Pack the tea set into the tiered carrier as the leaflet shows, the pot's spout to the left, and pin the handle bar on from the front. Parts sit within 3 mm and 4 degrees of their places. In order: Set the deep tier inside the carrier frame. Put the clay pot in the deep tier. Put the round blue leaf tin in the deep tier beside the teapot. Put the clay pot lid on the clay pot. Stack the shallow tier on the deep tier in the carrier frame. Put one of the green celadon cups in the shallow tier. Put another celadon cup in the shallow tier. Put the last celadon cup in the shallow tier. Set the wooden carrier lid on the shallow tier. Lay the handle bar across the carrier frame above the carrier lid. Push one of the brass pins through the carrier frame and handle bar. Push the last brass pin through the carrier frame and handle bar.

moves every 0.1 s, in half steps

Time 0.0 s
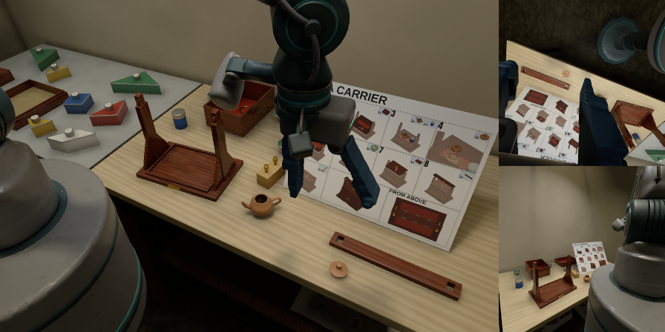C542 R519603347499600500408499540090e449474343

R496498499
R497498516
R497498540
R496498578
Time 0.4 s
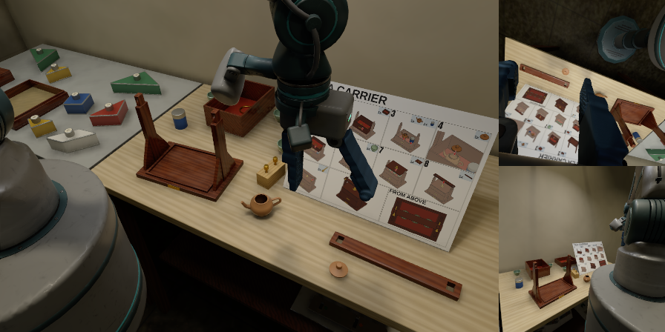C542 R519603352499600499408499540090e450474345

R495500611
R491502631501502498500
R488502640
R486502643503502500500
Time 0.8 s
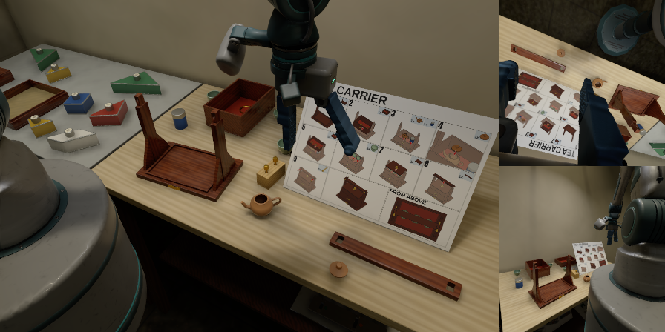C542 R517604379500600499409500541090e450475355

R483504643503504500500
R481504642503504500500
R477504641503504500500
R476504642
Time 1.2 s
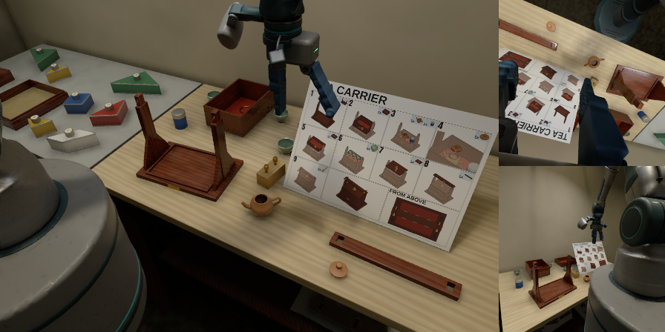C542 R514605408499600498410500544090e452479368

R474506641503504500460
R473506643503504500460
R471506641503504500460
R470506640503504500500
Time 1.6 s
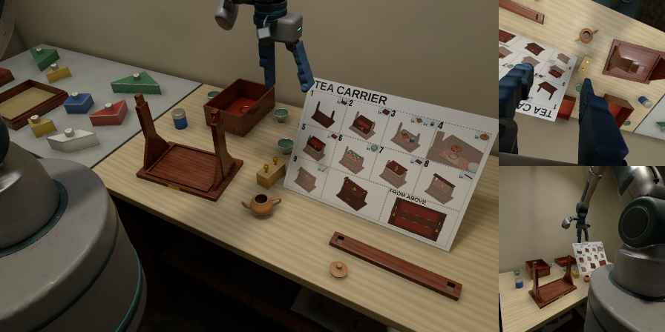C542 R509607436500600498411500546061e452485383

R470506640503504500460
R470508640503504500480
R470510640
R470514640503504500500
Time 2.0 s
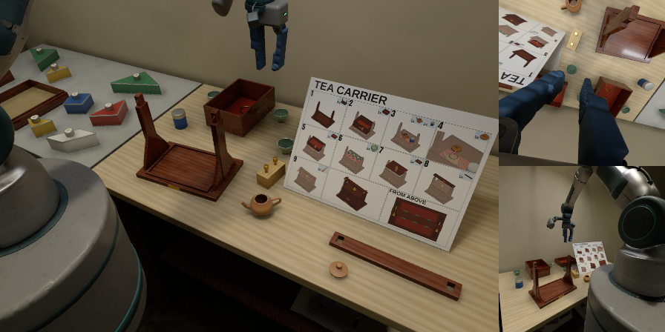C542 R503609465500600498412501548031e452495399

R470516640
R470522640504504498500
R473528637
R475542628503502500500
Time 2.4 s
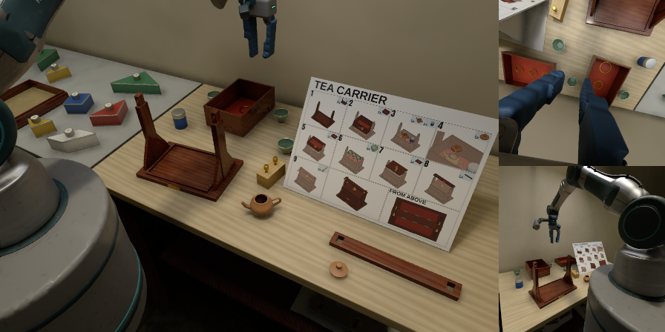C542 R497615493500600499414501551031e451512415

R481558615
R487566586503502500500
R493566552
R496550523
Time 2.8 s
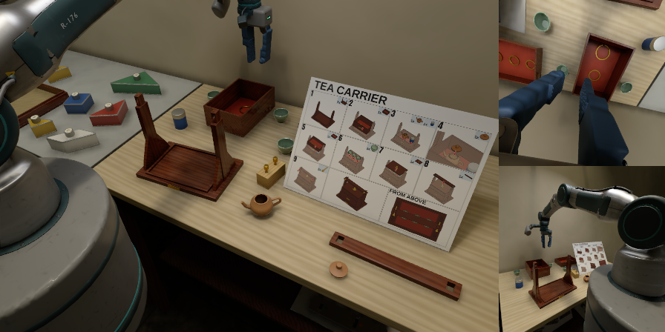C542 R495628509500600499414501552031e452535427

R498534506
R500516500
hold
hold
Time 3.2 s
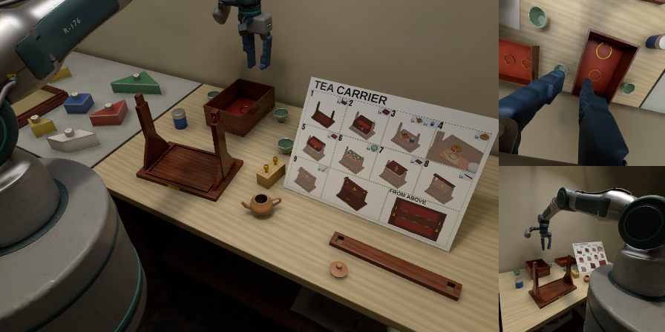C542 R495632510500600500414500552031e452539428

R498496496
hold
hold
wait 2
R497496495
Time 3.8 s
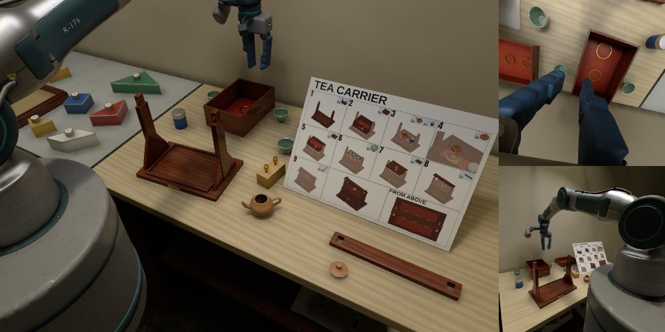C542 R495631509500600500414500552031e452539428

hold
hold
hold
hold
R497500495
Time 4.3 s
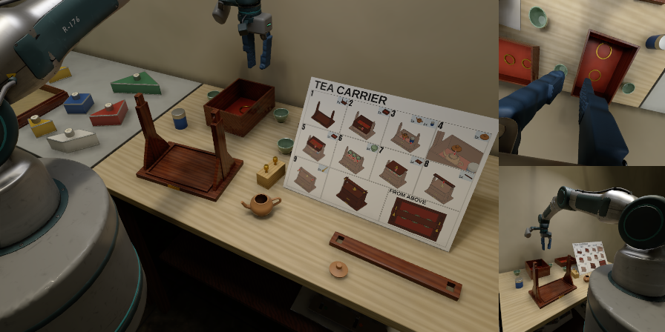C542 R495631509500600500414500552031e452538428

R497512495e500528503
R497528497e502546504
R497546497e502560504
R498546499e502560504
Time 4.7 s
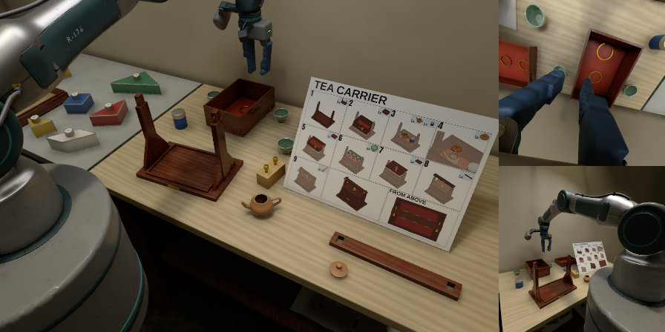C542 R495637509500600500414500552031e452543428

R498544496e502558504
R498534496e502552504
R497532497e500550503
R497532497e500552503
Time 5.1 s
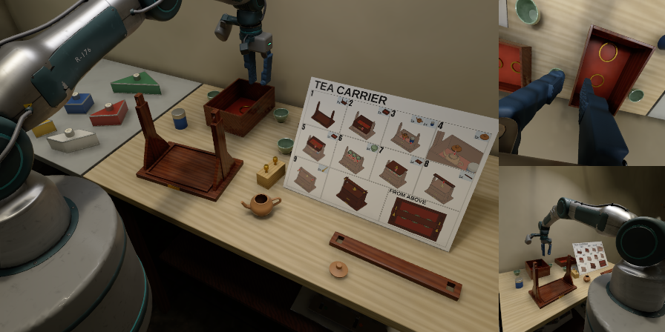C542 R495646509500600500414500552031e452551428

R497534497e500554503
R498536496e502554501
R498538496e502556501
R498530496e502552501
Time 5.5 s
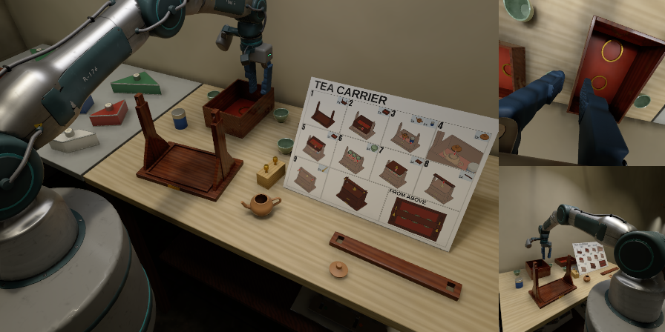C542 R495654509500600500414500552031e452560428

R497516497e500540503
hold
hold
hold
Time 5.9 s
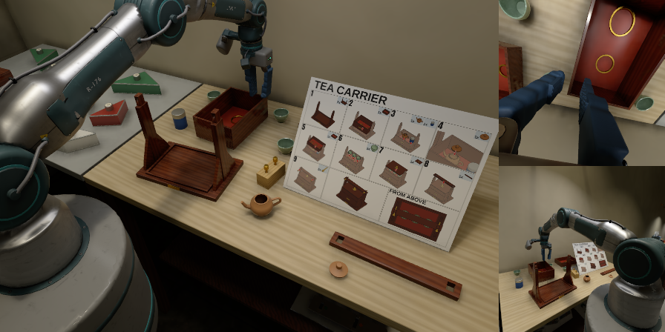C542 R495656509500600500414500552031e452562428

hold
hold
R495478490
R491458479
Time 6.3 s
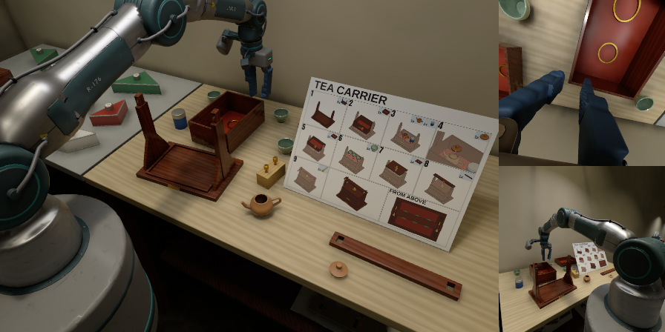C542 R494655509500600500414500552031e452561428

R482444453
R470454427
R465482412500498500500
R466512413
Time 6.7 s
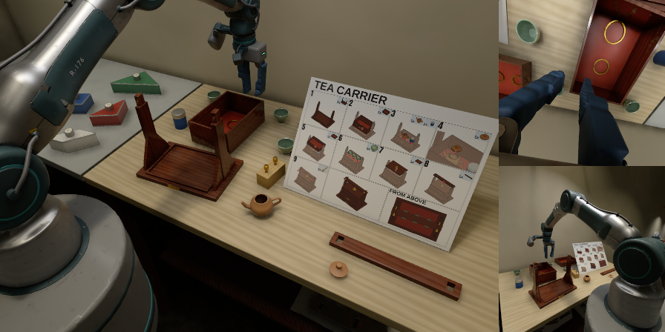C542 R490647496501600501414500551031e448541420

R475536437
R486542464
R493536484
R497522492
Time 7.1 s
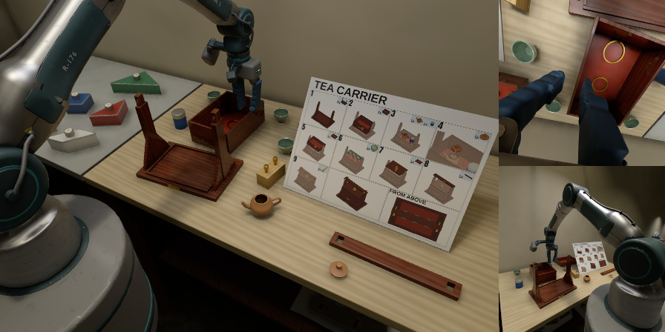C542 R486655487500600500414500551031e448537417

R498508496
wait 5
R498496499
hold
hold
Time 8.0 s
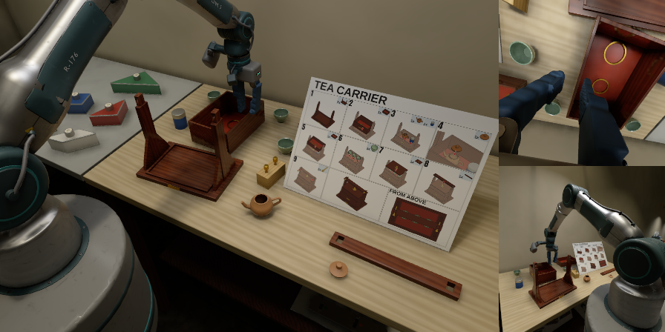C542 R486656487500600500414500551031e448537418

hold
R498514499
R498532499
R497552497
R497556497
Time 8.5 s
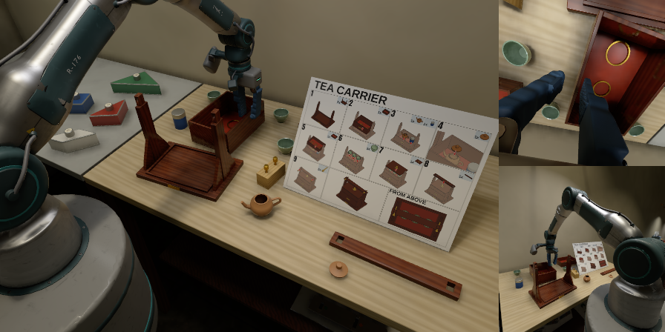C542 R486662487500600500414500551031e449541420

R500550497
R501536496
R504522495
R502514494
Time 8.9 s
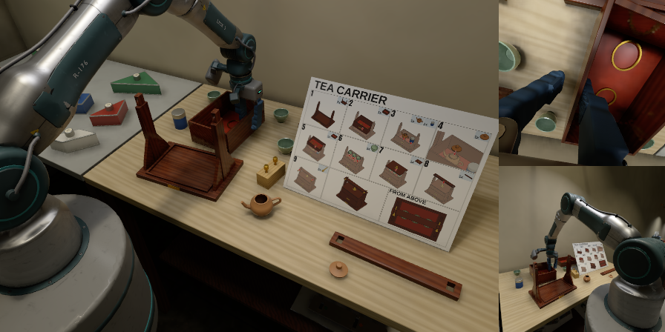C542 R487671487500600500414500551031e451546422

hold
hold
R498498499500500500470
hold
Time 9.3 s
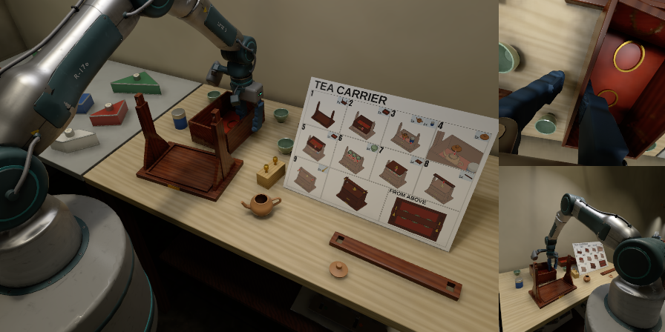C542 R487672487500600500414500551030e451547422

hold
hold
hold
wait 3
R500468497502498501500
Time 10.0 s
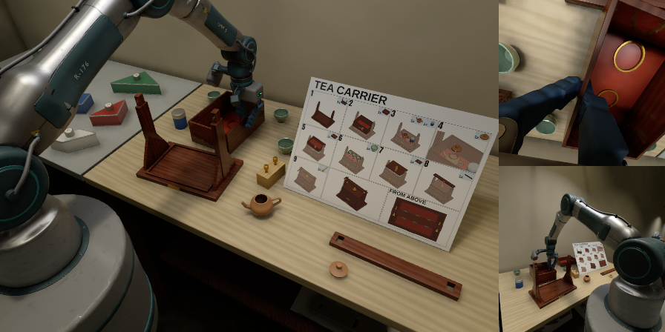C542 R487672487500600500414500551006e451547422

R498436499502492501500
R498396499503476500500
R494376498500460500500
R490368499500446500500
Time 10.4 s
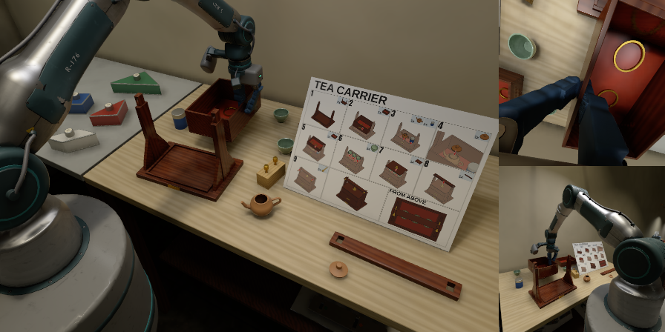C542 R487655487501600500407501536006e448536417

R484378500502440501500
R474390499502434501500
R467396496499432502500
R460402492499430502500
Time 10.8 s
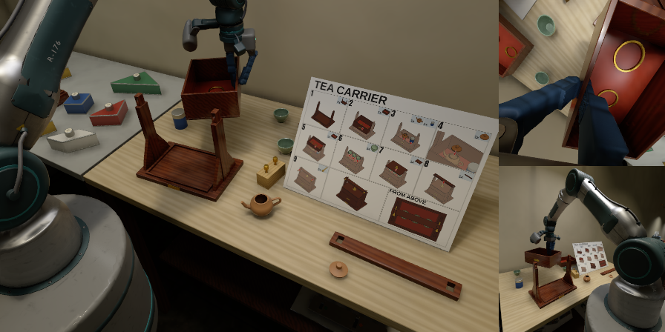C542 R483632486500600501400501491006e442524410

R456408486499430502500
R453412475502430501500
R449416467500432500500
R445420453499432502500
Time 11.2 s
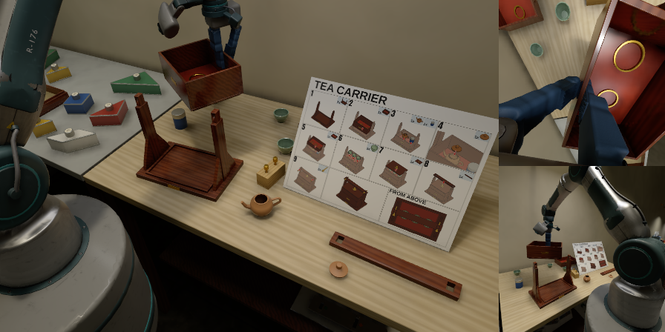C542 R474615482500600502417501444006e435513402

R440426441499434502500
R433444427499438502500
R425462418499446502500
R429486426496460502500
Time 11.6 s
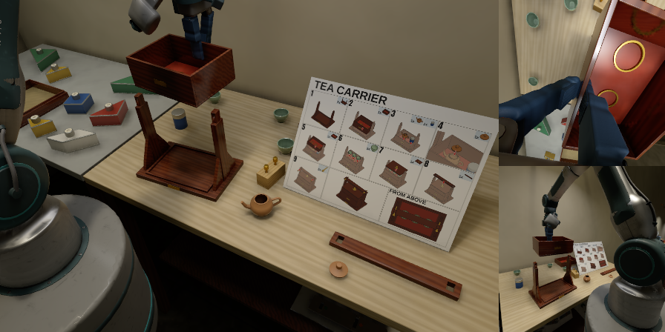C542 R461604469500600502449502414006e425501387

R439504442496476502500
R457512464496490502500
R474510478
R489502488
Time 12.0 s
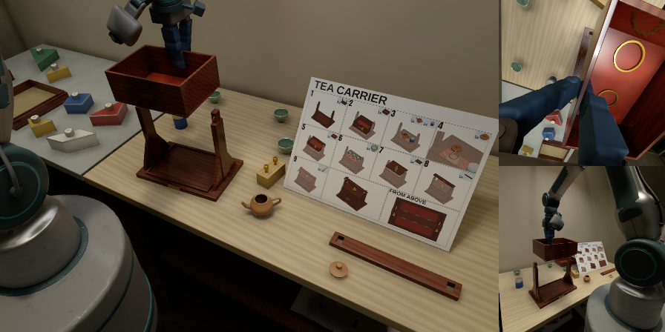C542 R452606460500600501459501409006e421497381

hold
hold
R500522497496498502500
R500554500
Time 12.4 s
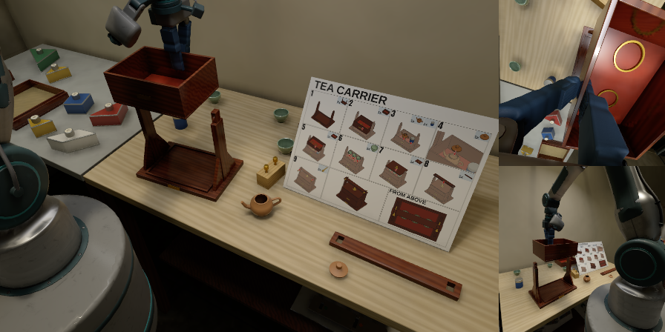C542 R452608460499600501459500409006e421497382

R502594501496498502500
R502616504
R502632501
R502634501
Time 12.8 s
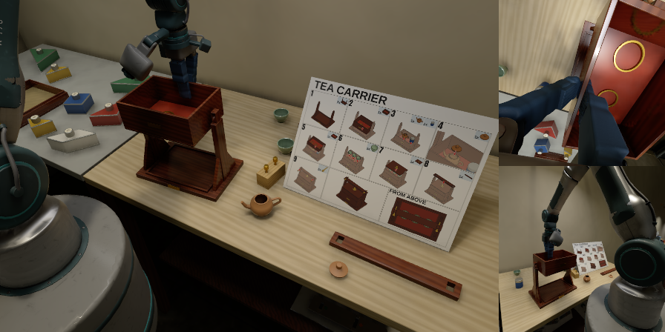C542 R452631461499600499460499408006e426504394

R502632501
R500626503
R502604501
R500578500
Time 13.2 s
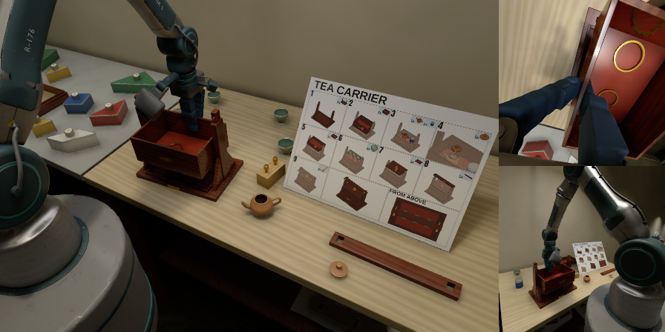C542 R452657462499600499460499408006e432517408

R500548500
R500526500
R500508500498500499500
hold
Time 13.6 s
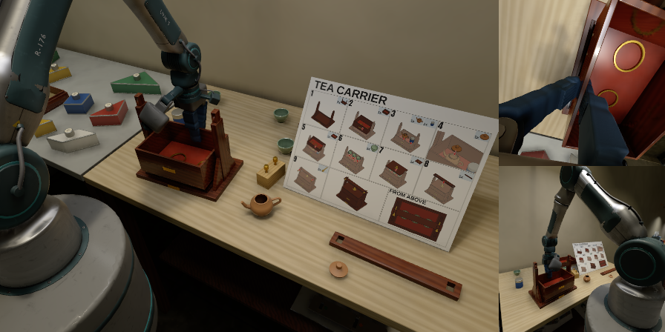C542 R453665463499600499460499408006e433522412

hold
hold
R505498504499500502500
R507500511
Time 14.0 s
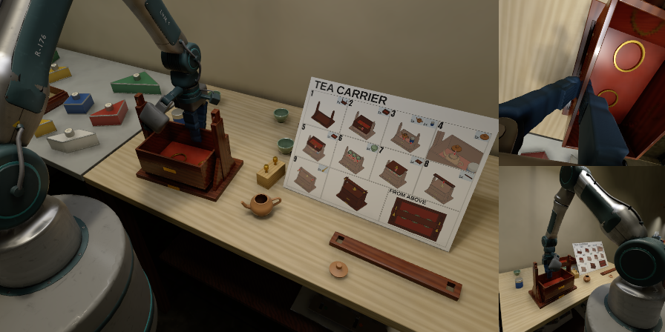C542 R453665463499600499460499408006e434522412

R506502508
R502502501500500500500
R500504497
R498504496
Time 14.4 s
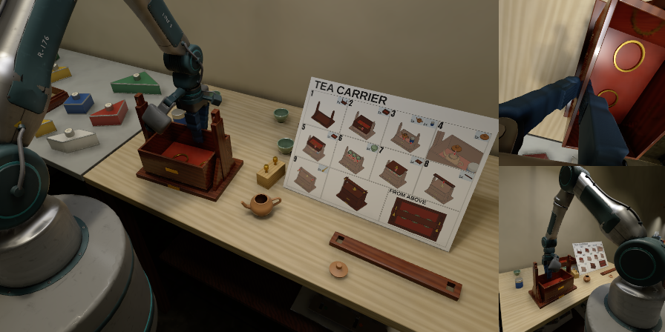C542 R454667464499600500460500408006e434523413

R498506499
R498504499
hold
R500498497
hold
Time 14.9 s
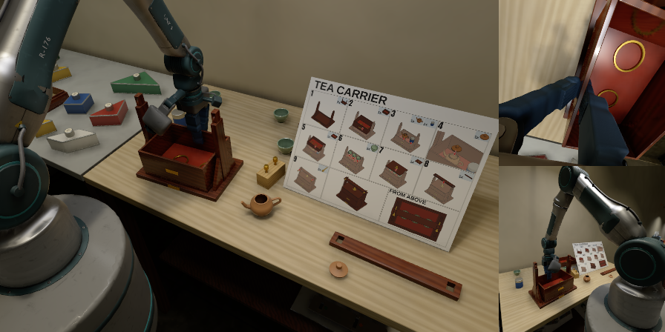C542 R454668464499600499460499408006e435524414

hold
R500500497502500501514
hold
hold
R498498499500500500500
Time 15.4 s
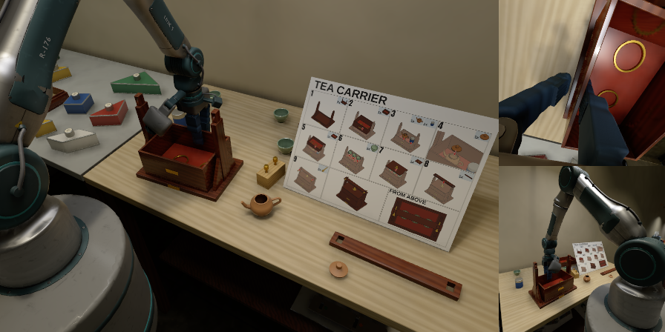C542 R454668464499600500460499408020e435524414

R498482499
R498454496
R505422494500498500500
R521396494500496500500
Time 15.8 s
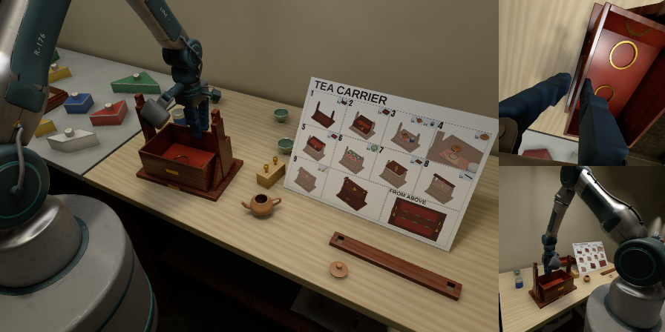C542 R454660464499600500461500408020e433519410

R553392487500492500500
R592406479500488500500
R617432458500484500500
R628456436498482499500
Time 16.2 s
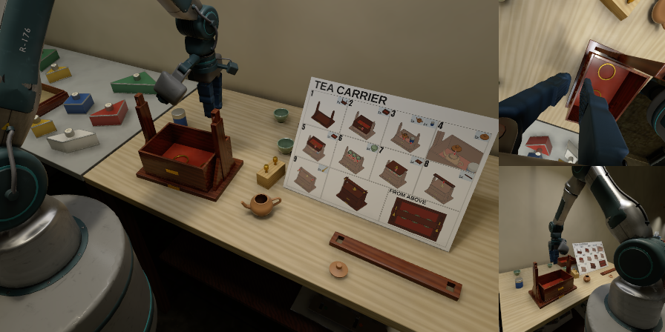C542 R470642460499600500468500405020e437512399

R621476414500482497540
R606492394500480497540
R587506377500480497540
R567516366498480499540
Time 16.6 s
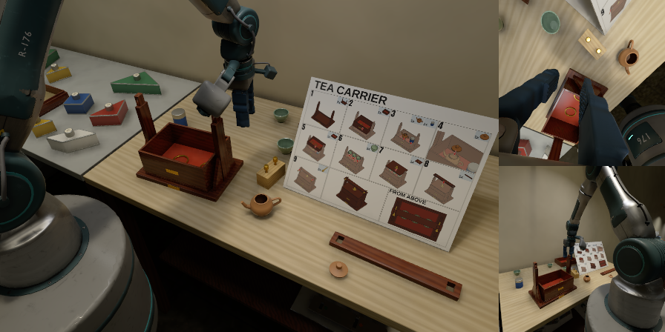C542 R492639440499600501482501402052e447509388

R547526359497480497524
R530538354497482497500
R513554361497484497500
R501570372498488499500
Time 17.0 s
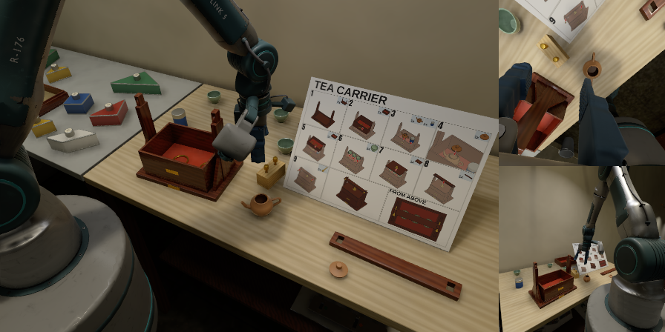C542 R500647412499600501495501400076e453507377

R493580400498490499500
R491578434
R490564468497498497500
R492544488
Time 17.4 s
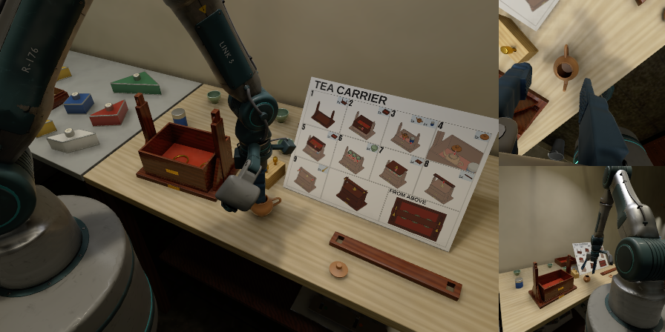C542 R499662398499600501499501400076e463513375

R495522496
hold
hold
R497498497
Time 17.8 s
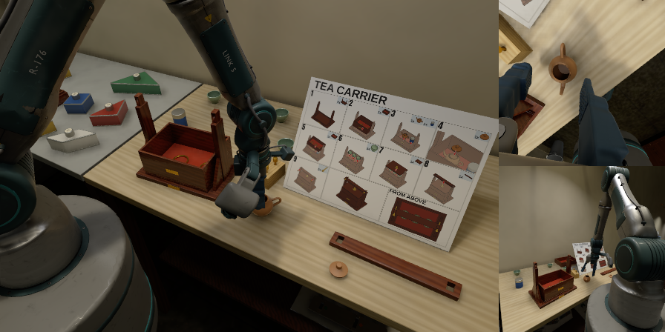C542 R499665397500600500499500400076e464515376

hold
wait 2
R500500503501498498500
R502504507
R502514510500496500500
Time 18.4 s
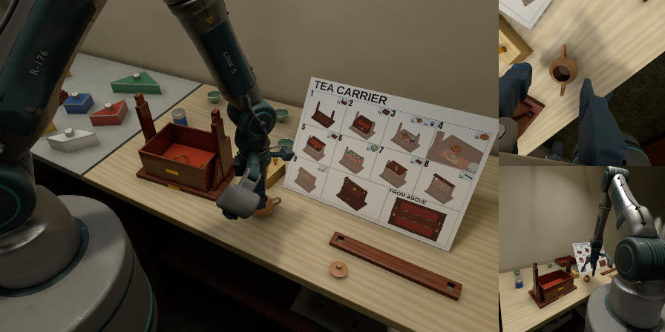C542 R499666398500600500500500400076e465515376

R502524510500496500500
R502542507
R500554503
R499550502
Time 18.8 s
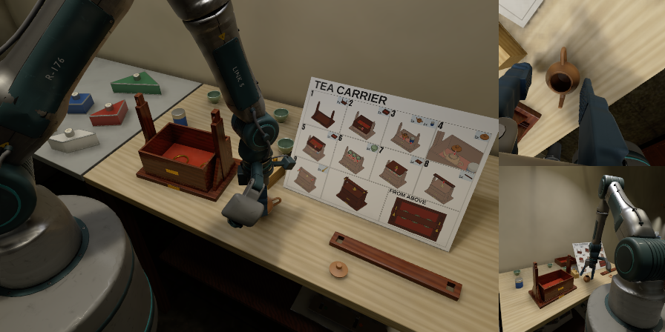C542 R500676399500600500502500400076e470521380

R497536503
R497522503
R497512503
R499504502
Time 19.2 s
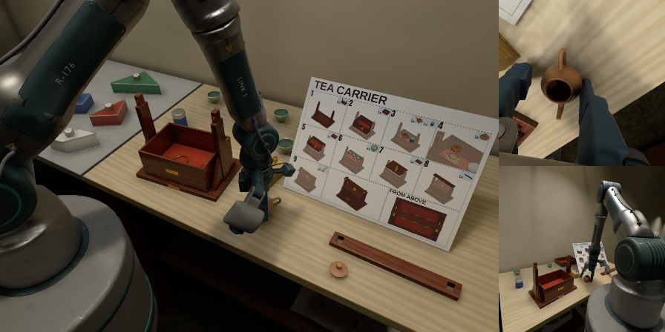C542 R500680400500600500502500400076e473526383

hold
hold
R497496500501500498460
R497496500500500500460
R497498497500500500460
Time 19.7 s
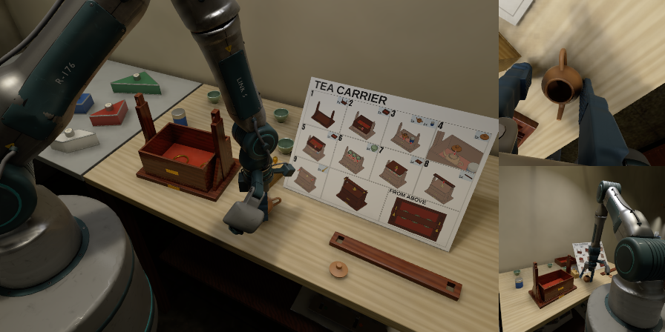C542 R500680400500600500502500400076e473526383

R497498497
R498498499500500500460
R498498499500500500490
R497498500500500500490
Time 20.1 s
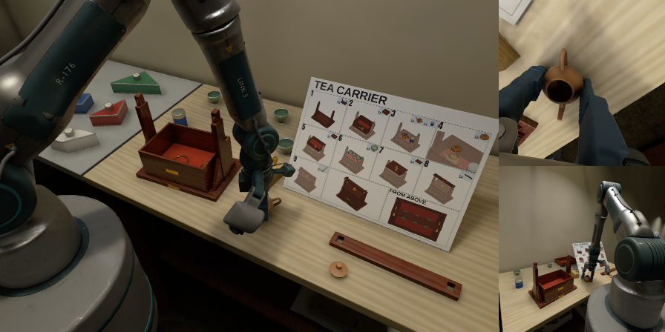C542 R500681400500600500502500400058e473526383

R497498500501500498490
hold
hold
hold
hold
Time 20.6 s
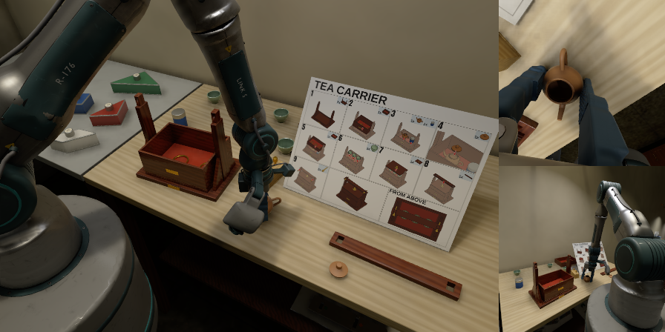C542 R500681400500600501502501400058e473526383

R493470496
R483440496
R456408496500504500500
R425396499500510500500
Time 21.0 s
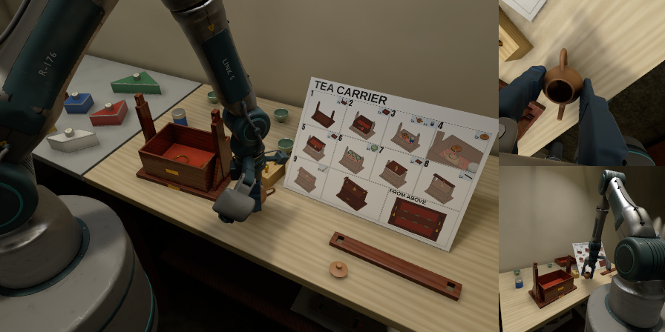C542 R495668400501600501500501400058e466518380

R401396505500514500500
R388404515499518502500
R383414529500522503500
R383422542500524503500
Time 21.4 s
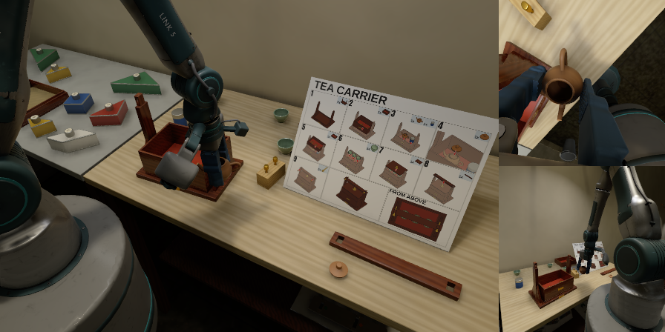C542 R473649404502600500486500401058e443501375

R382432555502524504500
R383440569502526504500
R391452588503526503500
R399464600503526503500
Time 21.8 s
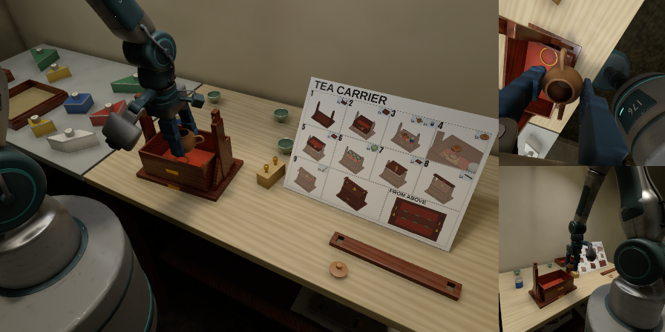C542 R451638418503600500468501405058e424494372

R410484612502526504500
R420506618502524504500
R439540611502522504500
R458570593503518503500
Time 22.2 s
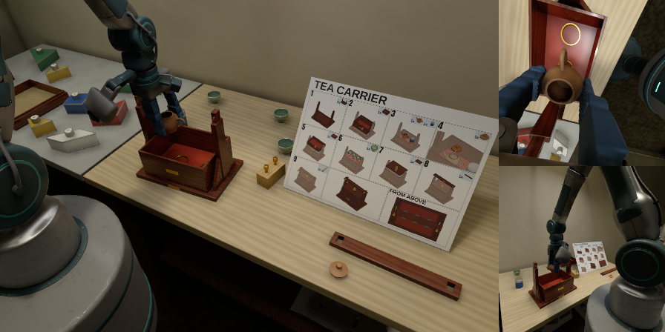C542 R437642440502600499453500412058e419499385

R478602557504516501500
R491616526504512501500
R498608506504508501500
R500586500503506500500
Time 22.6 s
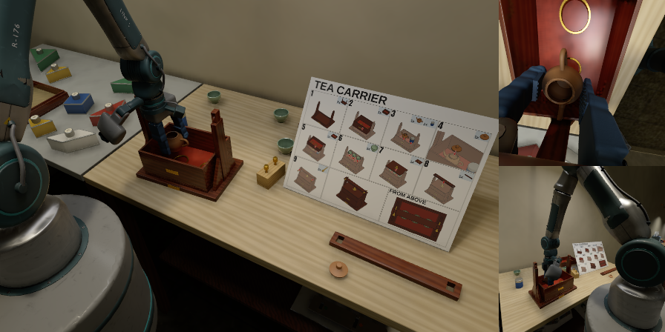C542 R434664446501600500447501415058e423512405

R500556497
R500532497
R501512498
R501504498
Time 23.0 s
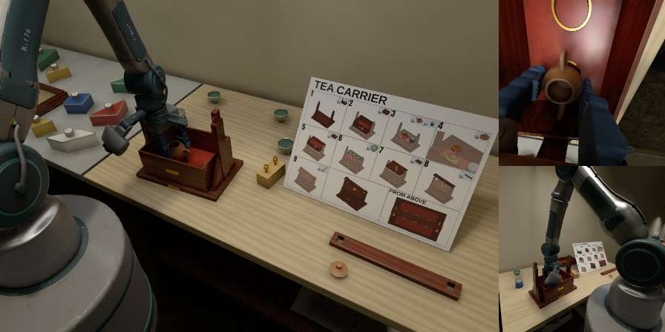C542 R435670446502600501446501416058e424517411

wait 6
R501498498
hold
hold
hold
R501498496
R505498494499500502500
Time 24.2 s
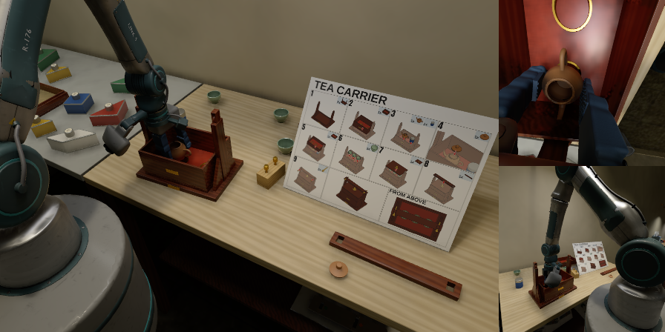C542 R435671446502600501446501416058e425518411

R508500494
R507504495
R503508497
R500510497
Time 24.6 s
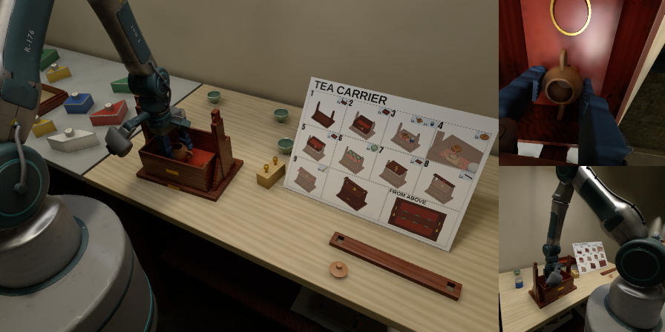C542 R436672445501600500446500416058e426519412

R500510497
R500508497
hold
hold
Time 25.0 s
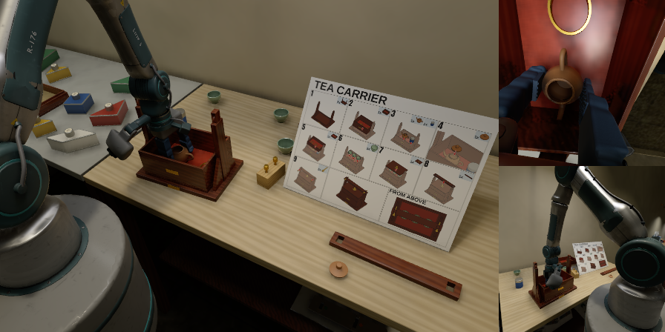C542 R436674445501600500446500416058e427520413

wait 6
R500498500500500500510
hold
hold
R500498497
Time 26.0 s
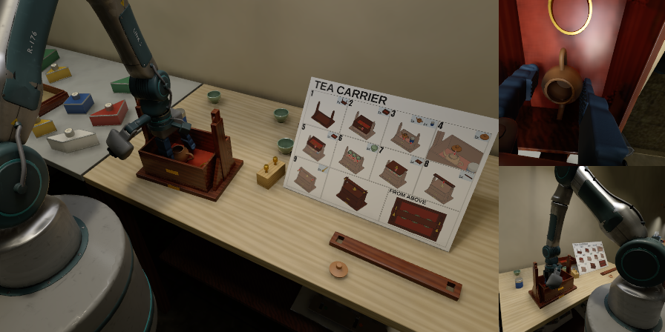C542 R436674445501600500446500416068e427520413

R498484496
R497460495
R500428500500508500500
R504398511500520500500
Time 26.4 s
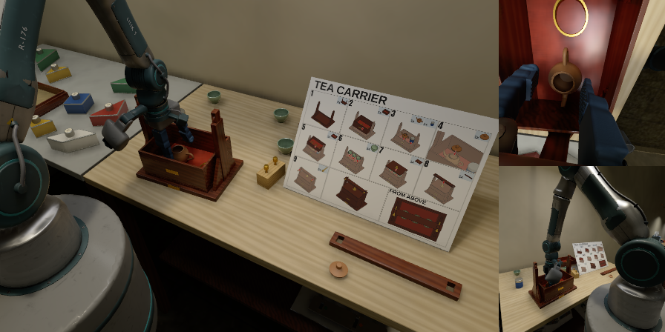C542 R436664446501600500443500418068e425515408

R506386534500532500500
R506394561500544500500
R502418584500552500500
R498440598500558503500
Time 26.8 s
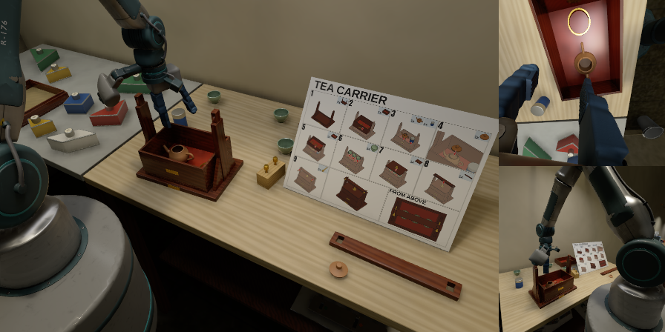C542 R437645459501600500420501440068e421507399

R490462604502560501494
R486476606502562501500
R479488605502562501500
R476498605502562501500
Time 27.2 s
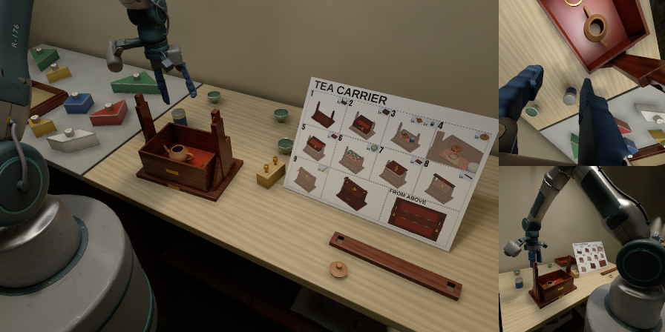C542 R434641481500600499402500480062e419513408

R470512606503560500500
R466524605503558500500
R462542599503552500500
R466560589502544501500
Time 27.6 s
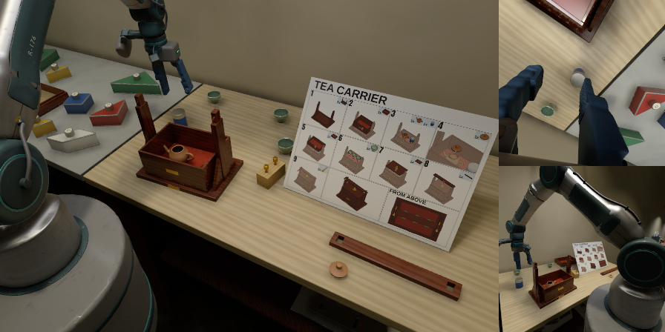C542 R426647502501600499402501520062e417527421

R473572566503534503500
R483570538504522501500
R493554515
R500534503503502500500
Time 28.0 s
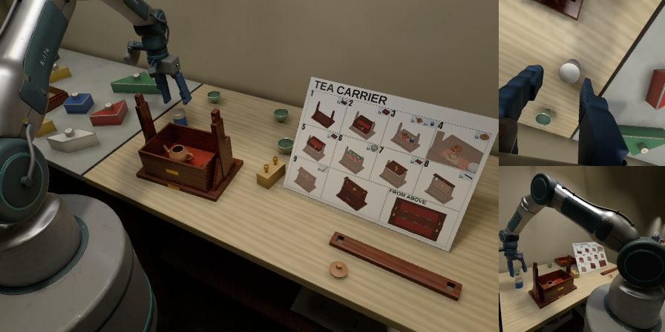C542 R423660509500600499406501533062e415541431

R503516497
R503506497
hold
R500498497
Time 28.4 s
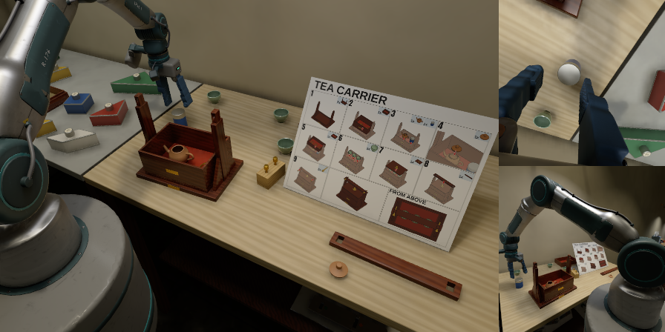C542 R423662510500600500406500533062e415542432

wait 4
R502496494
hold
hold
R501498498
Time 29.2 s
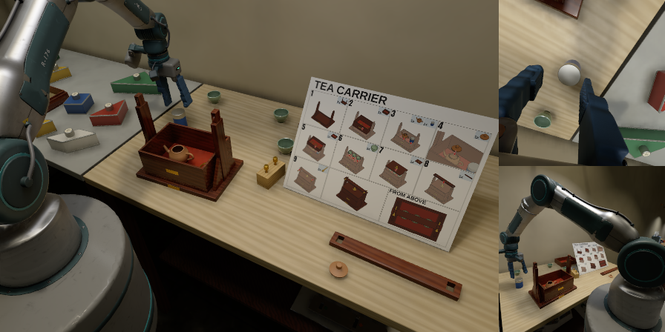C542 R423662509500600500406500533062e415542431

hold
R500500497
R501510496
R501526496
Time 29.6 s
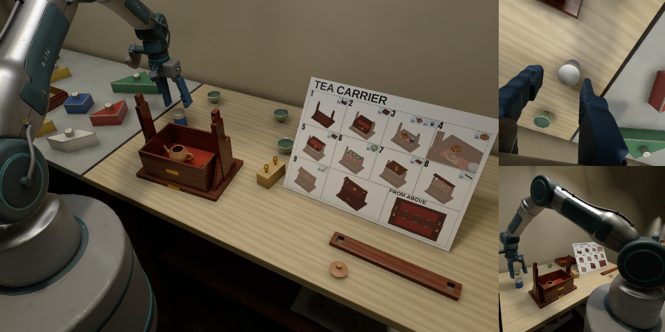C542 R423663509500600500406500533062e415542432

R501540496
R501546496
R501540496503502500500
R504530495
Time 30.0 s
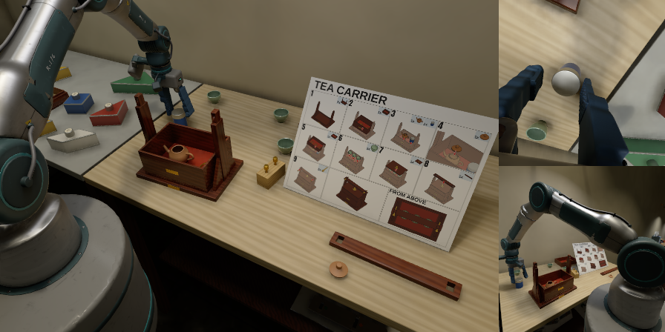C542 R423672509500600500406500533062e416548434

R505516497
R507510495
hold
hold
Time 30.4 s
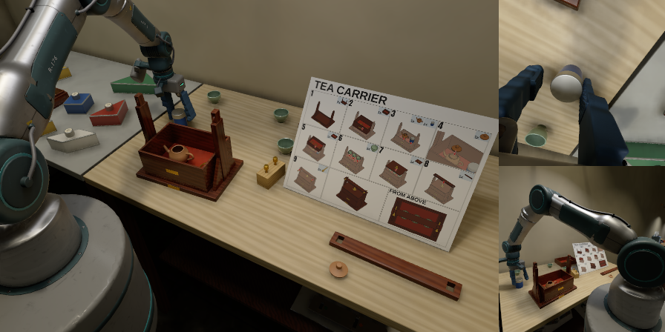C542 R424675509500600501406500534062e416549435

hold
R500498497500500500460
R500498497500500500460
R501498498500500500460
R501496498500500500460
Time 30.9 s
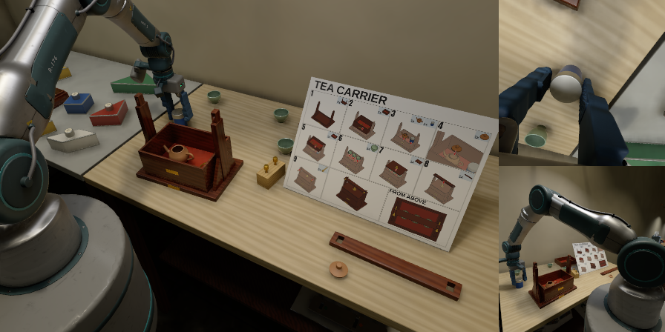C542 R424675509500600500406500534044e416549435

R503496497500500500460
R501496496500500500490
R501496496500500500490
R500496497500500500490
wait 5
R502470494
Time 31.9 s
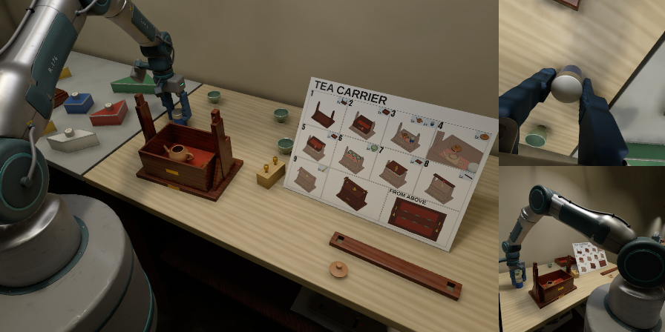C542 R424675509500600500406500534044e416549435

R505440488500504500500
R515406470500516500500
R527394447500530500500
R538396427500542500500
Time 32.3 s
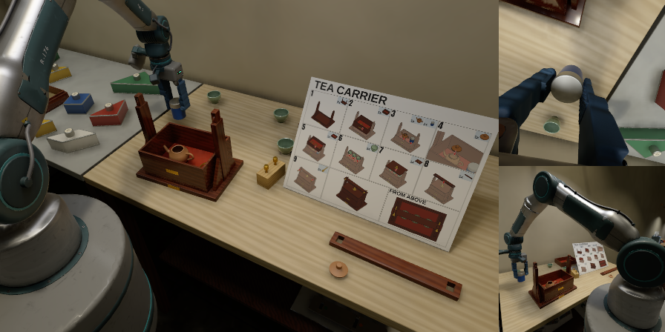C542 R427660504501600501410500544044e417536428

R544410414499552502500
R549428408497558500500
R555442405497562500500
R557456402497562500500
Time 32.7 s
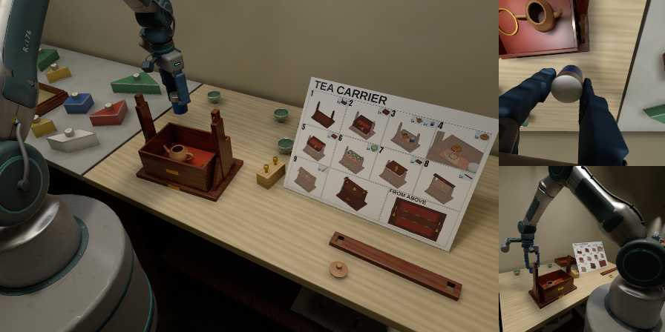C542 R437644486500600501433500575044e421519413

R560468402498564499500
R563482399498564499500
R566496398498564499500
R567516400498560499500
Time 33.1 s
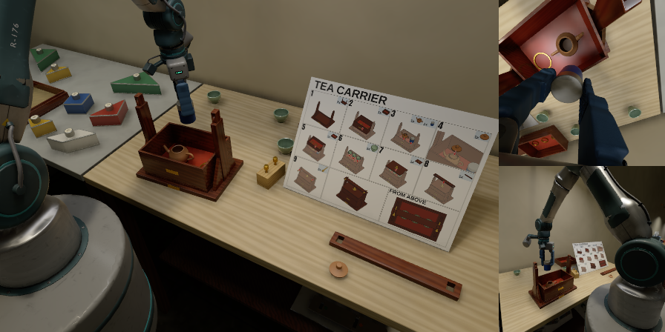C542 R449640466501600501472499596044e426509401

R567538402497558497500
R559566416498550499500
R548586431498542499500
R529588457498526499500
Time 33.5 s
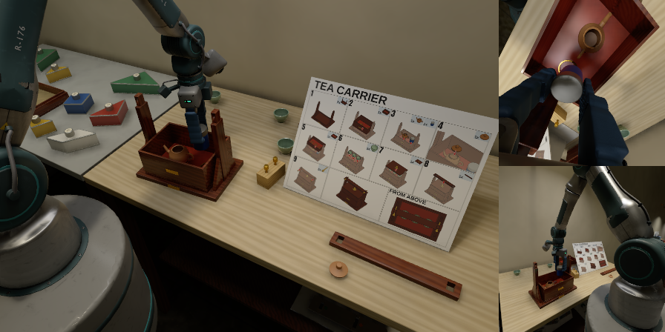C542 R461652450501600500508500600044e435511399

R513576479498514499500
R502552494
R498530499
hold
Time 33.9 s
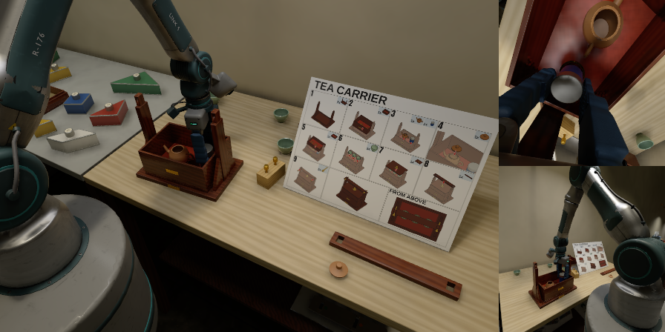C542 R463664447501600499514501599044e440518405

R497500497
hold
hold
R500498500
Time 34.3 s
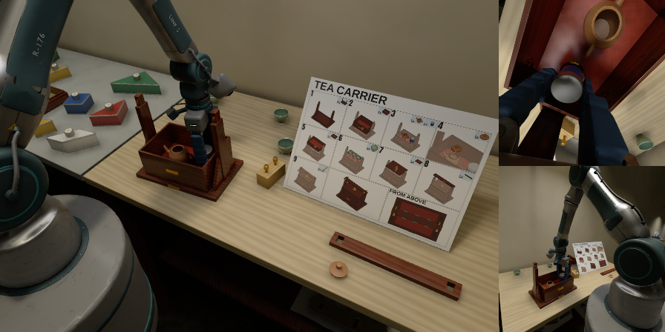C542 R463665447501600499514501599044e440518405

R501500498
R503504497
R501508496499500502500
R500510497
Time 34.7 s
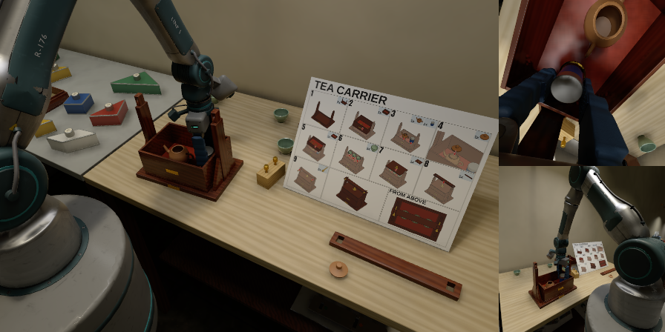C542 R463666447501600499514501599044e440519406

R498510499
R498510499
R498498499
hold
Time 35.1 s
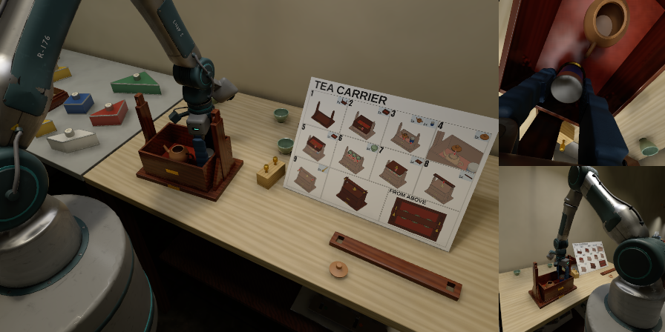C542 R464667447501600499514501599044e441520407

hold
hold
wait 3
R498492496
R498488496
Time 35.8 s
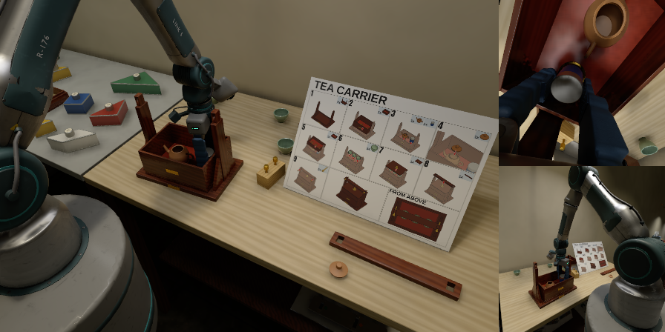C542 R463667447501600499514501599044e441520406

R498486499
R498490499
R497492500
R498500499
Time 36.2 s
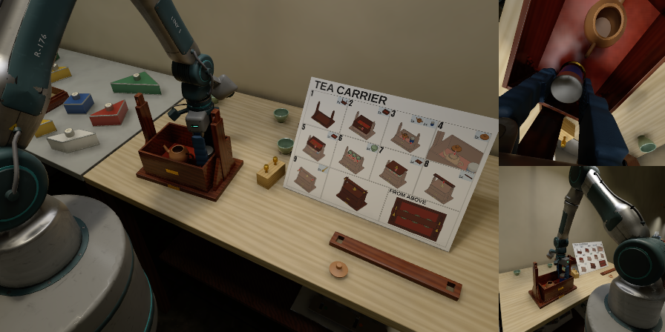C542 R463665447501600498514501599044e440518405

R498506499
R498510499
R498510499
R498508499
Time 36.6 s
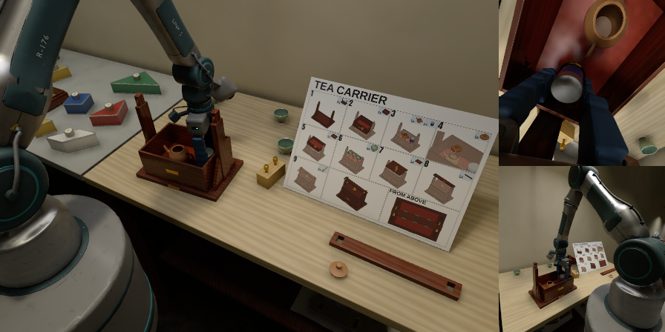C542 R463668447501600498514501599044e441520407

hold
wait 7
R498498499500500500510
R498498499501500498508
hold
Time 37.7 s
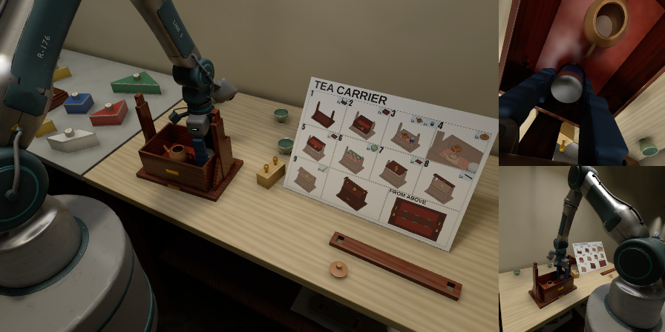C542 R463668447501600499514501599045e441520407

hold
hold
hold
R498486499
R500462500
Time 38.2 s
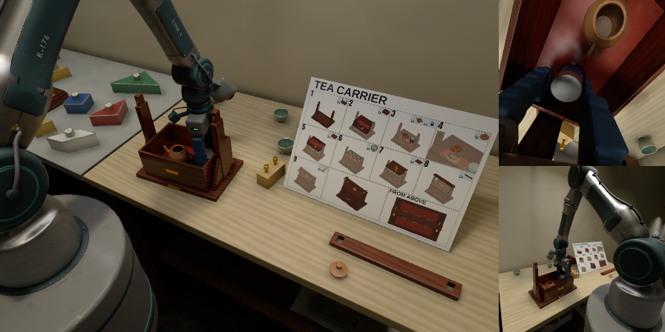C542 R463667447501600499514501599052e441520407

R498428499
R492396494
R485378477499494502500
R475378452499484502500
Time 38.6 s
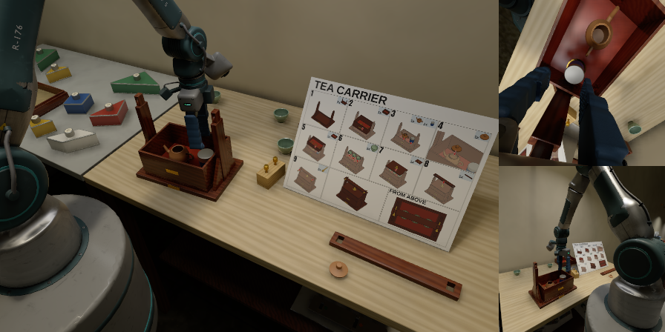C542 R462646445501600499511501599052e434508395

R478396421499476504500
R493420394499468504500
R519448379500462506500
R543472379500458506500
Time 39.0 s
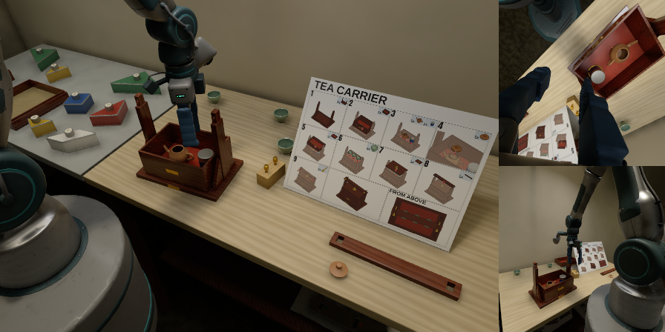C542 R462632424498600501488499599052e427496375

R563492383500454506500
R575504390500450506500
R583512397500448506500
R587516404500446506500
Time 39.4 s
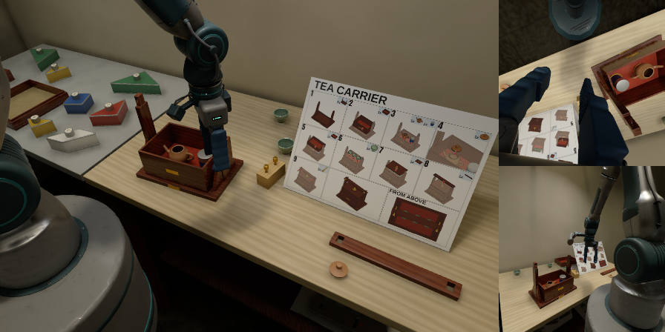C542 R477632403493600502455496589052e433494365

R591522409502446504500
R594526415505446504500
R596530419505446504500
R599536421505446504500
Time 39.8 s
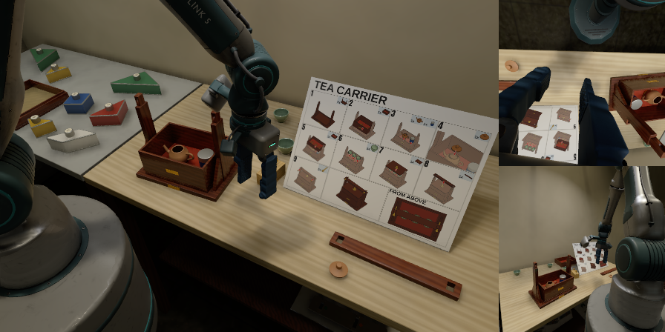C542 R497638387488599503425489565052e447499361

R599540424505448504500
R602546427506452502500
R602552429504454501500
R602562432504458501500
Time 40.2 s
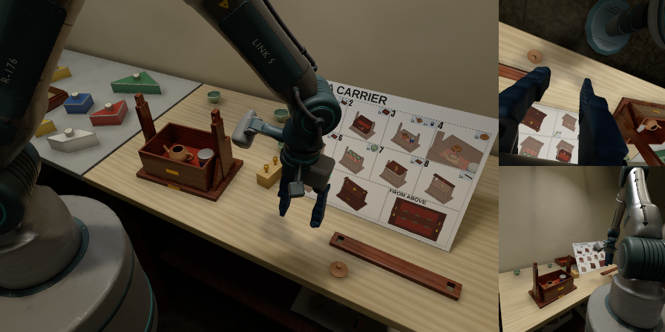C542 R518647373484599503408484536052e465509357

R597572438504462501500
R588582446504470501500
R569584459503478500500
R543576474501488498500
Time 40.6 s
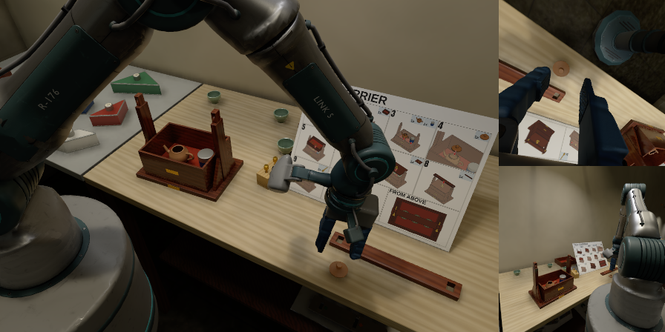C542 R534663364481598504403481518052e483526353

R522560487
R506540492
R501522496
hold
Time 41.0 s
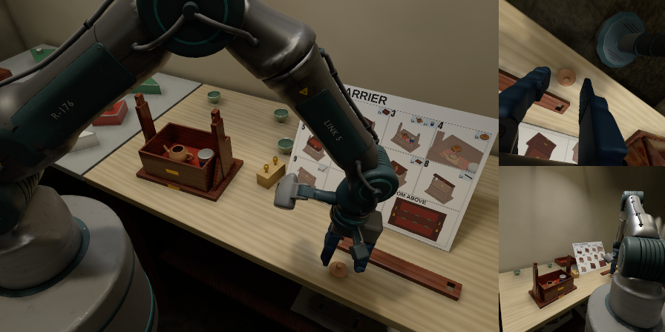C542 R536671363482598503403482517052e488533352

hold
R498498499
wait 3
R497498500
R494498500
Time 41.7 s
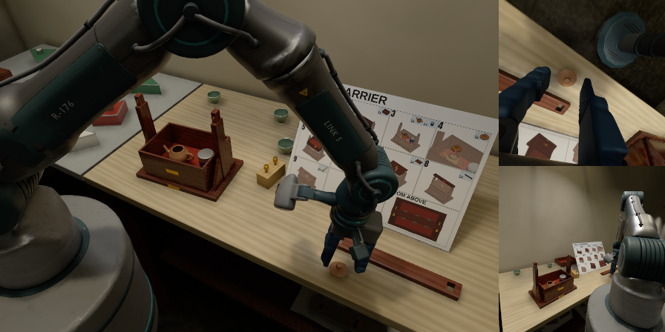C542 R536671363482598503403482517052e489533352

hold
hold
R497496500
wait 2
R499500502500498500500
R500502506
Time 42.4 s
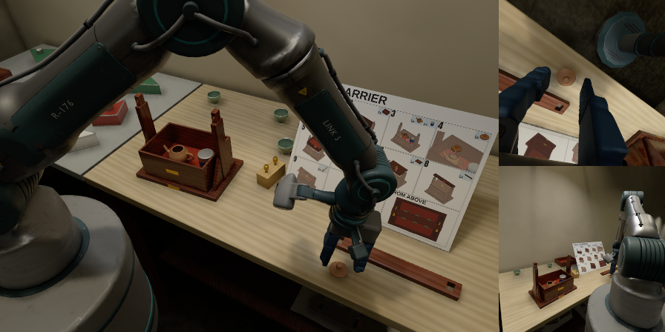C542 R536671363482598503403482517052e489533352

R502508507
R502514507
R499526504
R499534502
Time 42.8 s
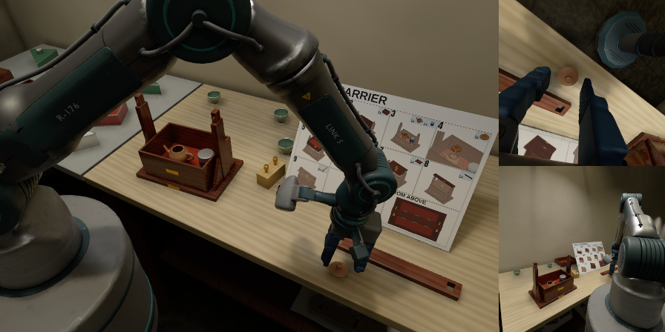C542 R537675365482598503403482516052e490536354

R500532500
R500524500
R501514498
R501508498
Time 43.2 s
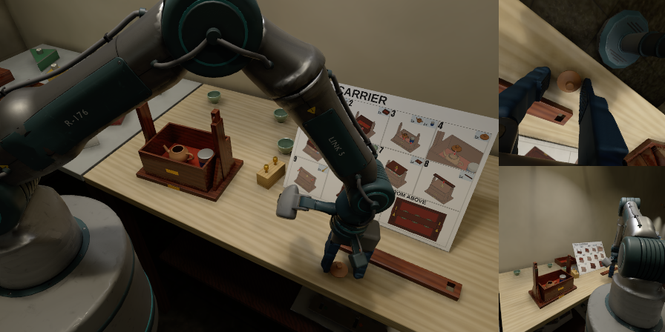C542 R537681365482598503403482516052e493540354

R501502498
R498502499
hold
R498500499502498501482
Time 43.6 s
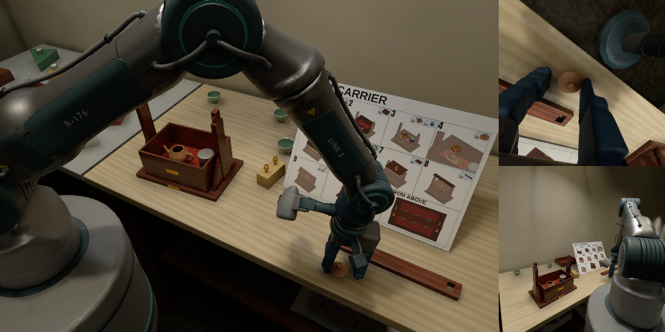C542 R537681365483598503403483516051e493540354

hold
hold
R496500499
hold
hold
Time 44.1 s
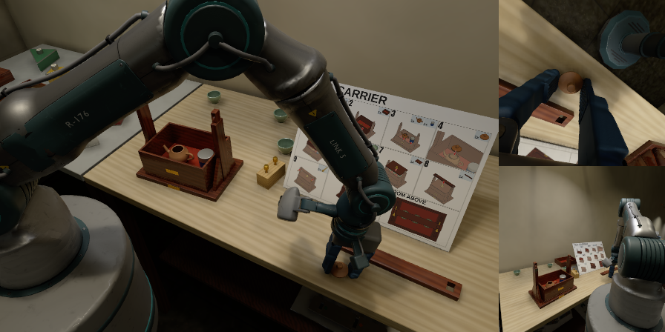C542 R538681365482598503403482515038e493541354

R489472501
R476444506500498500490
R449418520498494499500
R419412533500488500500
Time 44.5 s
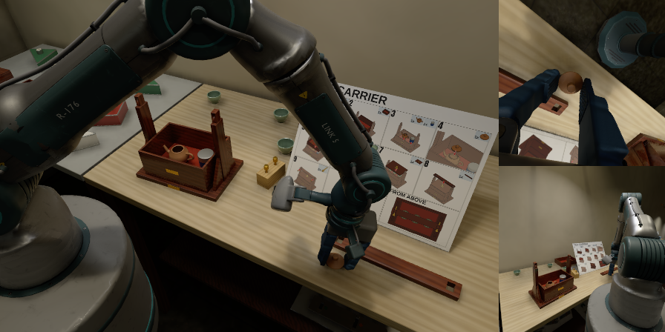C542 R533672366483598503403482514038e488532355

R396416545500484500500
R386424550500480500500
R383434558500474500500
R381440562502470501500
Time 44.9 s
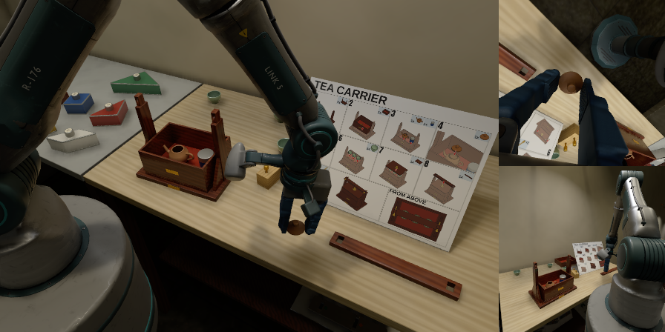C542 R512657376484599500401484500038e470514361

R382446565502468501500
R380450566500468503500
R381454572500466503500
R383458576502464501500
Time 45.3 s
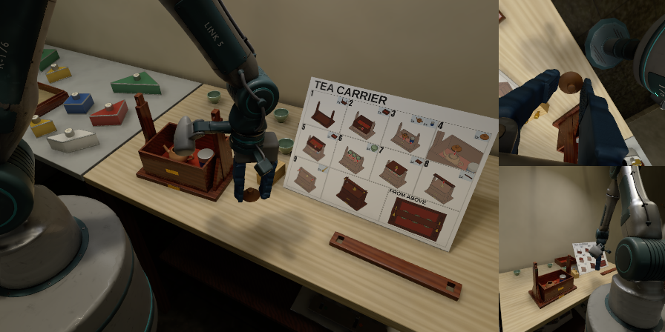C542 R488647390485599496404484478038e453503367

R386462581502464501500
R388468586500464503500
R390474592502466504500
R391480597502466504500
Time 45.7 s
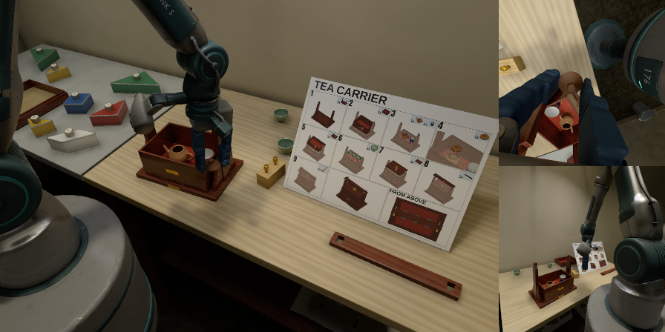C542 R466641407486599492412484455038e437498374

R396488600502468504500
R401496607502470504500
R410510612502472504500
R420524616502474504500
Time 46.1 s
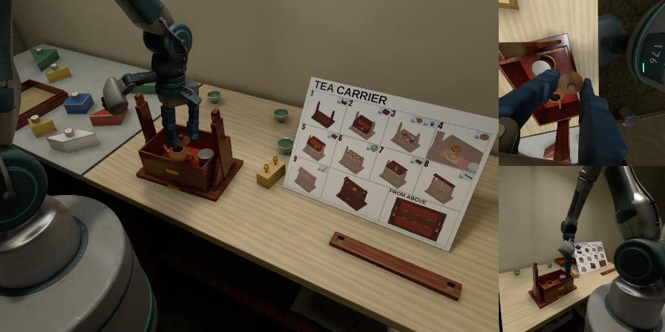C542 R446640428487599489424483437038e428500385

R435548610502478504500
R451568600503484503500
R473576569503490503500
R487570536
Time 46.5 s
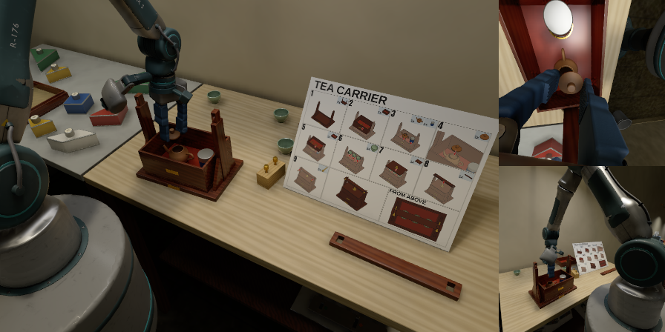C542 R436652447487598487433482428038e427511403

R495552512503498500500
R499532502
hold
R501502498
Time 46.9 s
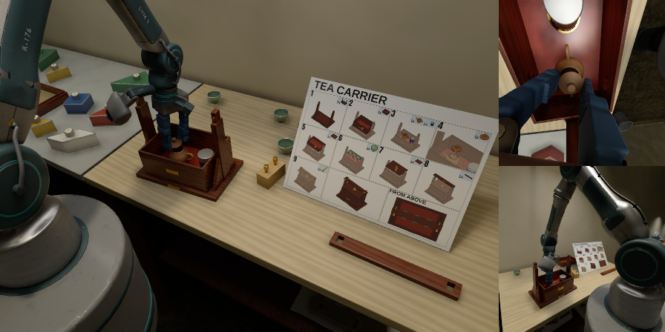C542 R435660449487598488433482427038e428516408

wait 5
R501498498
hold
hold
R500498497
hold
hold
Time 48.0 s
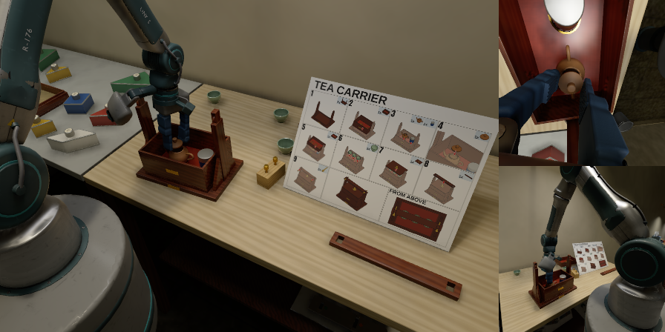C542 R436660449487598488433482427038e428516408

R500500497
R502502494
R502506494497500500500
R501508496
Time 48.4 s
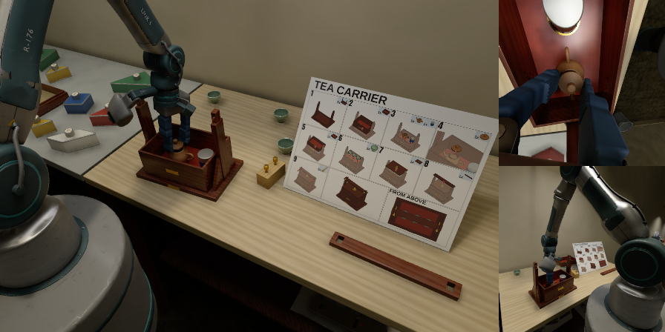C542 R436662448487598487433482428038e429517409

R501510498
R500510497
R500510497
R498506499
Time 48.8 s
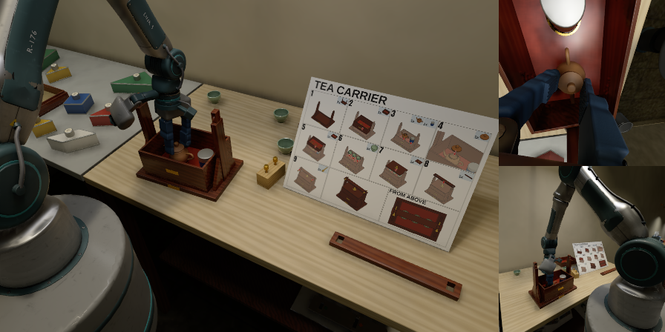C542 R436664448487598487433482428038e429518410

R498502499
R500498497
hold
hold
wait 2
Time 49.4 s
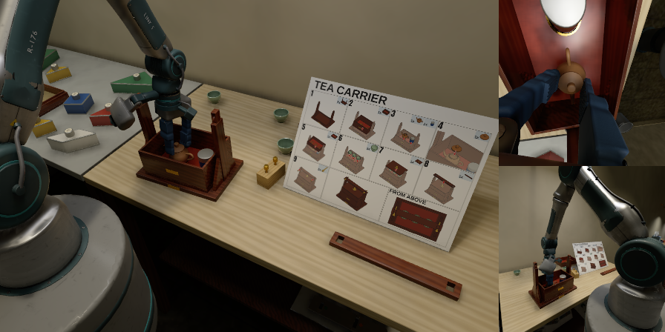C542 R436664448487598487433482428038e429519411

hold
R498498499500500500510
R498498499500500500509
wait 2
R500494497
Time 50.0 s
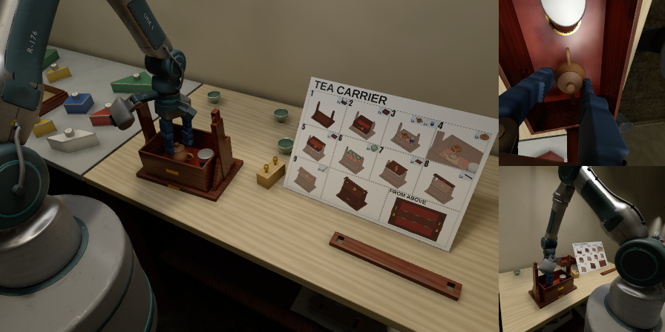C542 R436664448487598486433481428047e429519411

R498476496
R497454495
R498422496
R498400496
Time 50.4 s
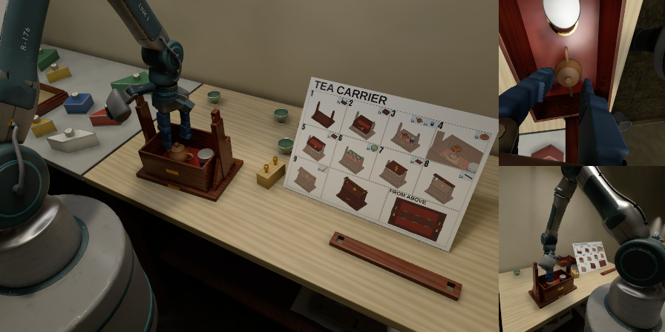C542 R436656448487598487433482428047e427513406

R500388500
R498394499
R500412500500500500500
R500432497
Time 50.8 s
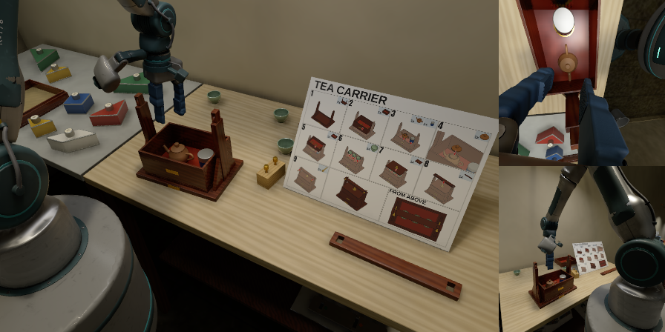C542 R436635448488598487433482428047e423503393

R500456497
R498472499
R500486500
hold
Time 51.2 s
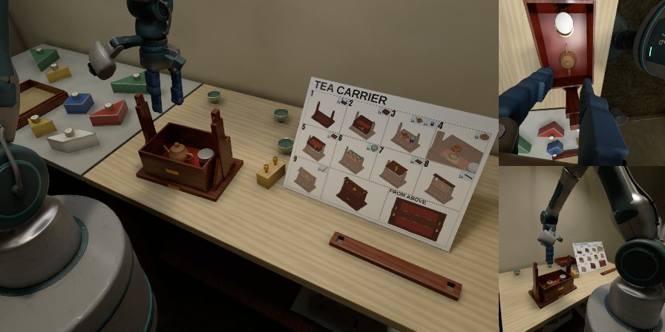C542 R436629448488598487433482428047e421501390

hold
hold
B502497500
B507489500
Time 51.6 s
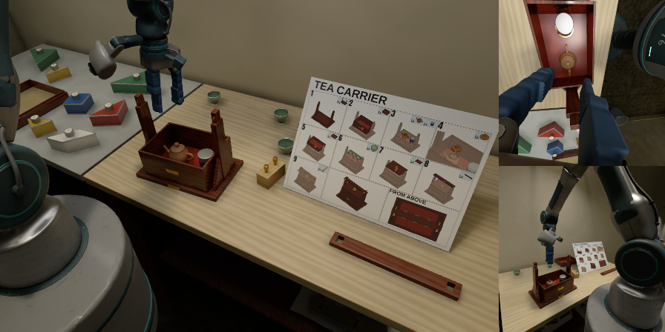C542 R436629448488598487433482428047e422501390

B515476500
B524463500
B530454500
B532450500
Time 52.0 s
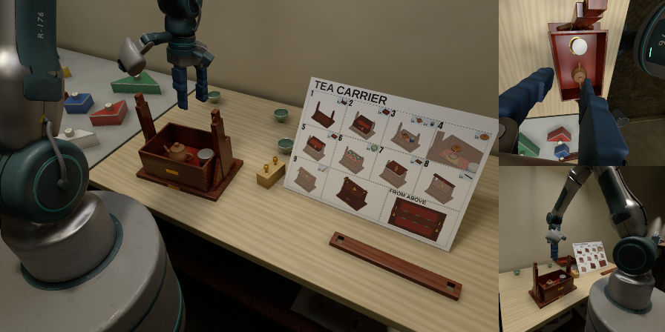C542 R455629451487598487433482428047e438501392

B532450500
B529455500
B523464500
B514477500
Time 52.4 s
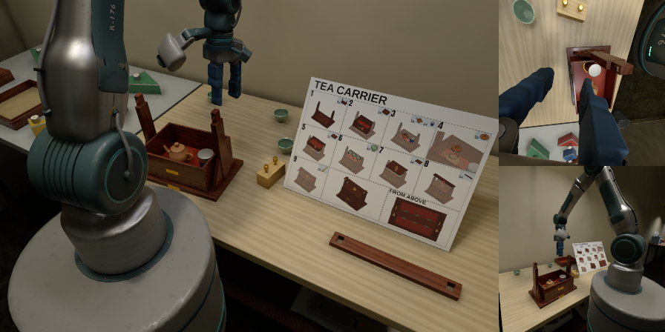C542 R475629454487598487433481428047e458501395

hold
hold
hold
hold
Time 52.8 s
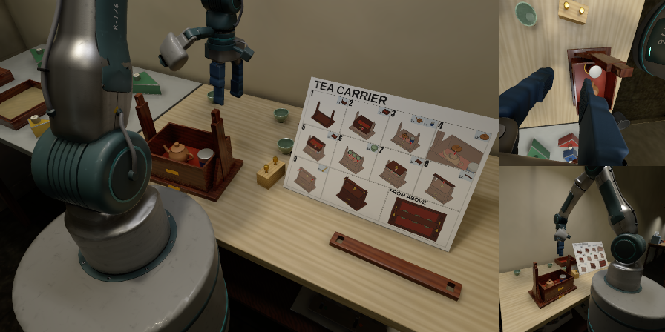C542 R475629454488598487433482428047e461501395

hold
hold
hold
R500472497500504500500
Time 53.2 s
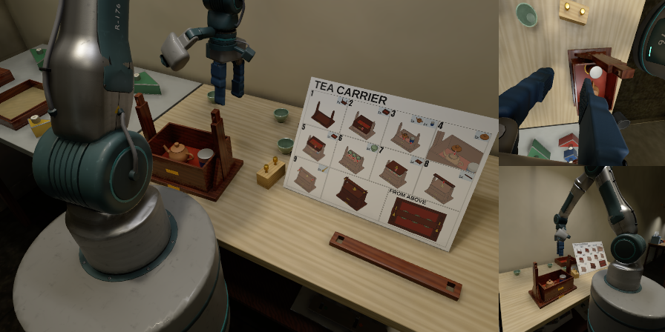C542 R476629454487598487433482428047e461501396

R501444498498510499500
R510414498498526496500
R522402495497544492500
R542406494497558492500
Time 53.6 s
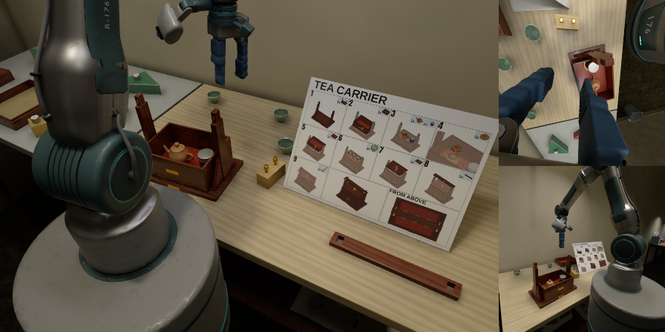C542 R479612454489599488418484445047e459497388

R558422494495564490500
R569440496495566490500
R571450497495568490500
R569460499496568489500
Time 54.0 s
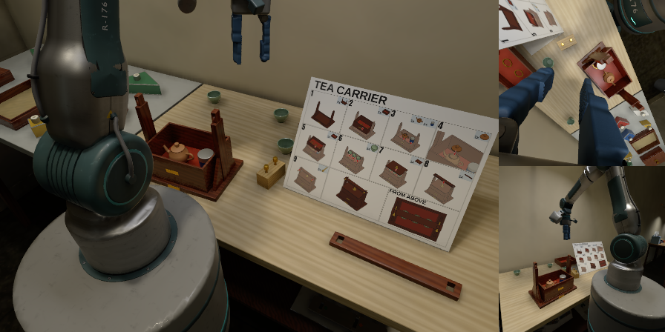C542 R493600454490599490401489489047e461495383

R568466500496568489500
R567472499496568489500
R567476502498570490483
R567478502499570492500
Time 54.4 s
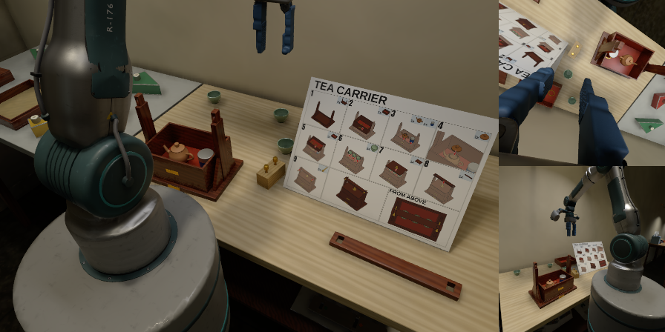C542 R506595454492599492408496538047e465496383

R567480505499570492500
R566484506499570492500
R564488508499570492500
R566490509499568492500
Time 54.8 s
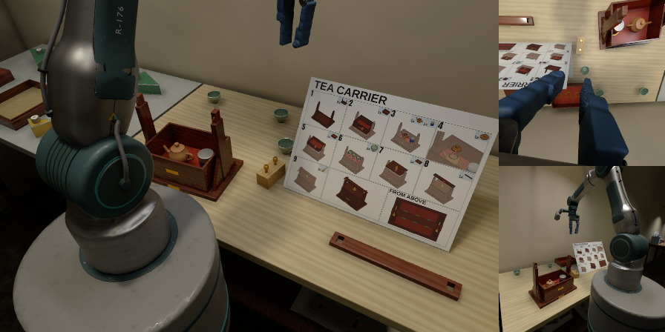C542 R520592456494600495437501578030e471498385

R569492512499568492500
R571496516501570493500
R571502518501570493500
R570510523502568494500
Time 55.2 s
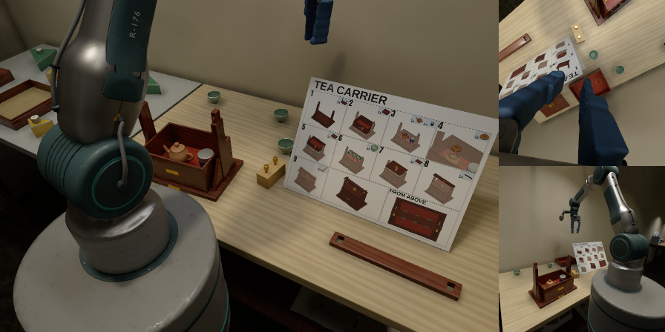C542 R535592460496600496481503598030e478503389

R569520527502568494500
R565534535502568494500
R560550541502566494500
R549576544504562495500
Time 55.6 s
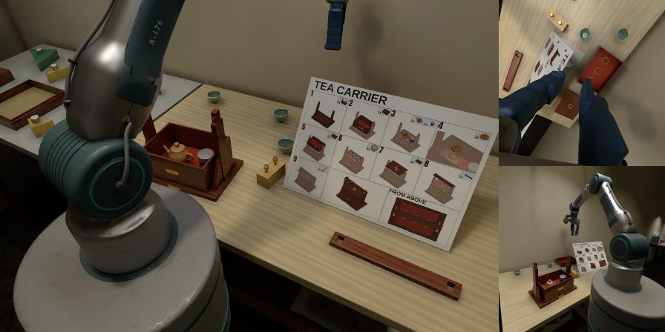C542 R548601467498600499529502596030e488512397

R535600543503554497500
R517620533503536497500
R504634520
R496640507
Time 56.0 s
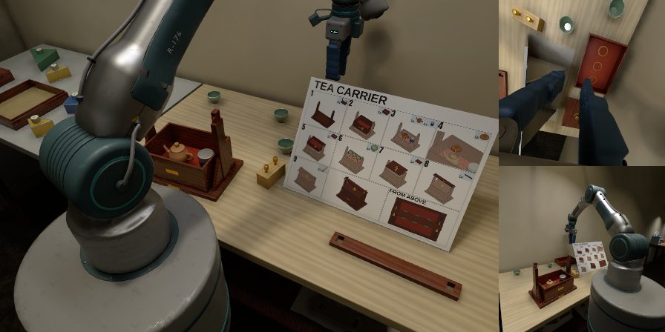C542 R553626473499600499549501587030e495523406

R496640502501500498500
R496636499
R496628499
R496606499
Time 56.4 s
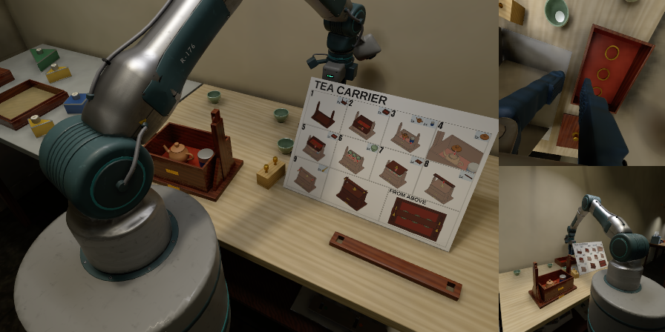C542 R552653474499600499549501587030e501534412

R496580499
R497550497
R497528497
R498510499
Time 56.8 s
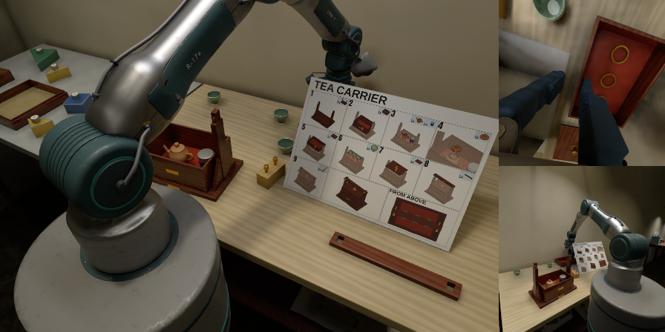C542 R552664473499600500549500587030e503541415

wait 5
R496496499
hold
R496496499
R496496499
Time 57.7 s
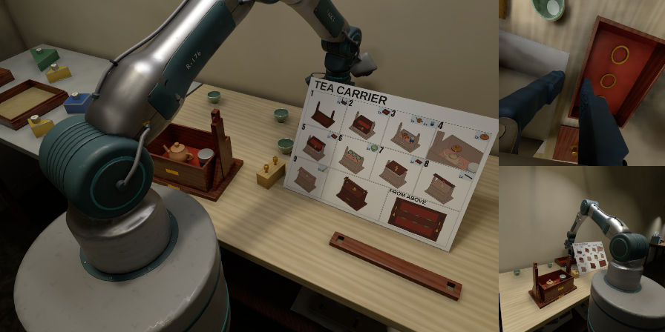C542 R552664474499600500549500587030e503541415

hold
hold
R499514502500498497500
R497532503
R497550503
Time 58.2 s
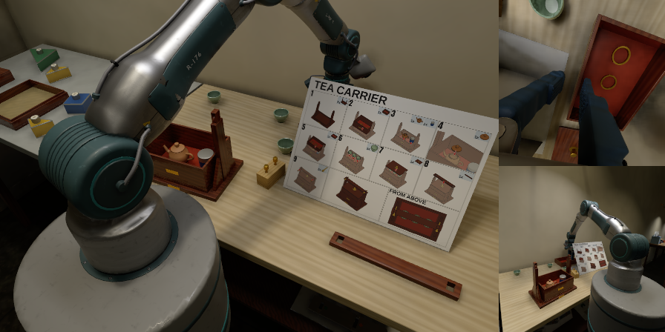C542 R552667474500600500548500588030e504543416

R499556502500498500500
R497550497
R495538496
R494522495
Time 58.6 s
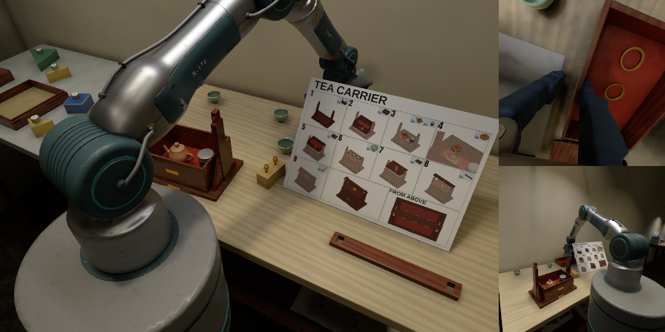C542 R552677474500600500547500588030e506550419

R494512495
R495504496
hold
hold
R497498497500500500470
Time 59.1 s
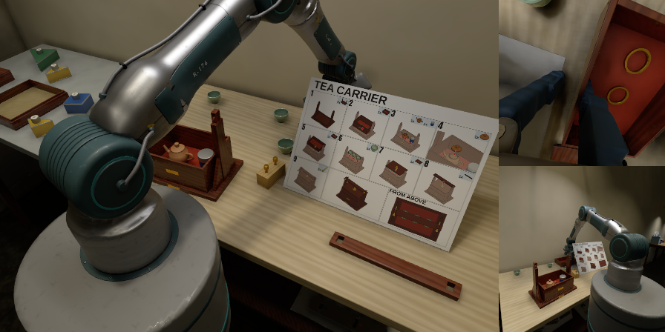C542 R552679474500600500547500588030e506550419

hold
hold
hold
hold
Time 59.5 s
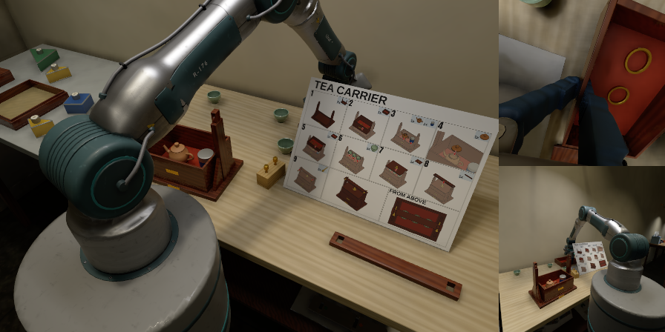C542 R552679474500600500548500588006e506550419

hold
hold
hold
R498472499
R498442499
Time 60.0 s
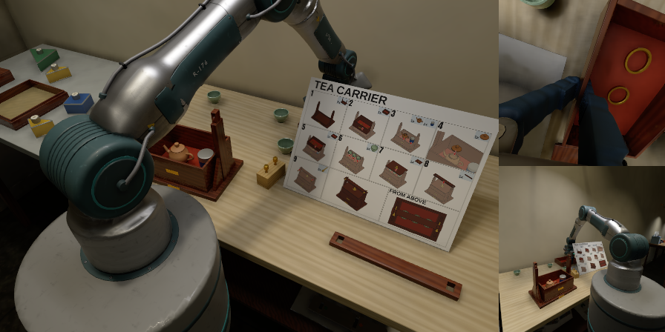C542 R552677473500600499547501588006e506550419

R499400502
R497374500
R497358500
R498356499
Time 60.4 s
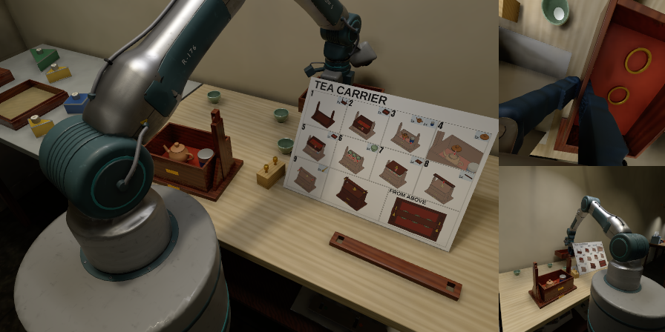C542 R551653473500600499547500588006e501536413

R497358500
R496358499501498498500
R478360495
R461364488501498498500
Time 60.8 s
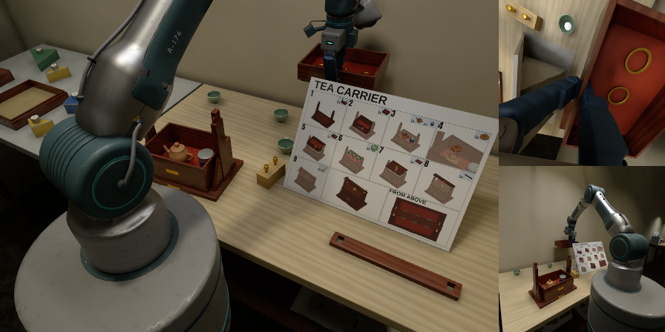C542 R549625473501600500547500588006e494523406

R433380480500498500500
R410398473500496500500
R391418468
R382434463500496500500
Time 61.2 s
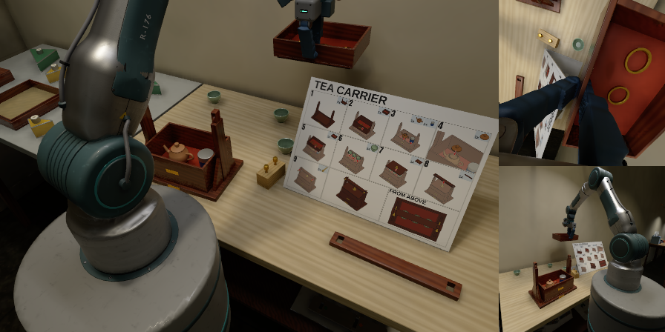C542 R531606467501600500545500589006e481508396

R375452459
R369466459
R366478457502498501500
R366486457502496501500
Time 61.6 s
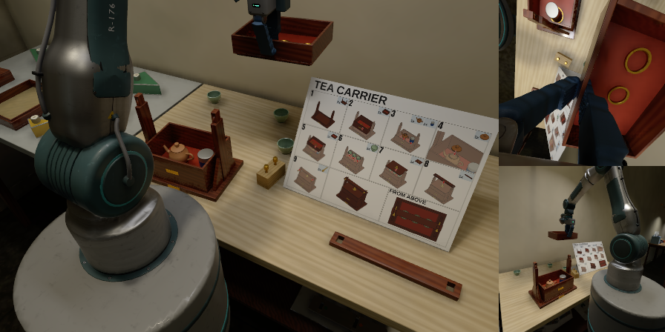C542 R506600458502600500543499590006e465497384

R366494454500496503500
R367500455
R367506455500498503500
R367512455502496501500
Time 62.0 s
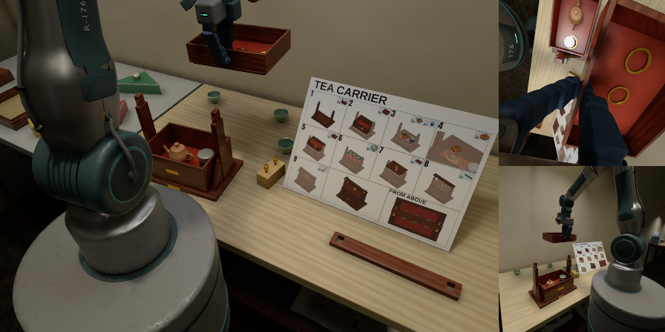C542 R479601449501600500541500591006e453491372

R367520452
R370526452
R377530456500498503500
R388534459
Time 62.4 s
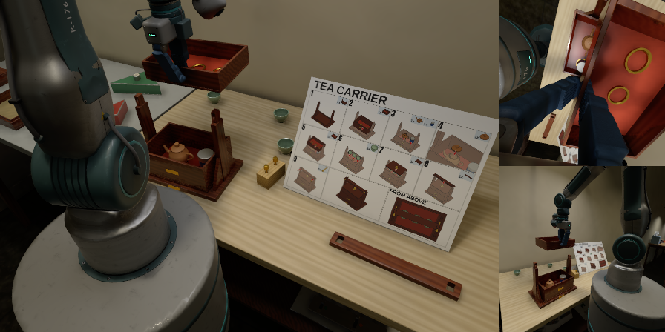C542 R454607440502600500540500592006e446489363

R408534466
R431530473
R455518482
R475510489
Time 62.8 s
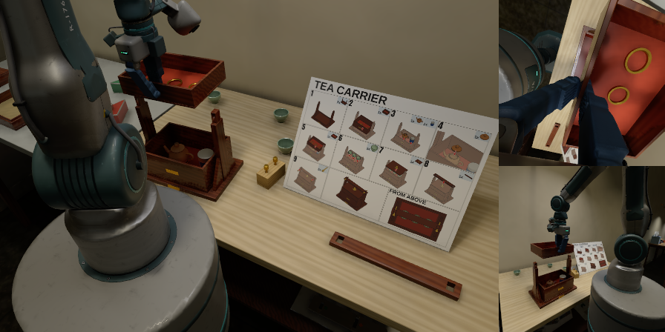C542 R442613436501600500540500592006e444489362

R488502495
hold
R500496497
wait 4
R503498497
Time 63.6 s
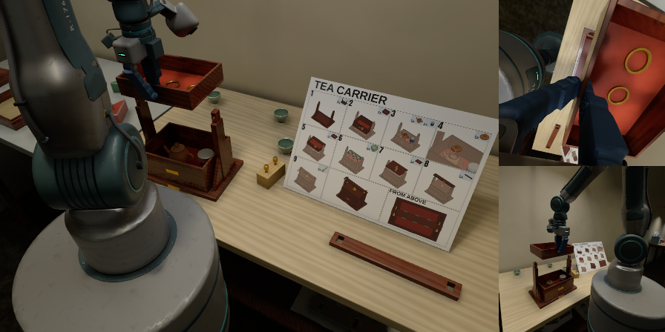C542 R441613435500600499540500592006e444489362

hold
hold
hold
R504520495503500497500
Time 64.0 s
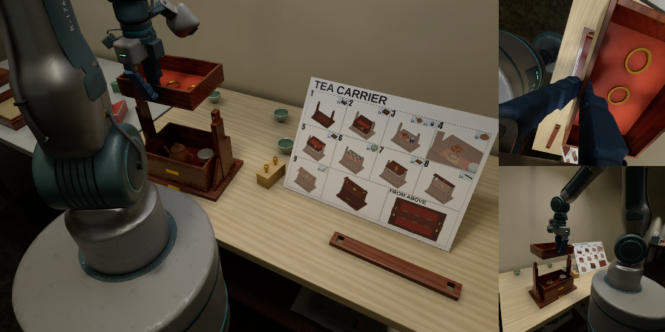C542 R441614435500600500540500592006e444489362

R506546492
R504582493
R501604496
R500616494
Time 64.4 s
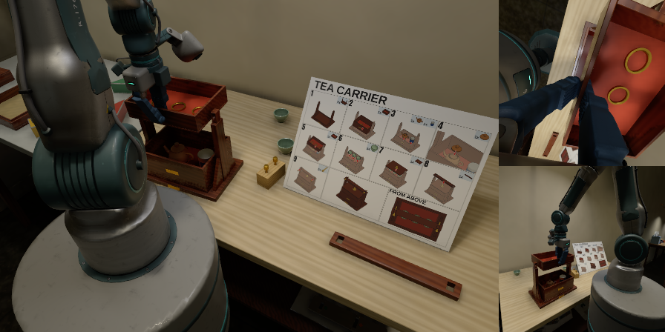C542 R442632435501600500540500592006e443491374

R498610493
R499588492
R499564492
R501538496
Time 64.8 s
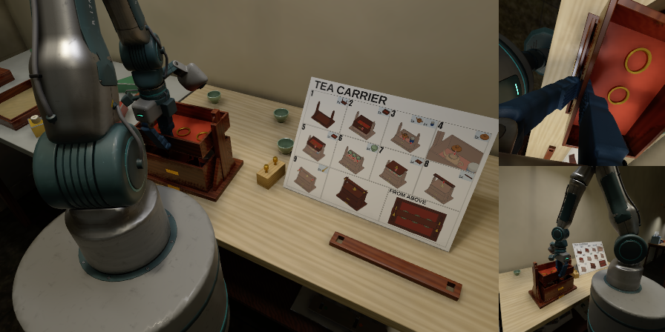C542 R441650434501600500540500592006e443498393

R500522497
R500508497
hold
hold
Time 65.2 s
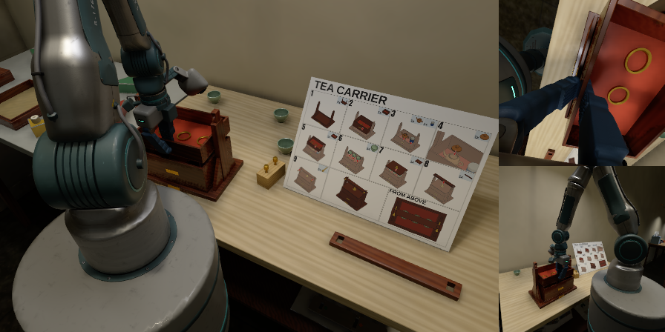C542 R441652434501600500540499592006e442500396

R499498492500500500500
R498502487499500502500
R498504487
R501504493
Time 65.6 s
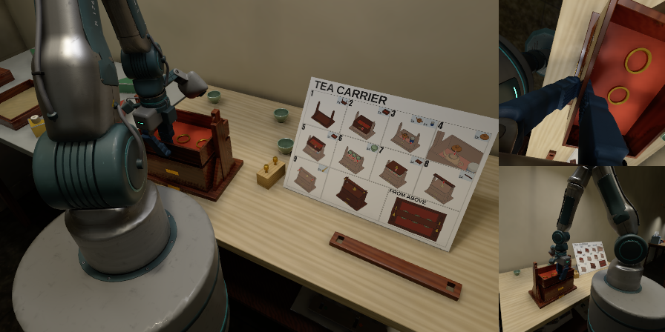C542 R441653432500600499540501592006e442500397

R501504496
R501504498
R501504498
R501504498
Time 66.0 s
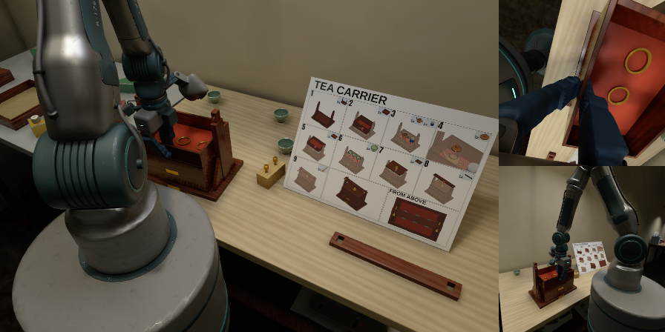C542 R441655432500600499540501592006e442501399

hold
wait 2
R500500497500500500514
hold
hold
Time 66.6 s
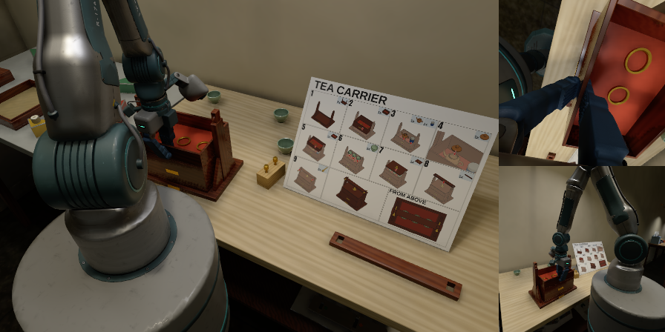C542 R441655432500600499540501592008e442501399

hold
R501494498
R501472498
R504446501
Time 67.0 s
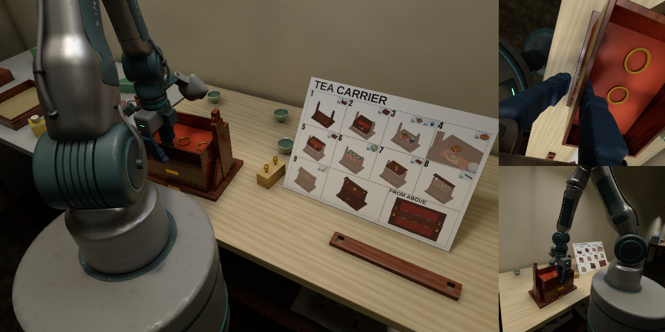C542 R441654432500600499540501592020e442501398

R511418509
R524404521
R549408544
R575424564
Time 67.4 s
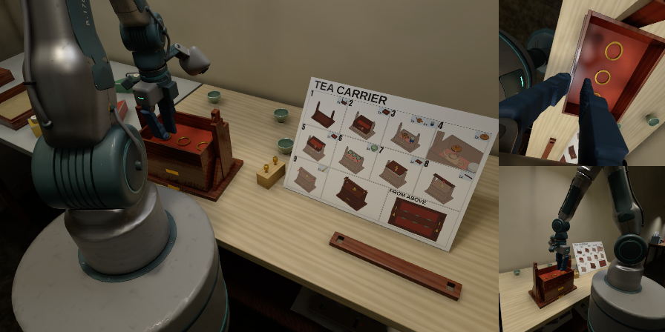C542 R445636437500600500539500592020e445494383

R597452577498496499500
R610474578498492499500
R618496574500490500500
R622508570501490498540
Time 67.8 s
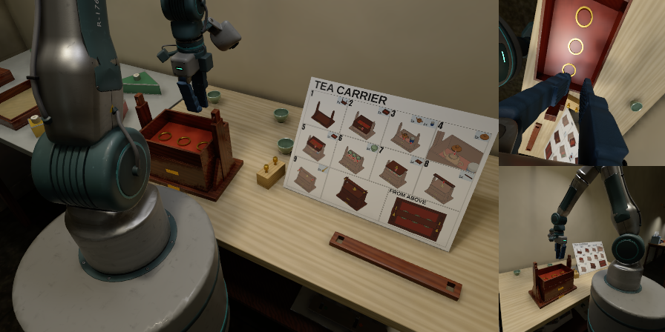C542 R466630453499600498535502593020e453497389

R621524564501488498540
R621534559503486497540
R621546553503486497540
R620556547503486497524
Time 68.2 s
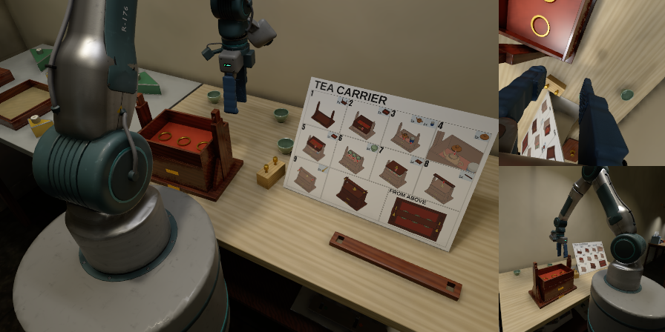C542 R490636465499600499527501596063e466506402

R617568542501488498500
R609578535501488498500
R594590528503490497500
R577594518503492497500
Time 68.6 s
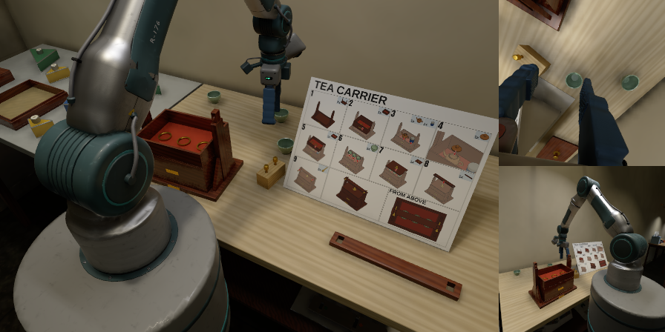C542 R512652473499600499519502598068e480520413

R550584509
R527568505
R510546501
R503528500501498498500
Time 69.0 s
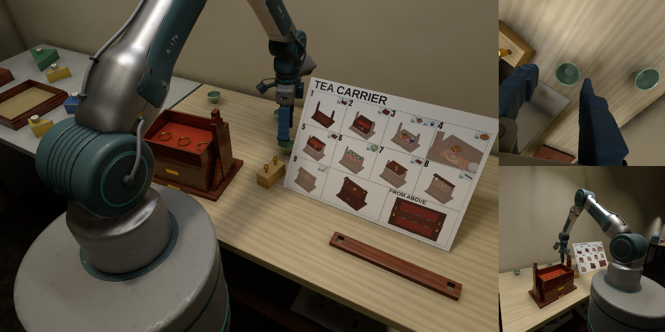C542 R519666475499600499517501599068e487531419

R498512499
hold
hold
hold
hold
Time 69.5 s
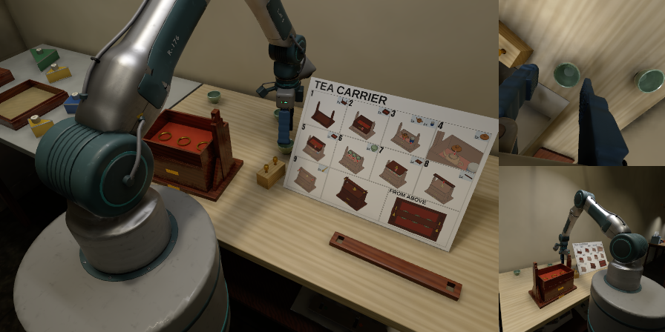C542 R519668475500600499516501599068e488532420

hold
hold
R497498500
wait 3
R500510497
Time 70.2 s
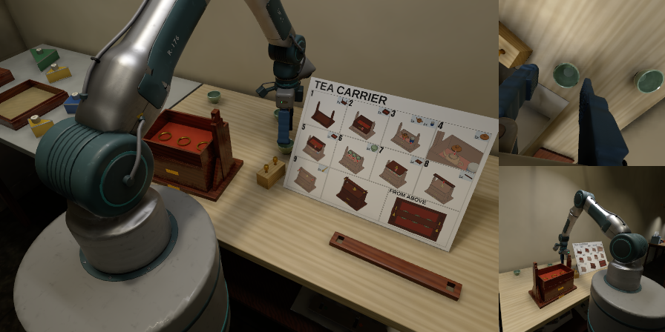C542 R519668475500600499516501599068e487532420

R501524496
R501538496501502498500
R500542497
R497540495
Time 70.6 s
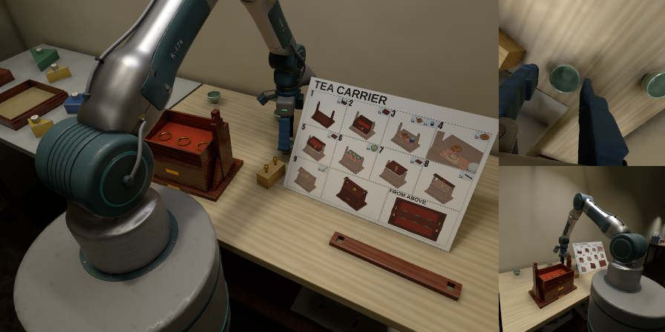C542 R519675475500600500517500599068e489536422

R498530496
R498518493
R498508493
hold
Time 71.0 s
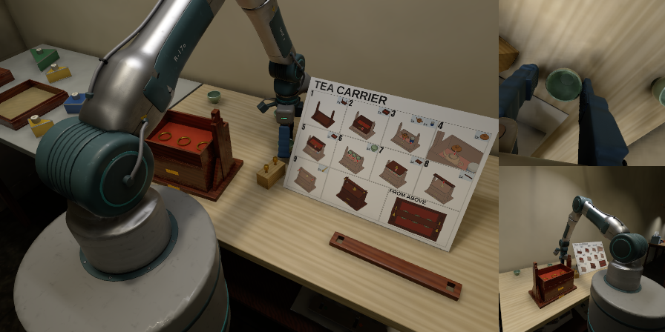C542 R519680474500600500517500599068e490539424

hold
R498498499
R498498499500500500477
hold
hold
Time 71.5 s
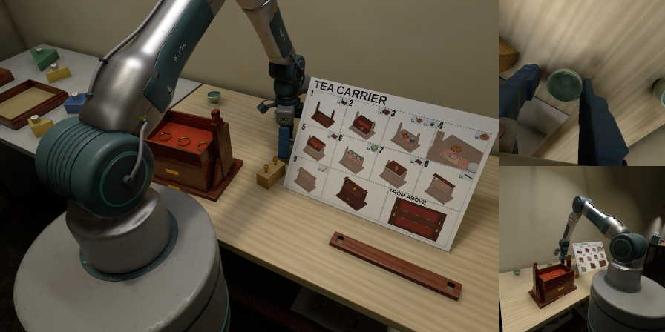C542 R519680474500600500517500599058e490539424

hold
hold
hold
R498498499500500500493
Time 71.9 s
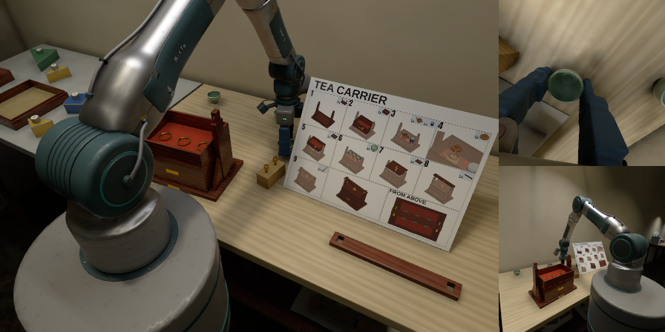C542 R519680474500600500517500599050e490539424

R498498499500500500504
hold
hold
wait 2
R496470499
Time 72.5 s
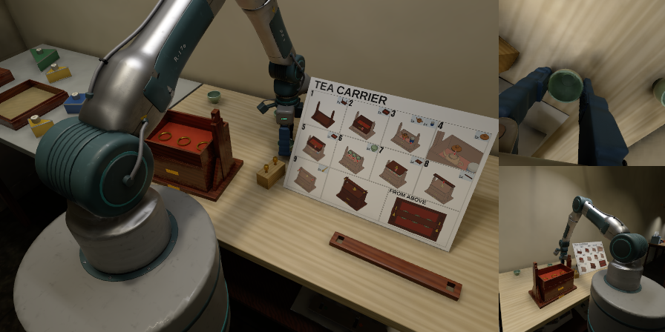C542 R519680474500600500517500599050e490539424

R490440499
R470404501
R448388503
R425382505500502500500
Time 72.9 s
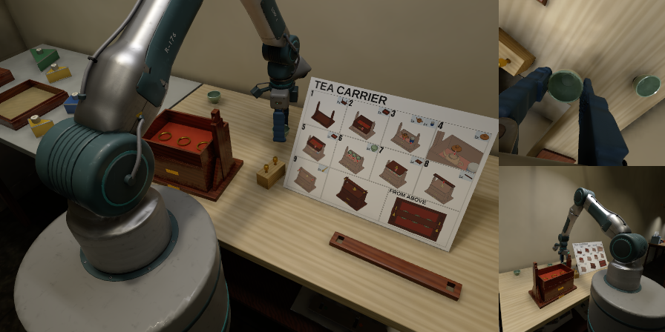C542 R514664474501600501517499599050e484527418

R409388502
R398396497499502502500
R390404490499504502500
R385412481
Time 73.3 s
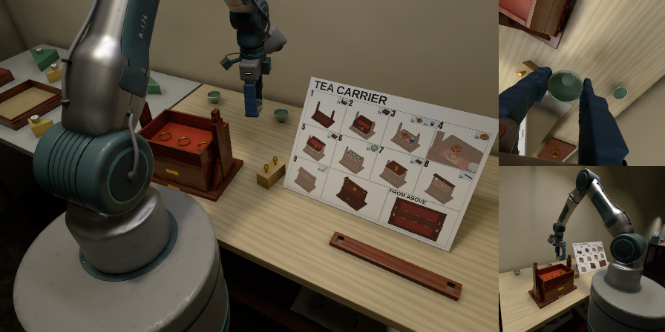C542 R495643474501600501519499598050e469512409

R384420469499504502500
R385432450
R392448432499502502500
R414478416499502502500
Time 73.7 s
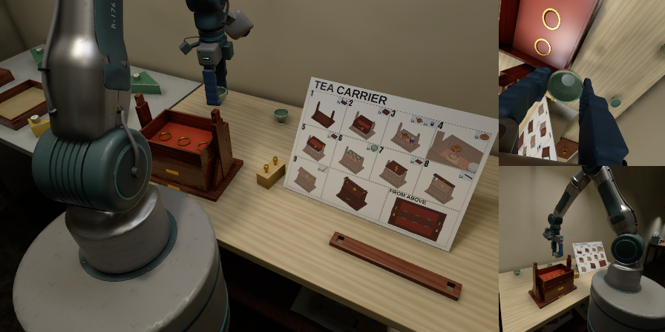C542 R472629465502600501521499598050e455500395

R439510408
R468550420499502502500
R488578440
R500586466499502502500
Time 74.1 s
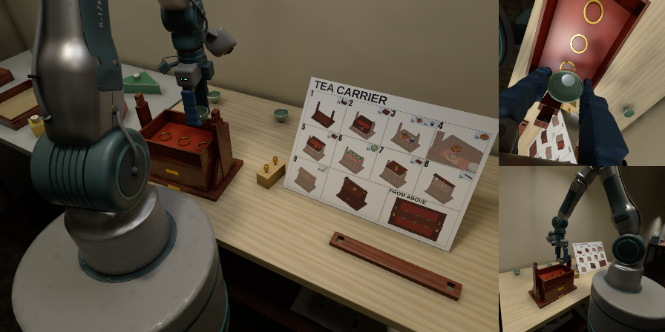C542 R464638449501600501522499597050e453498392

R502574486
R500550494
R498530496
hold
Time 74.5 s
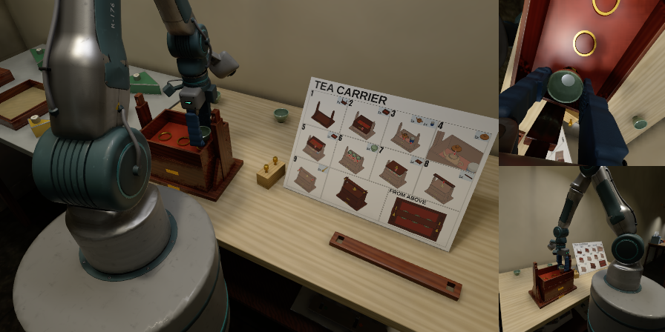C542 R464650448501600500523500597050e455503400

hold
hold
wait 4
R501498498
hold
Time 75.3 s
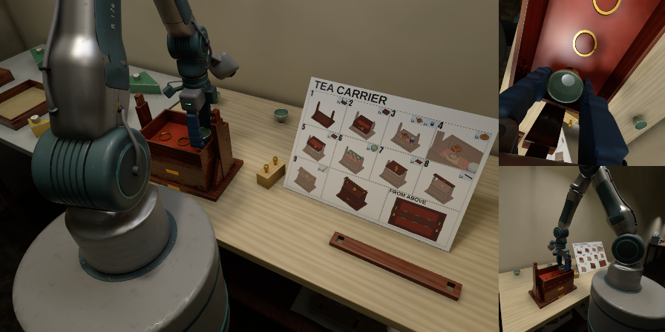C542 R464650448501600500523499597050e455503400

hold
R500498497
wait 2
R500500497
R500502497
R500506497
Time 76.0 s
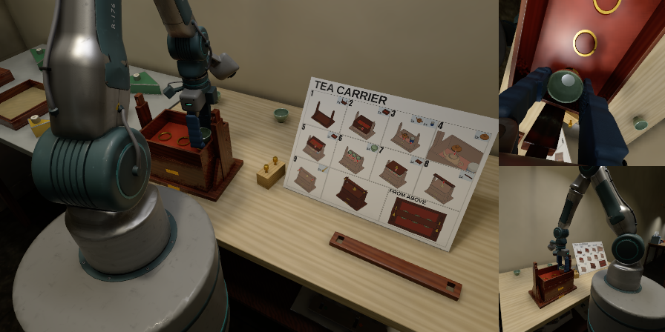C542 R464651448501600500523499597050e455503401

R500508497
R500510497
R500510497500500500500
R500508497
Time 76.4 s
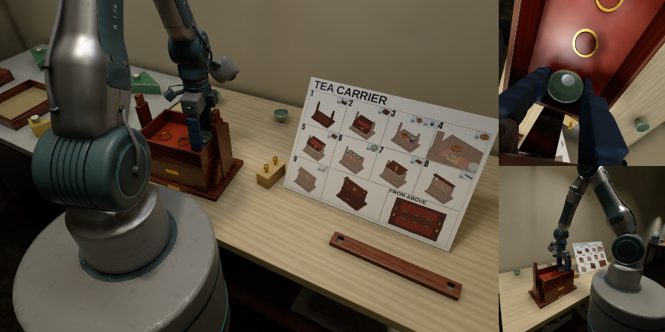C542 R464653448501600500523500597050e455504403

hold
hold
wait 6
R501498498500500500510
hold
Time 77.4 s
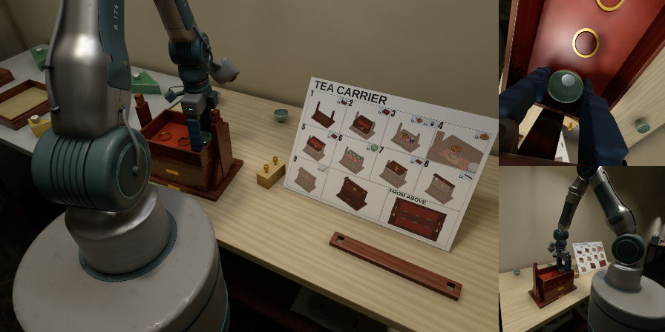C542 R464653448501600500523500597050e455505403

hold
hold
hold
hold
R498484499
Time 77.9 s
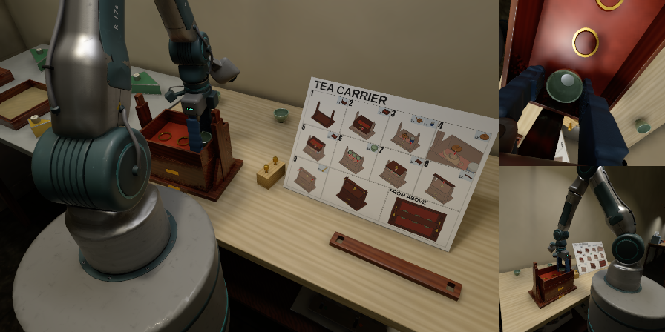C542 R464653448501600500523500597060e455505403

R499462502
R500434518500494500500
R502414547500484500500
R509414576500470500500
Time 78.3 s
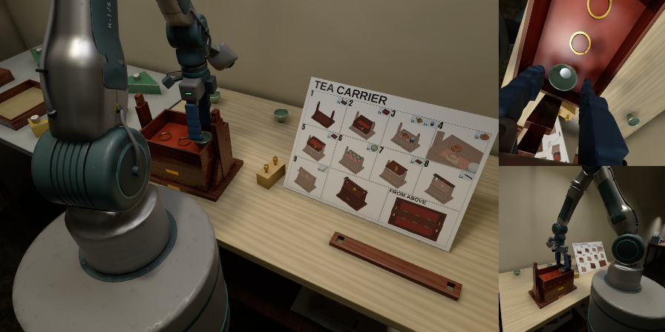C542 R464642452501600500518500598060e454501397

R522430595500460500500
R537454605500452500500
R549474605500446500500
R558492599500442500508
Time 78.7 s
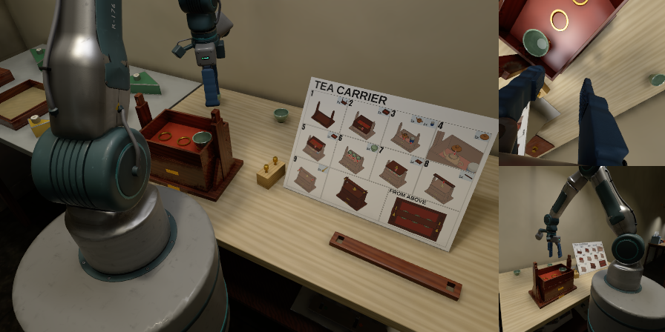C542 R470632472501600499486501599060e456504402

R564504591502440501500
R569516582503440500500
R571524577503440500500
R574534574503440500500
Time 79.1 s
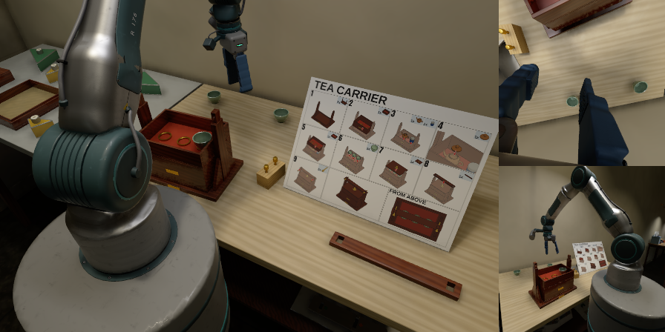C542 R483635490500600499446501584068e463515415

R575544569503440500500
R576556565501442498500
R576566559501446498500
R571578553503452500500
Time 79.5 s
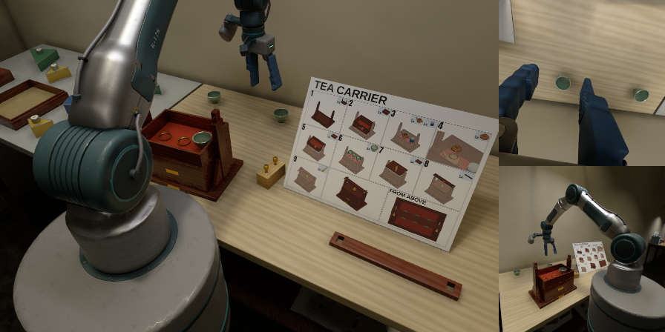C542 R498646505500600499417500555068e472532427

R563590543503458500500
R546588529503470500500
R528576516503482497500
R513554506503492497500
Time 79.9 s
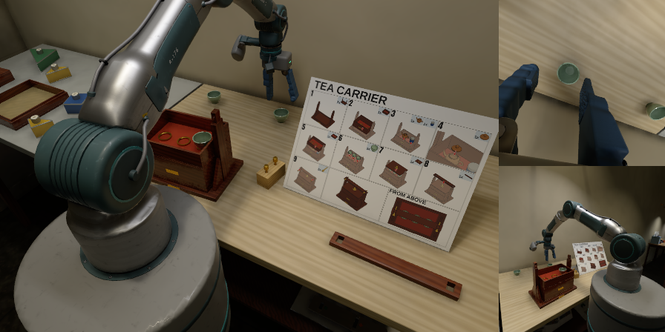C542 R509663512499600499406499535068e479549435

R503534500501496498500
R498518499
R498506499
hold
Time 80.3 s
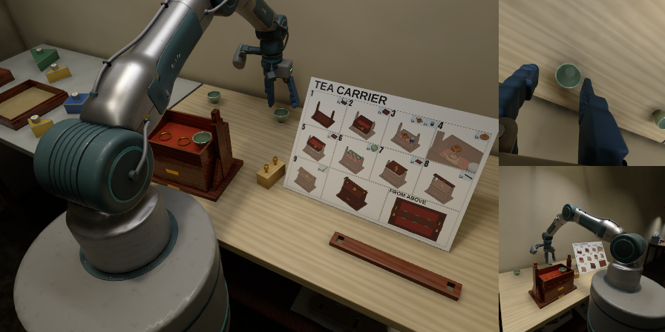C542 R509668512500600500406500533068e480553436

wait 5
R497496497
hold
hold
hold
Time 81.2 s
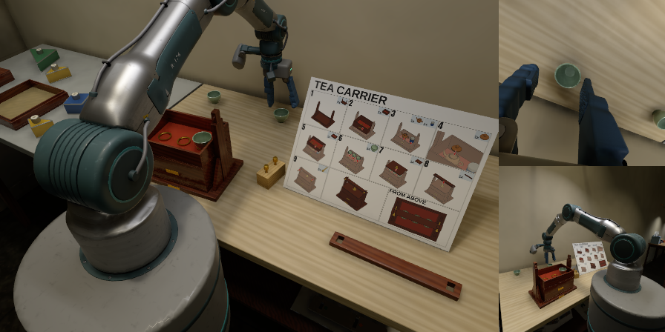C542 R509668512500600500406500533068e480553436

R498510499
R498524499
R498540499
R498544499501500498500
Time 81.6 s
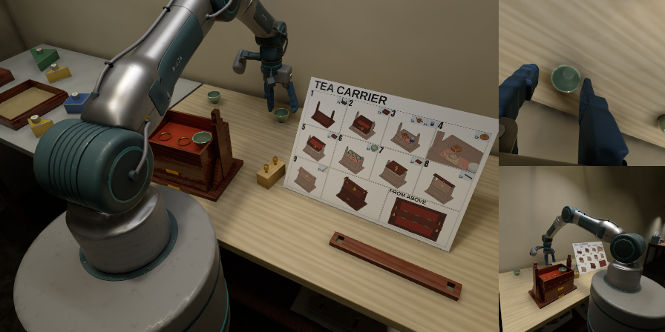C542 R509674512500600500406500533068e480556437

R500538497
R501528496
R505516497
R505510497
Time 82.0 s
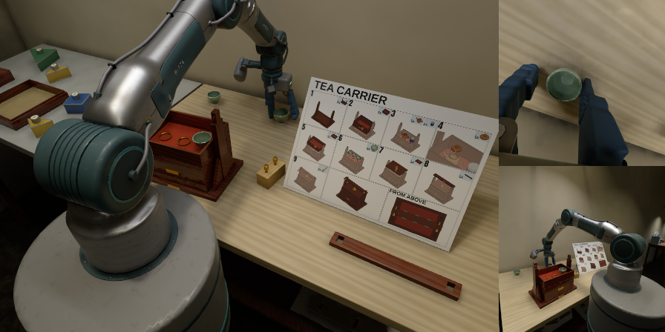C542 R509680512500600500406500533068e481560438

hold
R500500497
hold
R500496497500500500477
hold
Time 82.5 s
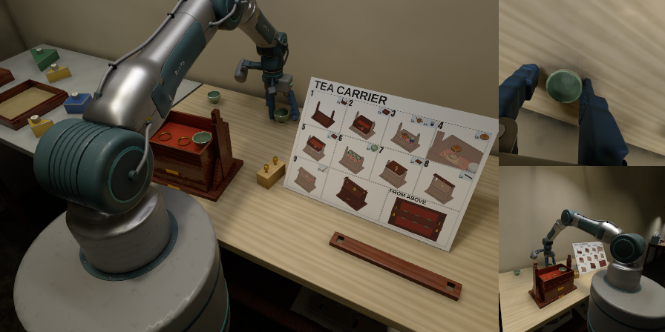C542 R510680512500600500406500533065e481561438

hold
R498498499
hold
hold
R497498497500500500492
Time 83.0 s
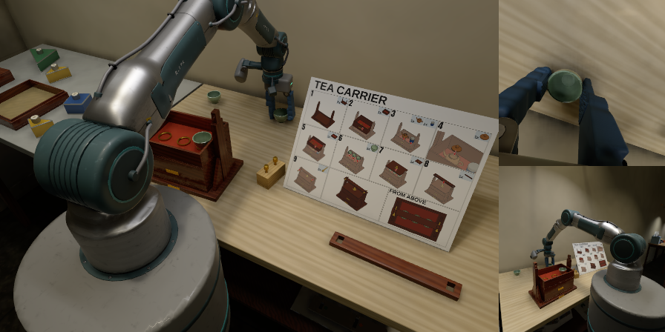C542 R510680512500600500406500533051e481561439

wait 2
R500498497
hold
R500494497
R498472496
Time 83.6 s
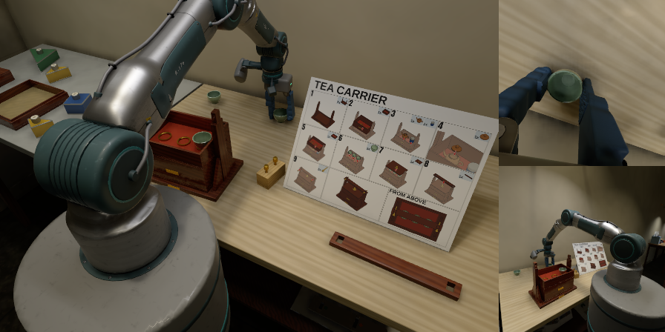C542 R509680512500600500406500533051e481561439

R493446489502498501500
R477414472502492501500
R461398453500484500500
R443394438498476499500
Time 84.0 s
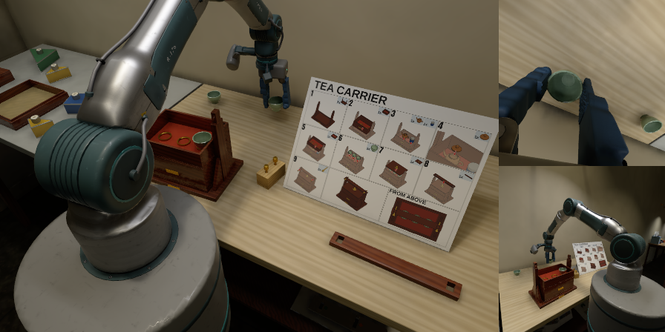C542 R504663506500600502403500526051e478545433

R435402429498470499500
R429412423497464500500
R426418421499460502500
R423424418499456502500
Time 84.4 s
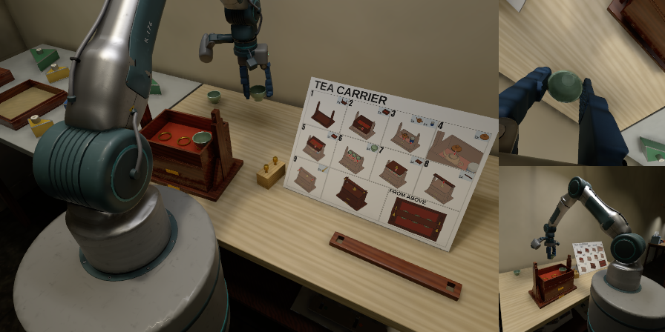C542 R490646491500600502400500501051e469522421

R421428417497454500500
R418434414497454500500
R416440413497454500500
R415446412497454500500
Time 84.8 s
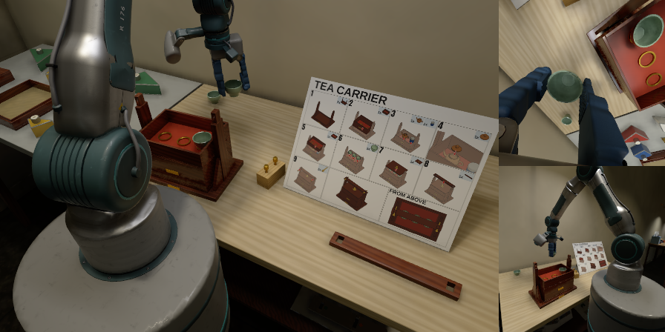C542 R474633473501600502405501469051e459506405

R412452412497454500500
R409464409499456502500
R407478405499458502500
R409502407499462502500
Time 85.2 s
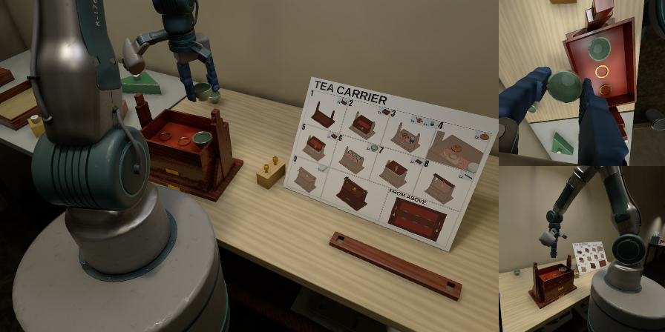C542 R456627455500600502419502442051e450496388

R415528415497466500500
R434562436497474503500
R455584457497480503500
R480586477499488502500
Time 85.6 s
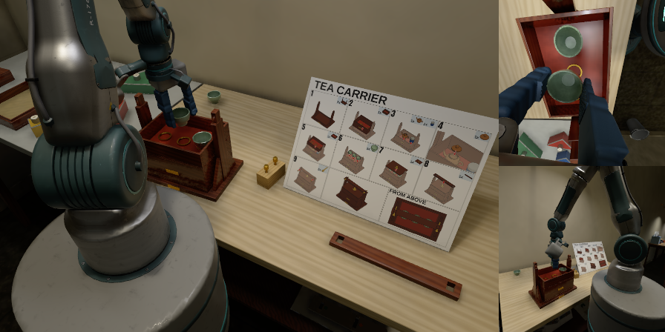C542 R444641444500600501430500429051e445496388

R492570491500492500500
R498546493
R500526494
R500510497
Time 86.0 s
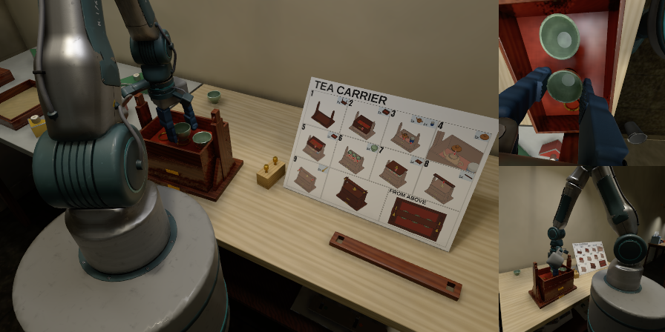C542 R443650443500600501432500427051e444501398

hold
hold
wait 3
R504498498
hold
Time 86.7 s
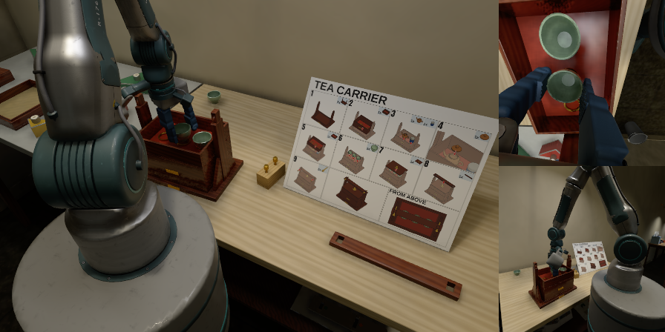C542 R443650443499600501432500427051e444501398

hold
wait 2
R498500499
R498502499498500499500
R498506499
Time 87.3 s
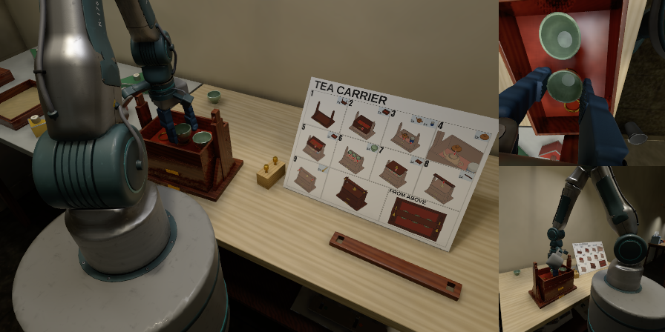C542 R443651443500600500432500427051e444501399

R500508497
R500510497
R501508496
R501508496
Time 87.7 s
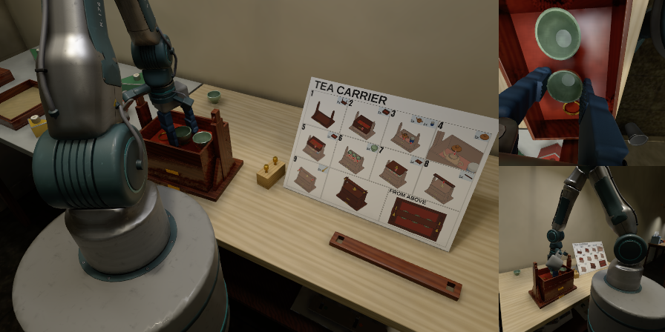C542 R443653443500600500432500427051e444503401

hold
R501500498
R501498498
hold
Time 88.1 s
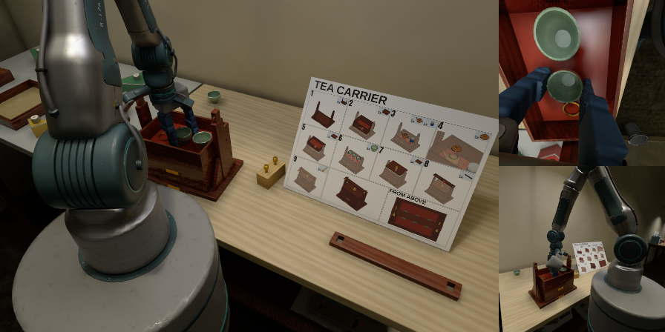C542 R443653443500600500432500427051e444503402

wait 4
R500498497500500500510
R501498498500500500509
hold
hold
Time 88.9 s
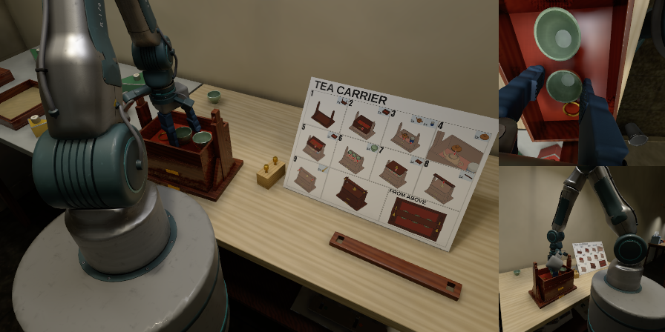C542 R443653443500600500432500427060e444503402

R500490497
R500464497
R499436507
R500414537502496501500
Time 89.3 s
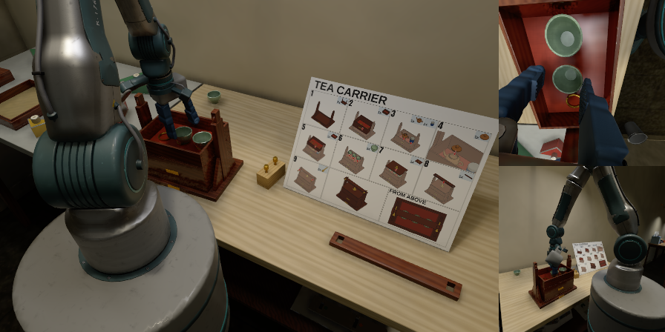C542 R443645445500600500432500427060e444500396

R505414575500492500500
R509432613500488500500
R512458637500486500500
R514482646500484500500
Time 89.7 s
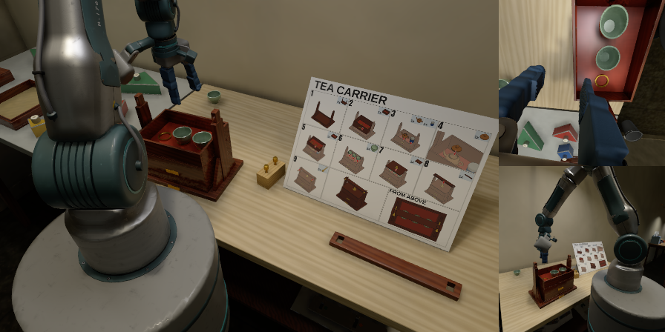C542 R445633468500600500438500421060e445501398

R516498648500482500509
R516512648501480498500
R517522646503478500500
R519534645503478500500
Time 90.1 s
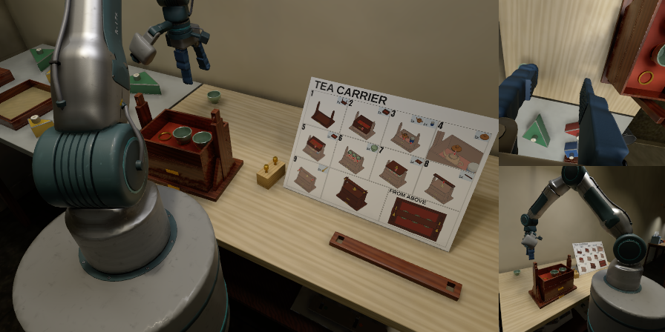C542 R447636499499600499450499413069e446515417

R520546640503480500500
R519560635504480498500
R517572628504482498500
R518586615504486498500
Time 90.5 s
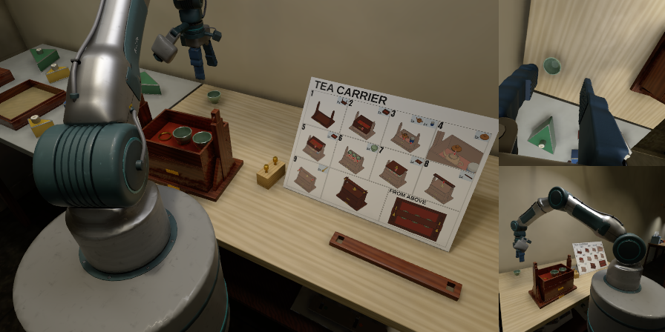C542 R451648526500600499462499408069e448540437

R515594594503490500500
R511590562503492500500
R507574532
R504550511
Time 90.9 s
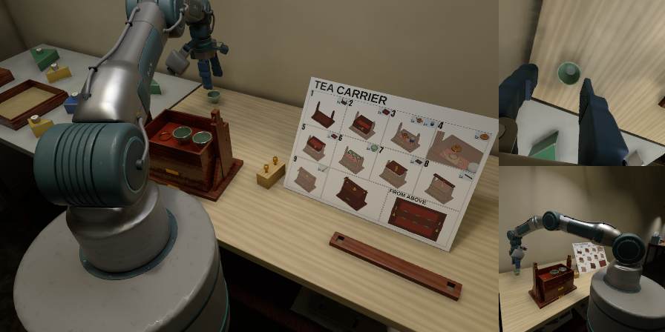C542 R452665538500600499466499406069e449568447

R502530501
hold
hold
hold
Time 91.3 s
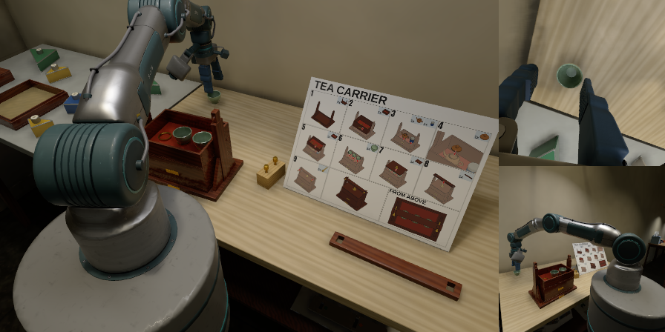C542 R452668538500600500466500406069e449571448

hold
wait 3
R499510492
R499524489502498501500
R498538490
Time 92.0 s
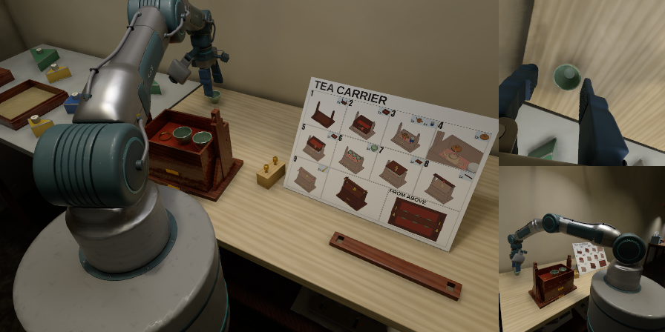C542 R452672537500600500467500406069e449571448

R500542494
R500540497
R501530498
R504516501
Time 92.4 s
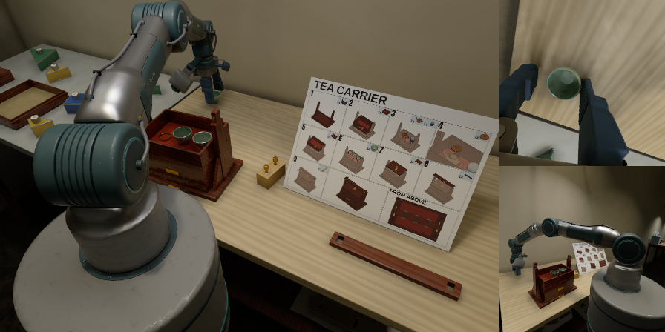C542 R452679537499600500467500406069e449576449

R503508500
R503500500
hold
R501498496
R501498496501500498476
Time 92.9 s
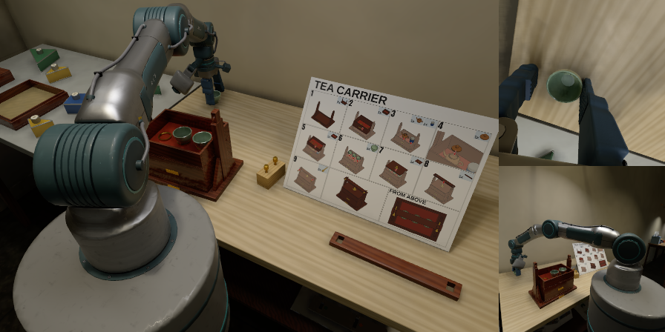C542 R452680538499600500467500406069e450579449

hold
R501496496500500500500
hold
hold
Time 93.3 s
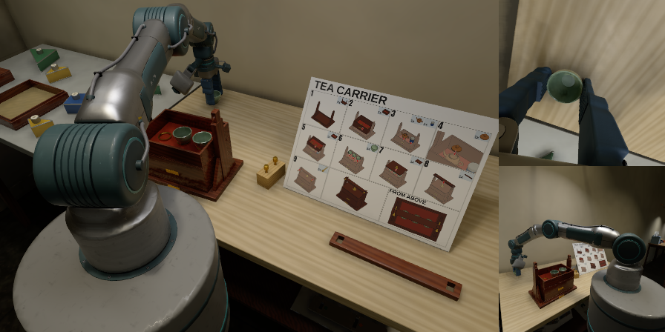C542 R452680538500600500467500406051e450579449

hold
R500496494500500500492
hold
hold
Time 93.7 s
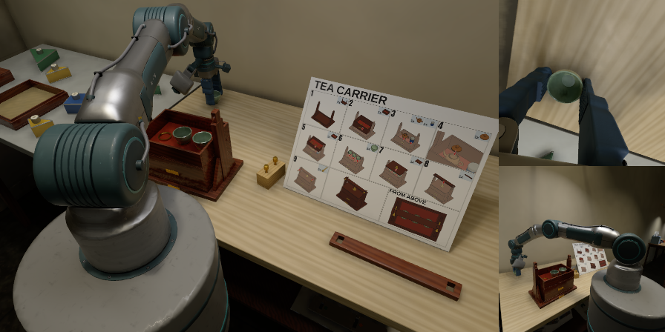C542 R452680538500600500467500406050e449579449

hold
R501472493
R502444486
R504412464
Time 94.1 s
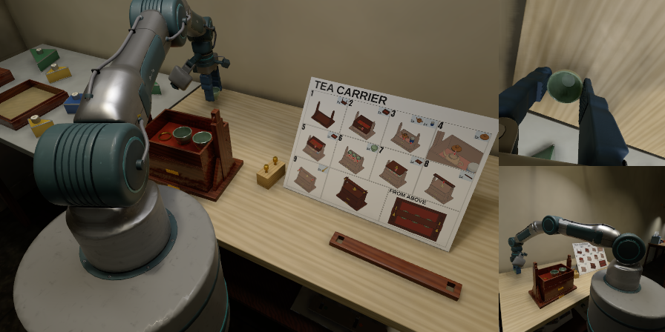C542 R452674537500600501467501406050e449573449

R506400437500498500500
R505396415
R502402402500498500500
R499410394499496502500
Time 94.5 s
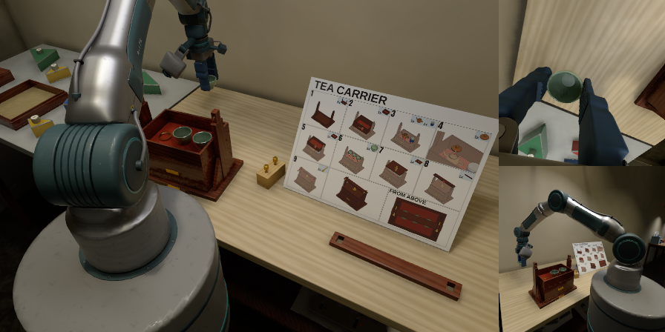C542 R453654520500600503469502405050e450543438

R495414388497496500500
R492420386497496500500
R486426383497496500500
R482432379497496500500
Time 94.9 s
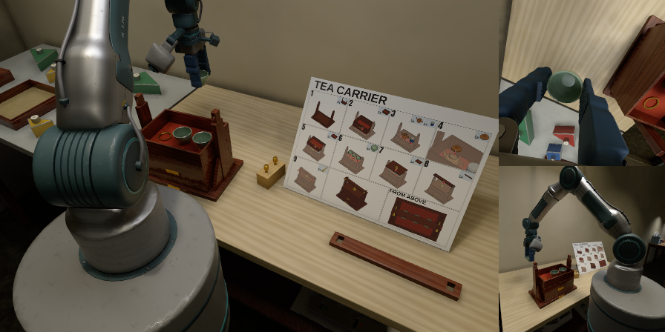C542 R451639497500600503471502404050e449519421

R478436378497496500500
R470444378497494500500
R463452377
R456464376499496502500
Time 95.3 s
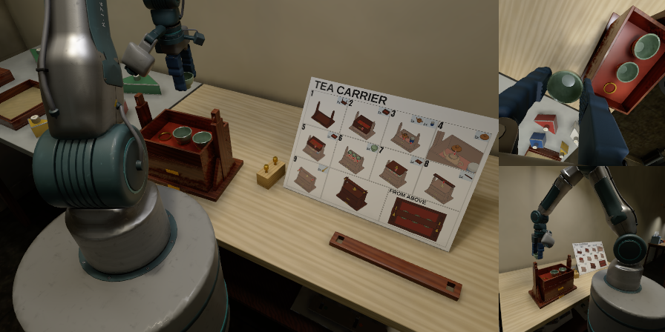C542 R445629472500600503474503403050e445503401

R449478378499496502500
R443506388499496502500
R443532404497496500500
R455564433
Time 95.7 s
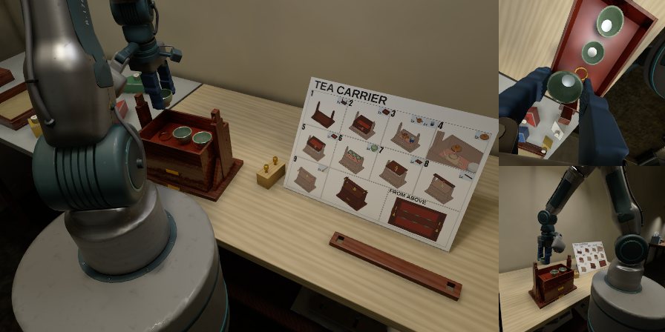C542 R434632451500600503477503403050e441496387

R470584461499498502500
R486586483
R495568493
R500542494
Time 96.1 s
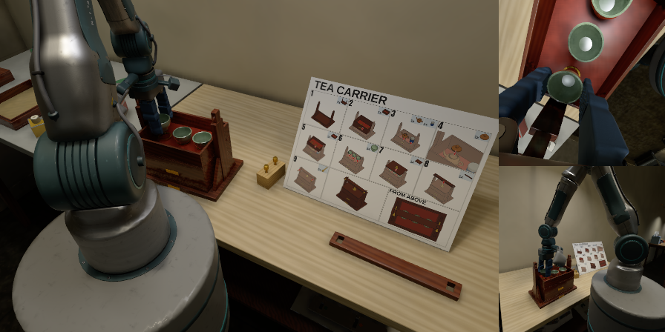C542 R431648448499600502478502403050e438501398

R501524496
hold
R500502497
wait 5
R503498500
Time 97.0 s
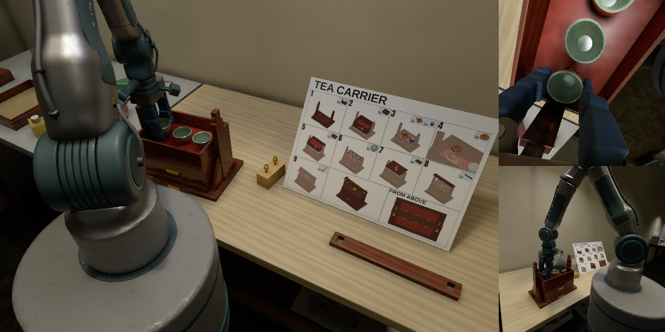C542 R431650448499600502478502403050e438502400

hold
hold
R500496497
hold
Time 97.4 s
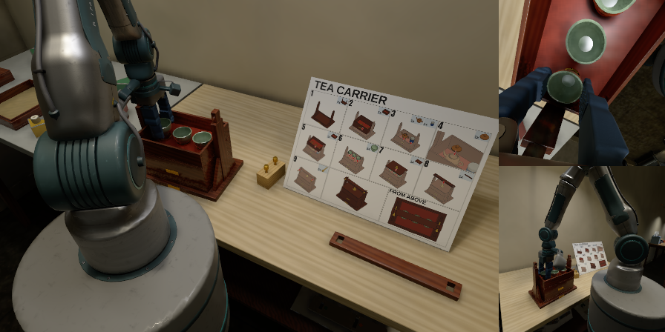C542 R431650448499600502478502403050e438503401

hold
R501500498
R503504497498500499500
R503508497497500497500
R500508497
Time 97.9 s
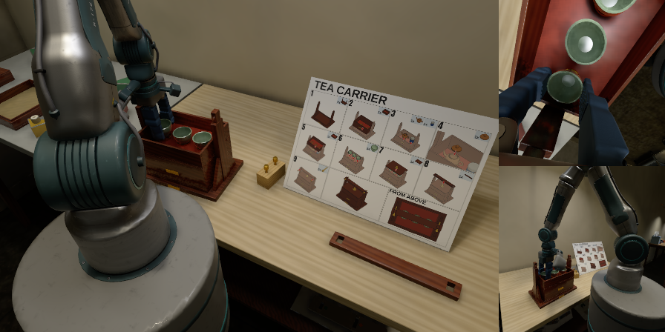C542 R431651448500600501478501403050e438503402

R500510497
R500508497
R501506496
hold
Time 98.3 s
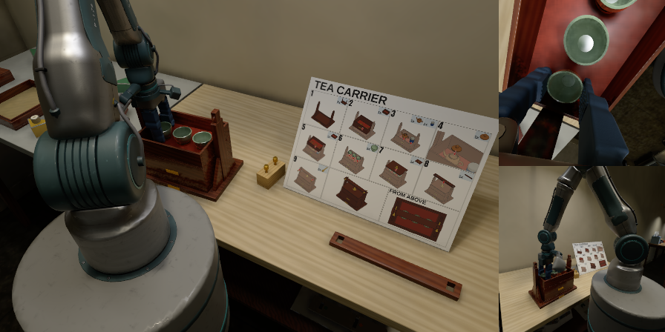C542 R431653448500600501478501403050e437504404

hold
R501498498500500500510
R501498498500500500509
hold
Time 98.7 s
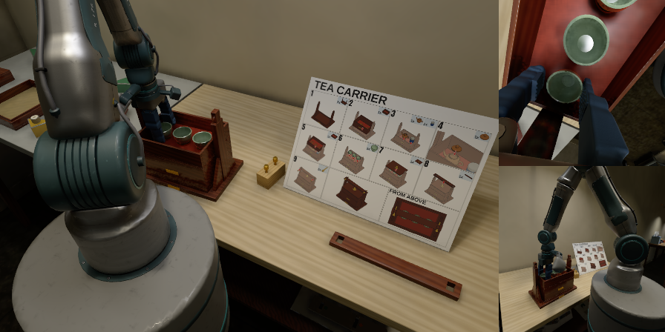C542 R431654448500600501478501403060e437505404

hold
hold
R501482496
R500458494
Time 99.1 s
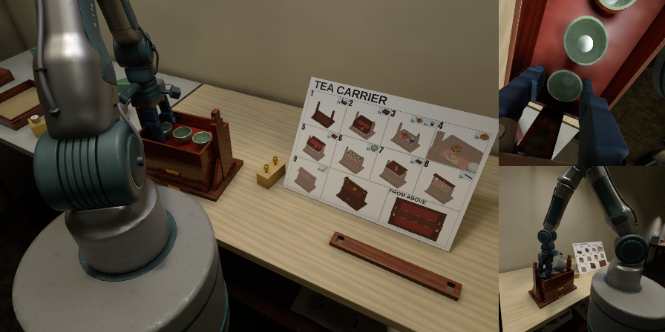C542 R431652448500600501478501403059e437504403

R500424494
R501394496
R503378497
R501376498
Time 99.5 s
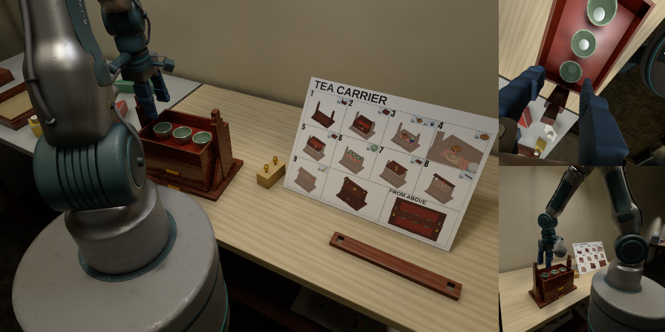C542 R431631448500600501478501403059e439496387

R500392497
R500412497
R500440497
R501462498
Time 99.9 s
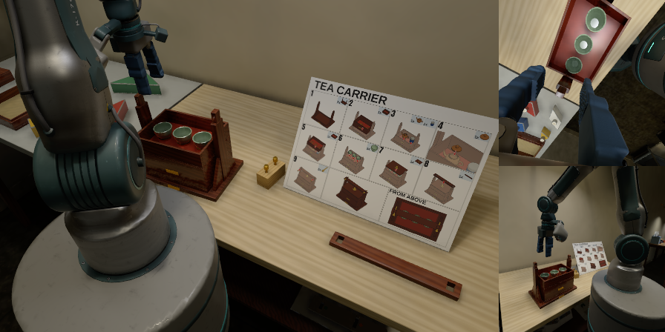C542 R431615448500600501478501403059e441491374

R501480498
hold
hold
hold
B500499500
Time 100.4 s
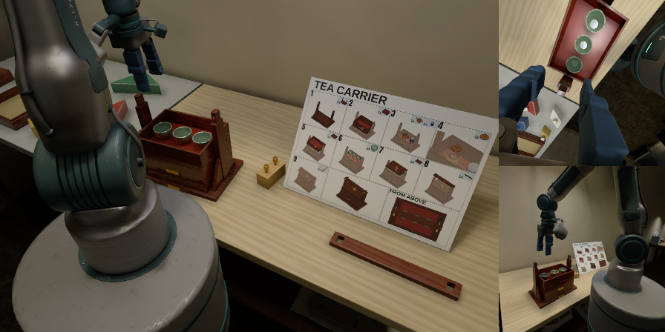C542 R431614448501600501478501403059e441491373

B499492500
B498480500
B496466500
B495454499
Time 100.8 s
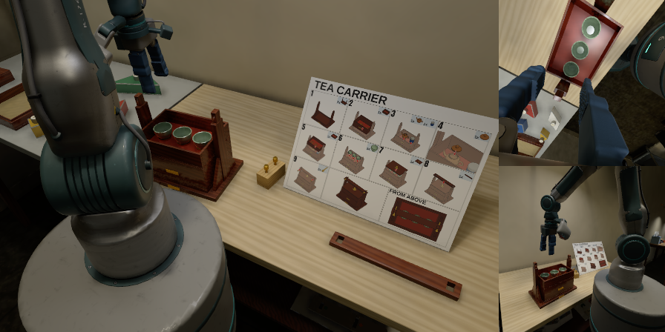C542 R437614444501600500478501403059e447491369

B494444499
B493437499
B493434500
B493434499
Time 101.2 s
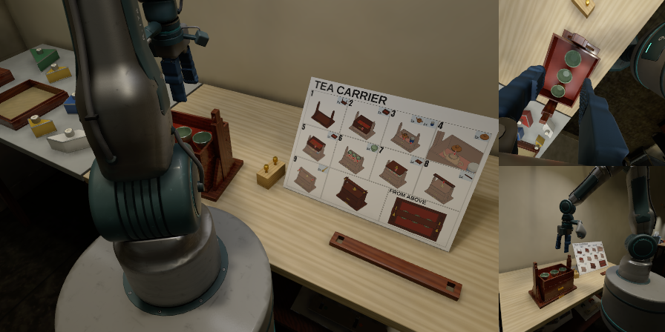C542 R459614432501600501477501403059e469491357

B493437499
B493444499
B495453500
B496465500
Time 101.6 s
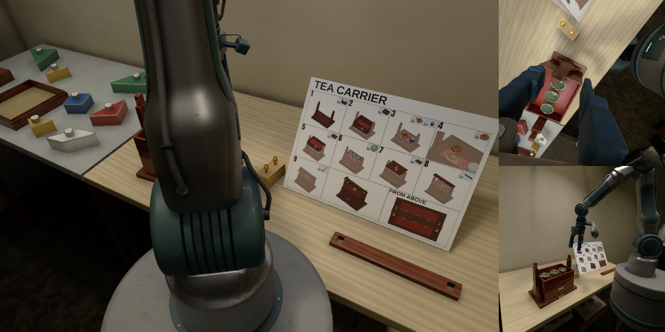C542 R480613420500600501477501403059e489491345

B498479500
hold
hold
hold
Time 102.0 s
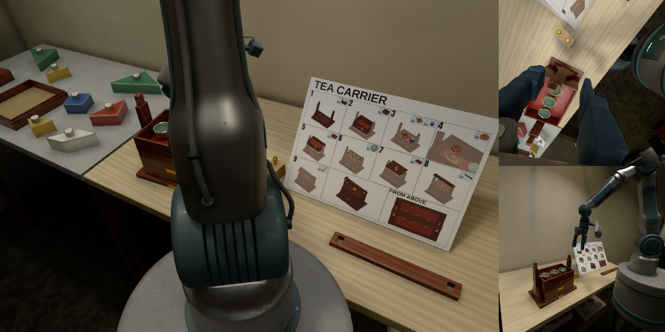C542 R484614418500600501477501403059e493491343

hold
hold
R512474502
R523452509500504500500
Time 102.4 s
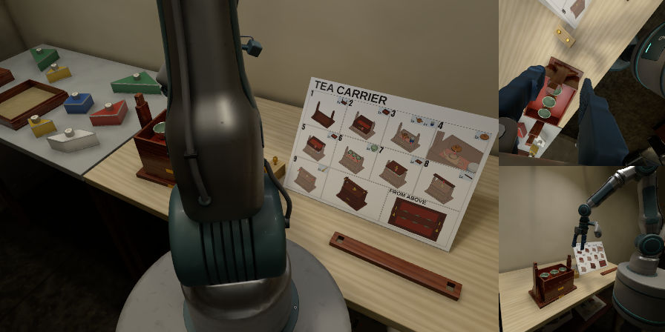C542 R484612418501600501477501403059e493491342

R557434522500512500500
R589434537500518500500
R616444546500526500500
R627460548500532500500
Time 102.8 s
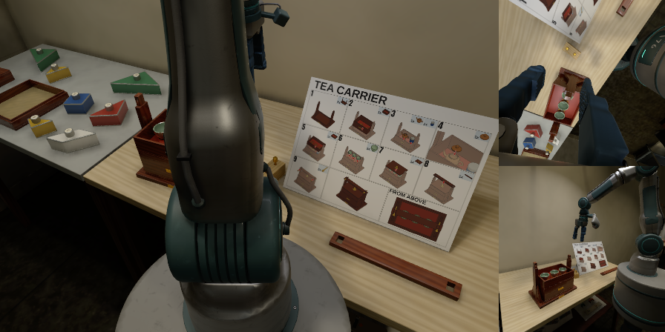C542 R500600425500600501466500406059e497490341

R630476545501538498500
R632488542501542498500
R632500539500546497500
R634508538500548497500
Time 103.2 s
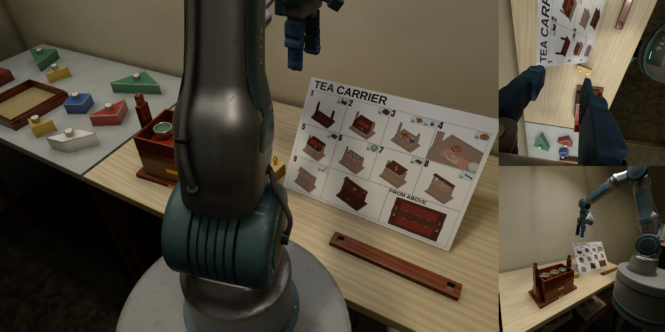C542 R526597435499600500441500419059e505493350

R630516535500550497500
R629524531501550498481
R624532527501552498500
R624540524501554498500
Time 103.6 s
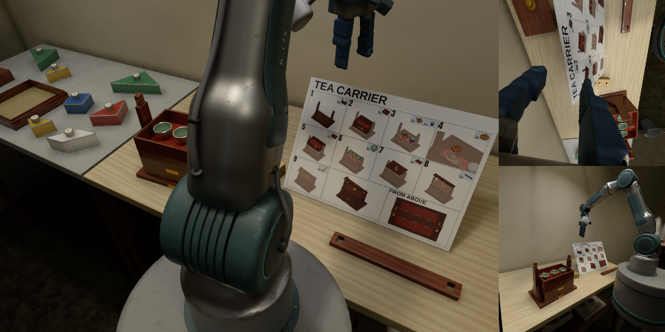C542 R552602442499600500417499445050e516500361

R620546523501554498500
R618552522501554498500
R615558519500554497500
R615566516500552497500
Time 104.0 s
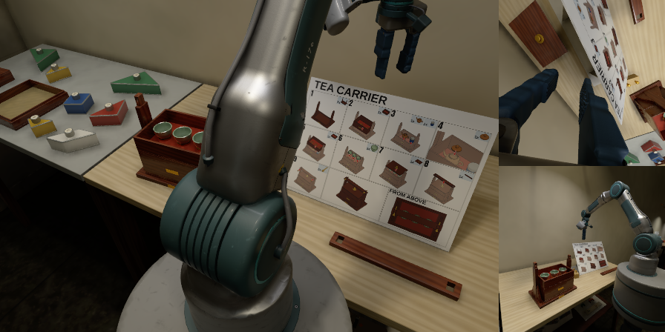C542 R576612447499600500402499480040e530510372

R612574514501550498500
R607580513503550497500
R602586510503548497500
R597594506501544498500
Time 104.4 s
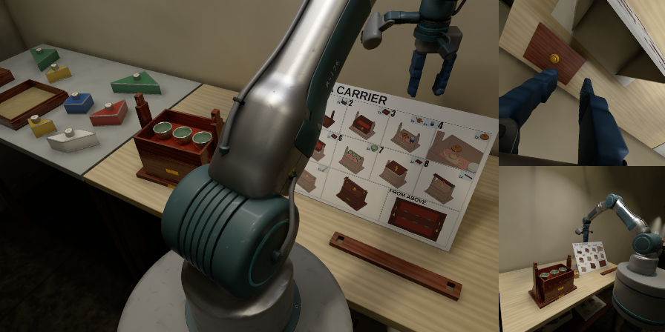C542 R598627450500600500401500515040e545525380

R591604504501540498500
R583612505501538498500
R568616503501532498500
R552616500500526497500
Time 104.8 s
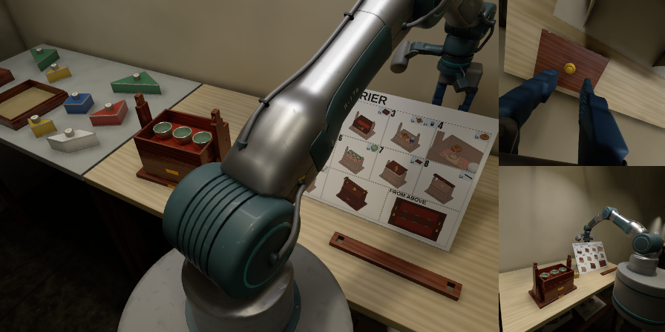C542 R615649451499600500408499540040e558545385

R528600501501516496500
R510578501503510497500
R498550499
R497530497
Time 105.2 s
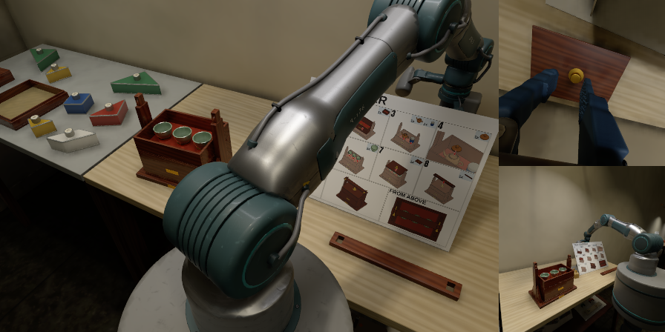C542 R620666451499600500412500548040e563557388

R498512499
hold
hold
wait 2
R496498499
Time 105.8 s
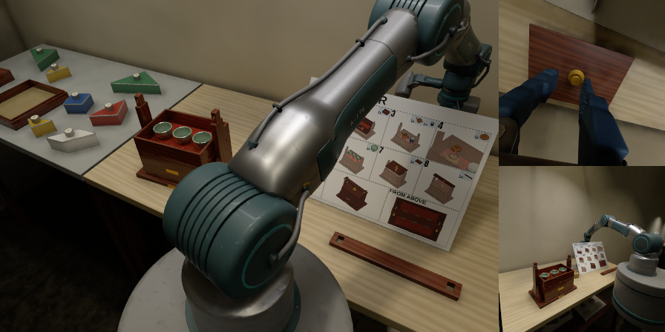C542 R620668451500600500412500548040e563558388

R493496499
R493496499
hold
hold
R499500502
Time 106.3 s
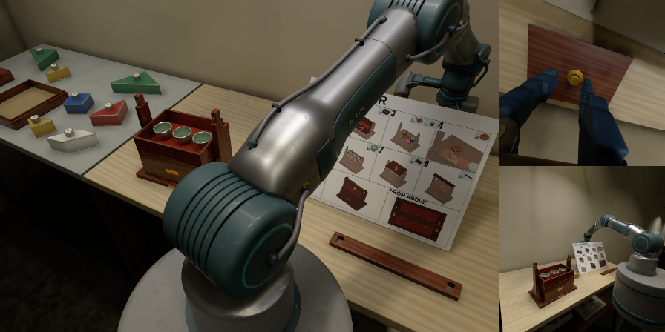C542 R619668451500600500412500548040e563558388

R499502504
R498510506498500499500
R499516507
R498530506
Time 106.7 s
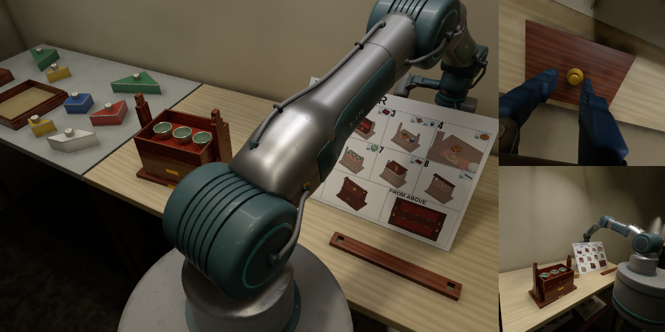C542 R619670452500600500412501548040e563561389

R499538502
R498536499
R500526497
R501514496
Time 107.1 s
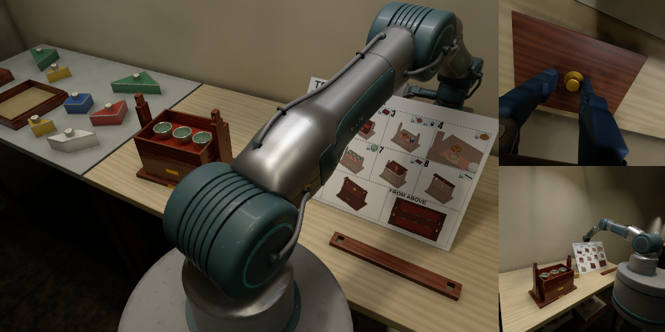C542 R620678453500600499412501548040e564566391

R501508496
hold
R498498499
R498496499500500500460
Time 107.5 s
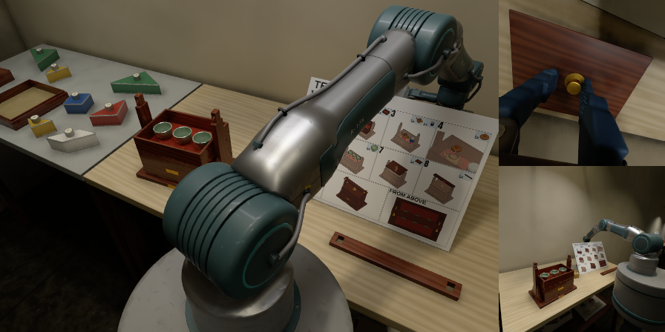C542 R620679452500600500412501548040e564567391

hold
hold
hold
hold
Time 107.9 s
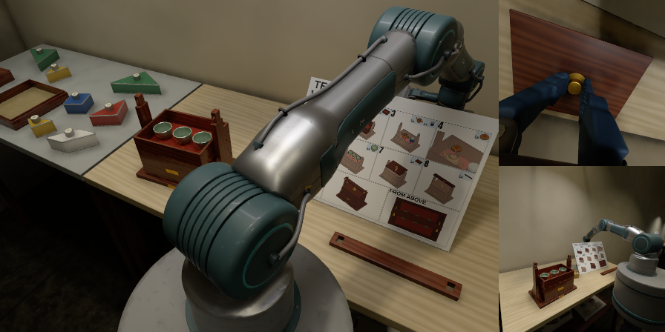C542 R620679452500600500412500548023e564568390

hold
R496472499
R493442502
R485400511
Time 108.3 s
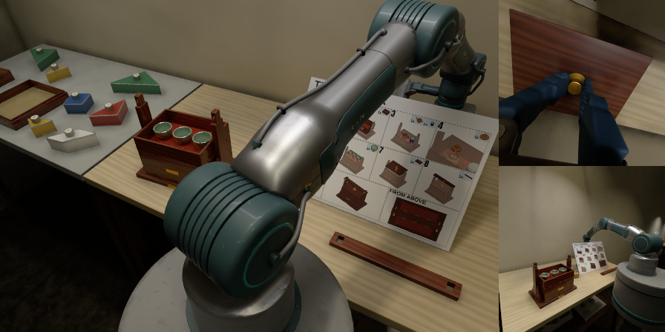C542 R620672453500600500412500548023e564564390

R473378519500498500500
R460368529
R446372535
R434380541
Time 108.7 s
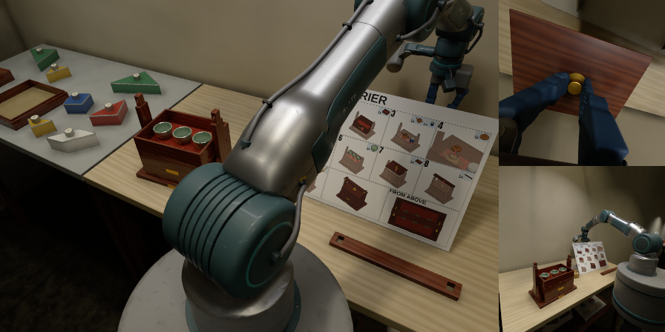C542 R612647459501600500412500547023e557549389

R424384543500498500500
R414392542
R407398539
R398406536499498502500
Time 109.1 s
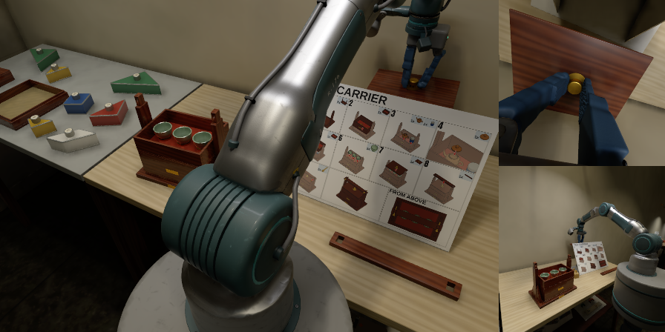C542 R595627468501600500411501546023e546537390

R392412534
R386418529
R381424522502498501500
R375432514502496501500
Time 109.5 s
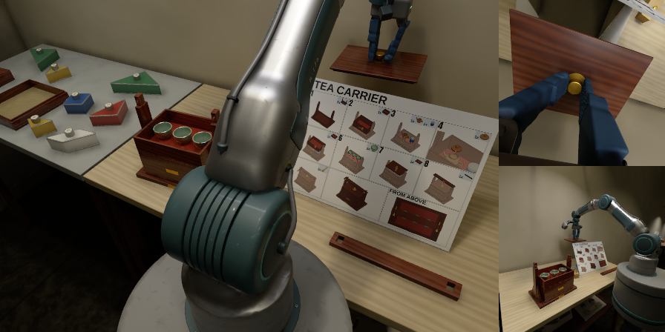C542 R572611473501600500411501545023e533527389

R372440509
R367448502
R365454498499498502500
R364460489
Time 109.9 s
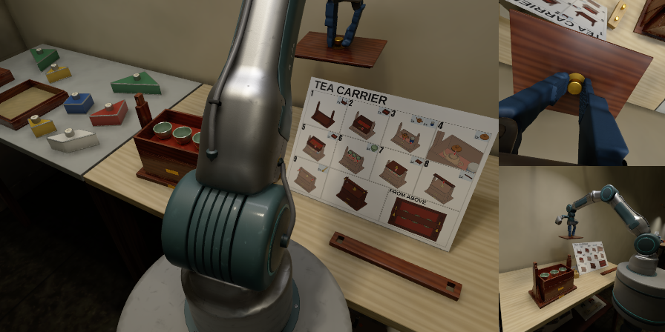C542 R545601474501600500410501544023e519516385

R365468482
R365474477502498501500
R364480471
R364486465
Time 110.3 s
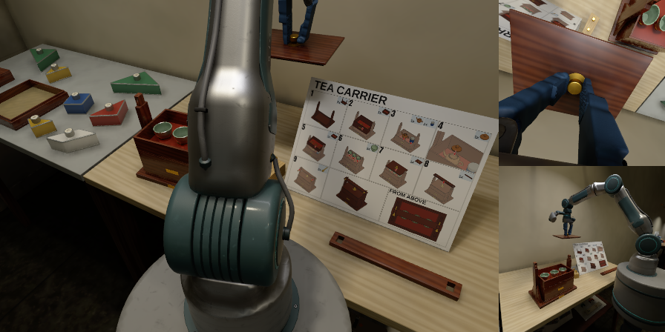C542 R517597469501600501410501543023e506508378

R366494460499498502500
R369500456499496502500
R370504455
R370510452
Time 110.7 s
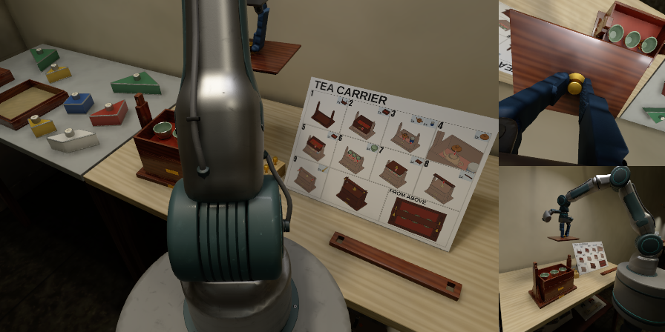C542 R490598461501600500409501542023e495503371

R371516451
R373524449500498503500
R374530453
R380538466
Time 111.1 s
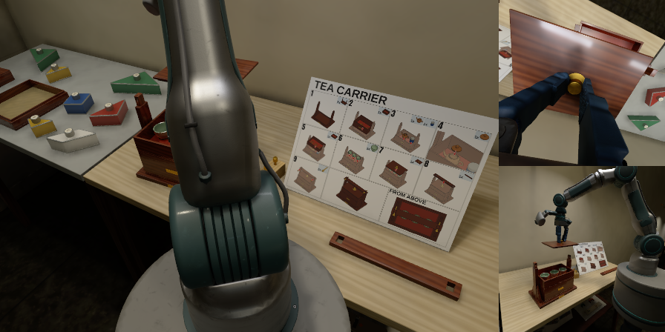C542 R464604451501600501409500541023e486500366

R386542479
R407540489
R429532494
R456520496
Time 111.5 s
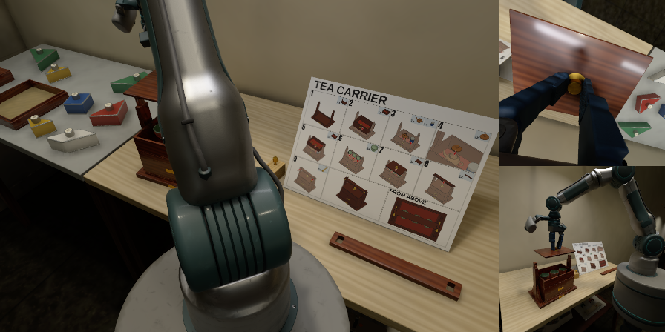C542 R446612449501600500409501541023e477504369

R474510496
hold
R497498497
hold
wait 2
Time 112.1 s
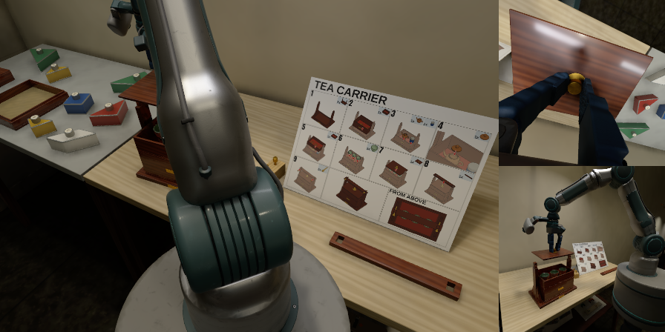C542 R444613449500600501409500541023e476505370

R503496497
R505496497
R507496495
hold
hold
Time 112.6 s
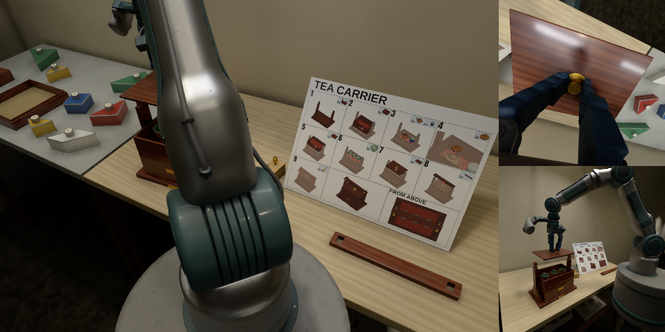C542 R445614449500600501409500541023e476504370

hold
R501520496498498499500
R503548497
R503580497
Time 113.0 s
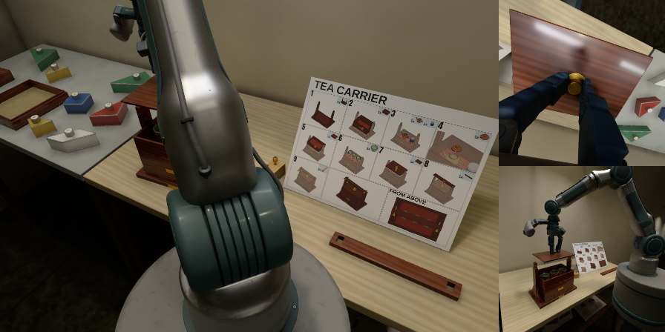C542 R445618449501600500408501540023e475506373

R503594497
R501588496
R501568496
R501540496
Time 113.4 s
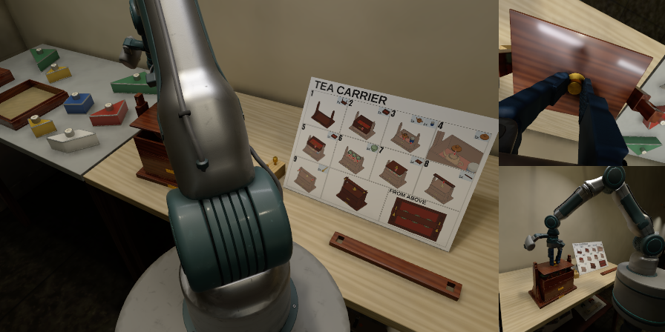C542 R445636449501600500408501540023e472512380

R501522496
R501506496
hold
hold
R501498498
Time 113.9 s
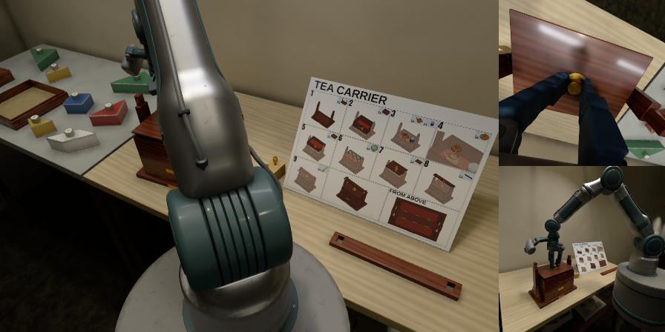C542 R445640449501600500408501540023e472513381

R501502498
R501504498502500501500
R501504496
R501504496
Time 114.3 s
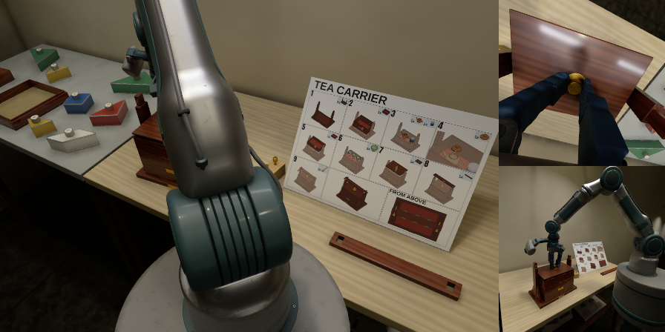C542 R445641449500600500408500540023e472514382

R501504496
R501506498
R501504498
hold
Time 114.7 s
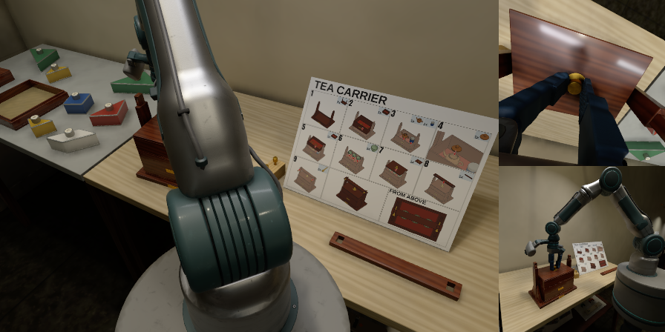C542 R445643449500600500408500540023e471515383

R501498496
hold
hold
R501496498
hold
hold
hold
R500498497500500500510
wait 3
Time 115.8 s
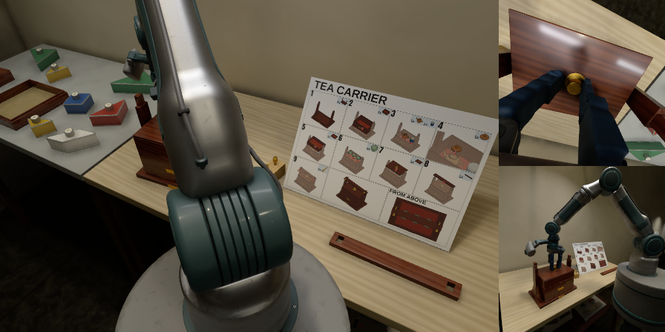C542 R445643449500600500408500540033e471515383

R501488496
R500466497
R500444497
R500434497
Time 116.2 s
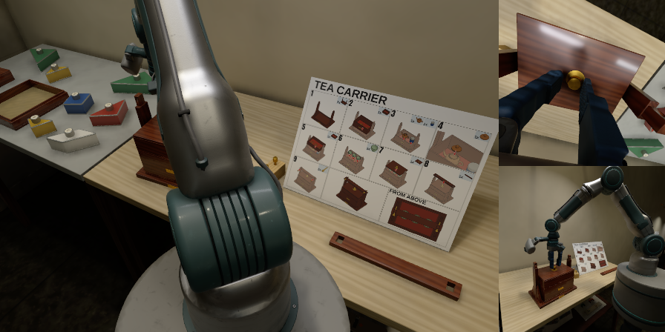C542 R444638449500600500408500540033e472512380

R500440497
R500456497
R503474497
hold
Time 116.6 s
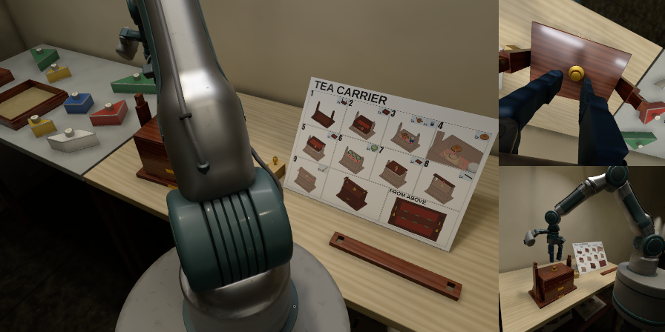C542 R444629449500600500408500540033e474509376

R501494498
hold
hold
hold
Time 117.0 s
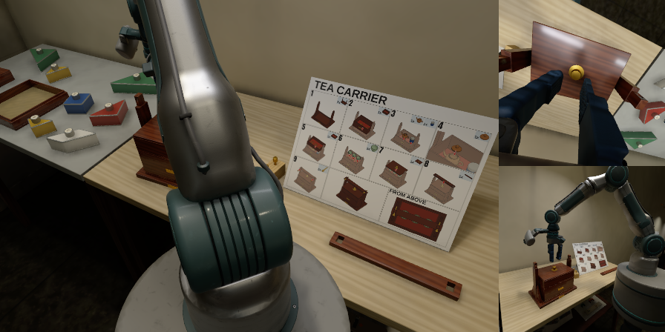C542 R444628449500600500408500540033e474509376

B494501500
B481502500
B465503500
B451504501
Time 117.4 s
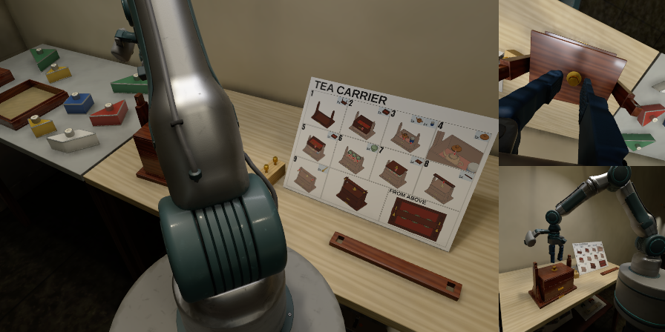C542 R441629444500600500408500540033e470509370

B443505501
B441505501
B444505500
B452504500
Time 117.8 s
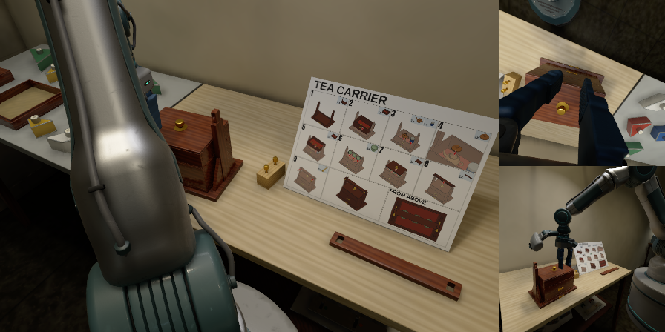C542 R429628422500600500408500540033e459509350

B465503500
R503498500 B481502501
hold
hold
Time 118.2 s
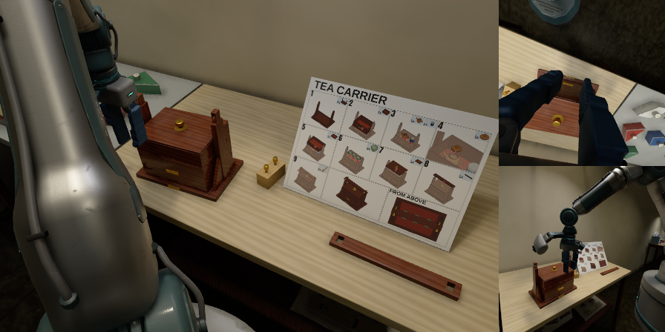C542 R425628414500600500408500540033e454509342

hold
hold
hold
hold
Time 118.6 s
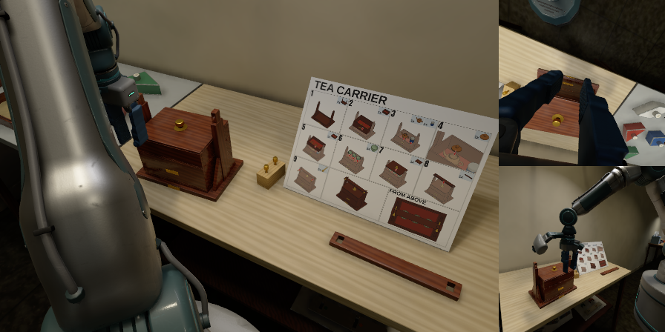C542 R425628414500600500408500540033e454509342

hold
R511476493
R527454486500496500500
R565444474500490500500
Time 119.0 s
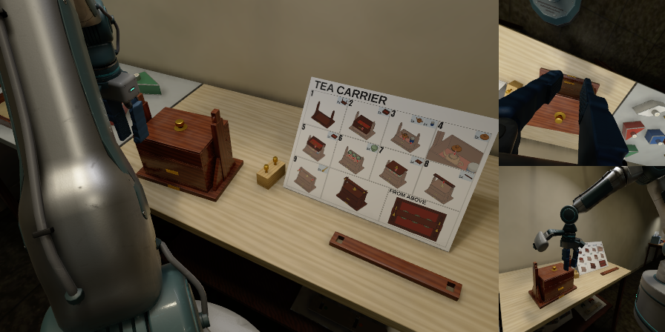C542 R427624414500600500408500539033e456507339

R602454461500484500500
R628470454500480500500
R637486451500474500500
R636500448500468497500
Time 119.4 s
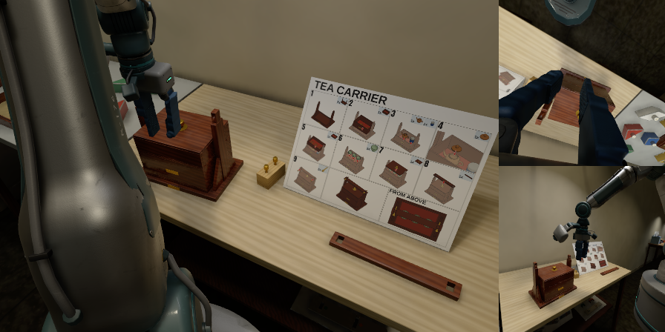C542 R450618406499600501403499526033e468499329

R636506448500464497500
R636510448500462497500
R636516448500458497500
R636520448498456496500
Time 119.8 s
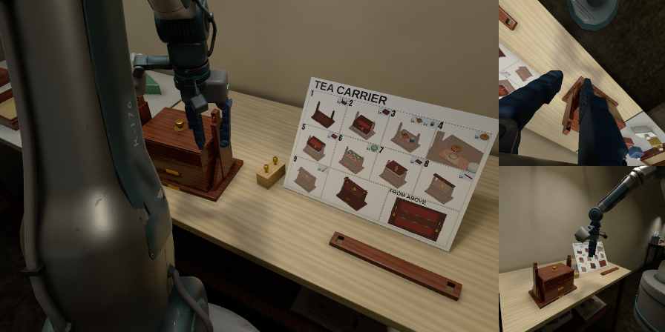C542 R477620396499600501400499499033e478495322

R635522450498456496521
R632526450500454497500
R632530450500454497500
R631534448498454496500
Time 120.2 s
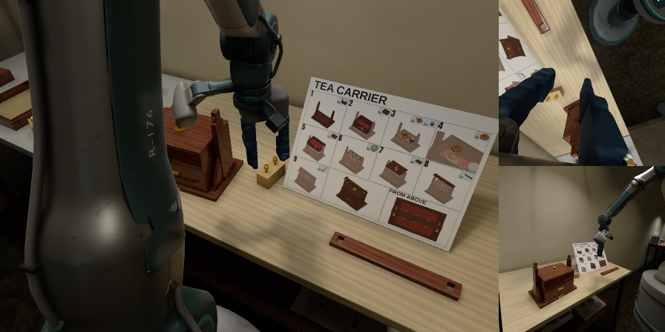C542 R504626386498600501405499467054e487495320

R631536451498454496500
R629540450498456496500
R628544449500458497500
R627548450500460497500
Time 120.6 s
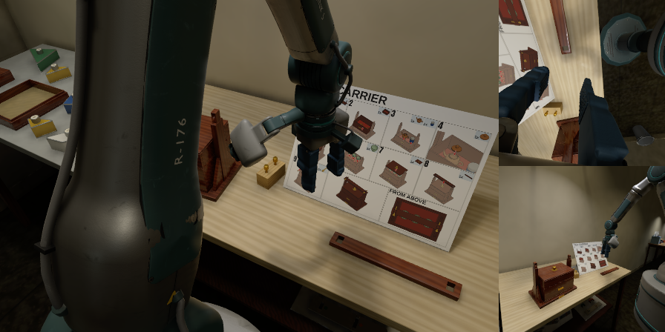C542 R529634377498600500420499440054e499498322

R625554452498460496500
R622564452498464496500
R617572452498468496500
R606582456500474497500
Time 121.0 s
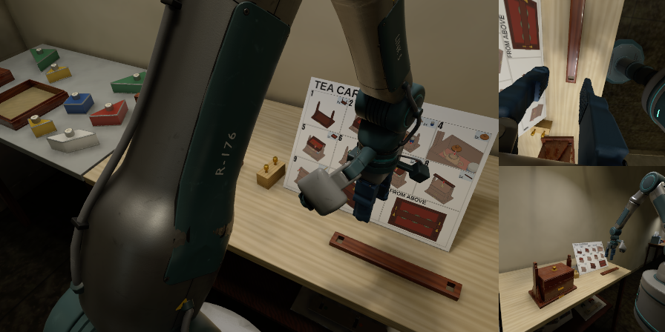C542 R554646368498600500438499421054e516505325

R589590463501478496500
R559586474500486497500
R531572485498492496500
R511550493498496496500
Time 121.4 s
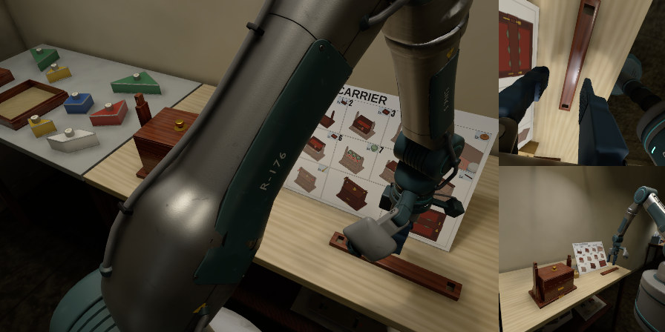C542 R568663362498600500447499415054e531517329

R503530497
R500512500
hold
hold
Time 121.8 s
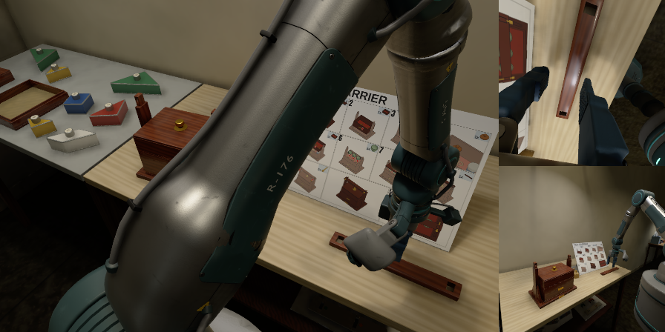C542 R568667362500600500448500414054e533520331

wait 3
R494498500
hold
R494498500
hold
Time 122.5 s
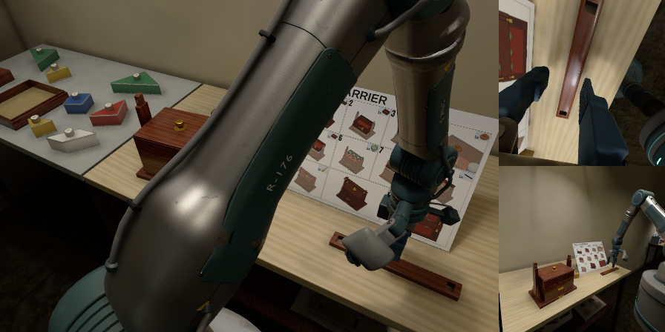C542 R568668362500600500448500415054e533520332

hold
R496514499
R494530498503498500500
R494548498
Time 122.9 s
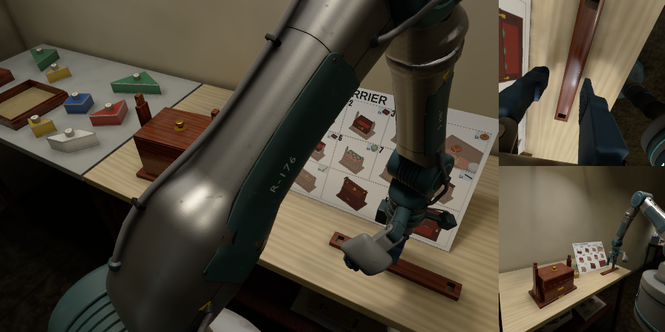C542 R567672362500600501449500414054e535522333

R497552497
R498546499
R500534500
R499522502
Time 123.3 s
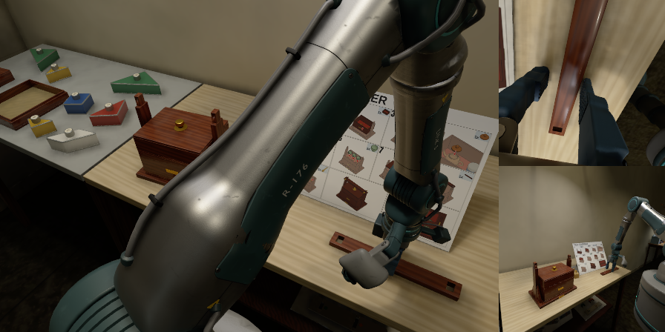C542 R567681362500600501449500414054e539528336

R500512503
R500504503
R499498502
hold
R497498500500500500460
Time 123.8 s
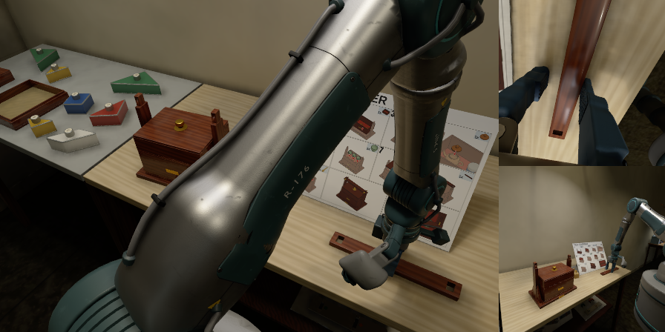C542 R568682363500600501449501414054e540530337

R497498500500500500460
R498498499500500500460
R498498499500500500460
R498498499500500500490
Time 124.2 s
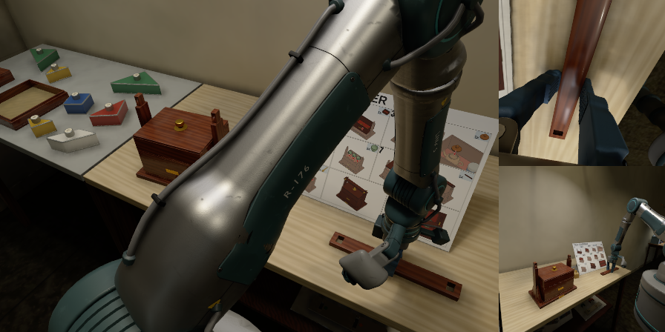C542 R568682363499600500449500414035e540530337

R498498499501500498490
R498498499501498498490
hold
hold
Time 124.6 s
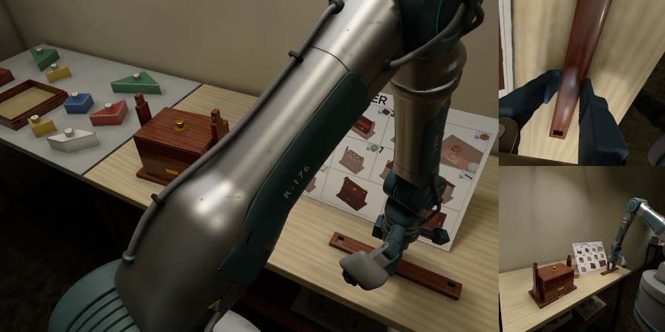C542 R568682363500600501449501414035e540530337

hold
hold
R492472503500502500500
R484442510500506500500
R462410526500516500500
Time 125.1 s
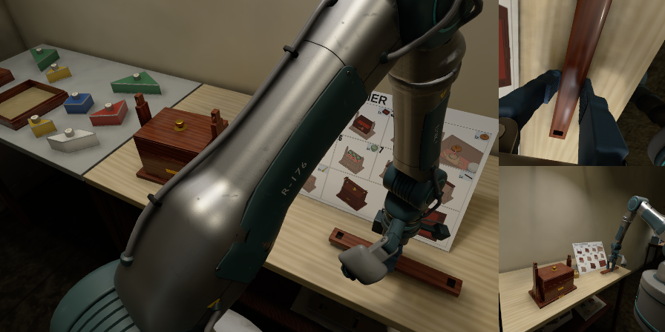C542 R567677364500600501448501415035e537526336

R439398540500528500500
R426396553500540500500
R422402557500548500500
R421410559500554503500
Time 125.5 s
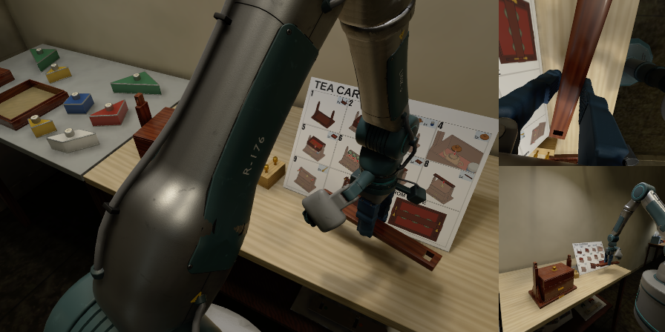C542 R554657373501600500428501431035e520512334

R419414557500558503500
R419420557500562503500
R422426557502564501500
R424432556502566501500
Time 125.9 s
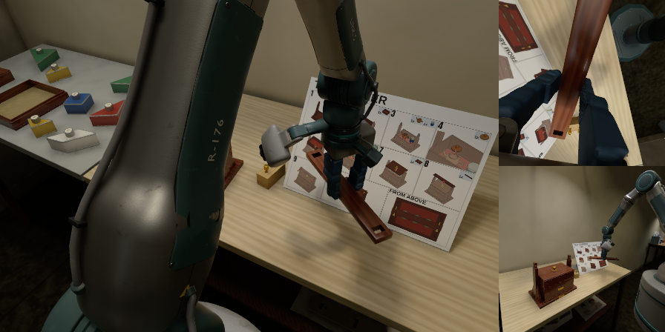C542 R538642385501600499405501468035e506505331

R424434556502566501500
R424438556502566501500
R425440554502568501500
R426444553502568501500
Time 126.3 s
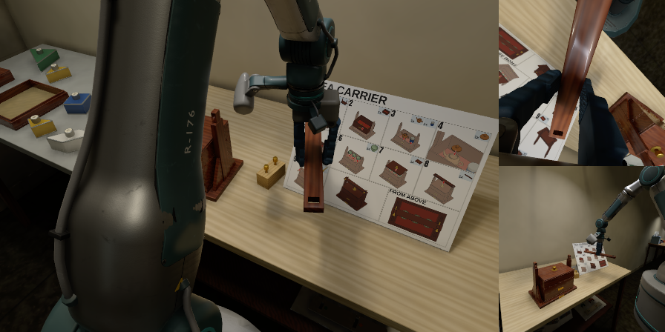C542 R523629396502600499401502515035e496501330

R426446553502568501500
R425448554502568501500
R424448556502568501500
R424452556502568501500
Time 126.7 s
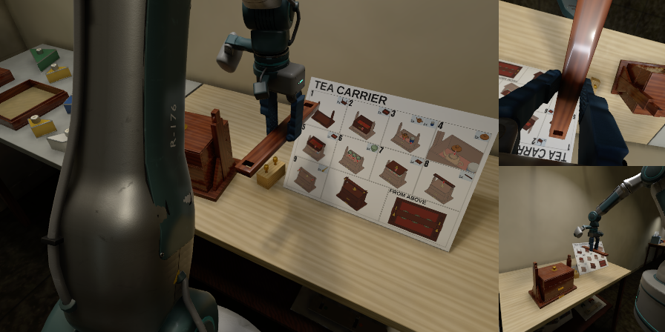C542 R508619407502600498420502560035e489501331

R422454557502568501500
R421456559502568501500
R418458559502566501500
R417464561502566501500
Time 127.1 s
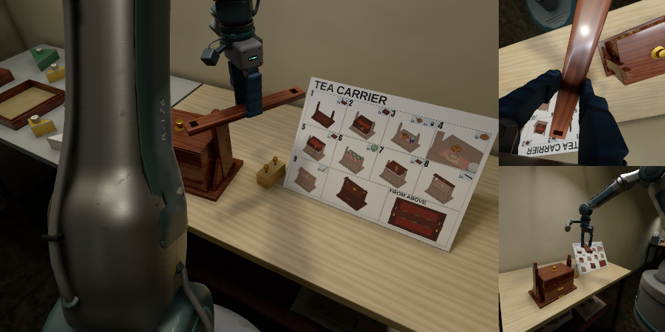C542 R492610420501600498457502590035e483502336

R414466564500564500500
R409472567500564500500
R405478571500562500500
R401490573503558500500
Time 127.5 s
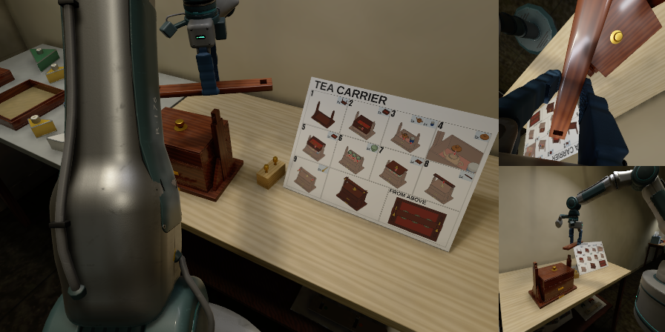C542 R473605434501600497501503600035e476509345

R398504576503552500500
R402528572502546501500
R413552565502538501500
R441566544502526501500
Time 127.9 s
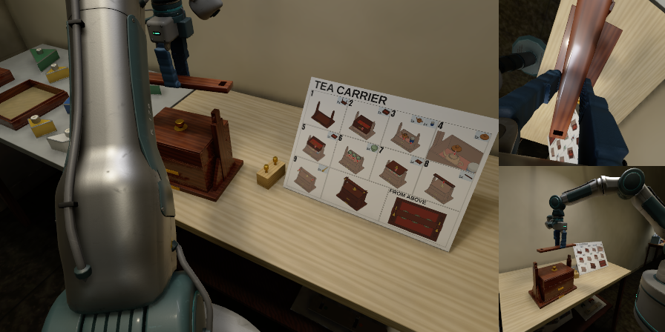C542 R453610449501600497534502594035e467522359

R471564522502514501500
R492546503
R500528497
R503510497
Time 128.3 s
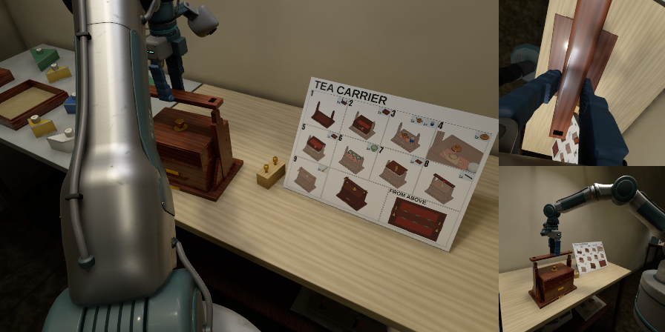C542 R449621452501600498540502592035e464528363

R503502497
hold
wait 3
R504496495
R505496494
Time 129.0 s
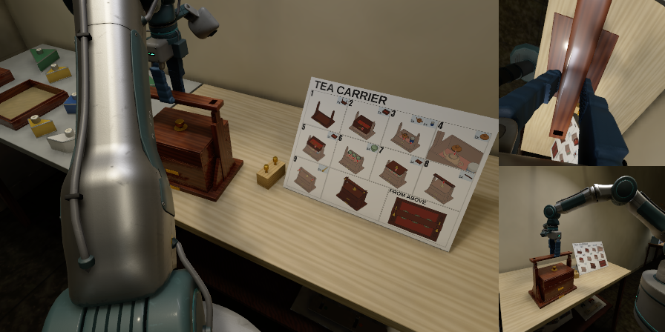C542 R449622452501600498539502592035e464528364

hold
hold
hold
hold
R501500496503502500500
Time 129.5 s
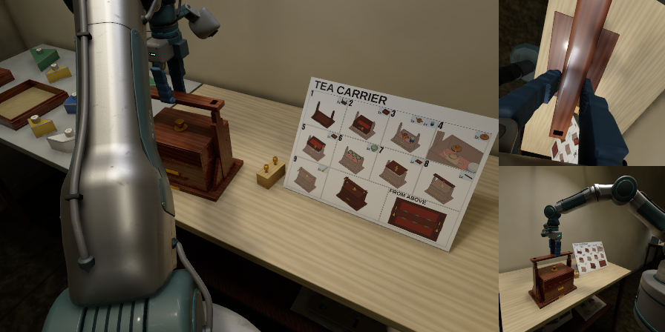C542 R449622452501600498539502592035e465528363

R501502496
R501504496
R501506496
R501510496
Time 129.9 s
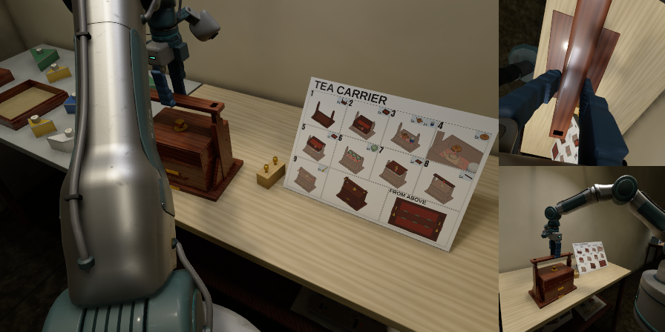C542 R449624452501600499540501592035e464527363

R501510496
R501508496
R503508497
R501508498
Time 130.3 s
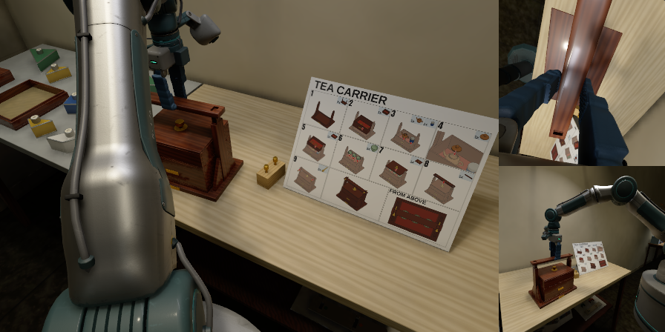C542 R449626452501600499540501592035e464528364

R500510497
R501510496
R501508496
R503508497
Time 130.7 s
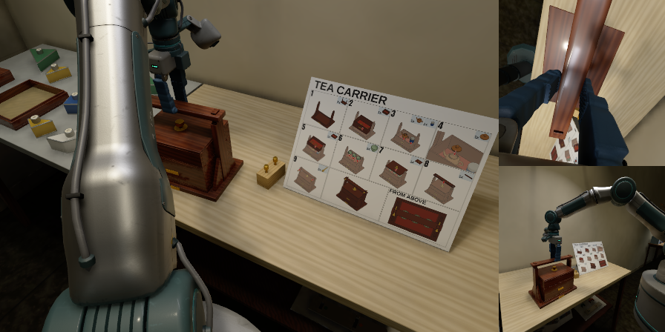C542 R449629451501600499540501592035e464529364

R501508498
R503510497
R501508496
R501504496
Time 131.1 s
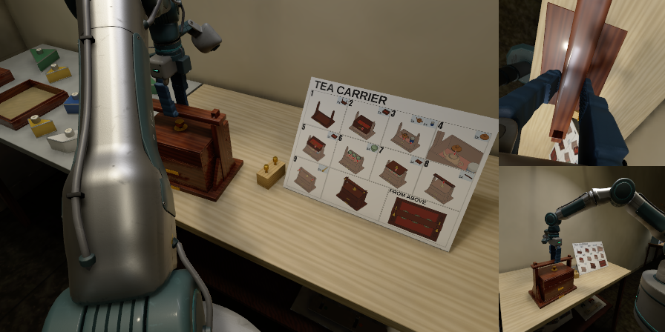C542 R450631451501600499540501592035e464530365

hold
hold
R501500498502500501511
hold
hold
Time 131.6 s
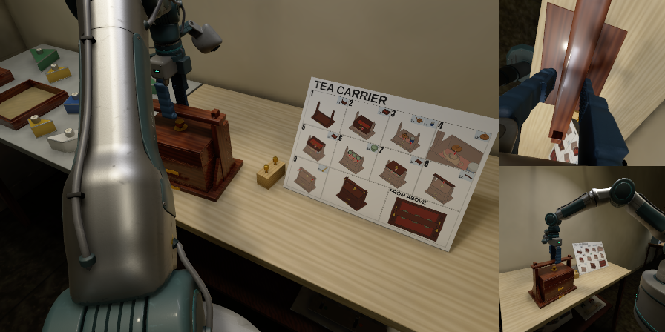C542 R450632452500600499540501592046e464530365

hold
R501490496
R503470497
R513446498
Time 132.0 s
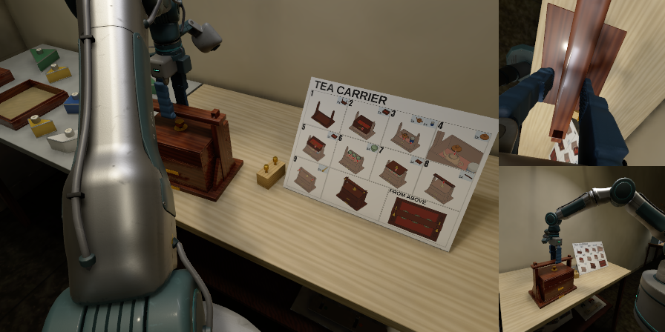C542 R450630452500600499540501592046e464529364

R544426495500494500500
R579424488500488500500
R612440483500480500500
R629470478500474500479
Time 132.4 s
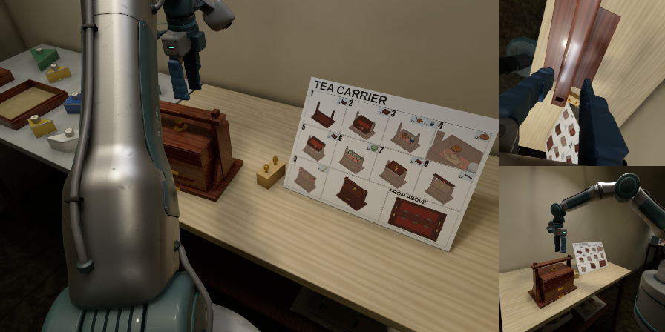C542 R463616450500600500533500594046e471522360

R633506480500468500500
R629534481500466500500
R618562482501464498500
R608580482501464498500
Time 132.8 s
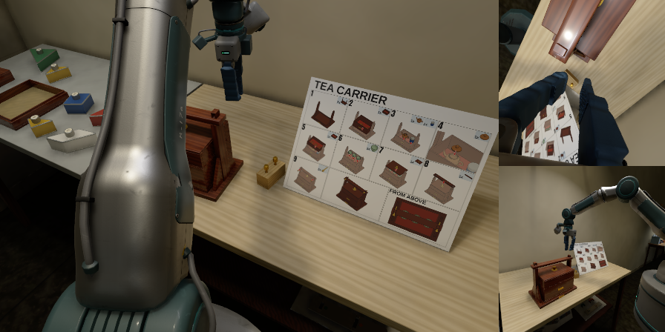C542 R489622447499600500509500600025e483521359

R592598484501466498500
R580608487501468498500
R562616489501472498500
R545612491501478498500
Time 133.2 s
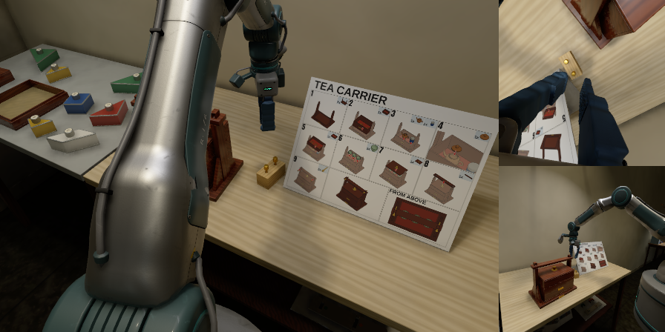C542 R506644445499600500486500599025e492530364

R525594495501488498500
R508570497501494498500
R500542497
R500522497
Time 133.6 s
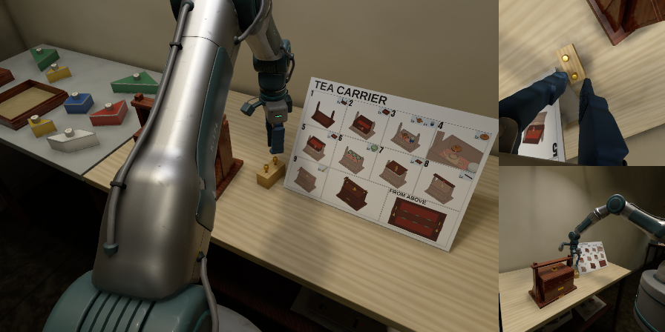C542 R509660445500600500480500598025e495538369

R501508498
hold
hold
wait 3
R498498499
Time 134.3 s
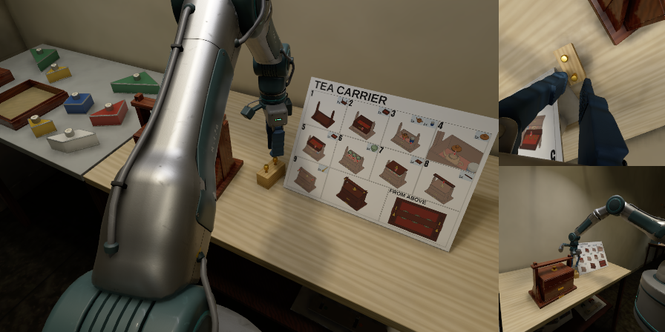C542 R509661445500600500480500598025e495538370

hold
hold
R500496497
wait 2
R501498496
R501500493500498500500
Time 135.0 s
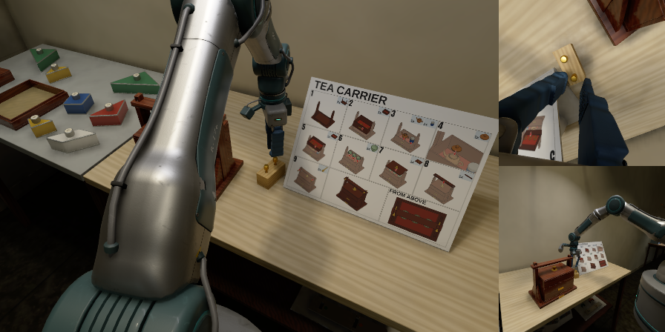C542 R509661445500600500480500598025e495539370

R502506491
R503512490
R502522491
R502530494
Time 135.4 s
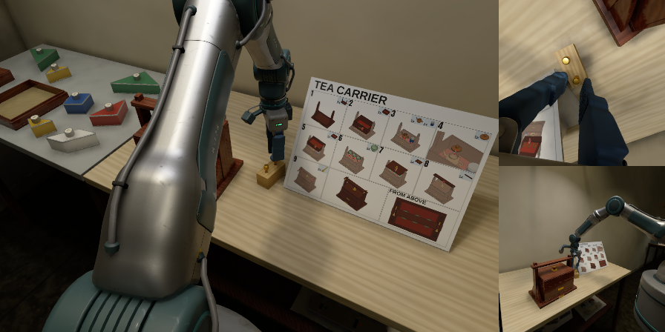C542 R509665443500600500479500598025e495539370

R501534496500498500500
R501528496
R501516493
R502508491
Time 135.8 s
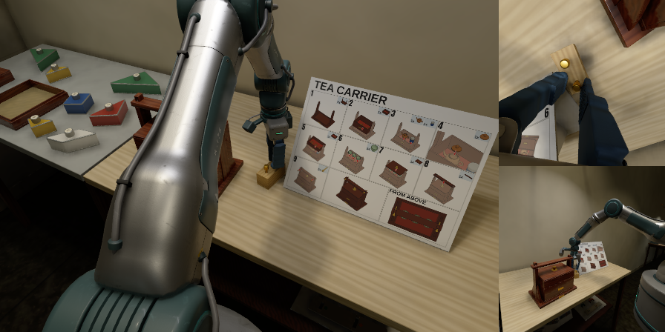C542 R509671443500600500478500598025e496543372

R501502493
hold
hold
R501498498502500501475
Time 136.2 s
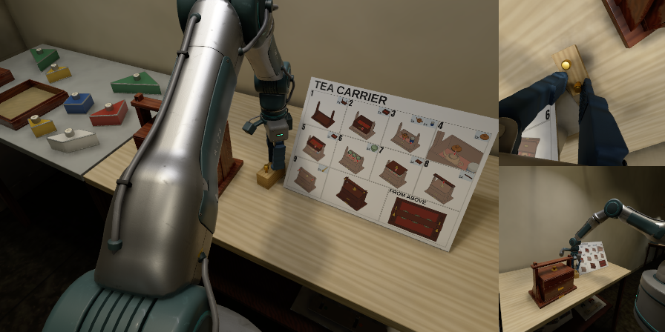C542 R509671442500600500478500598025e496543372

hold
hold
hold
R500496497
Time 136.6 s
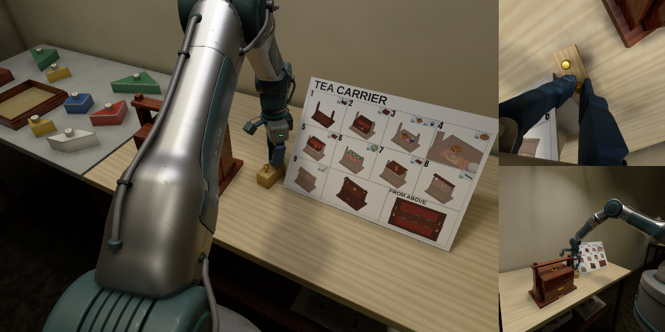C542 R509671442499600500478500598011e496543372

hold
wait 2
R501472498
R501442498
R500404497
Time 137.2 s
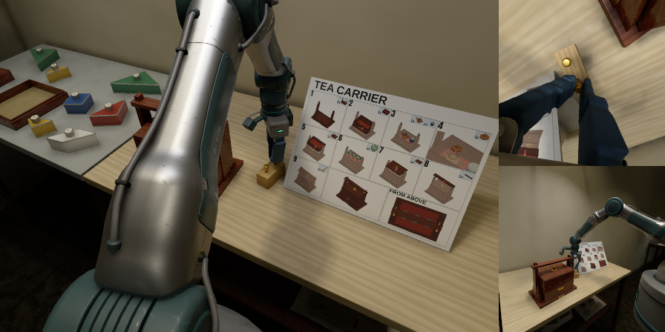C542 R509666443500600501478499598011e496540370

R498386493503502500500
R490386487516512500500
R481402476531522503500
R467428459544532506500
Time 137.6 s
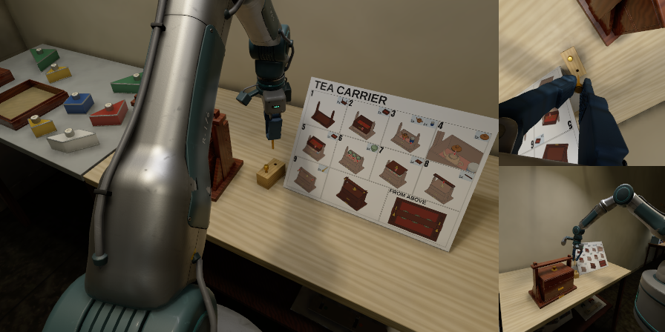C542 R507645441500599512486488598011e493522358

R457452445550538506500
R453476441551542504500
R450488444551544502500
R452498446551542496500
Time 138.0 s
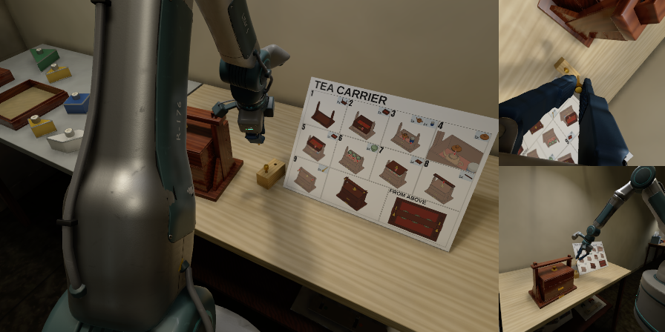C542 R498639430505588546514453587011e486506342

R452498446553538490500
R451500443555534481500
R446496443558528476500
R440492447556516469500
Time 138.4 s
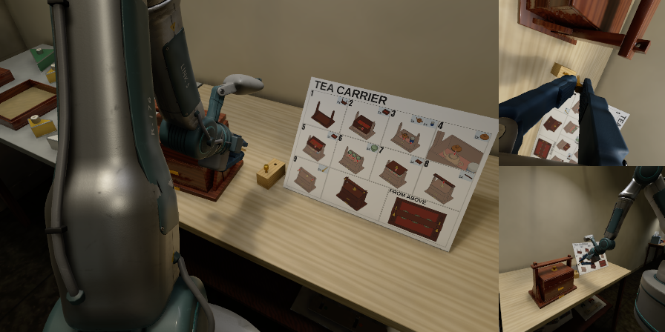C542 R488639419527563573526422557011e473507343

R434484451557506464500
R426470463558498463500
R423456476560494464500
R435446500557496473500
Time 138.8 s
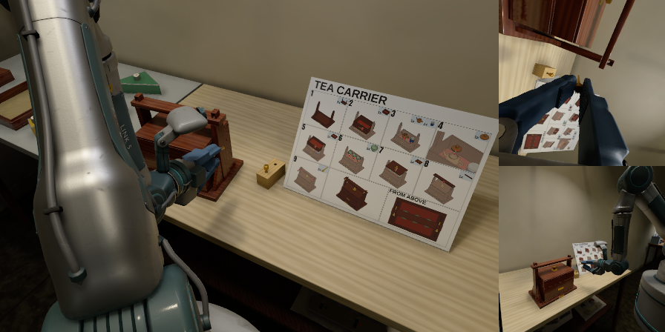C542 R474633411538522590505403522011e448524356

R455446519551498483500
R482458537535500493500
R502474541520502498500
R510486535508500499500
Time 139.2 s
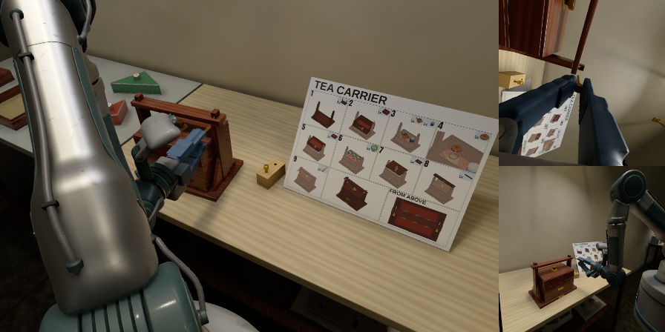C542 R468625417539496592498400496011e442533361

R509494523
hold
R502498501
hold
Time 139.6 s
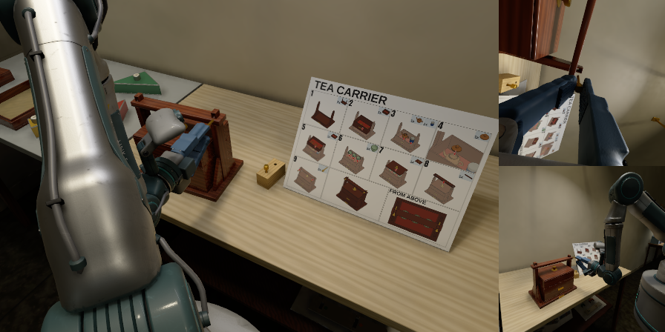C542 R469625420539495592498400495011e444533362

hold
hold
R502498501
R500498506
R498500509
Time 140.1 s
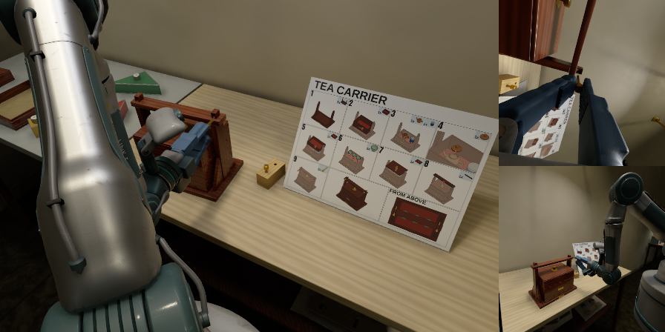C542 R469625421539495592498400495011e444534362

R498500509
R498500509
R501500508
R503498508
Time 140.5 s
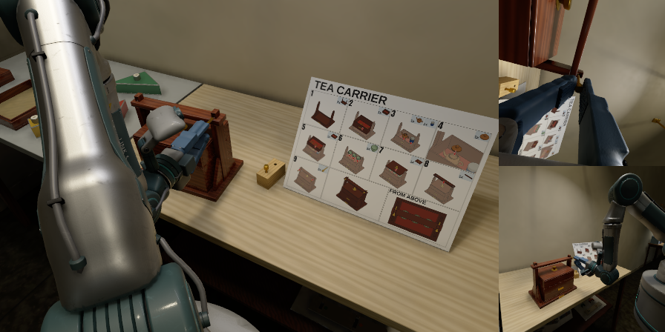C542 R469625424539495592498400495011e444534363

R503498508500498500500
R506496508
R506498508
R506496508
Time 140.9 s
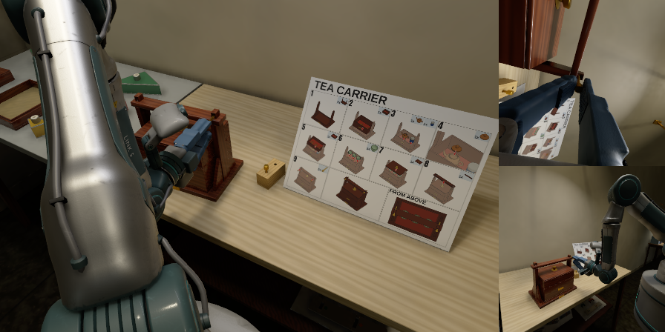C542 R470625426538495592498400496011e446534363

R505496510
R506496508
R506496508
R506496508
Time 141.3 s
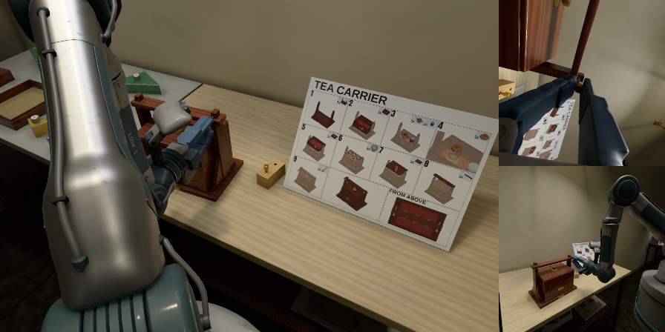C542 R470625428538495592498400496011e448534364

R506496508
R506496508
R506496508
R505496510
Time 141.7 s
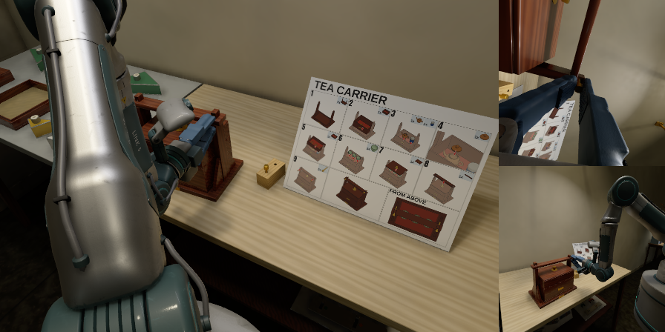C542 R471625431538495592498400496011e449534364

R505496510
R506496508
R506496508
R506496508
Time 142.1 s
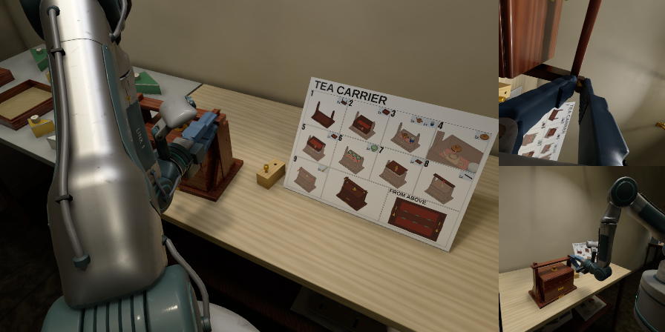C542 R472625433538495592498400496011e451534365

R506496508
R505496507
R503496505
R503496503
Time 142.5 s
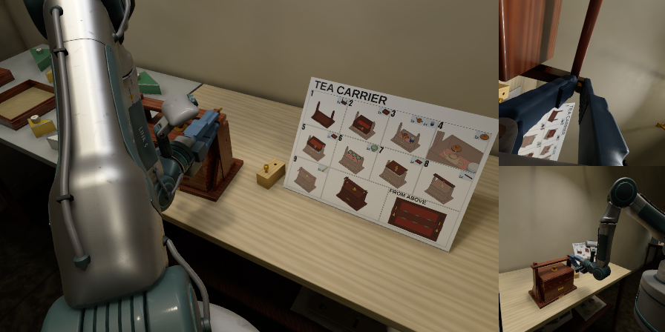C542 R473625434538495592498400496011e452534365

R500496497
hold
hold
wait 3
R503498497502500501510
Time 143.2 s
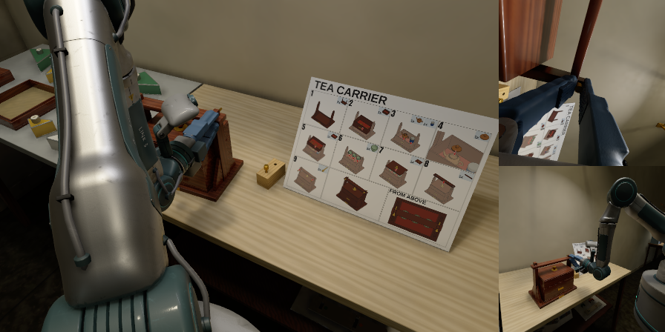C542 R473625434538495592498400496011e452534365

R503498497502500501508
hold
R502502501
R498500490
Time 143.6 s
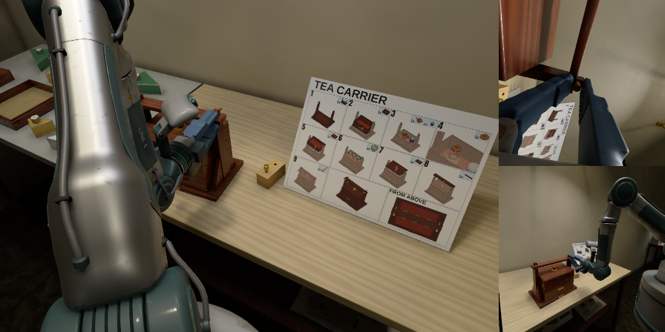C542 R473625434538494592498400495017e452534365

R491498471
R489502448492498501500
R499504433475496502500
R522510432458494506500
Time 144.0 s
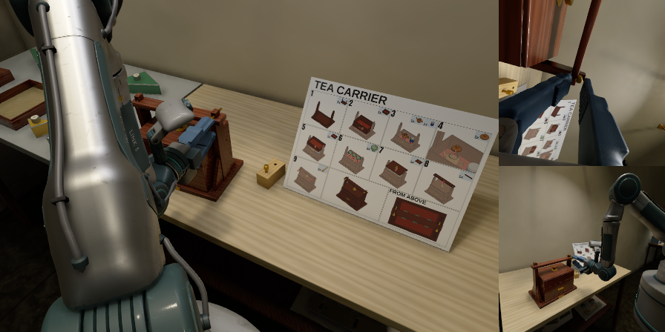C542 R471626426537502593499400502019e450530361

R548518438441496513500
R567528455432496518500
R576530478428494523500
R576532504431488523506
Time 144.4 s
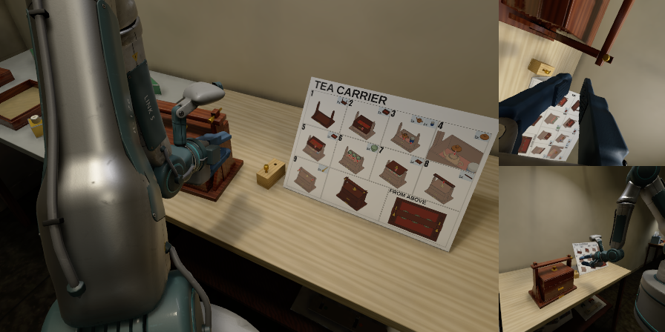C542 R483631417531545584508411545019e467509345

R566530525431480520500
R552526529439478513500
R533516520457480508500
R517514511471484504500
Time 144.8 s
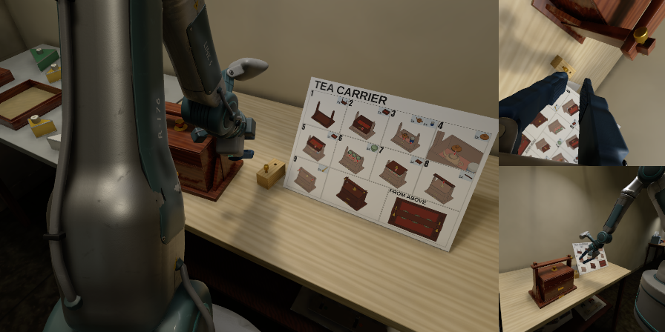C542 R494637423515577562507437577025e481503337

R511512509477486502500
R510510513479486503500
R511510515479484503500
R519522521467476501500
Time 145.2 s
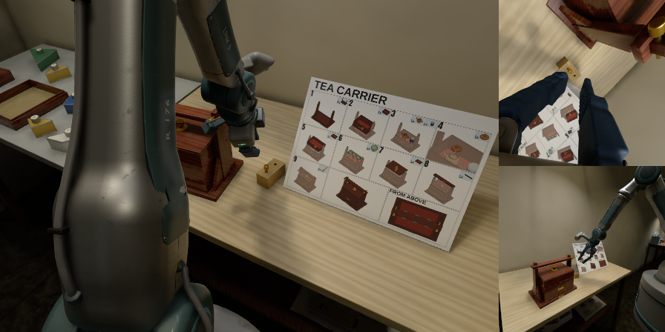C542 R496639425508586550499450587025e485505339

R524534531453466499500
R526548538444460497500
R520560535444458497500
R515566523454466498500
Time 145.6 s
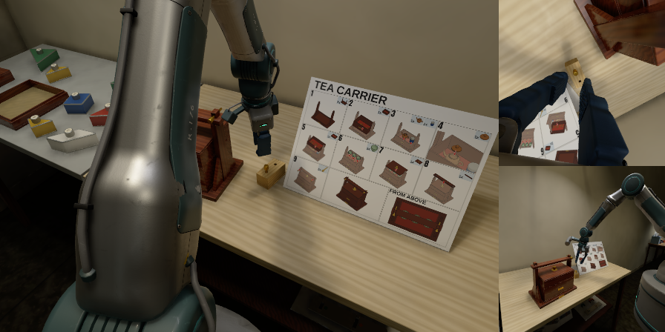C542 R501649433500599517474484595025e490518355

R510562513467476498500
R503548503480486499500
R501532498
R500514497
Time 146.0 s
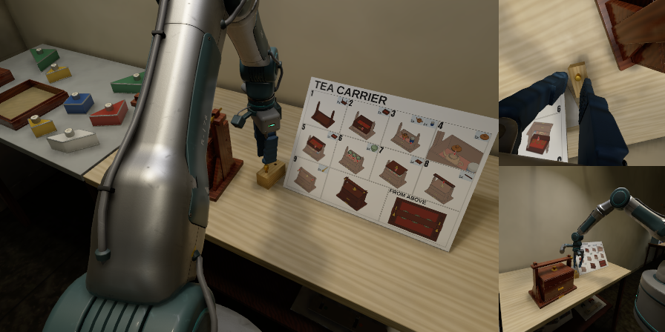C542 R502660435500600499462501593025e491530365

hold
R501498498
hold
hold
hold
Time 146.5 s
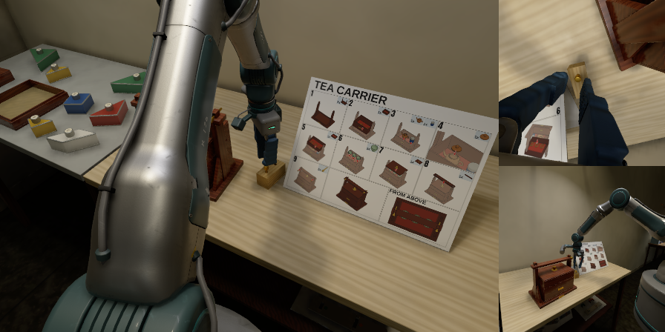C542 R503661435501600500462500593025e491531365

R500508497
R500520497
R500534497
R500536497502500501500
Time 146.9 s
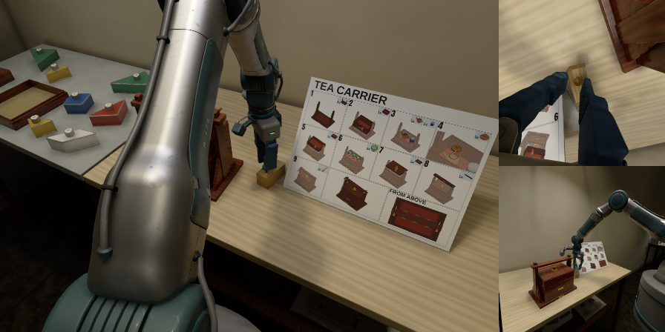C542 R502666435500600500462500593025e492533367

R500532497
R501524496
R502514494
R502508494
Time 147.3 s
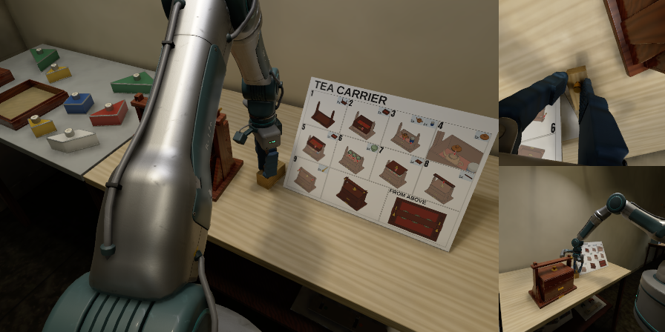C542 R502671434500600500462500593025e492536369

R502502494
hold
hold
R501498498500500500475
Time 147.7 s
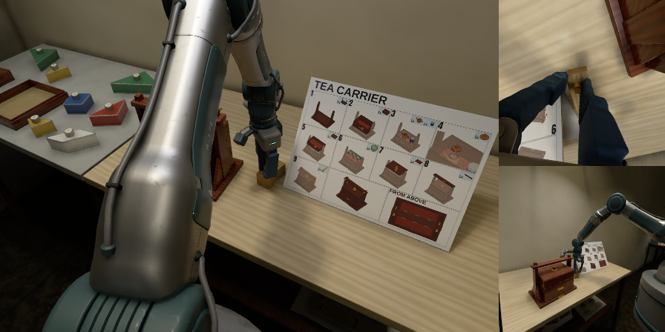C542 R503671434500600501462499593025e492536369

hold
hold
R500496497
hold
hold
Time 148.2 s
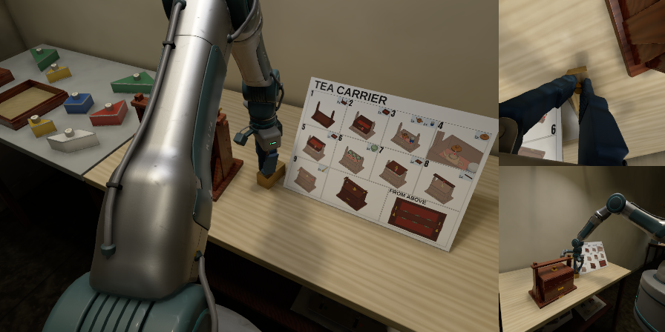C542 R503671434500600500462500593011e492537369

hold
R500470497
R500438497
R500398497
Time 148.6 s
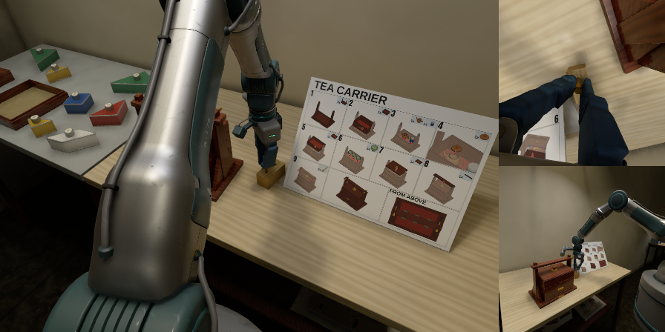C542 R503663434500600501462499593011e492533367

R497378492503502500500
R477370481516506503500
R456380465529512506500
R432400450538518508500
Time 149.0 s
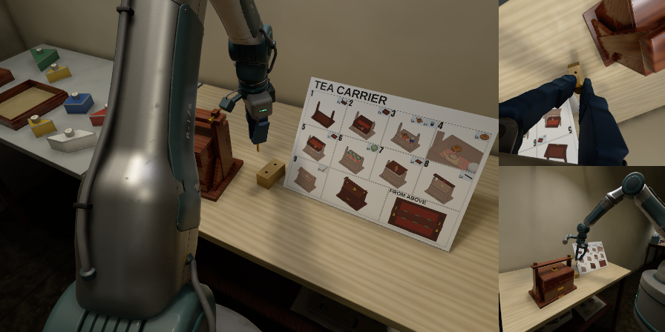C542 R497639430498599515468485594011e488515352

R413418444541522511500
R401440447545524512500
R395452450548526509500
R390464453550524506500
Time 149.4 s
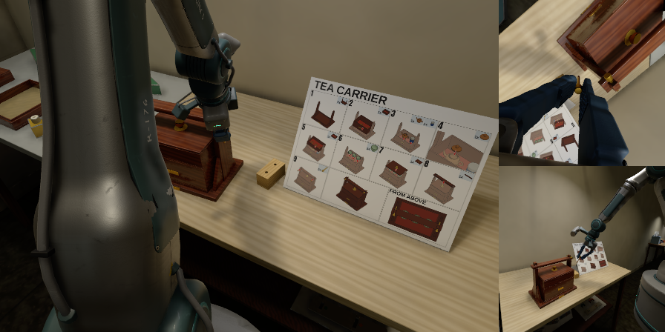C542 R476628419497588547486453587011e479499329

R385468459550522503500
R380476468549518497500
R375480480551514493500
R375488493550512490500
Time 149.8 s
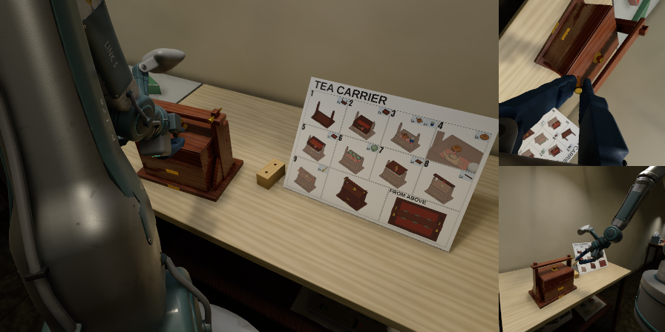C542 R452624413507566575494425566011e465496323

R374490506553510487500
R378496520554510486500
R381500532556512487500
R389502550556516490500
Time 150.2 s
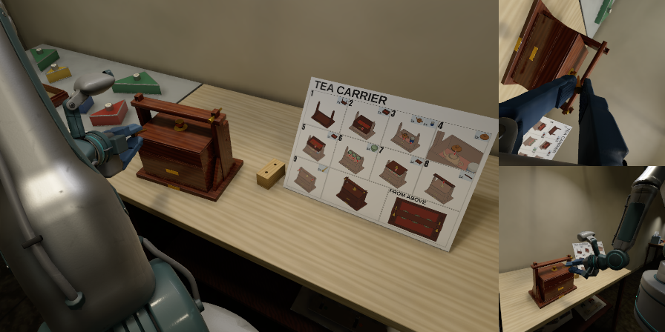C542 R428623418519533592491407536011e439509333

R400504562558520494500
R420506579554524501500
R443508588549524507500
R475504584538520508500
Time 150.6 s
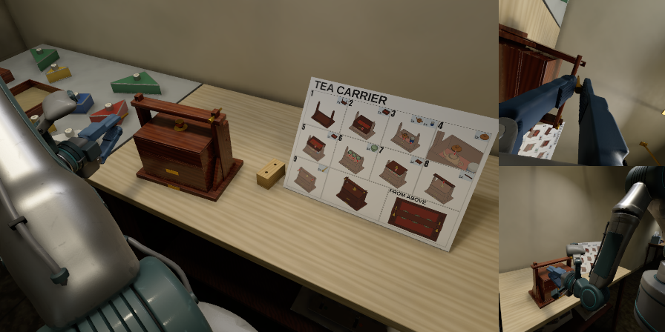C542 R413625434535500594495400502011e418534345

R500502571525512508500
R511498549512506505500
R511498530
hold
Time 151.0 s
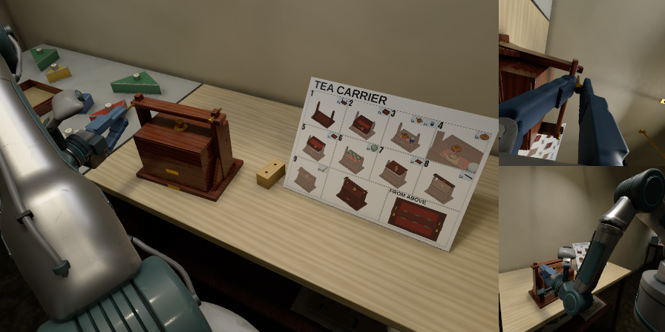C542 R414625443540494592498400495011e417544352

R502496504
hold
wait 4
R503498497
hold
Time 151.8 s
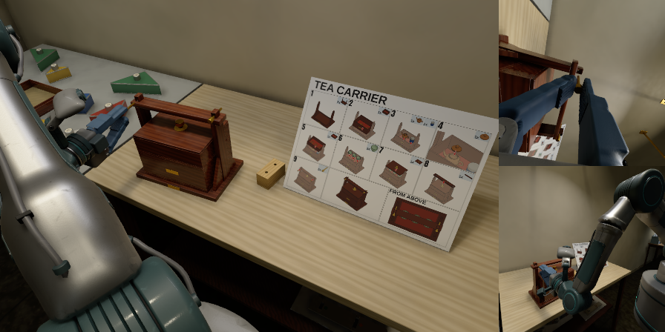C542 R414625444539494592498400495011e417544352

hold
R501496498
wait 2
R501496498
R500498503499500502500
R498498509
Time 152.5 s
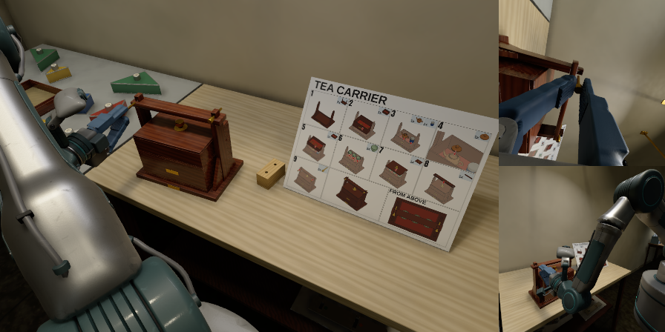C542 R414625445539495592498400495011e418544352

R497498510499500502500
R498498509497498500500
R502496507
R505496507
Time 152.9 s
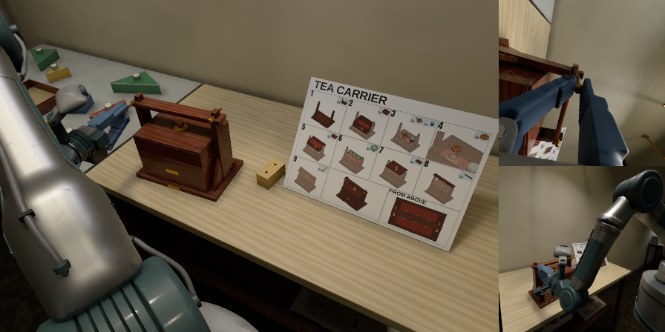C542 R414625447539497592499400497011e418544353

R506496508
R506498508
R506496508
R506496508
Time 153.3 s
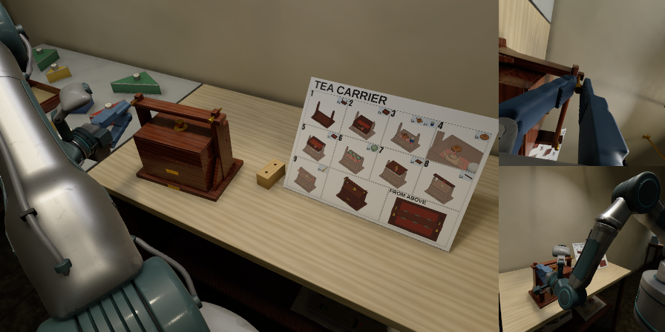C542 R415625449539497592499400497011e419544354

R506496508
R506496508
R506496508
R506496508
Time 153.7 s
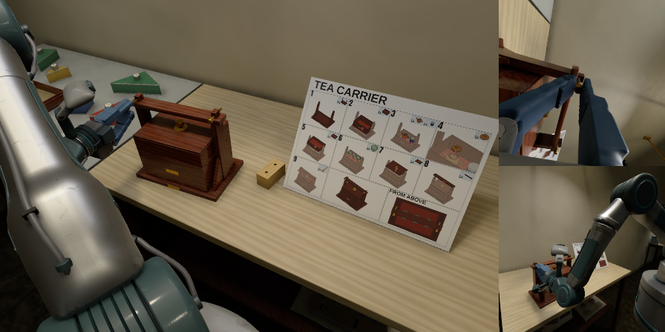C542 R416625451539497592499400497011e420544355

R506496508
R505496510
R505496510
R506496508
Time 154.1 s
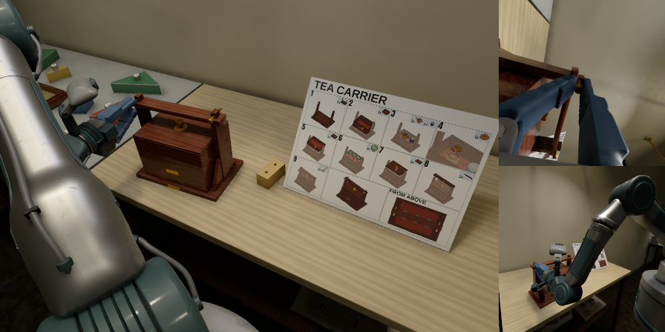C542 R417625454539497592499400497011e421545356

R506496508
R506496508
R506496508
R506496508
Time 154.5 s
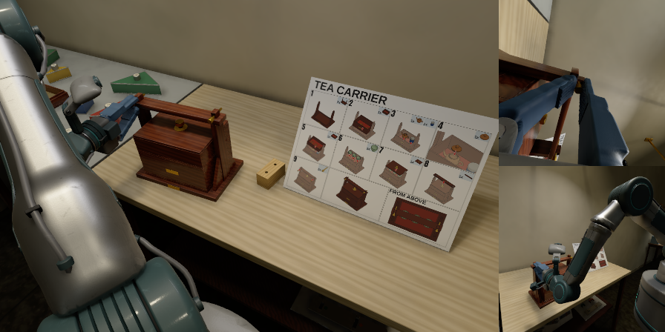C542 R418625456539497592499400497011e422546357

R505496507
R505496504
R505496504
R505496504
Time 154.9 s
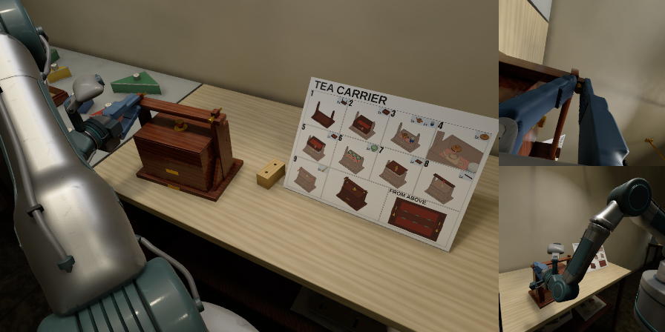C542 R418625458539497592499400497011e423546358

R503496503
R500496497
hold
hold
R503496497
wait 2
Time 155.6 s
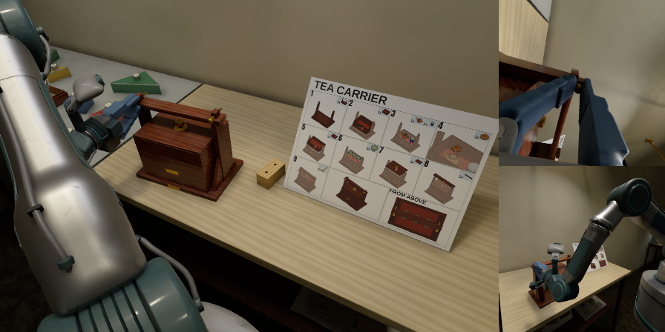C542 R418625458539497592499400497011e423546358

R503496497502502501510
R501496498502502501508
R500498497500500500500
hold
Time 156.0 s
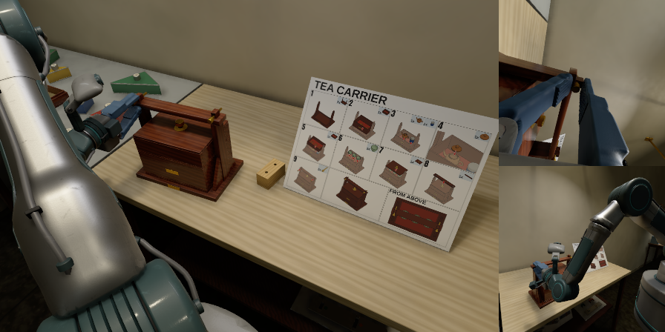C542 R418625457539496592499400496017e423546358

R498502493
R491496474
R480492449
R470480427
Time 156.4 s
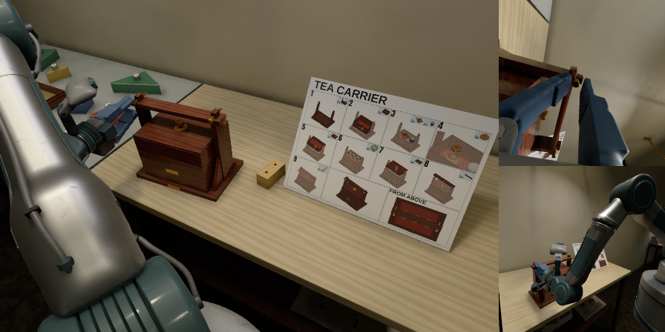C542 R415624451539497592499400497019e421544356

R470472424500500500540
R477468438500502500540
R487468457500502500540
R492476475500502500540
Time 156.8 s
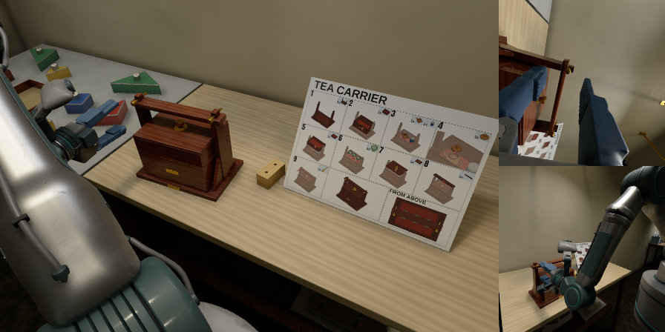C542 R411619440539497592499400497060e418538348

R496482486502500501534
hold
hold
hold
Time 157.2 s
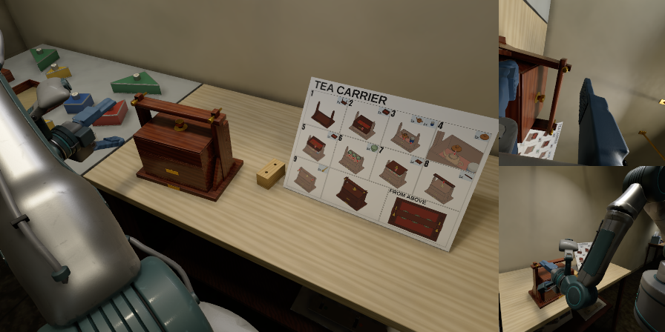C542 R410617439539497592499400497090e417536347

hold
R501496496
hold
hold
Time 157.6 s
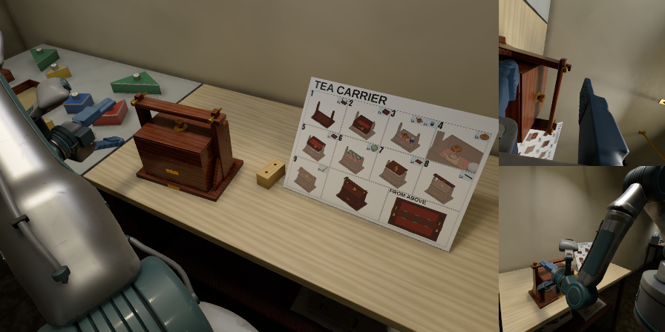C542 R410617439539497592499400497090e417536347

hold
hold
hold
hold
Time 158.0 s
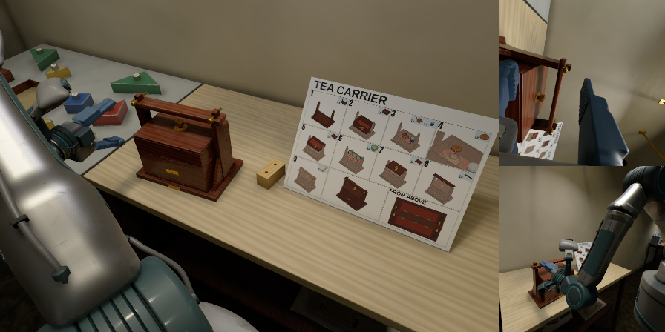C542 R410617439539497592499400497090e417536347

done
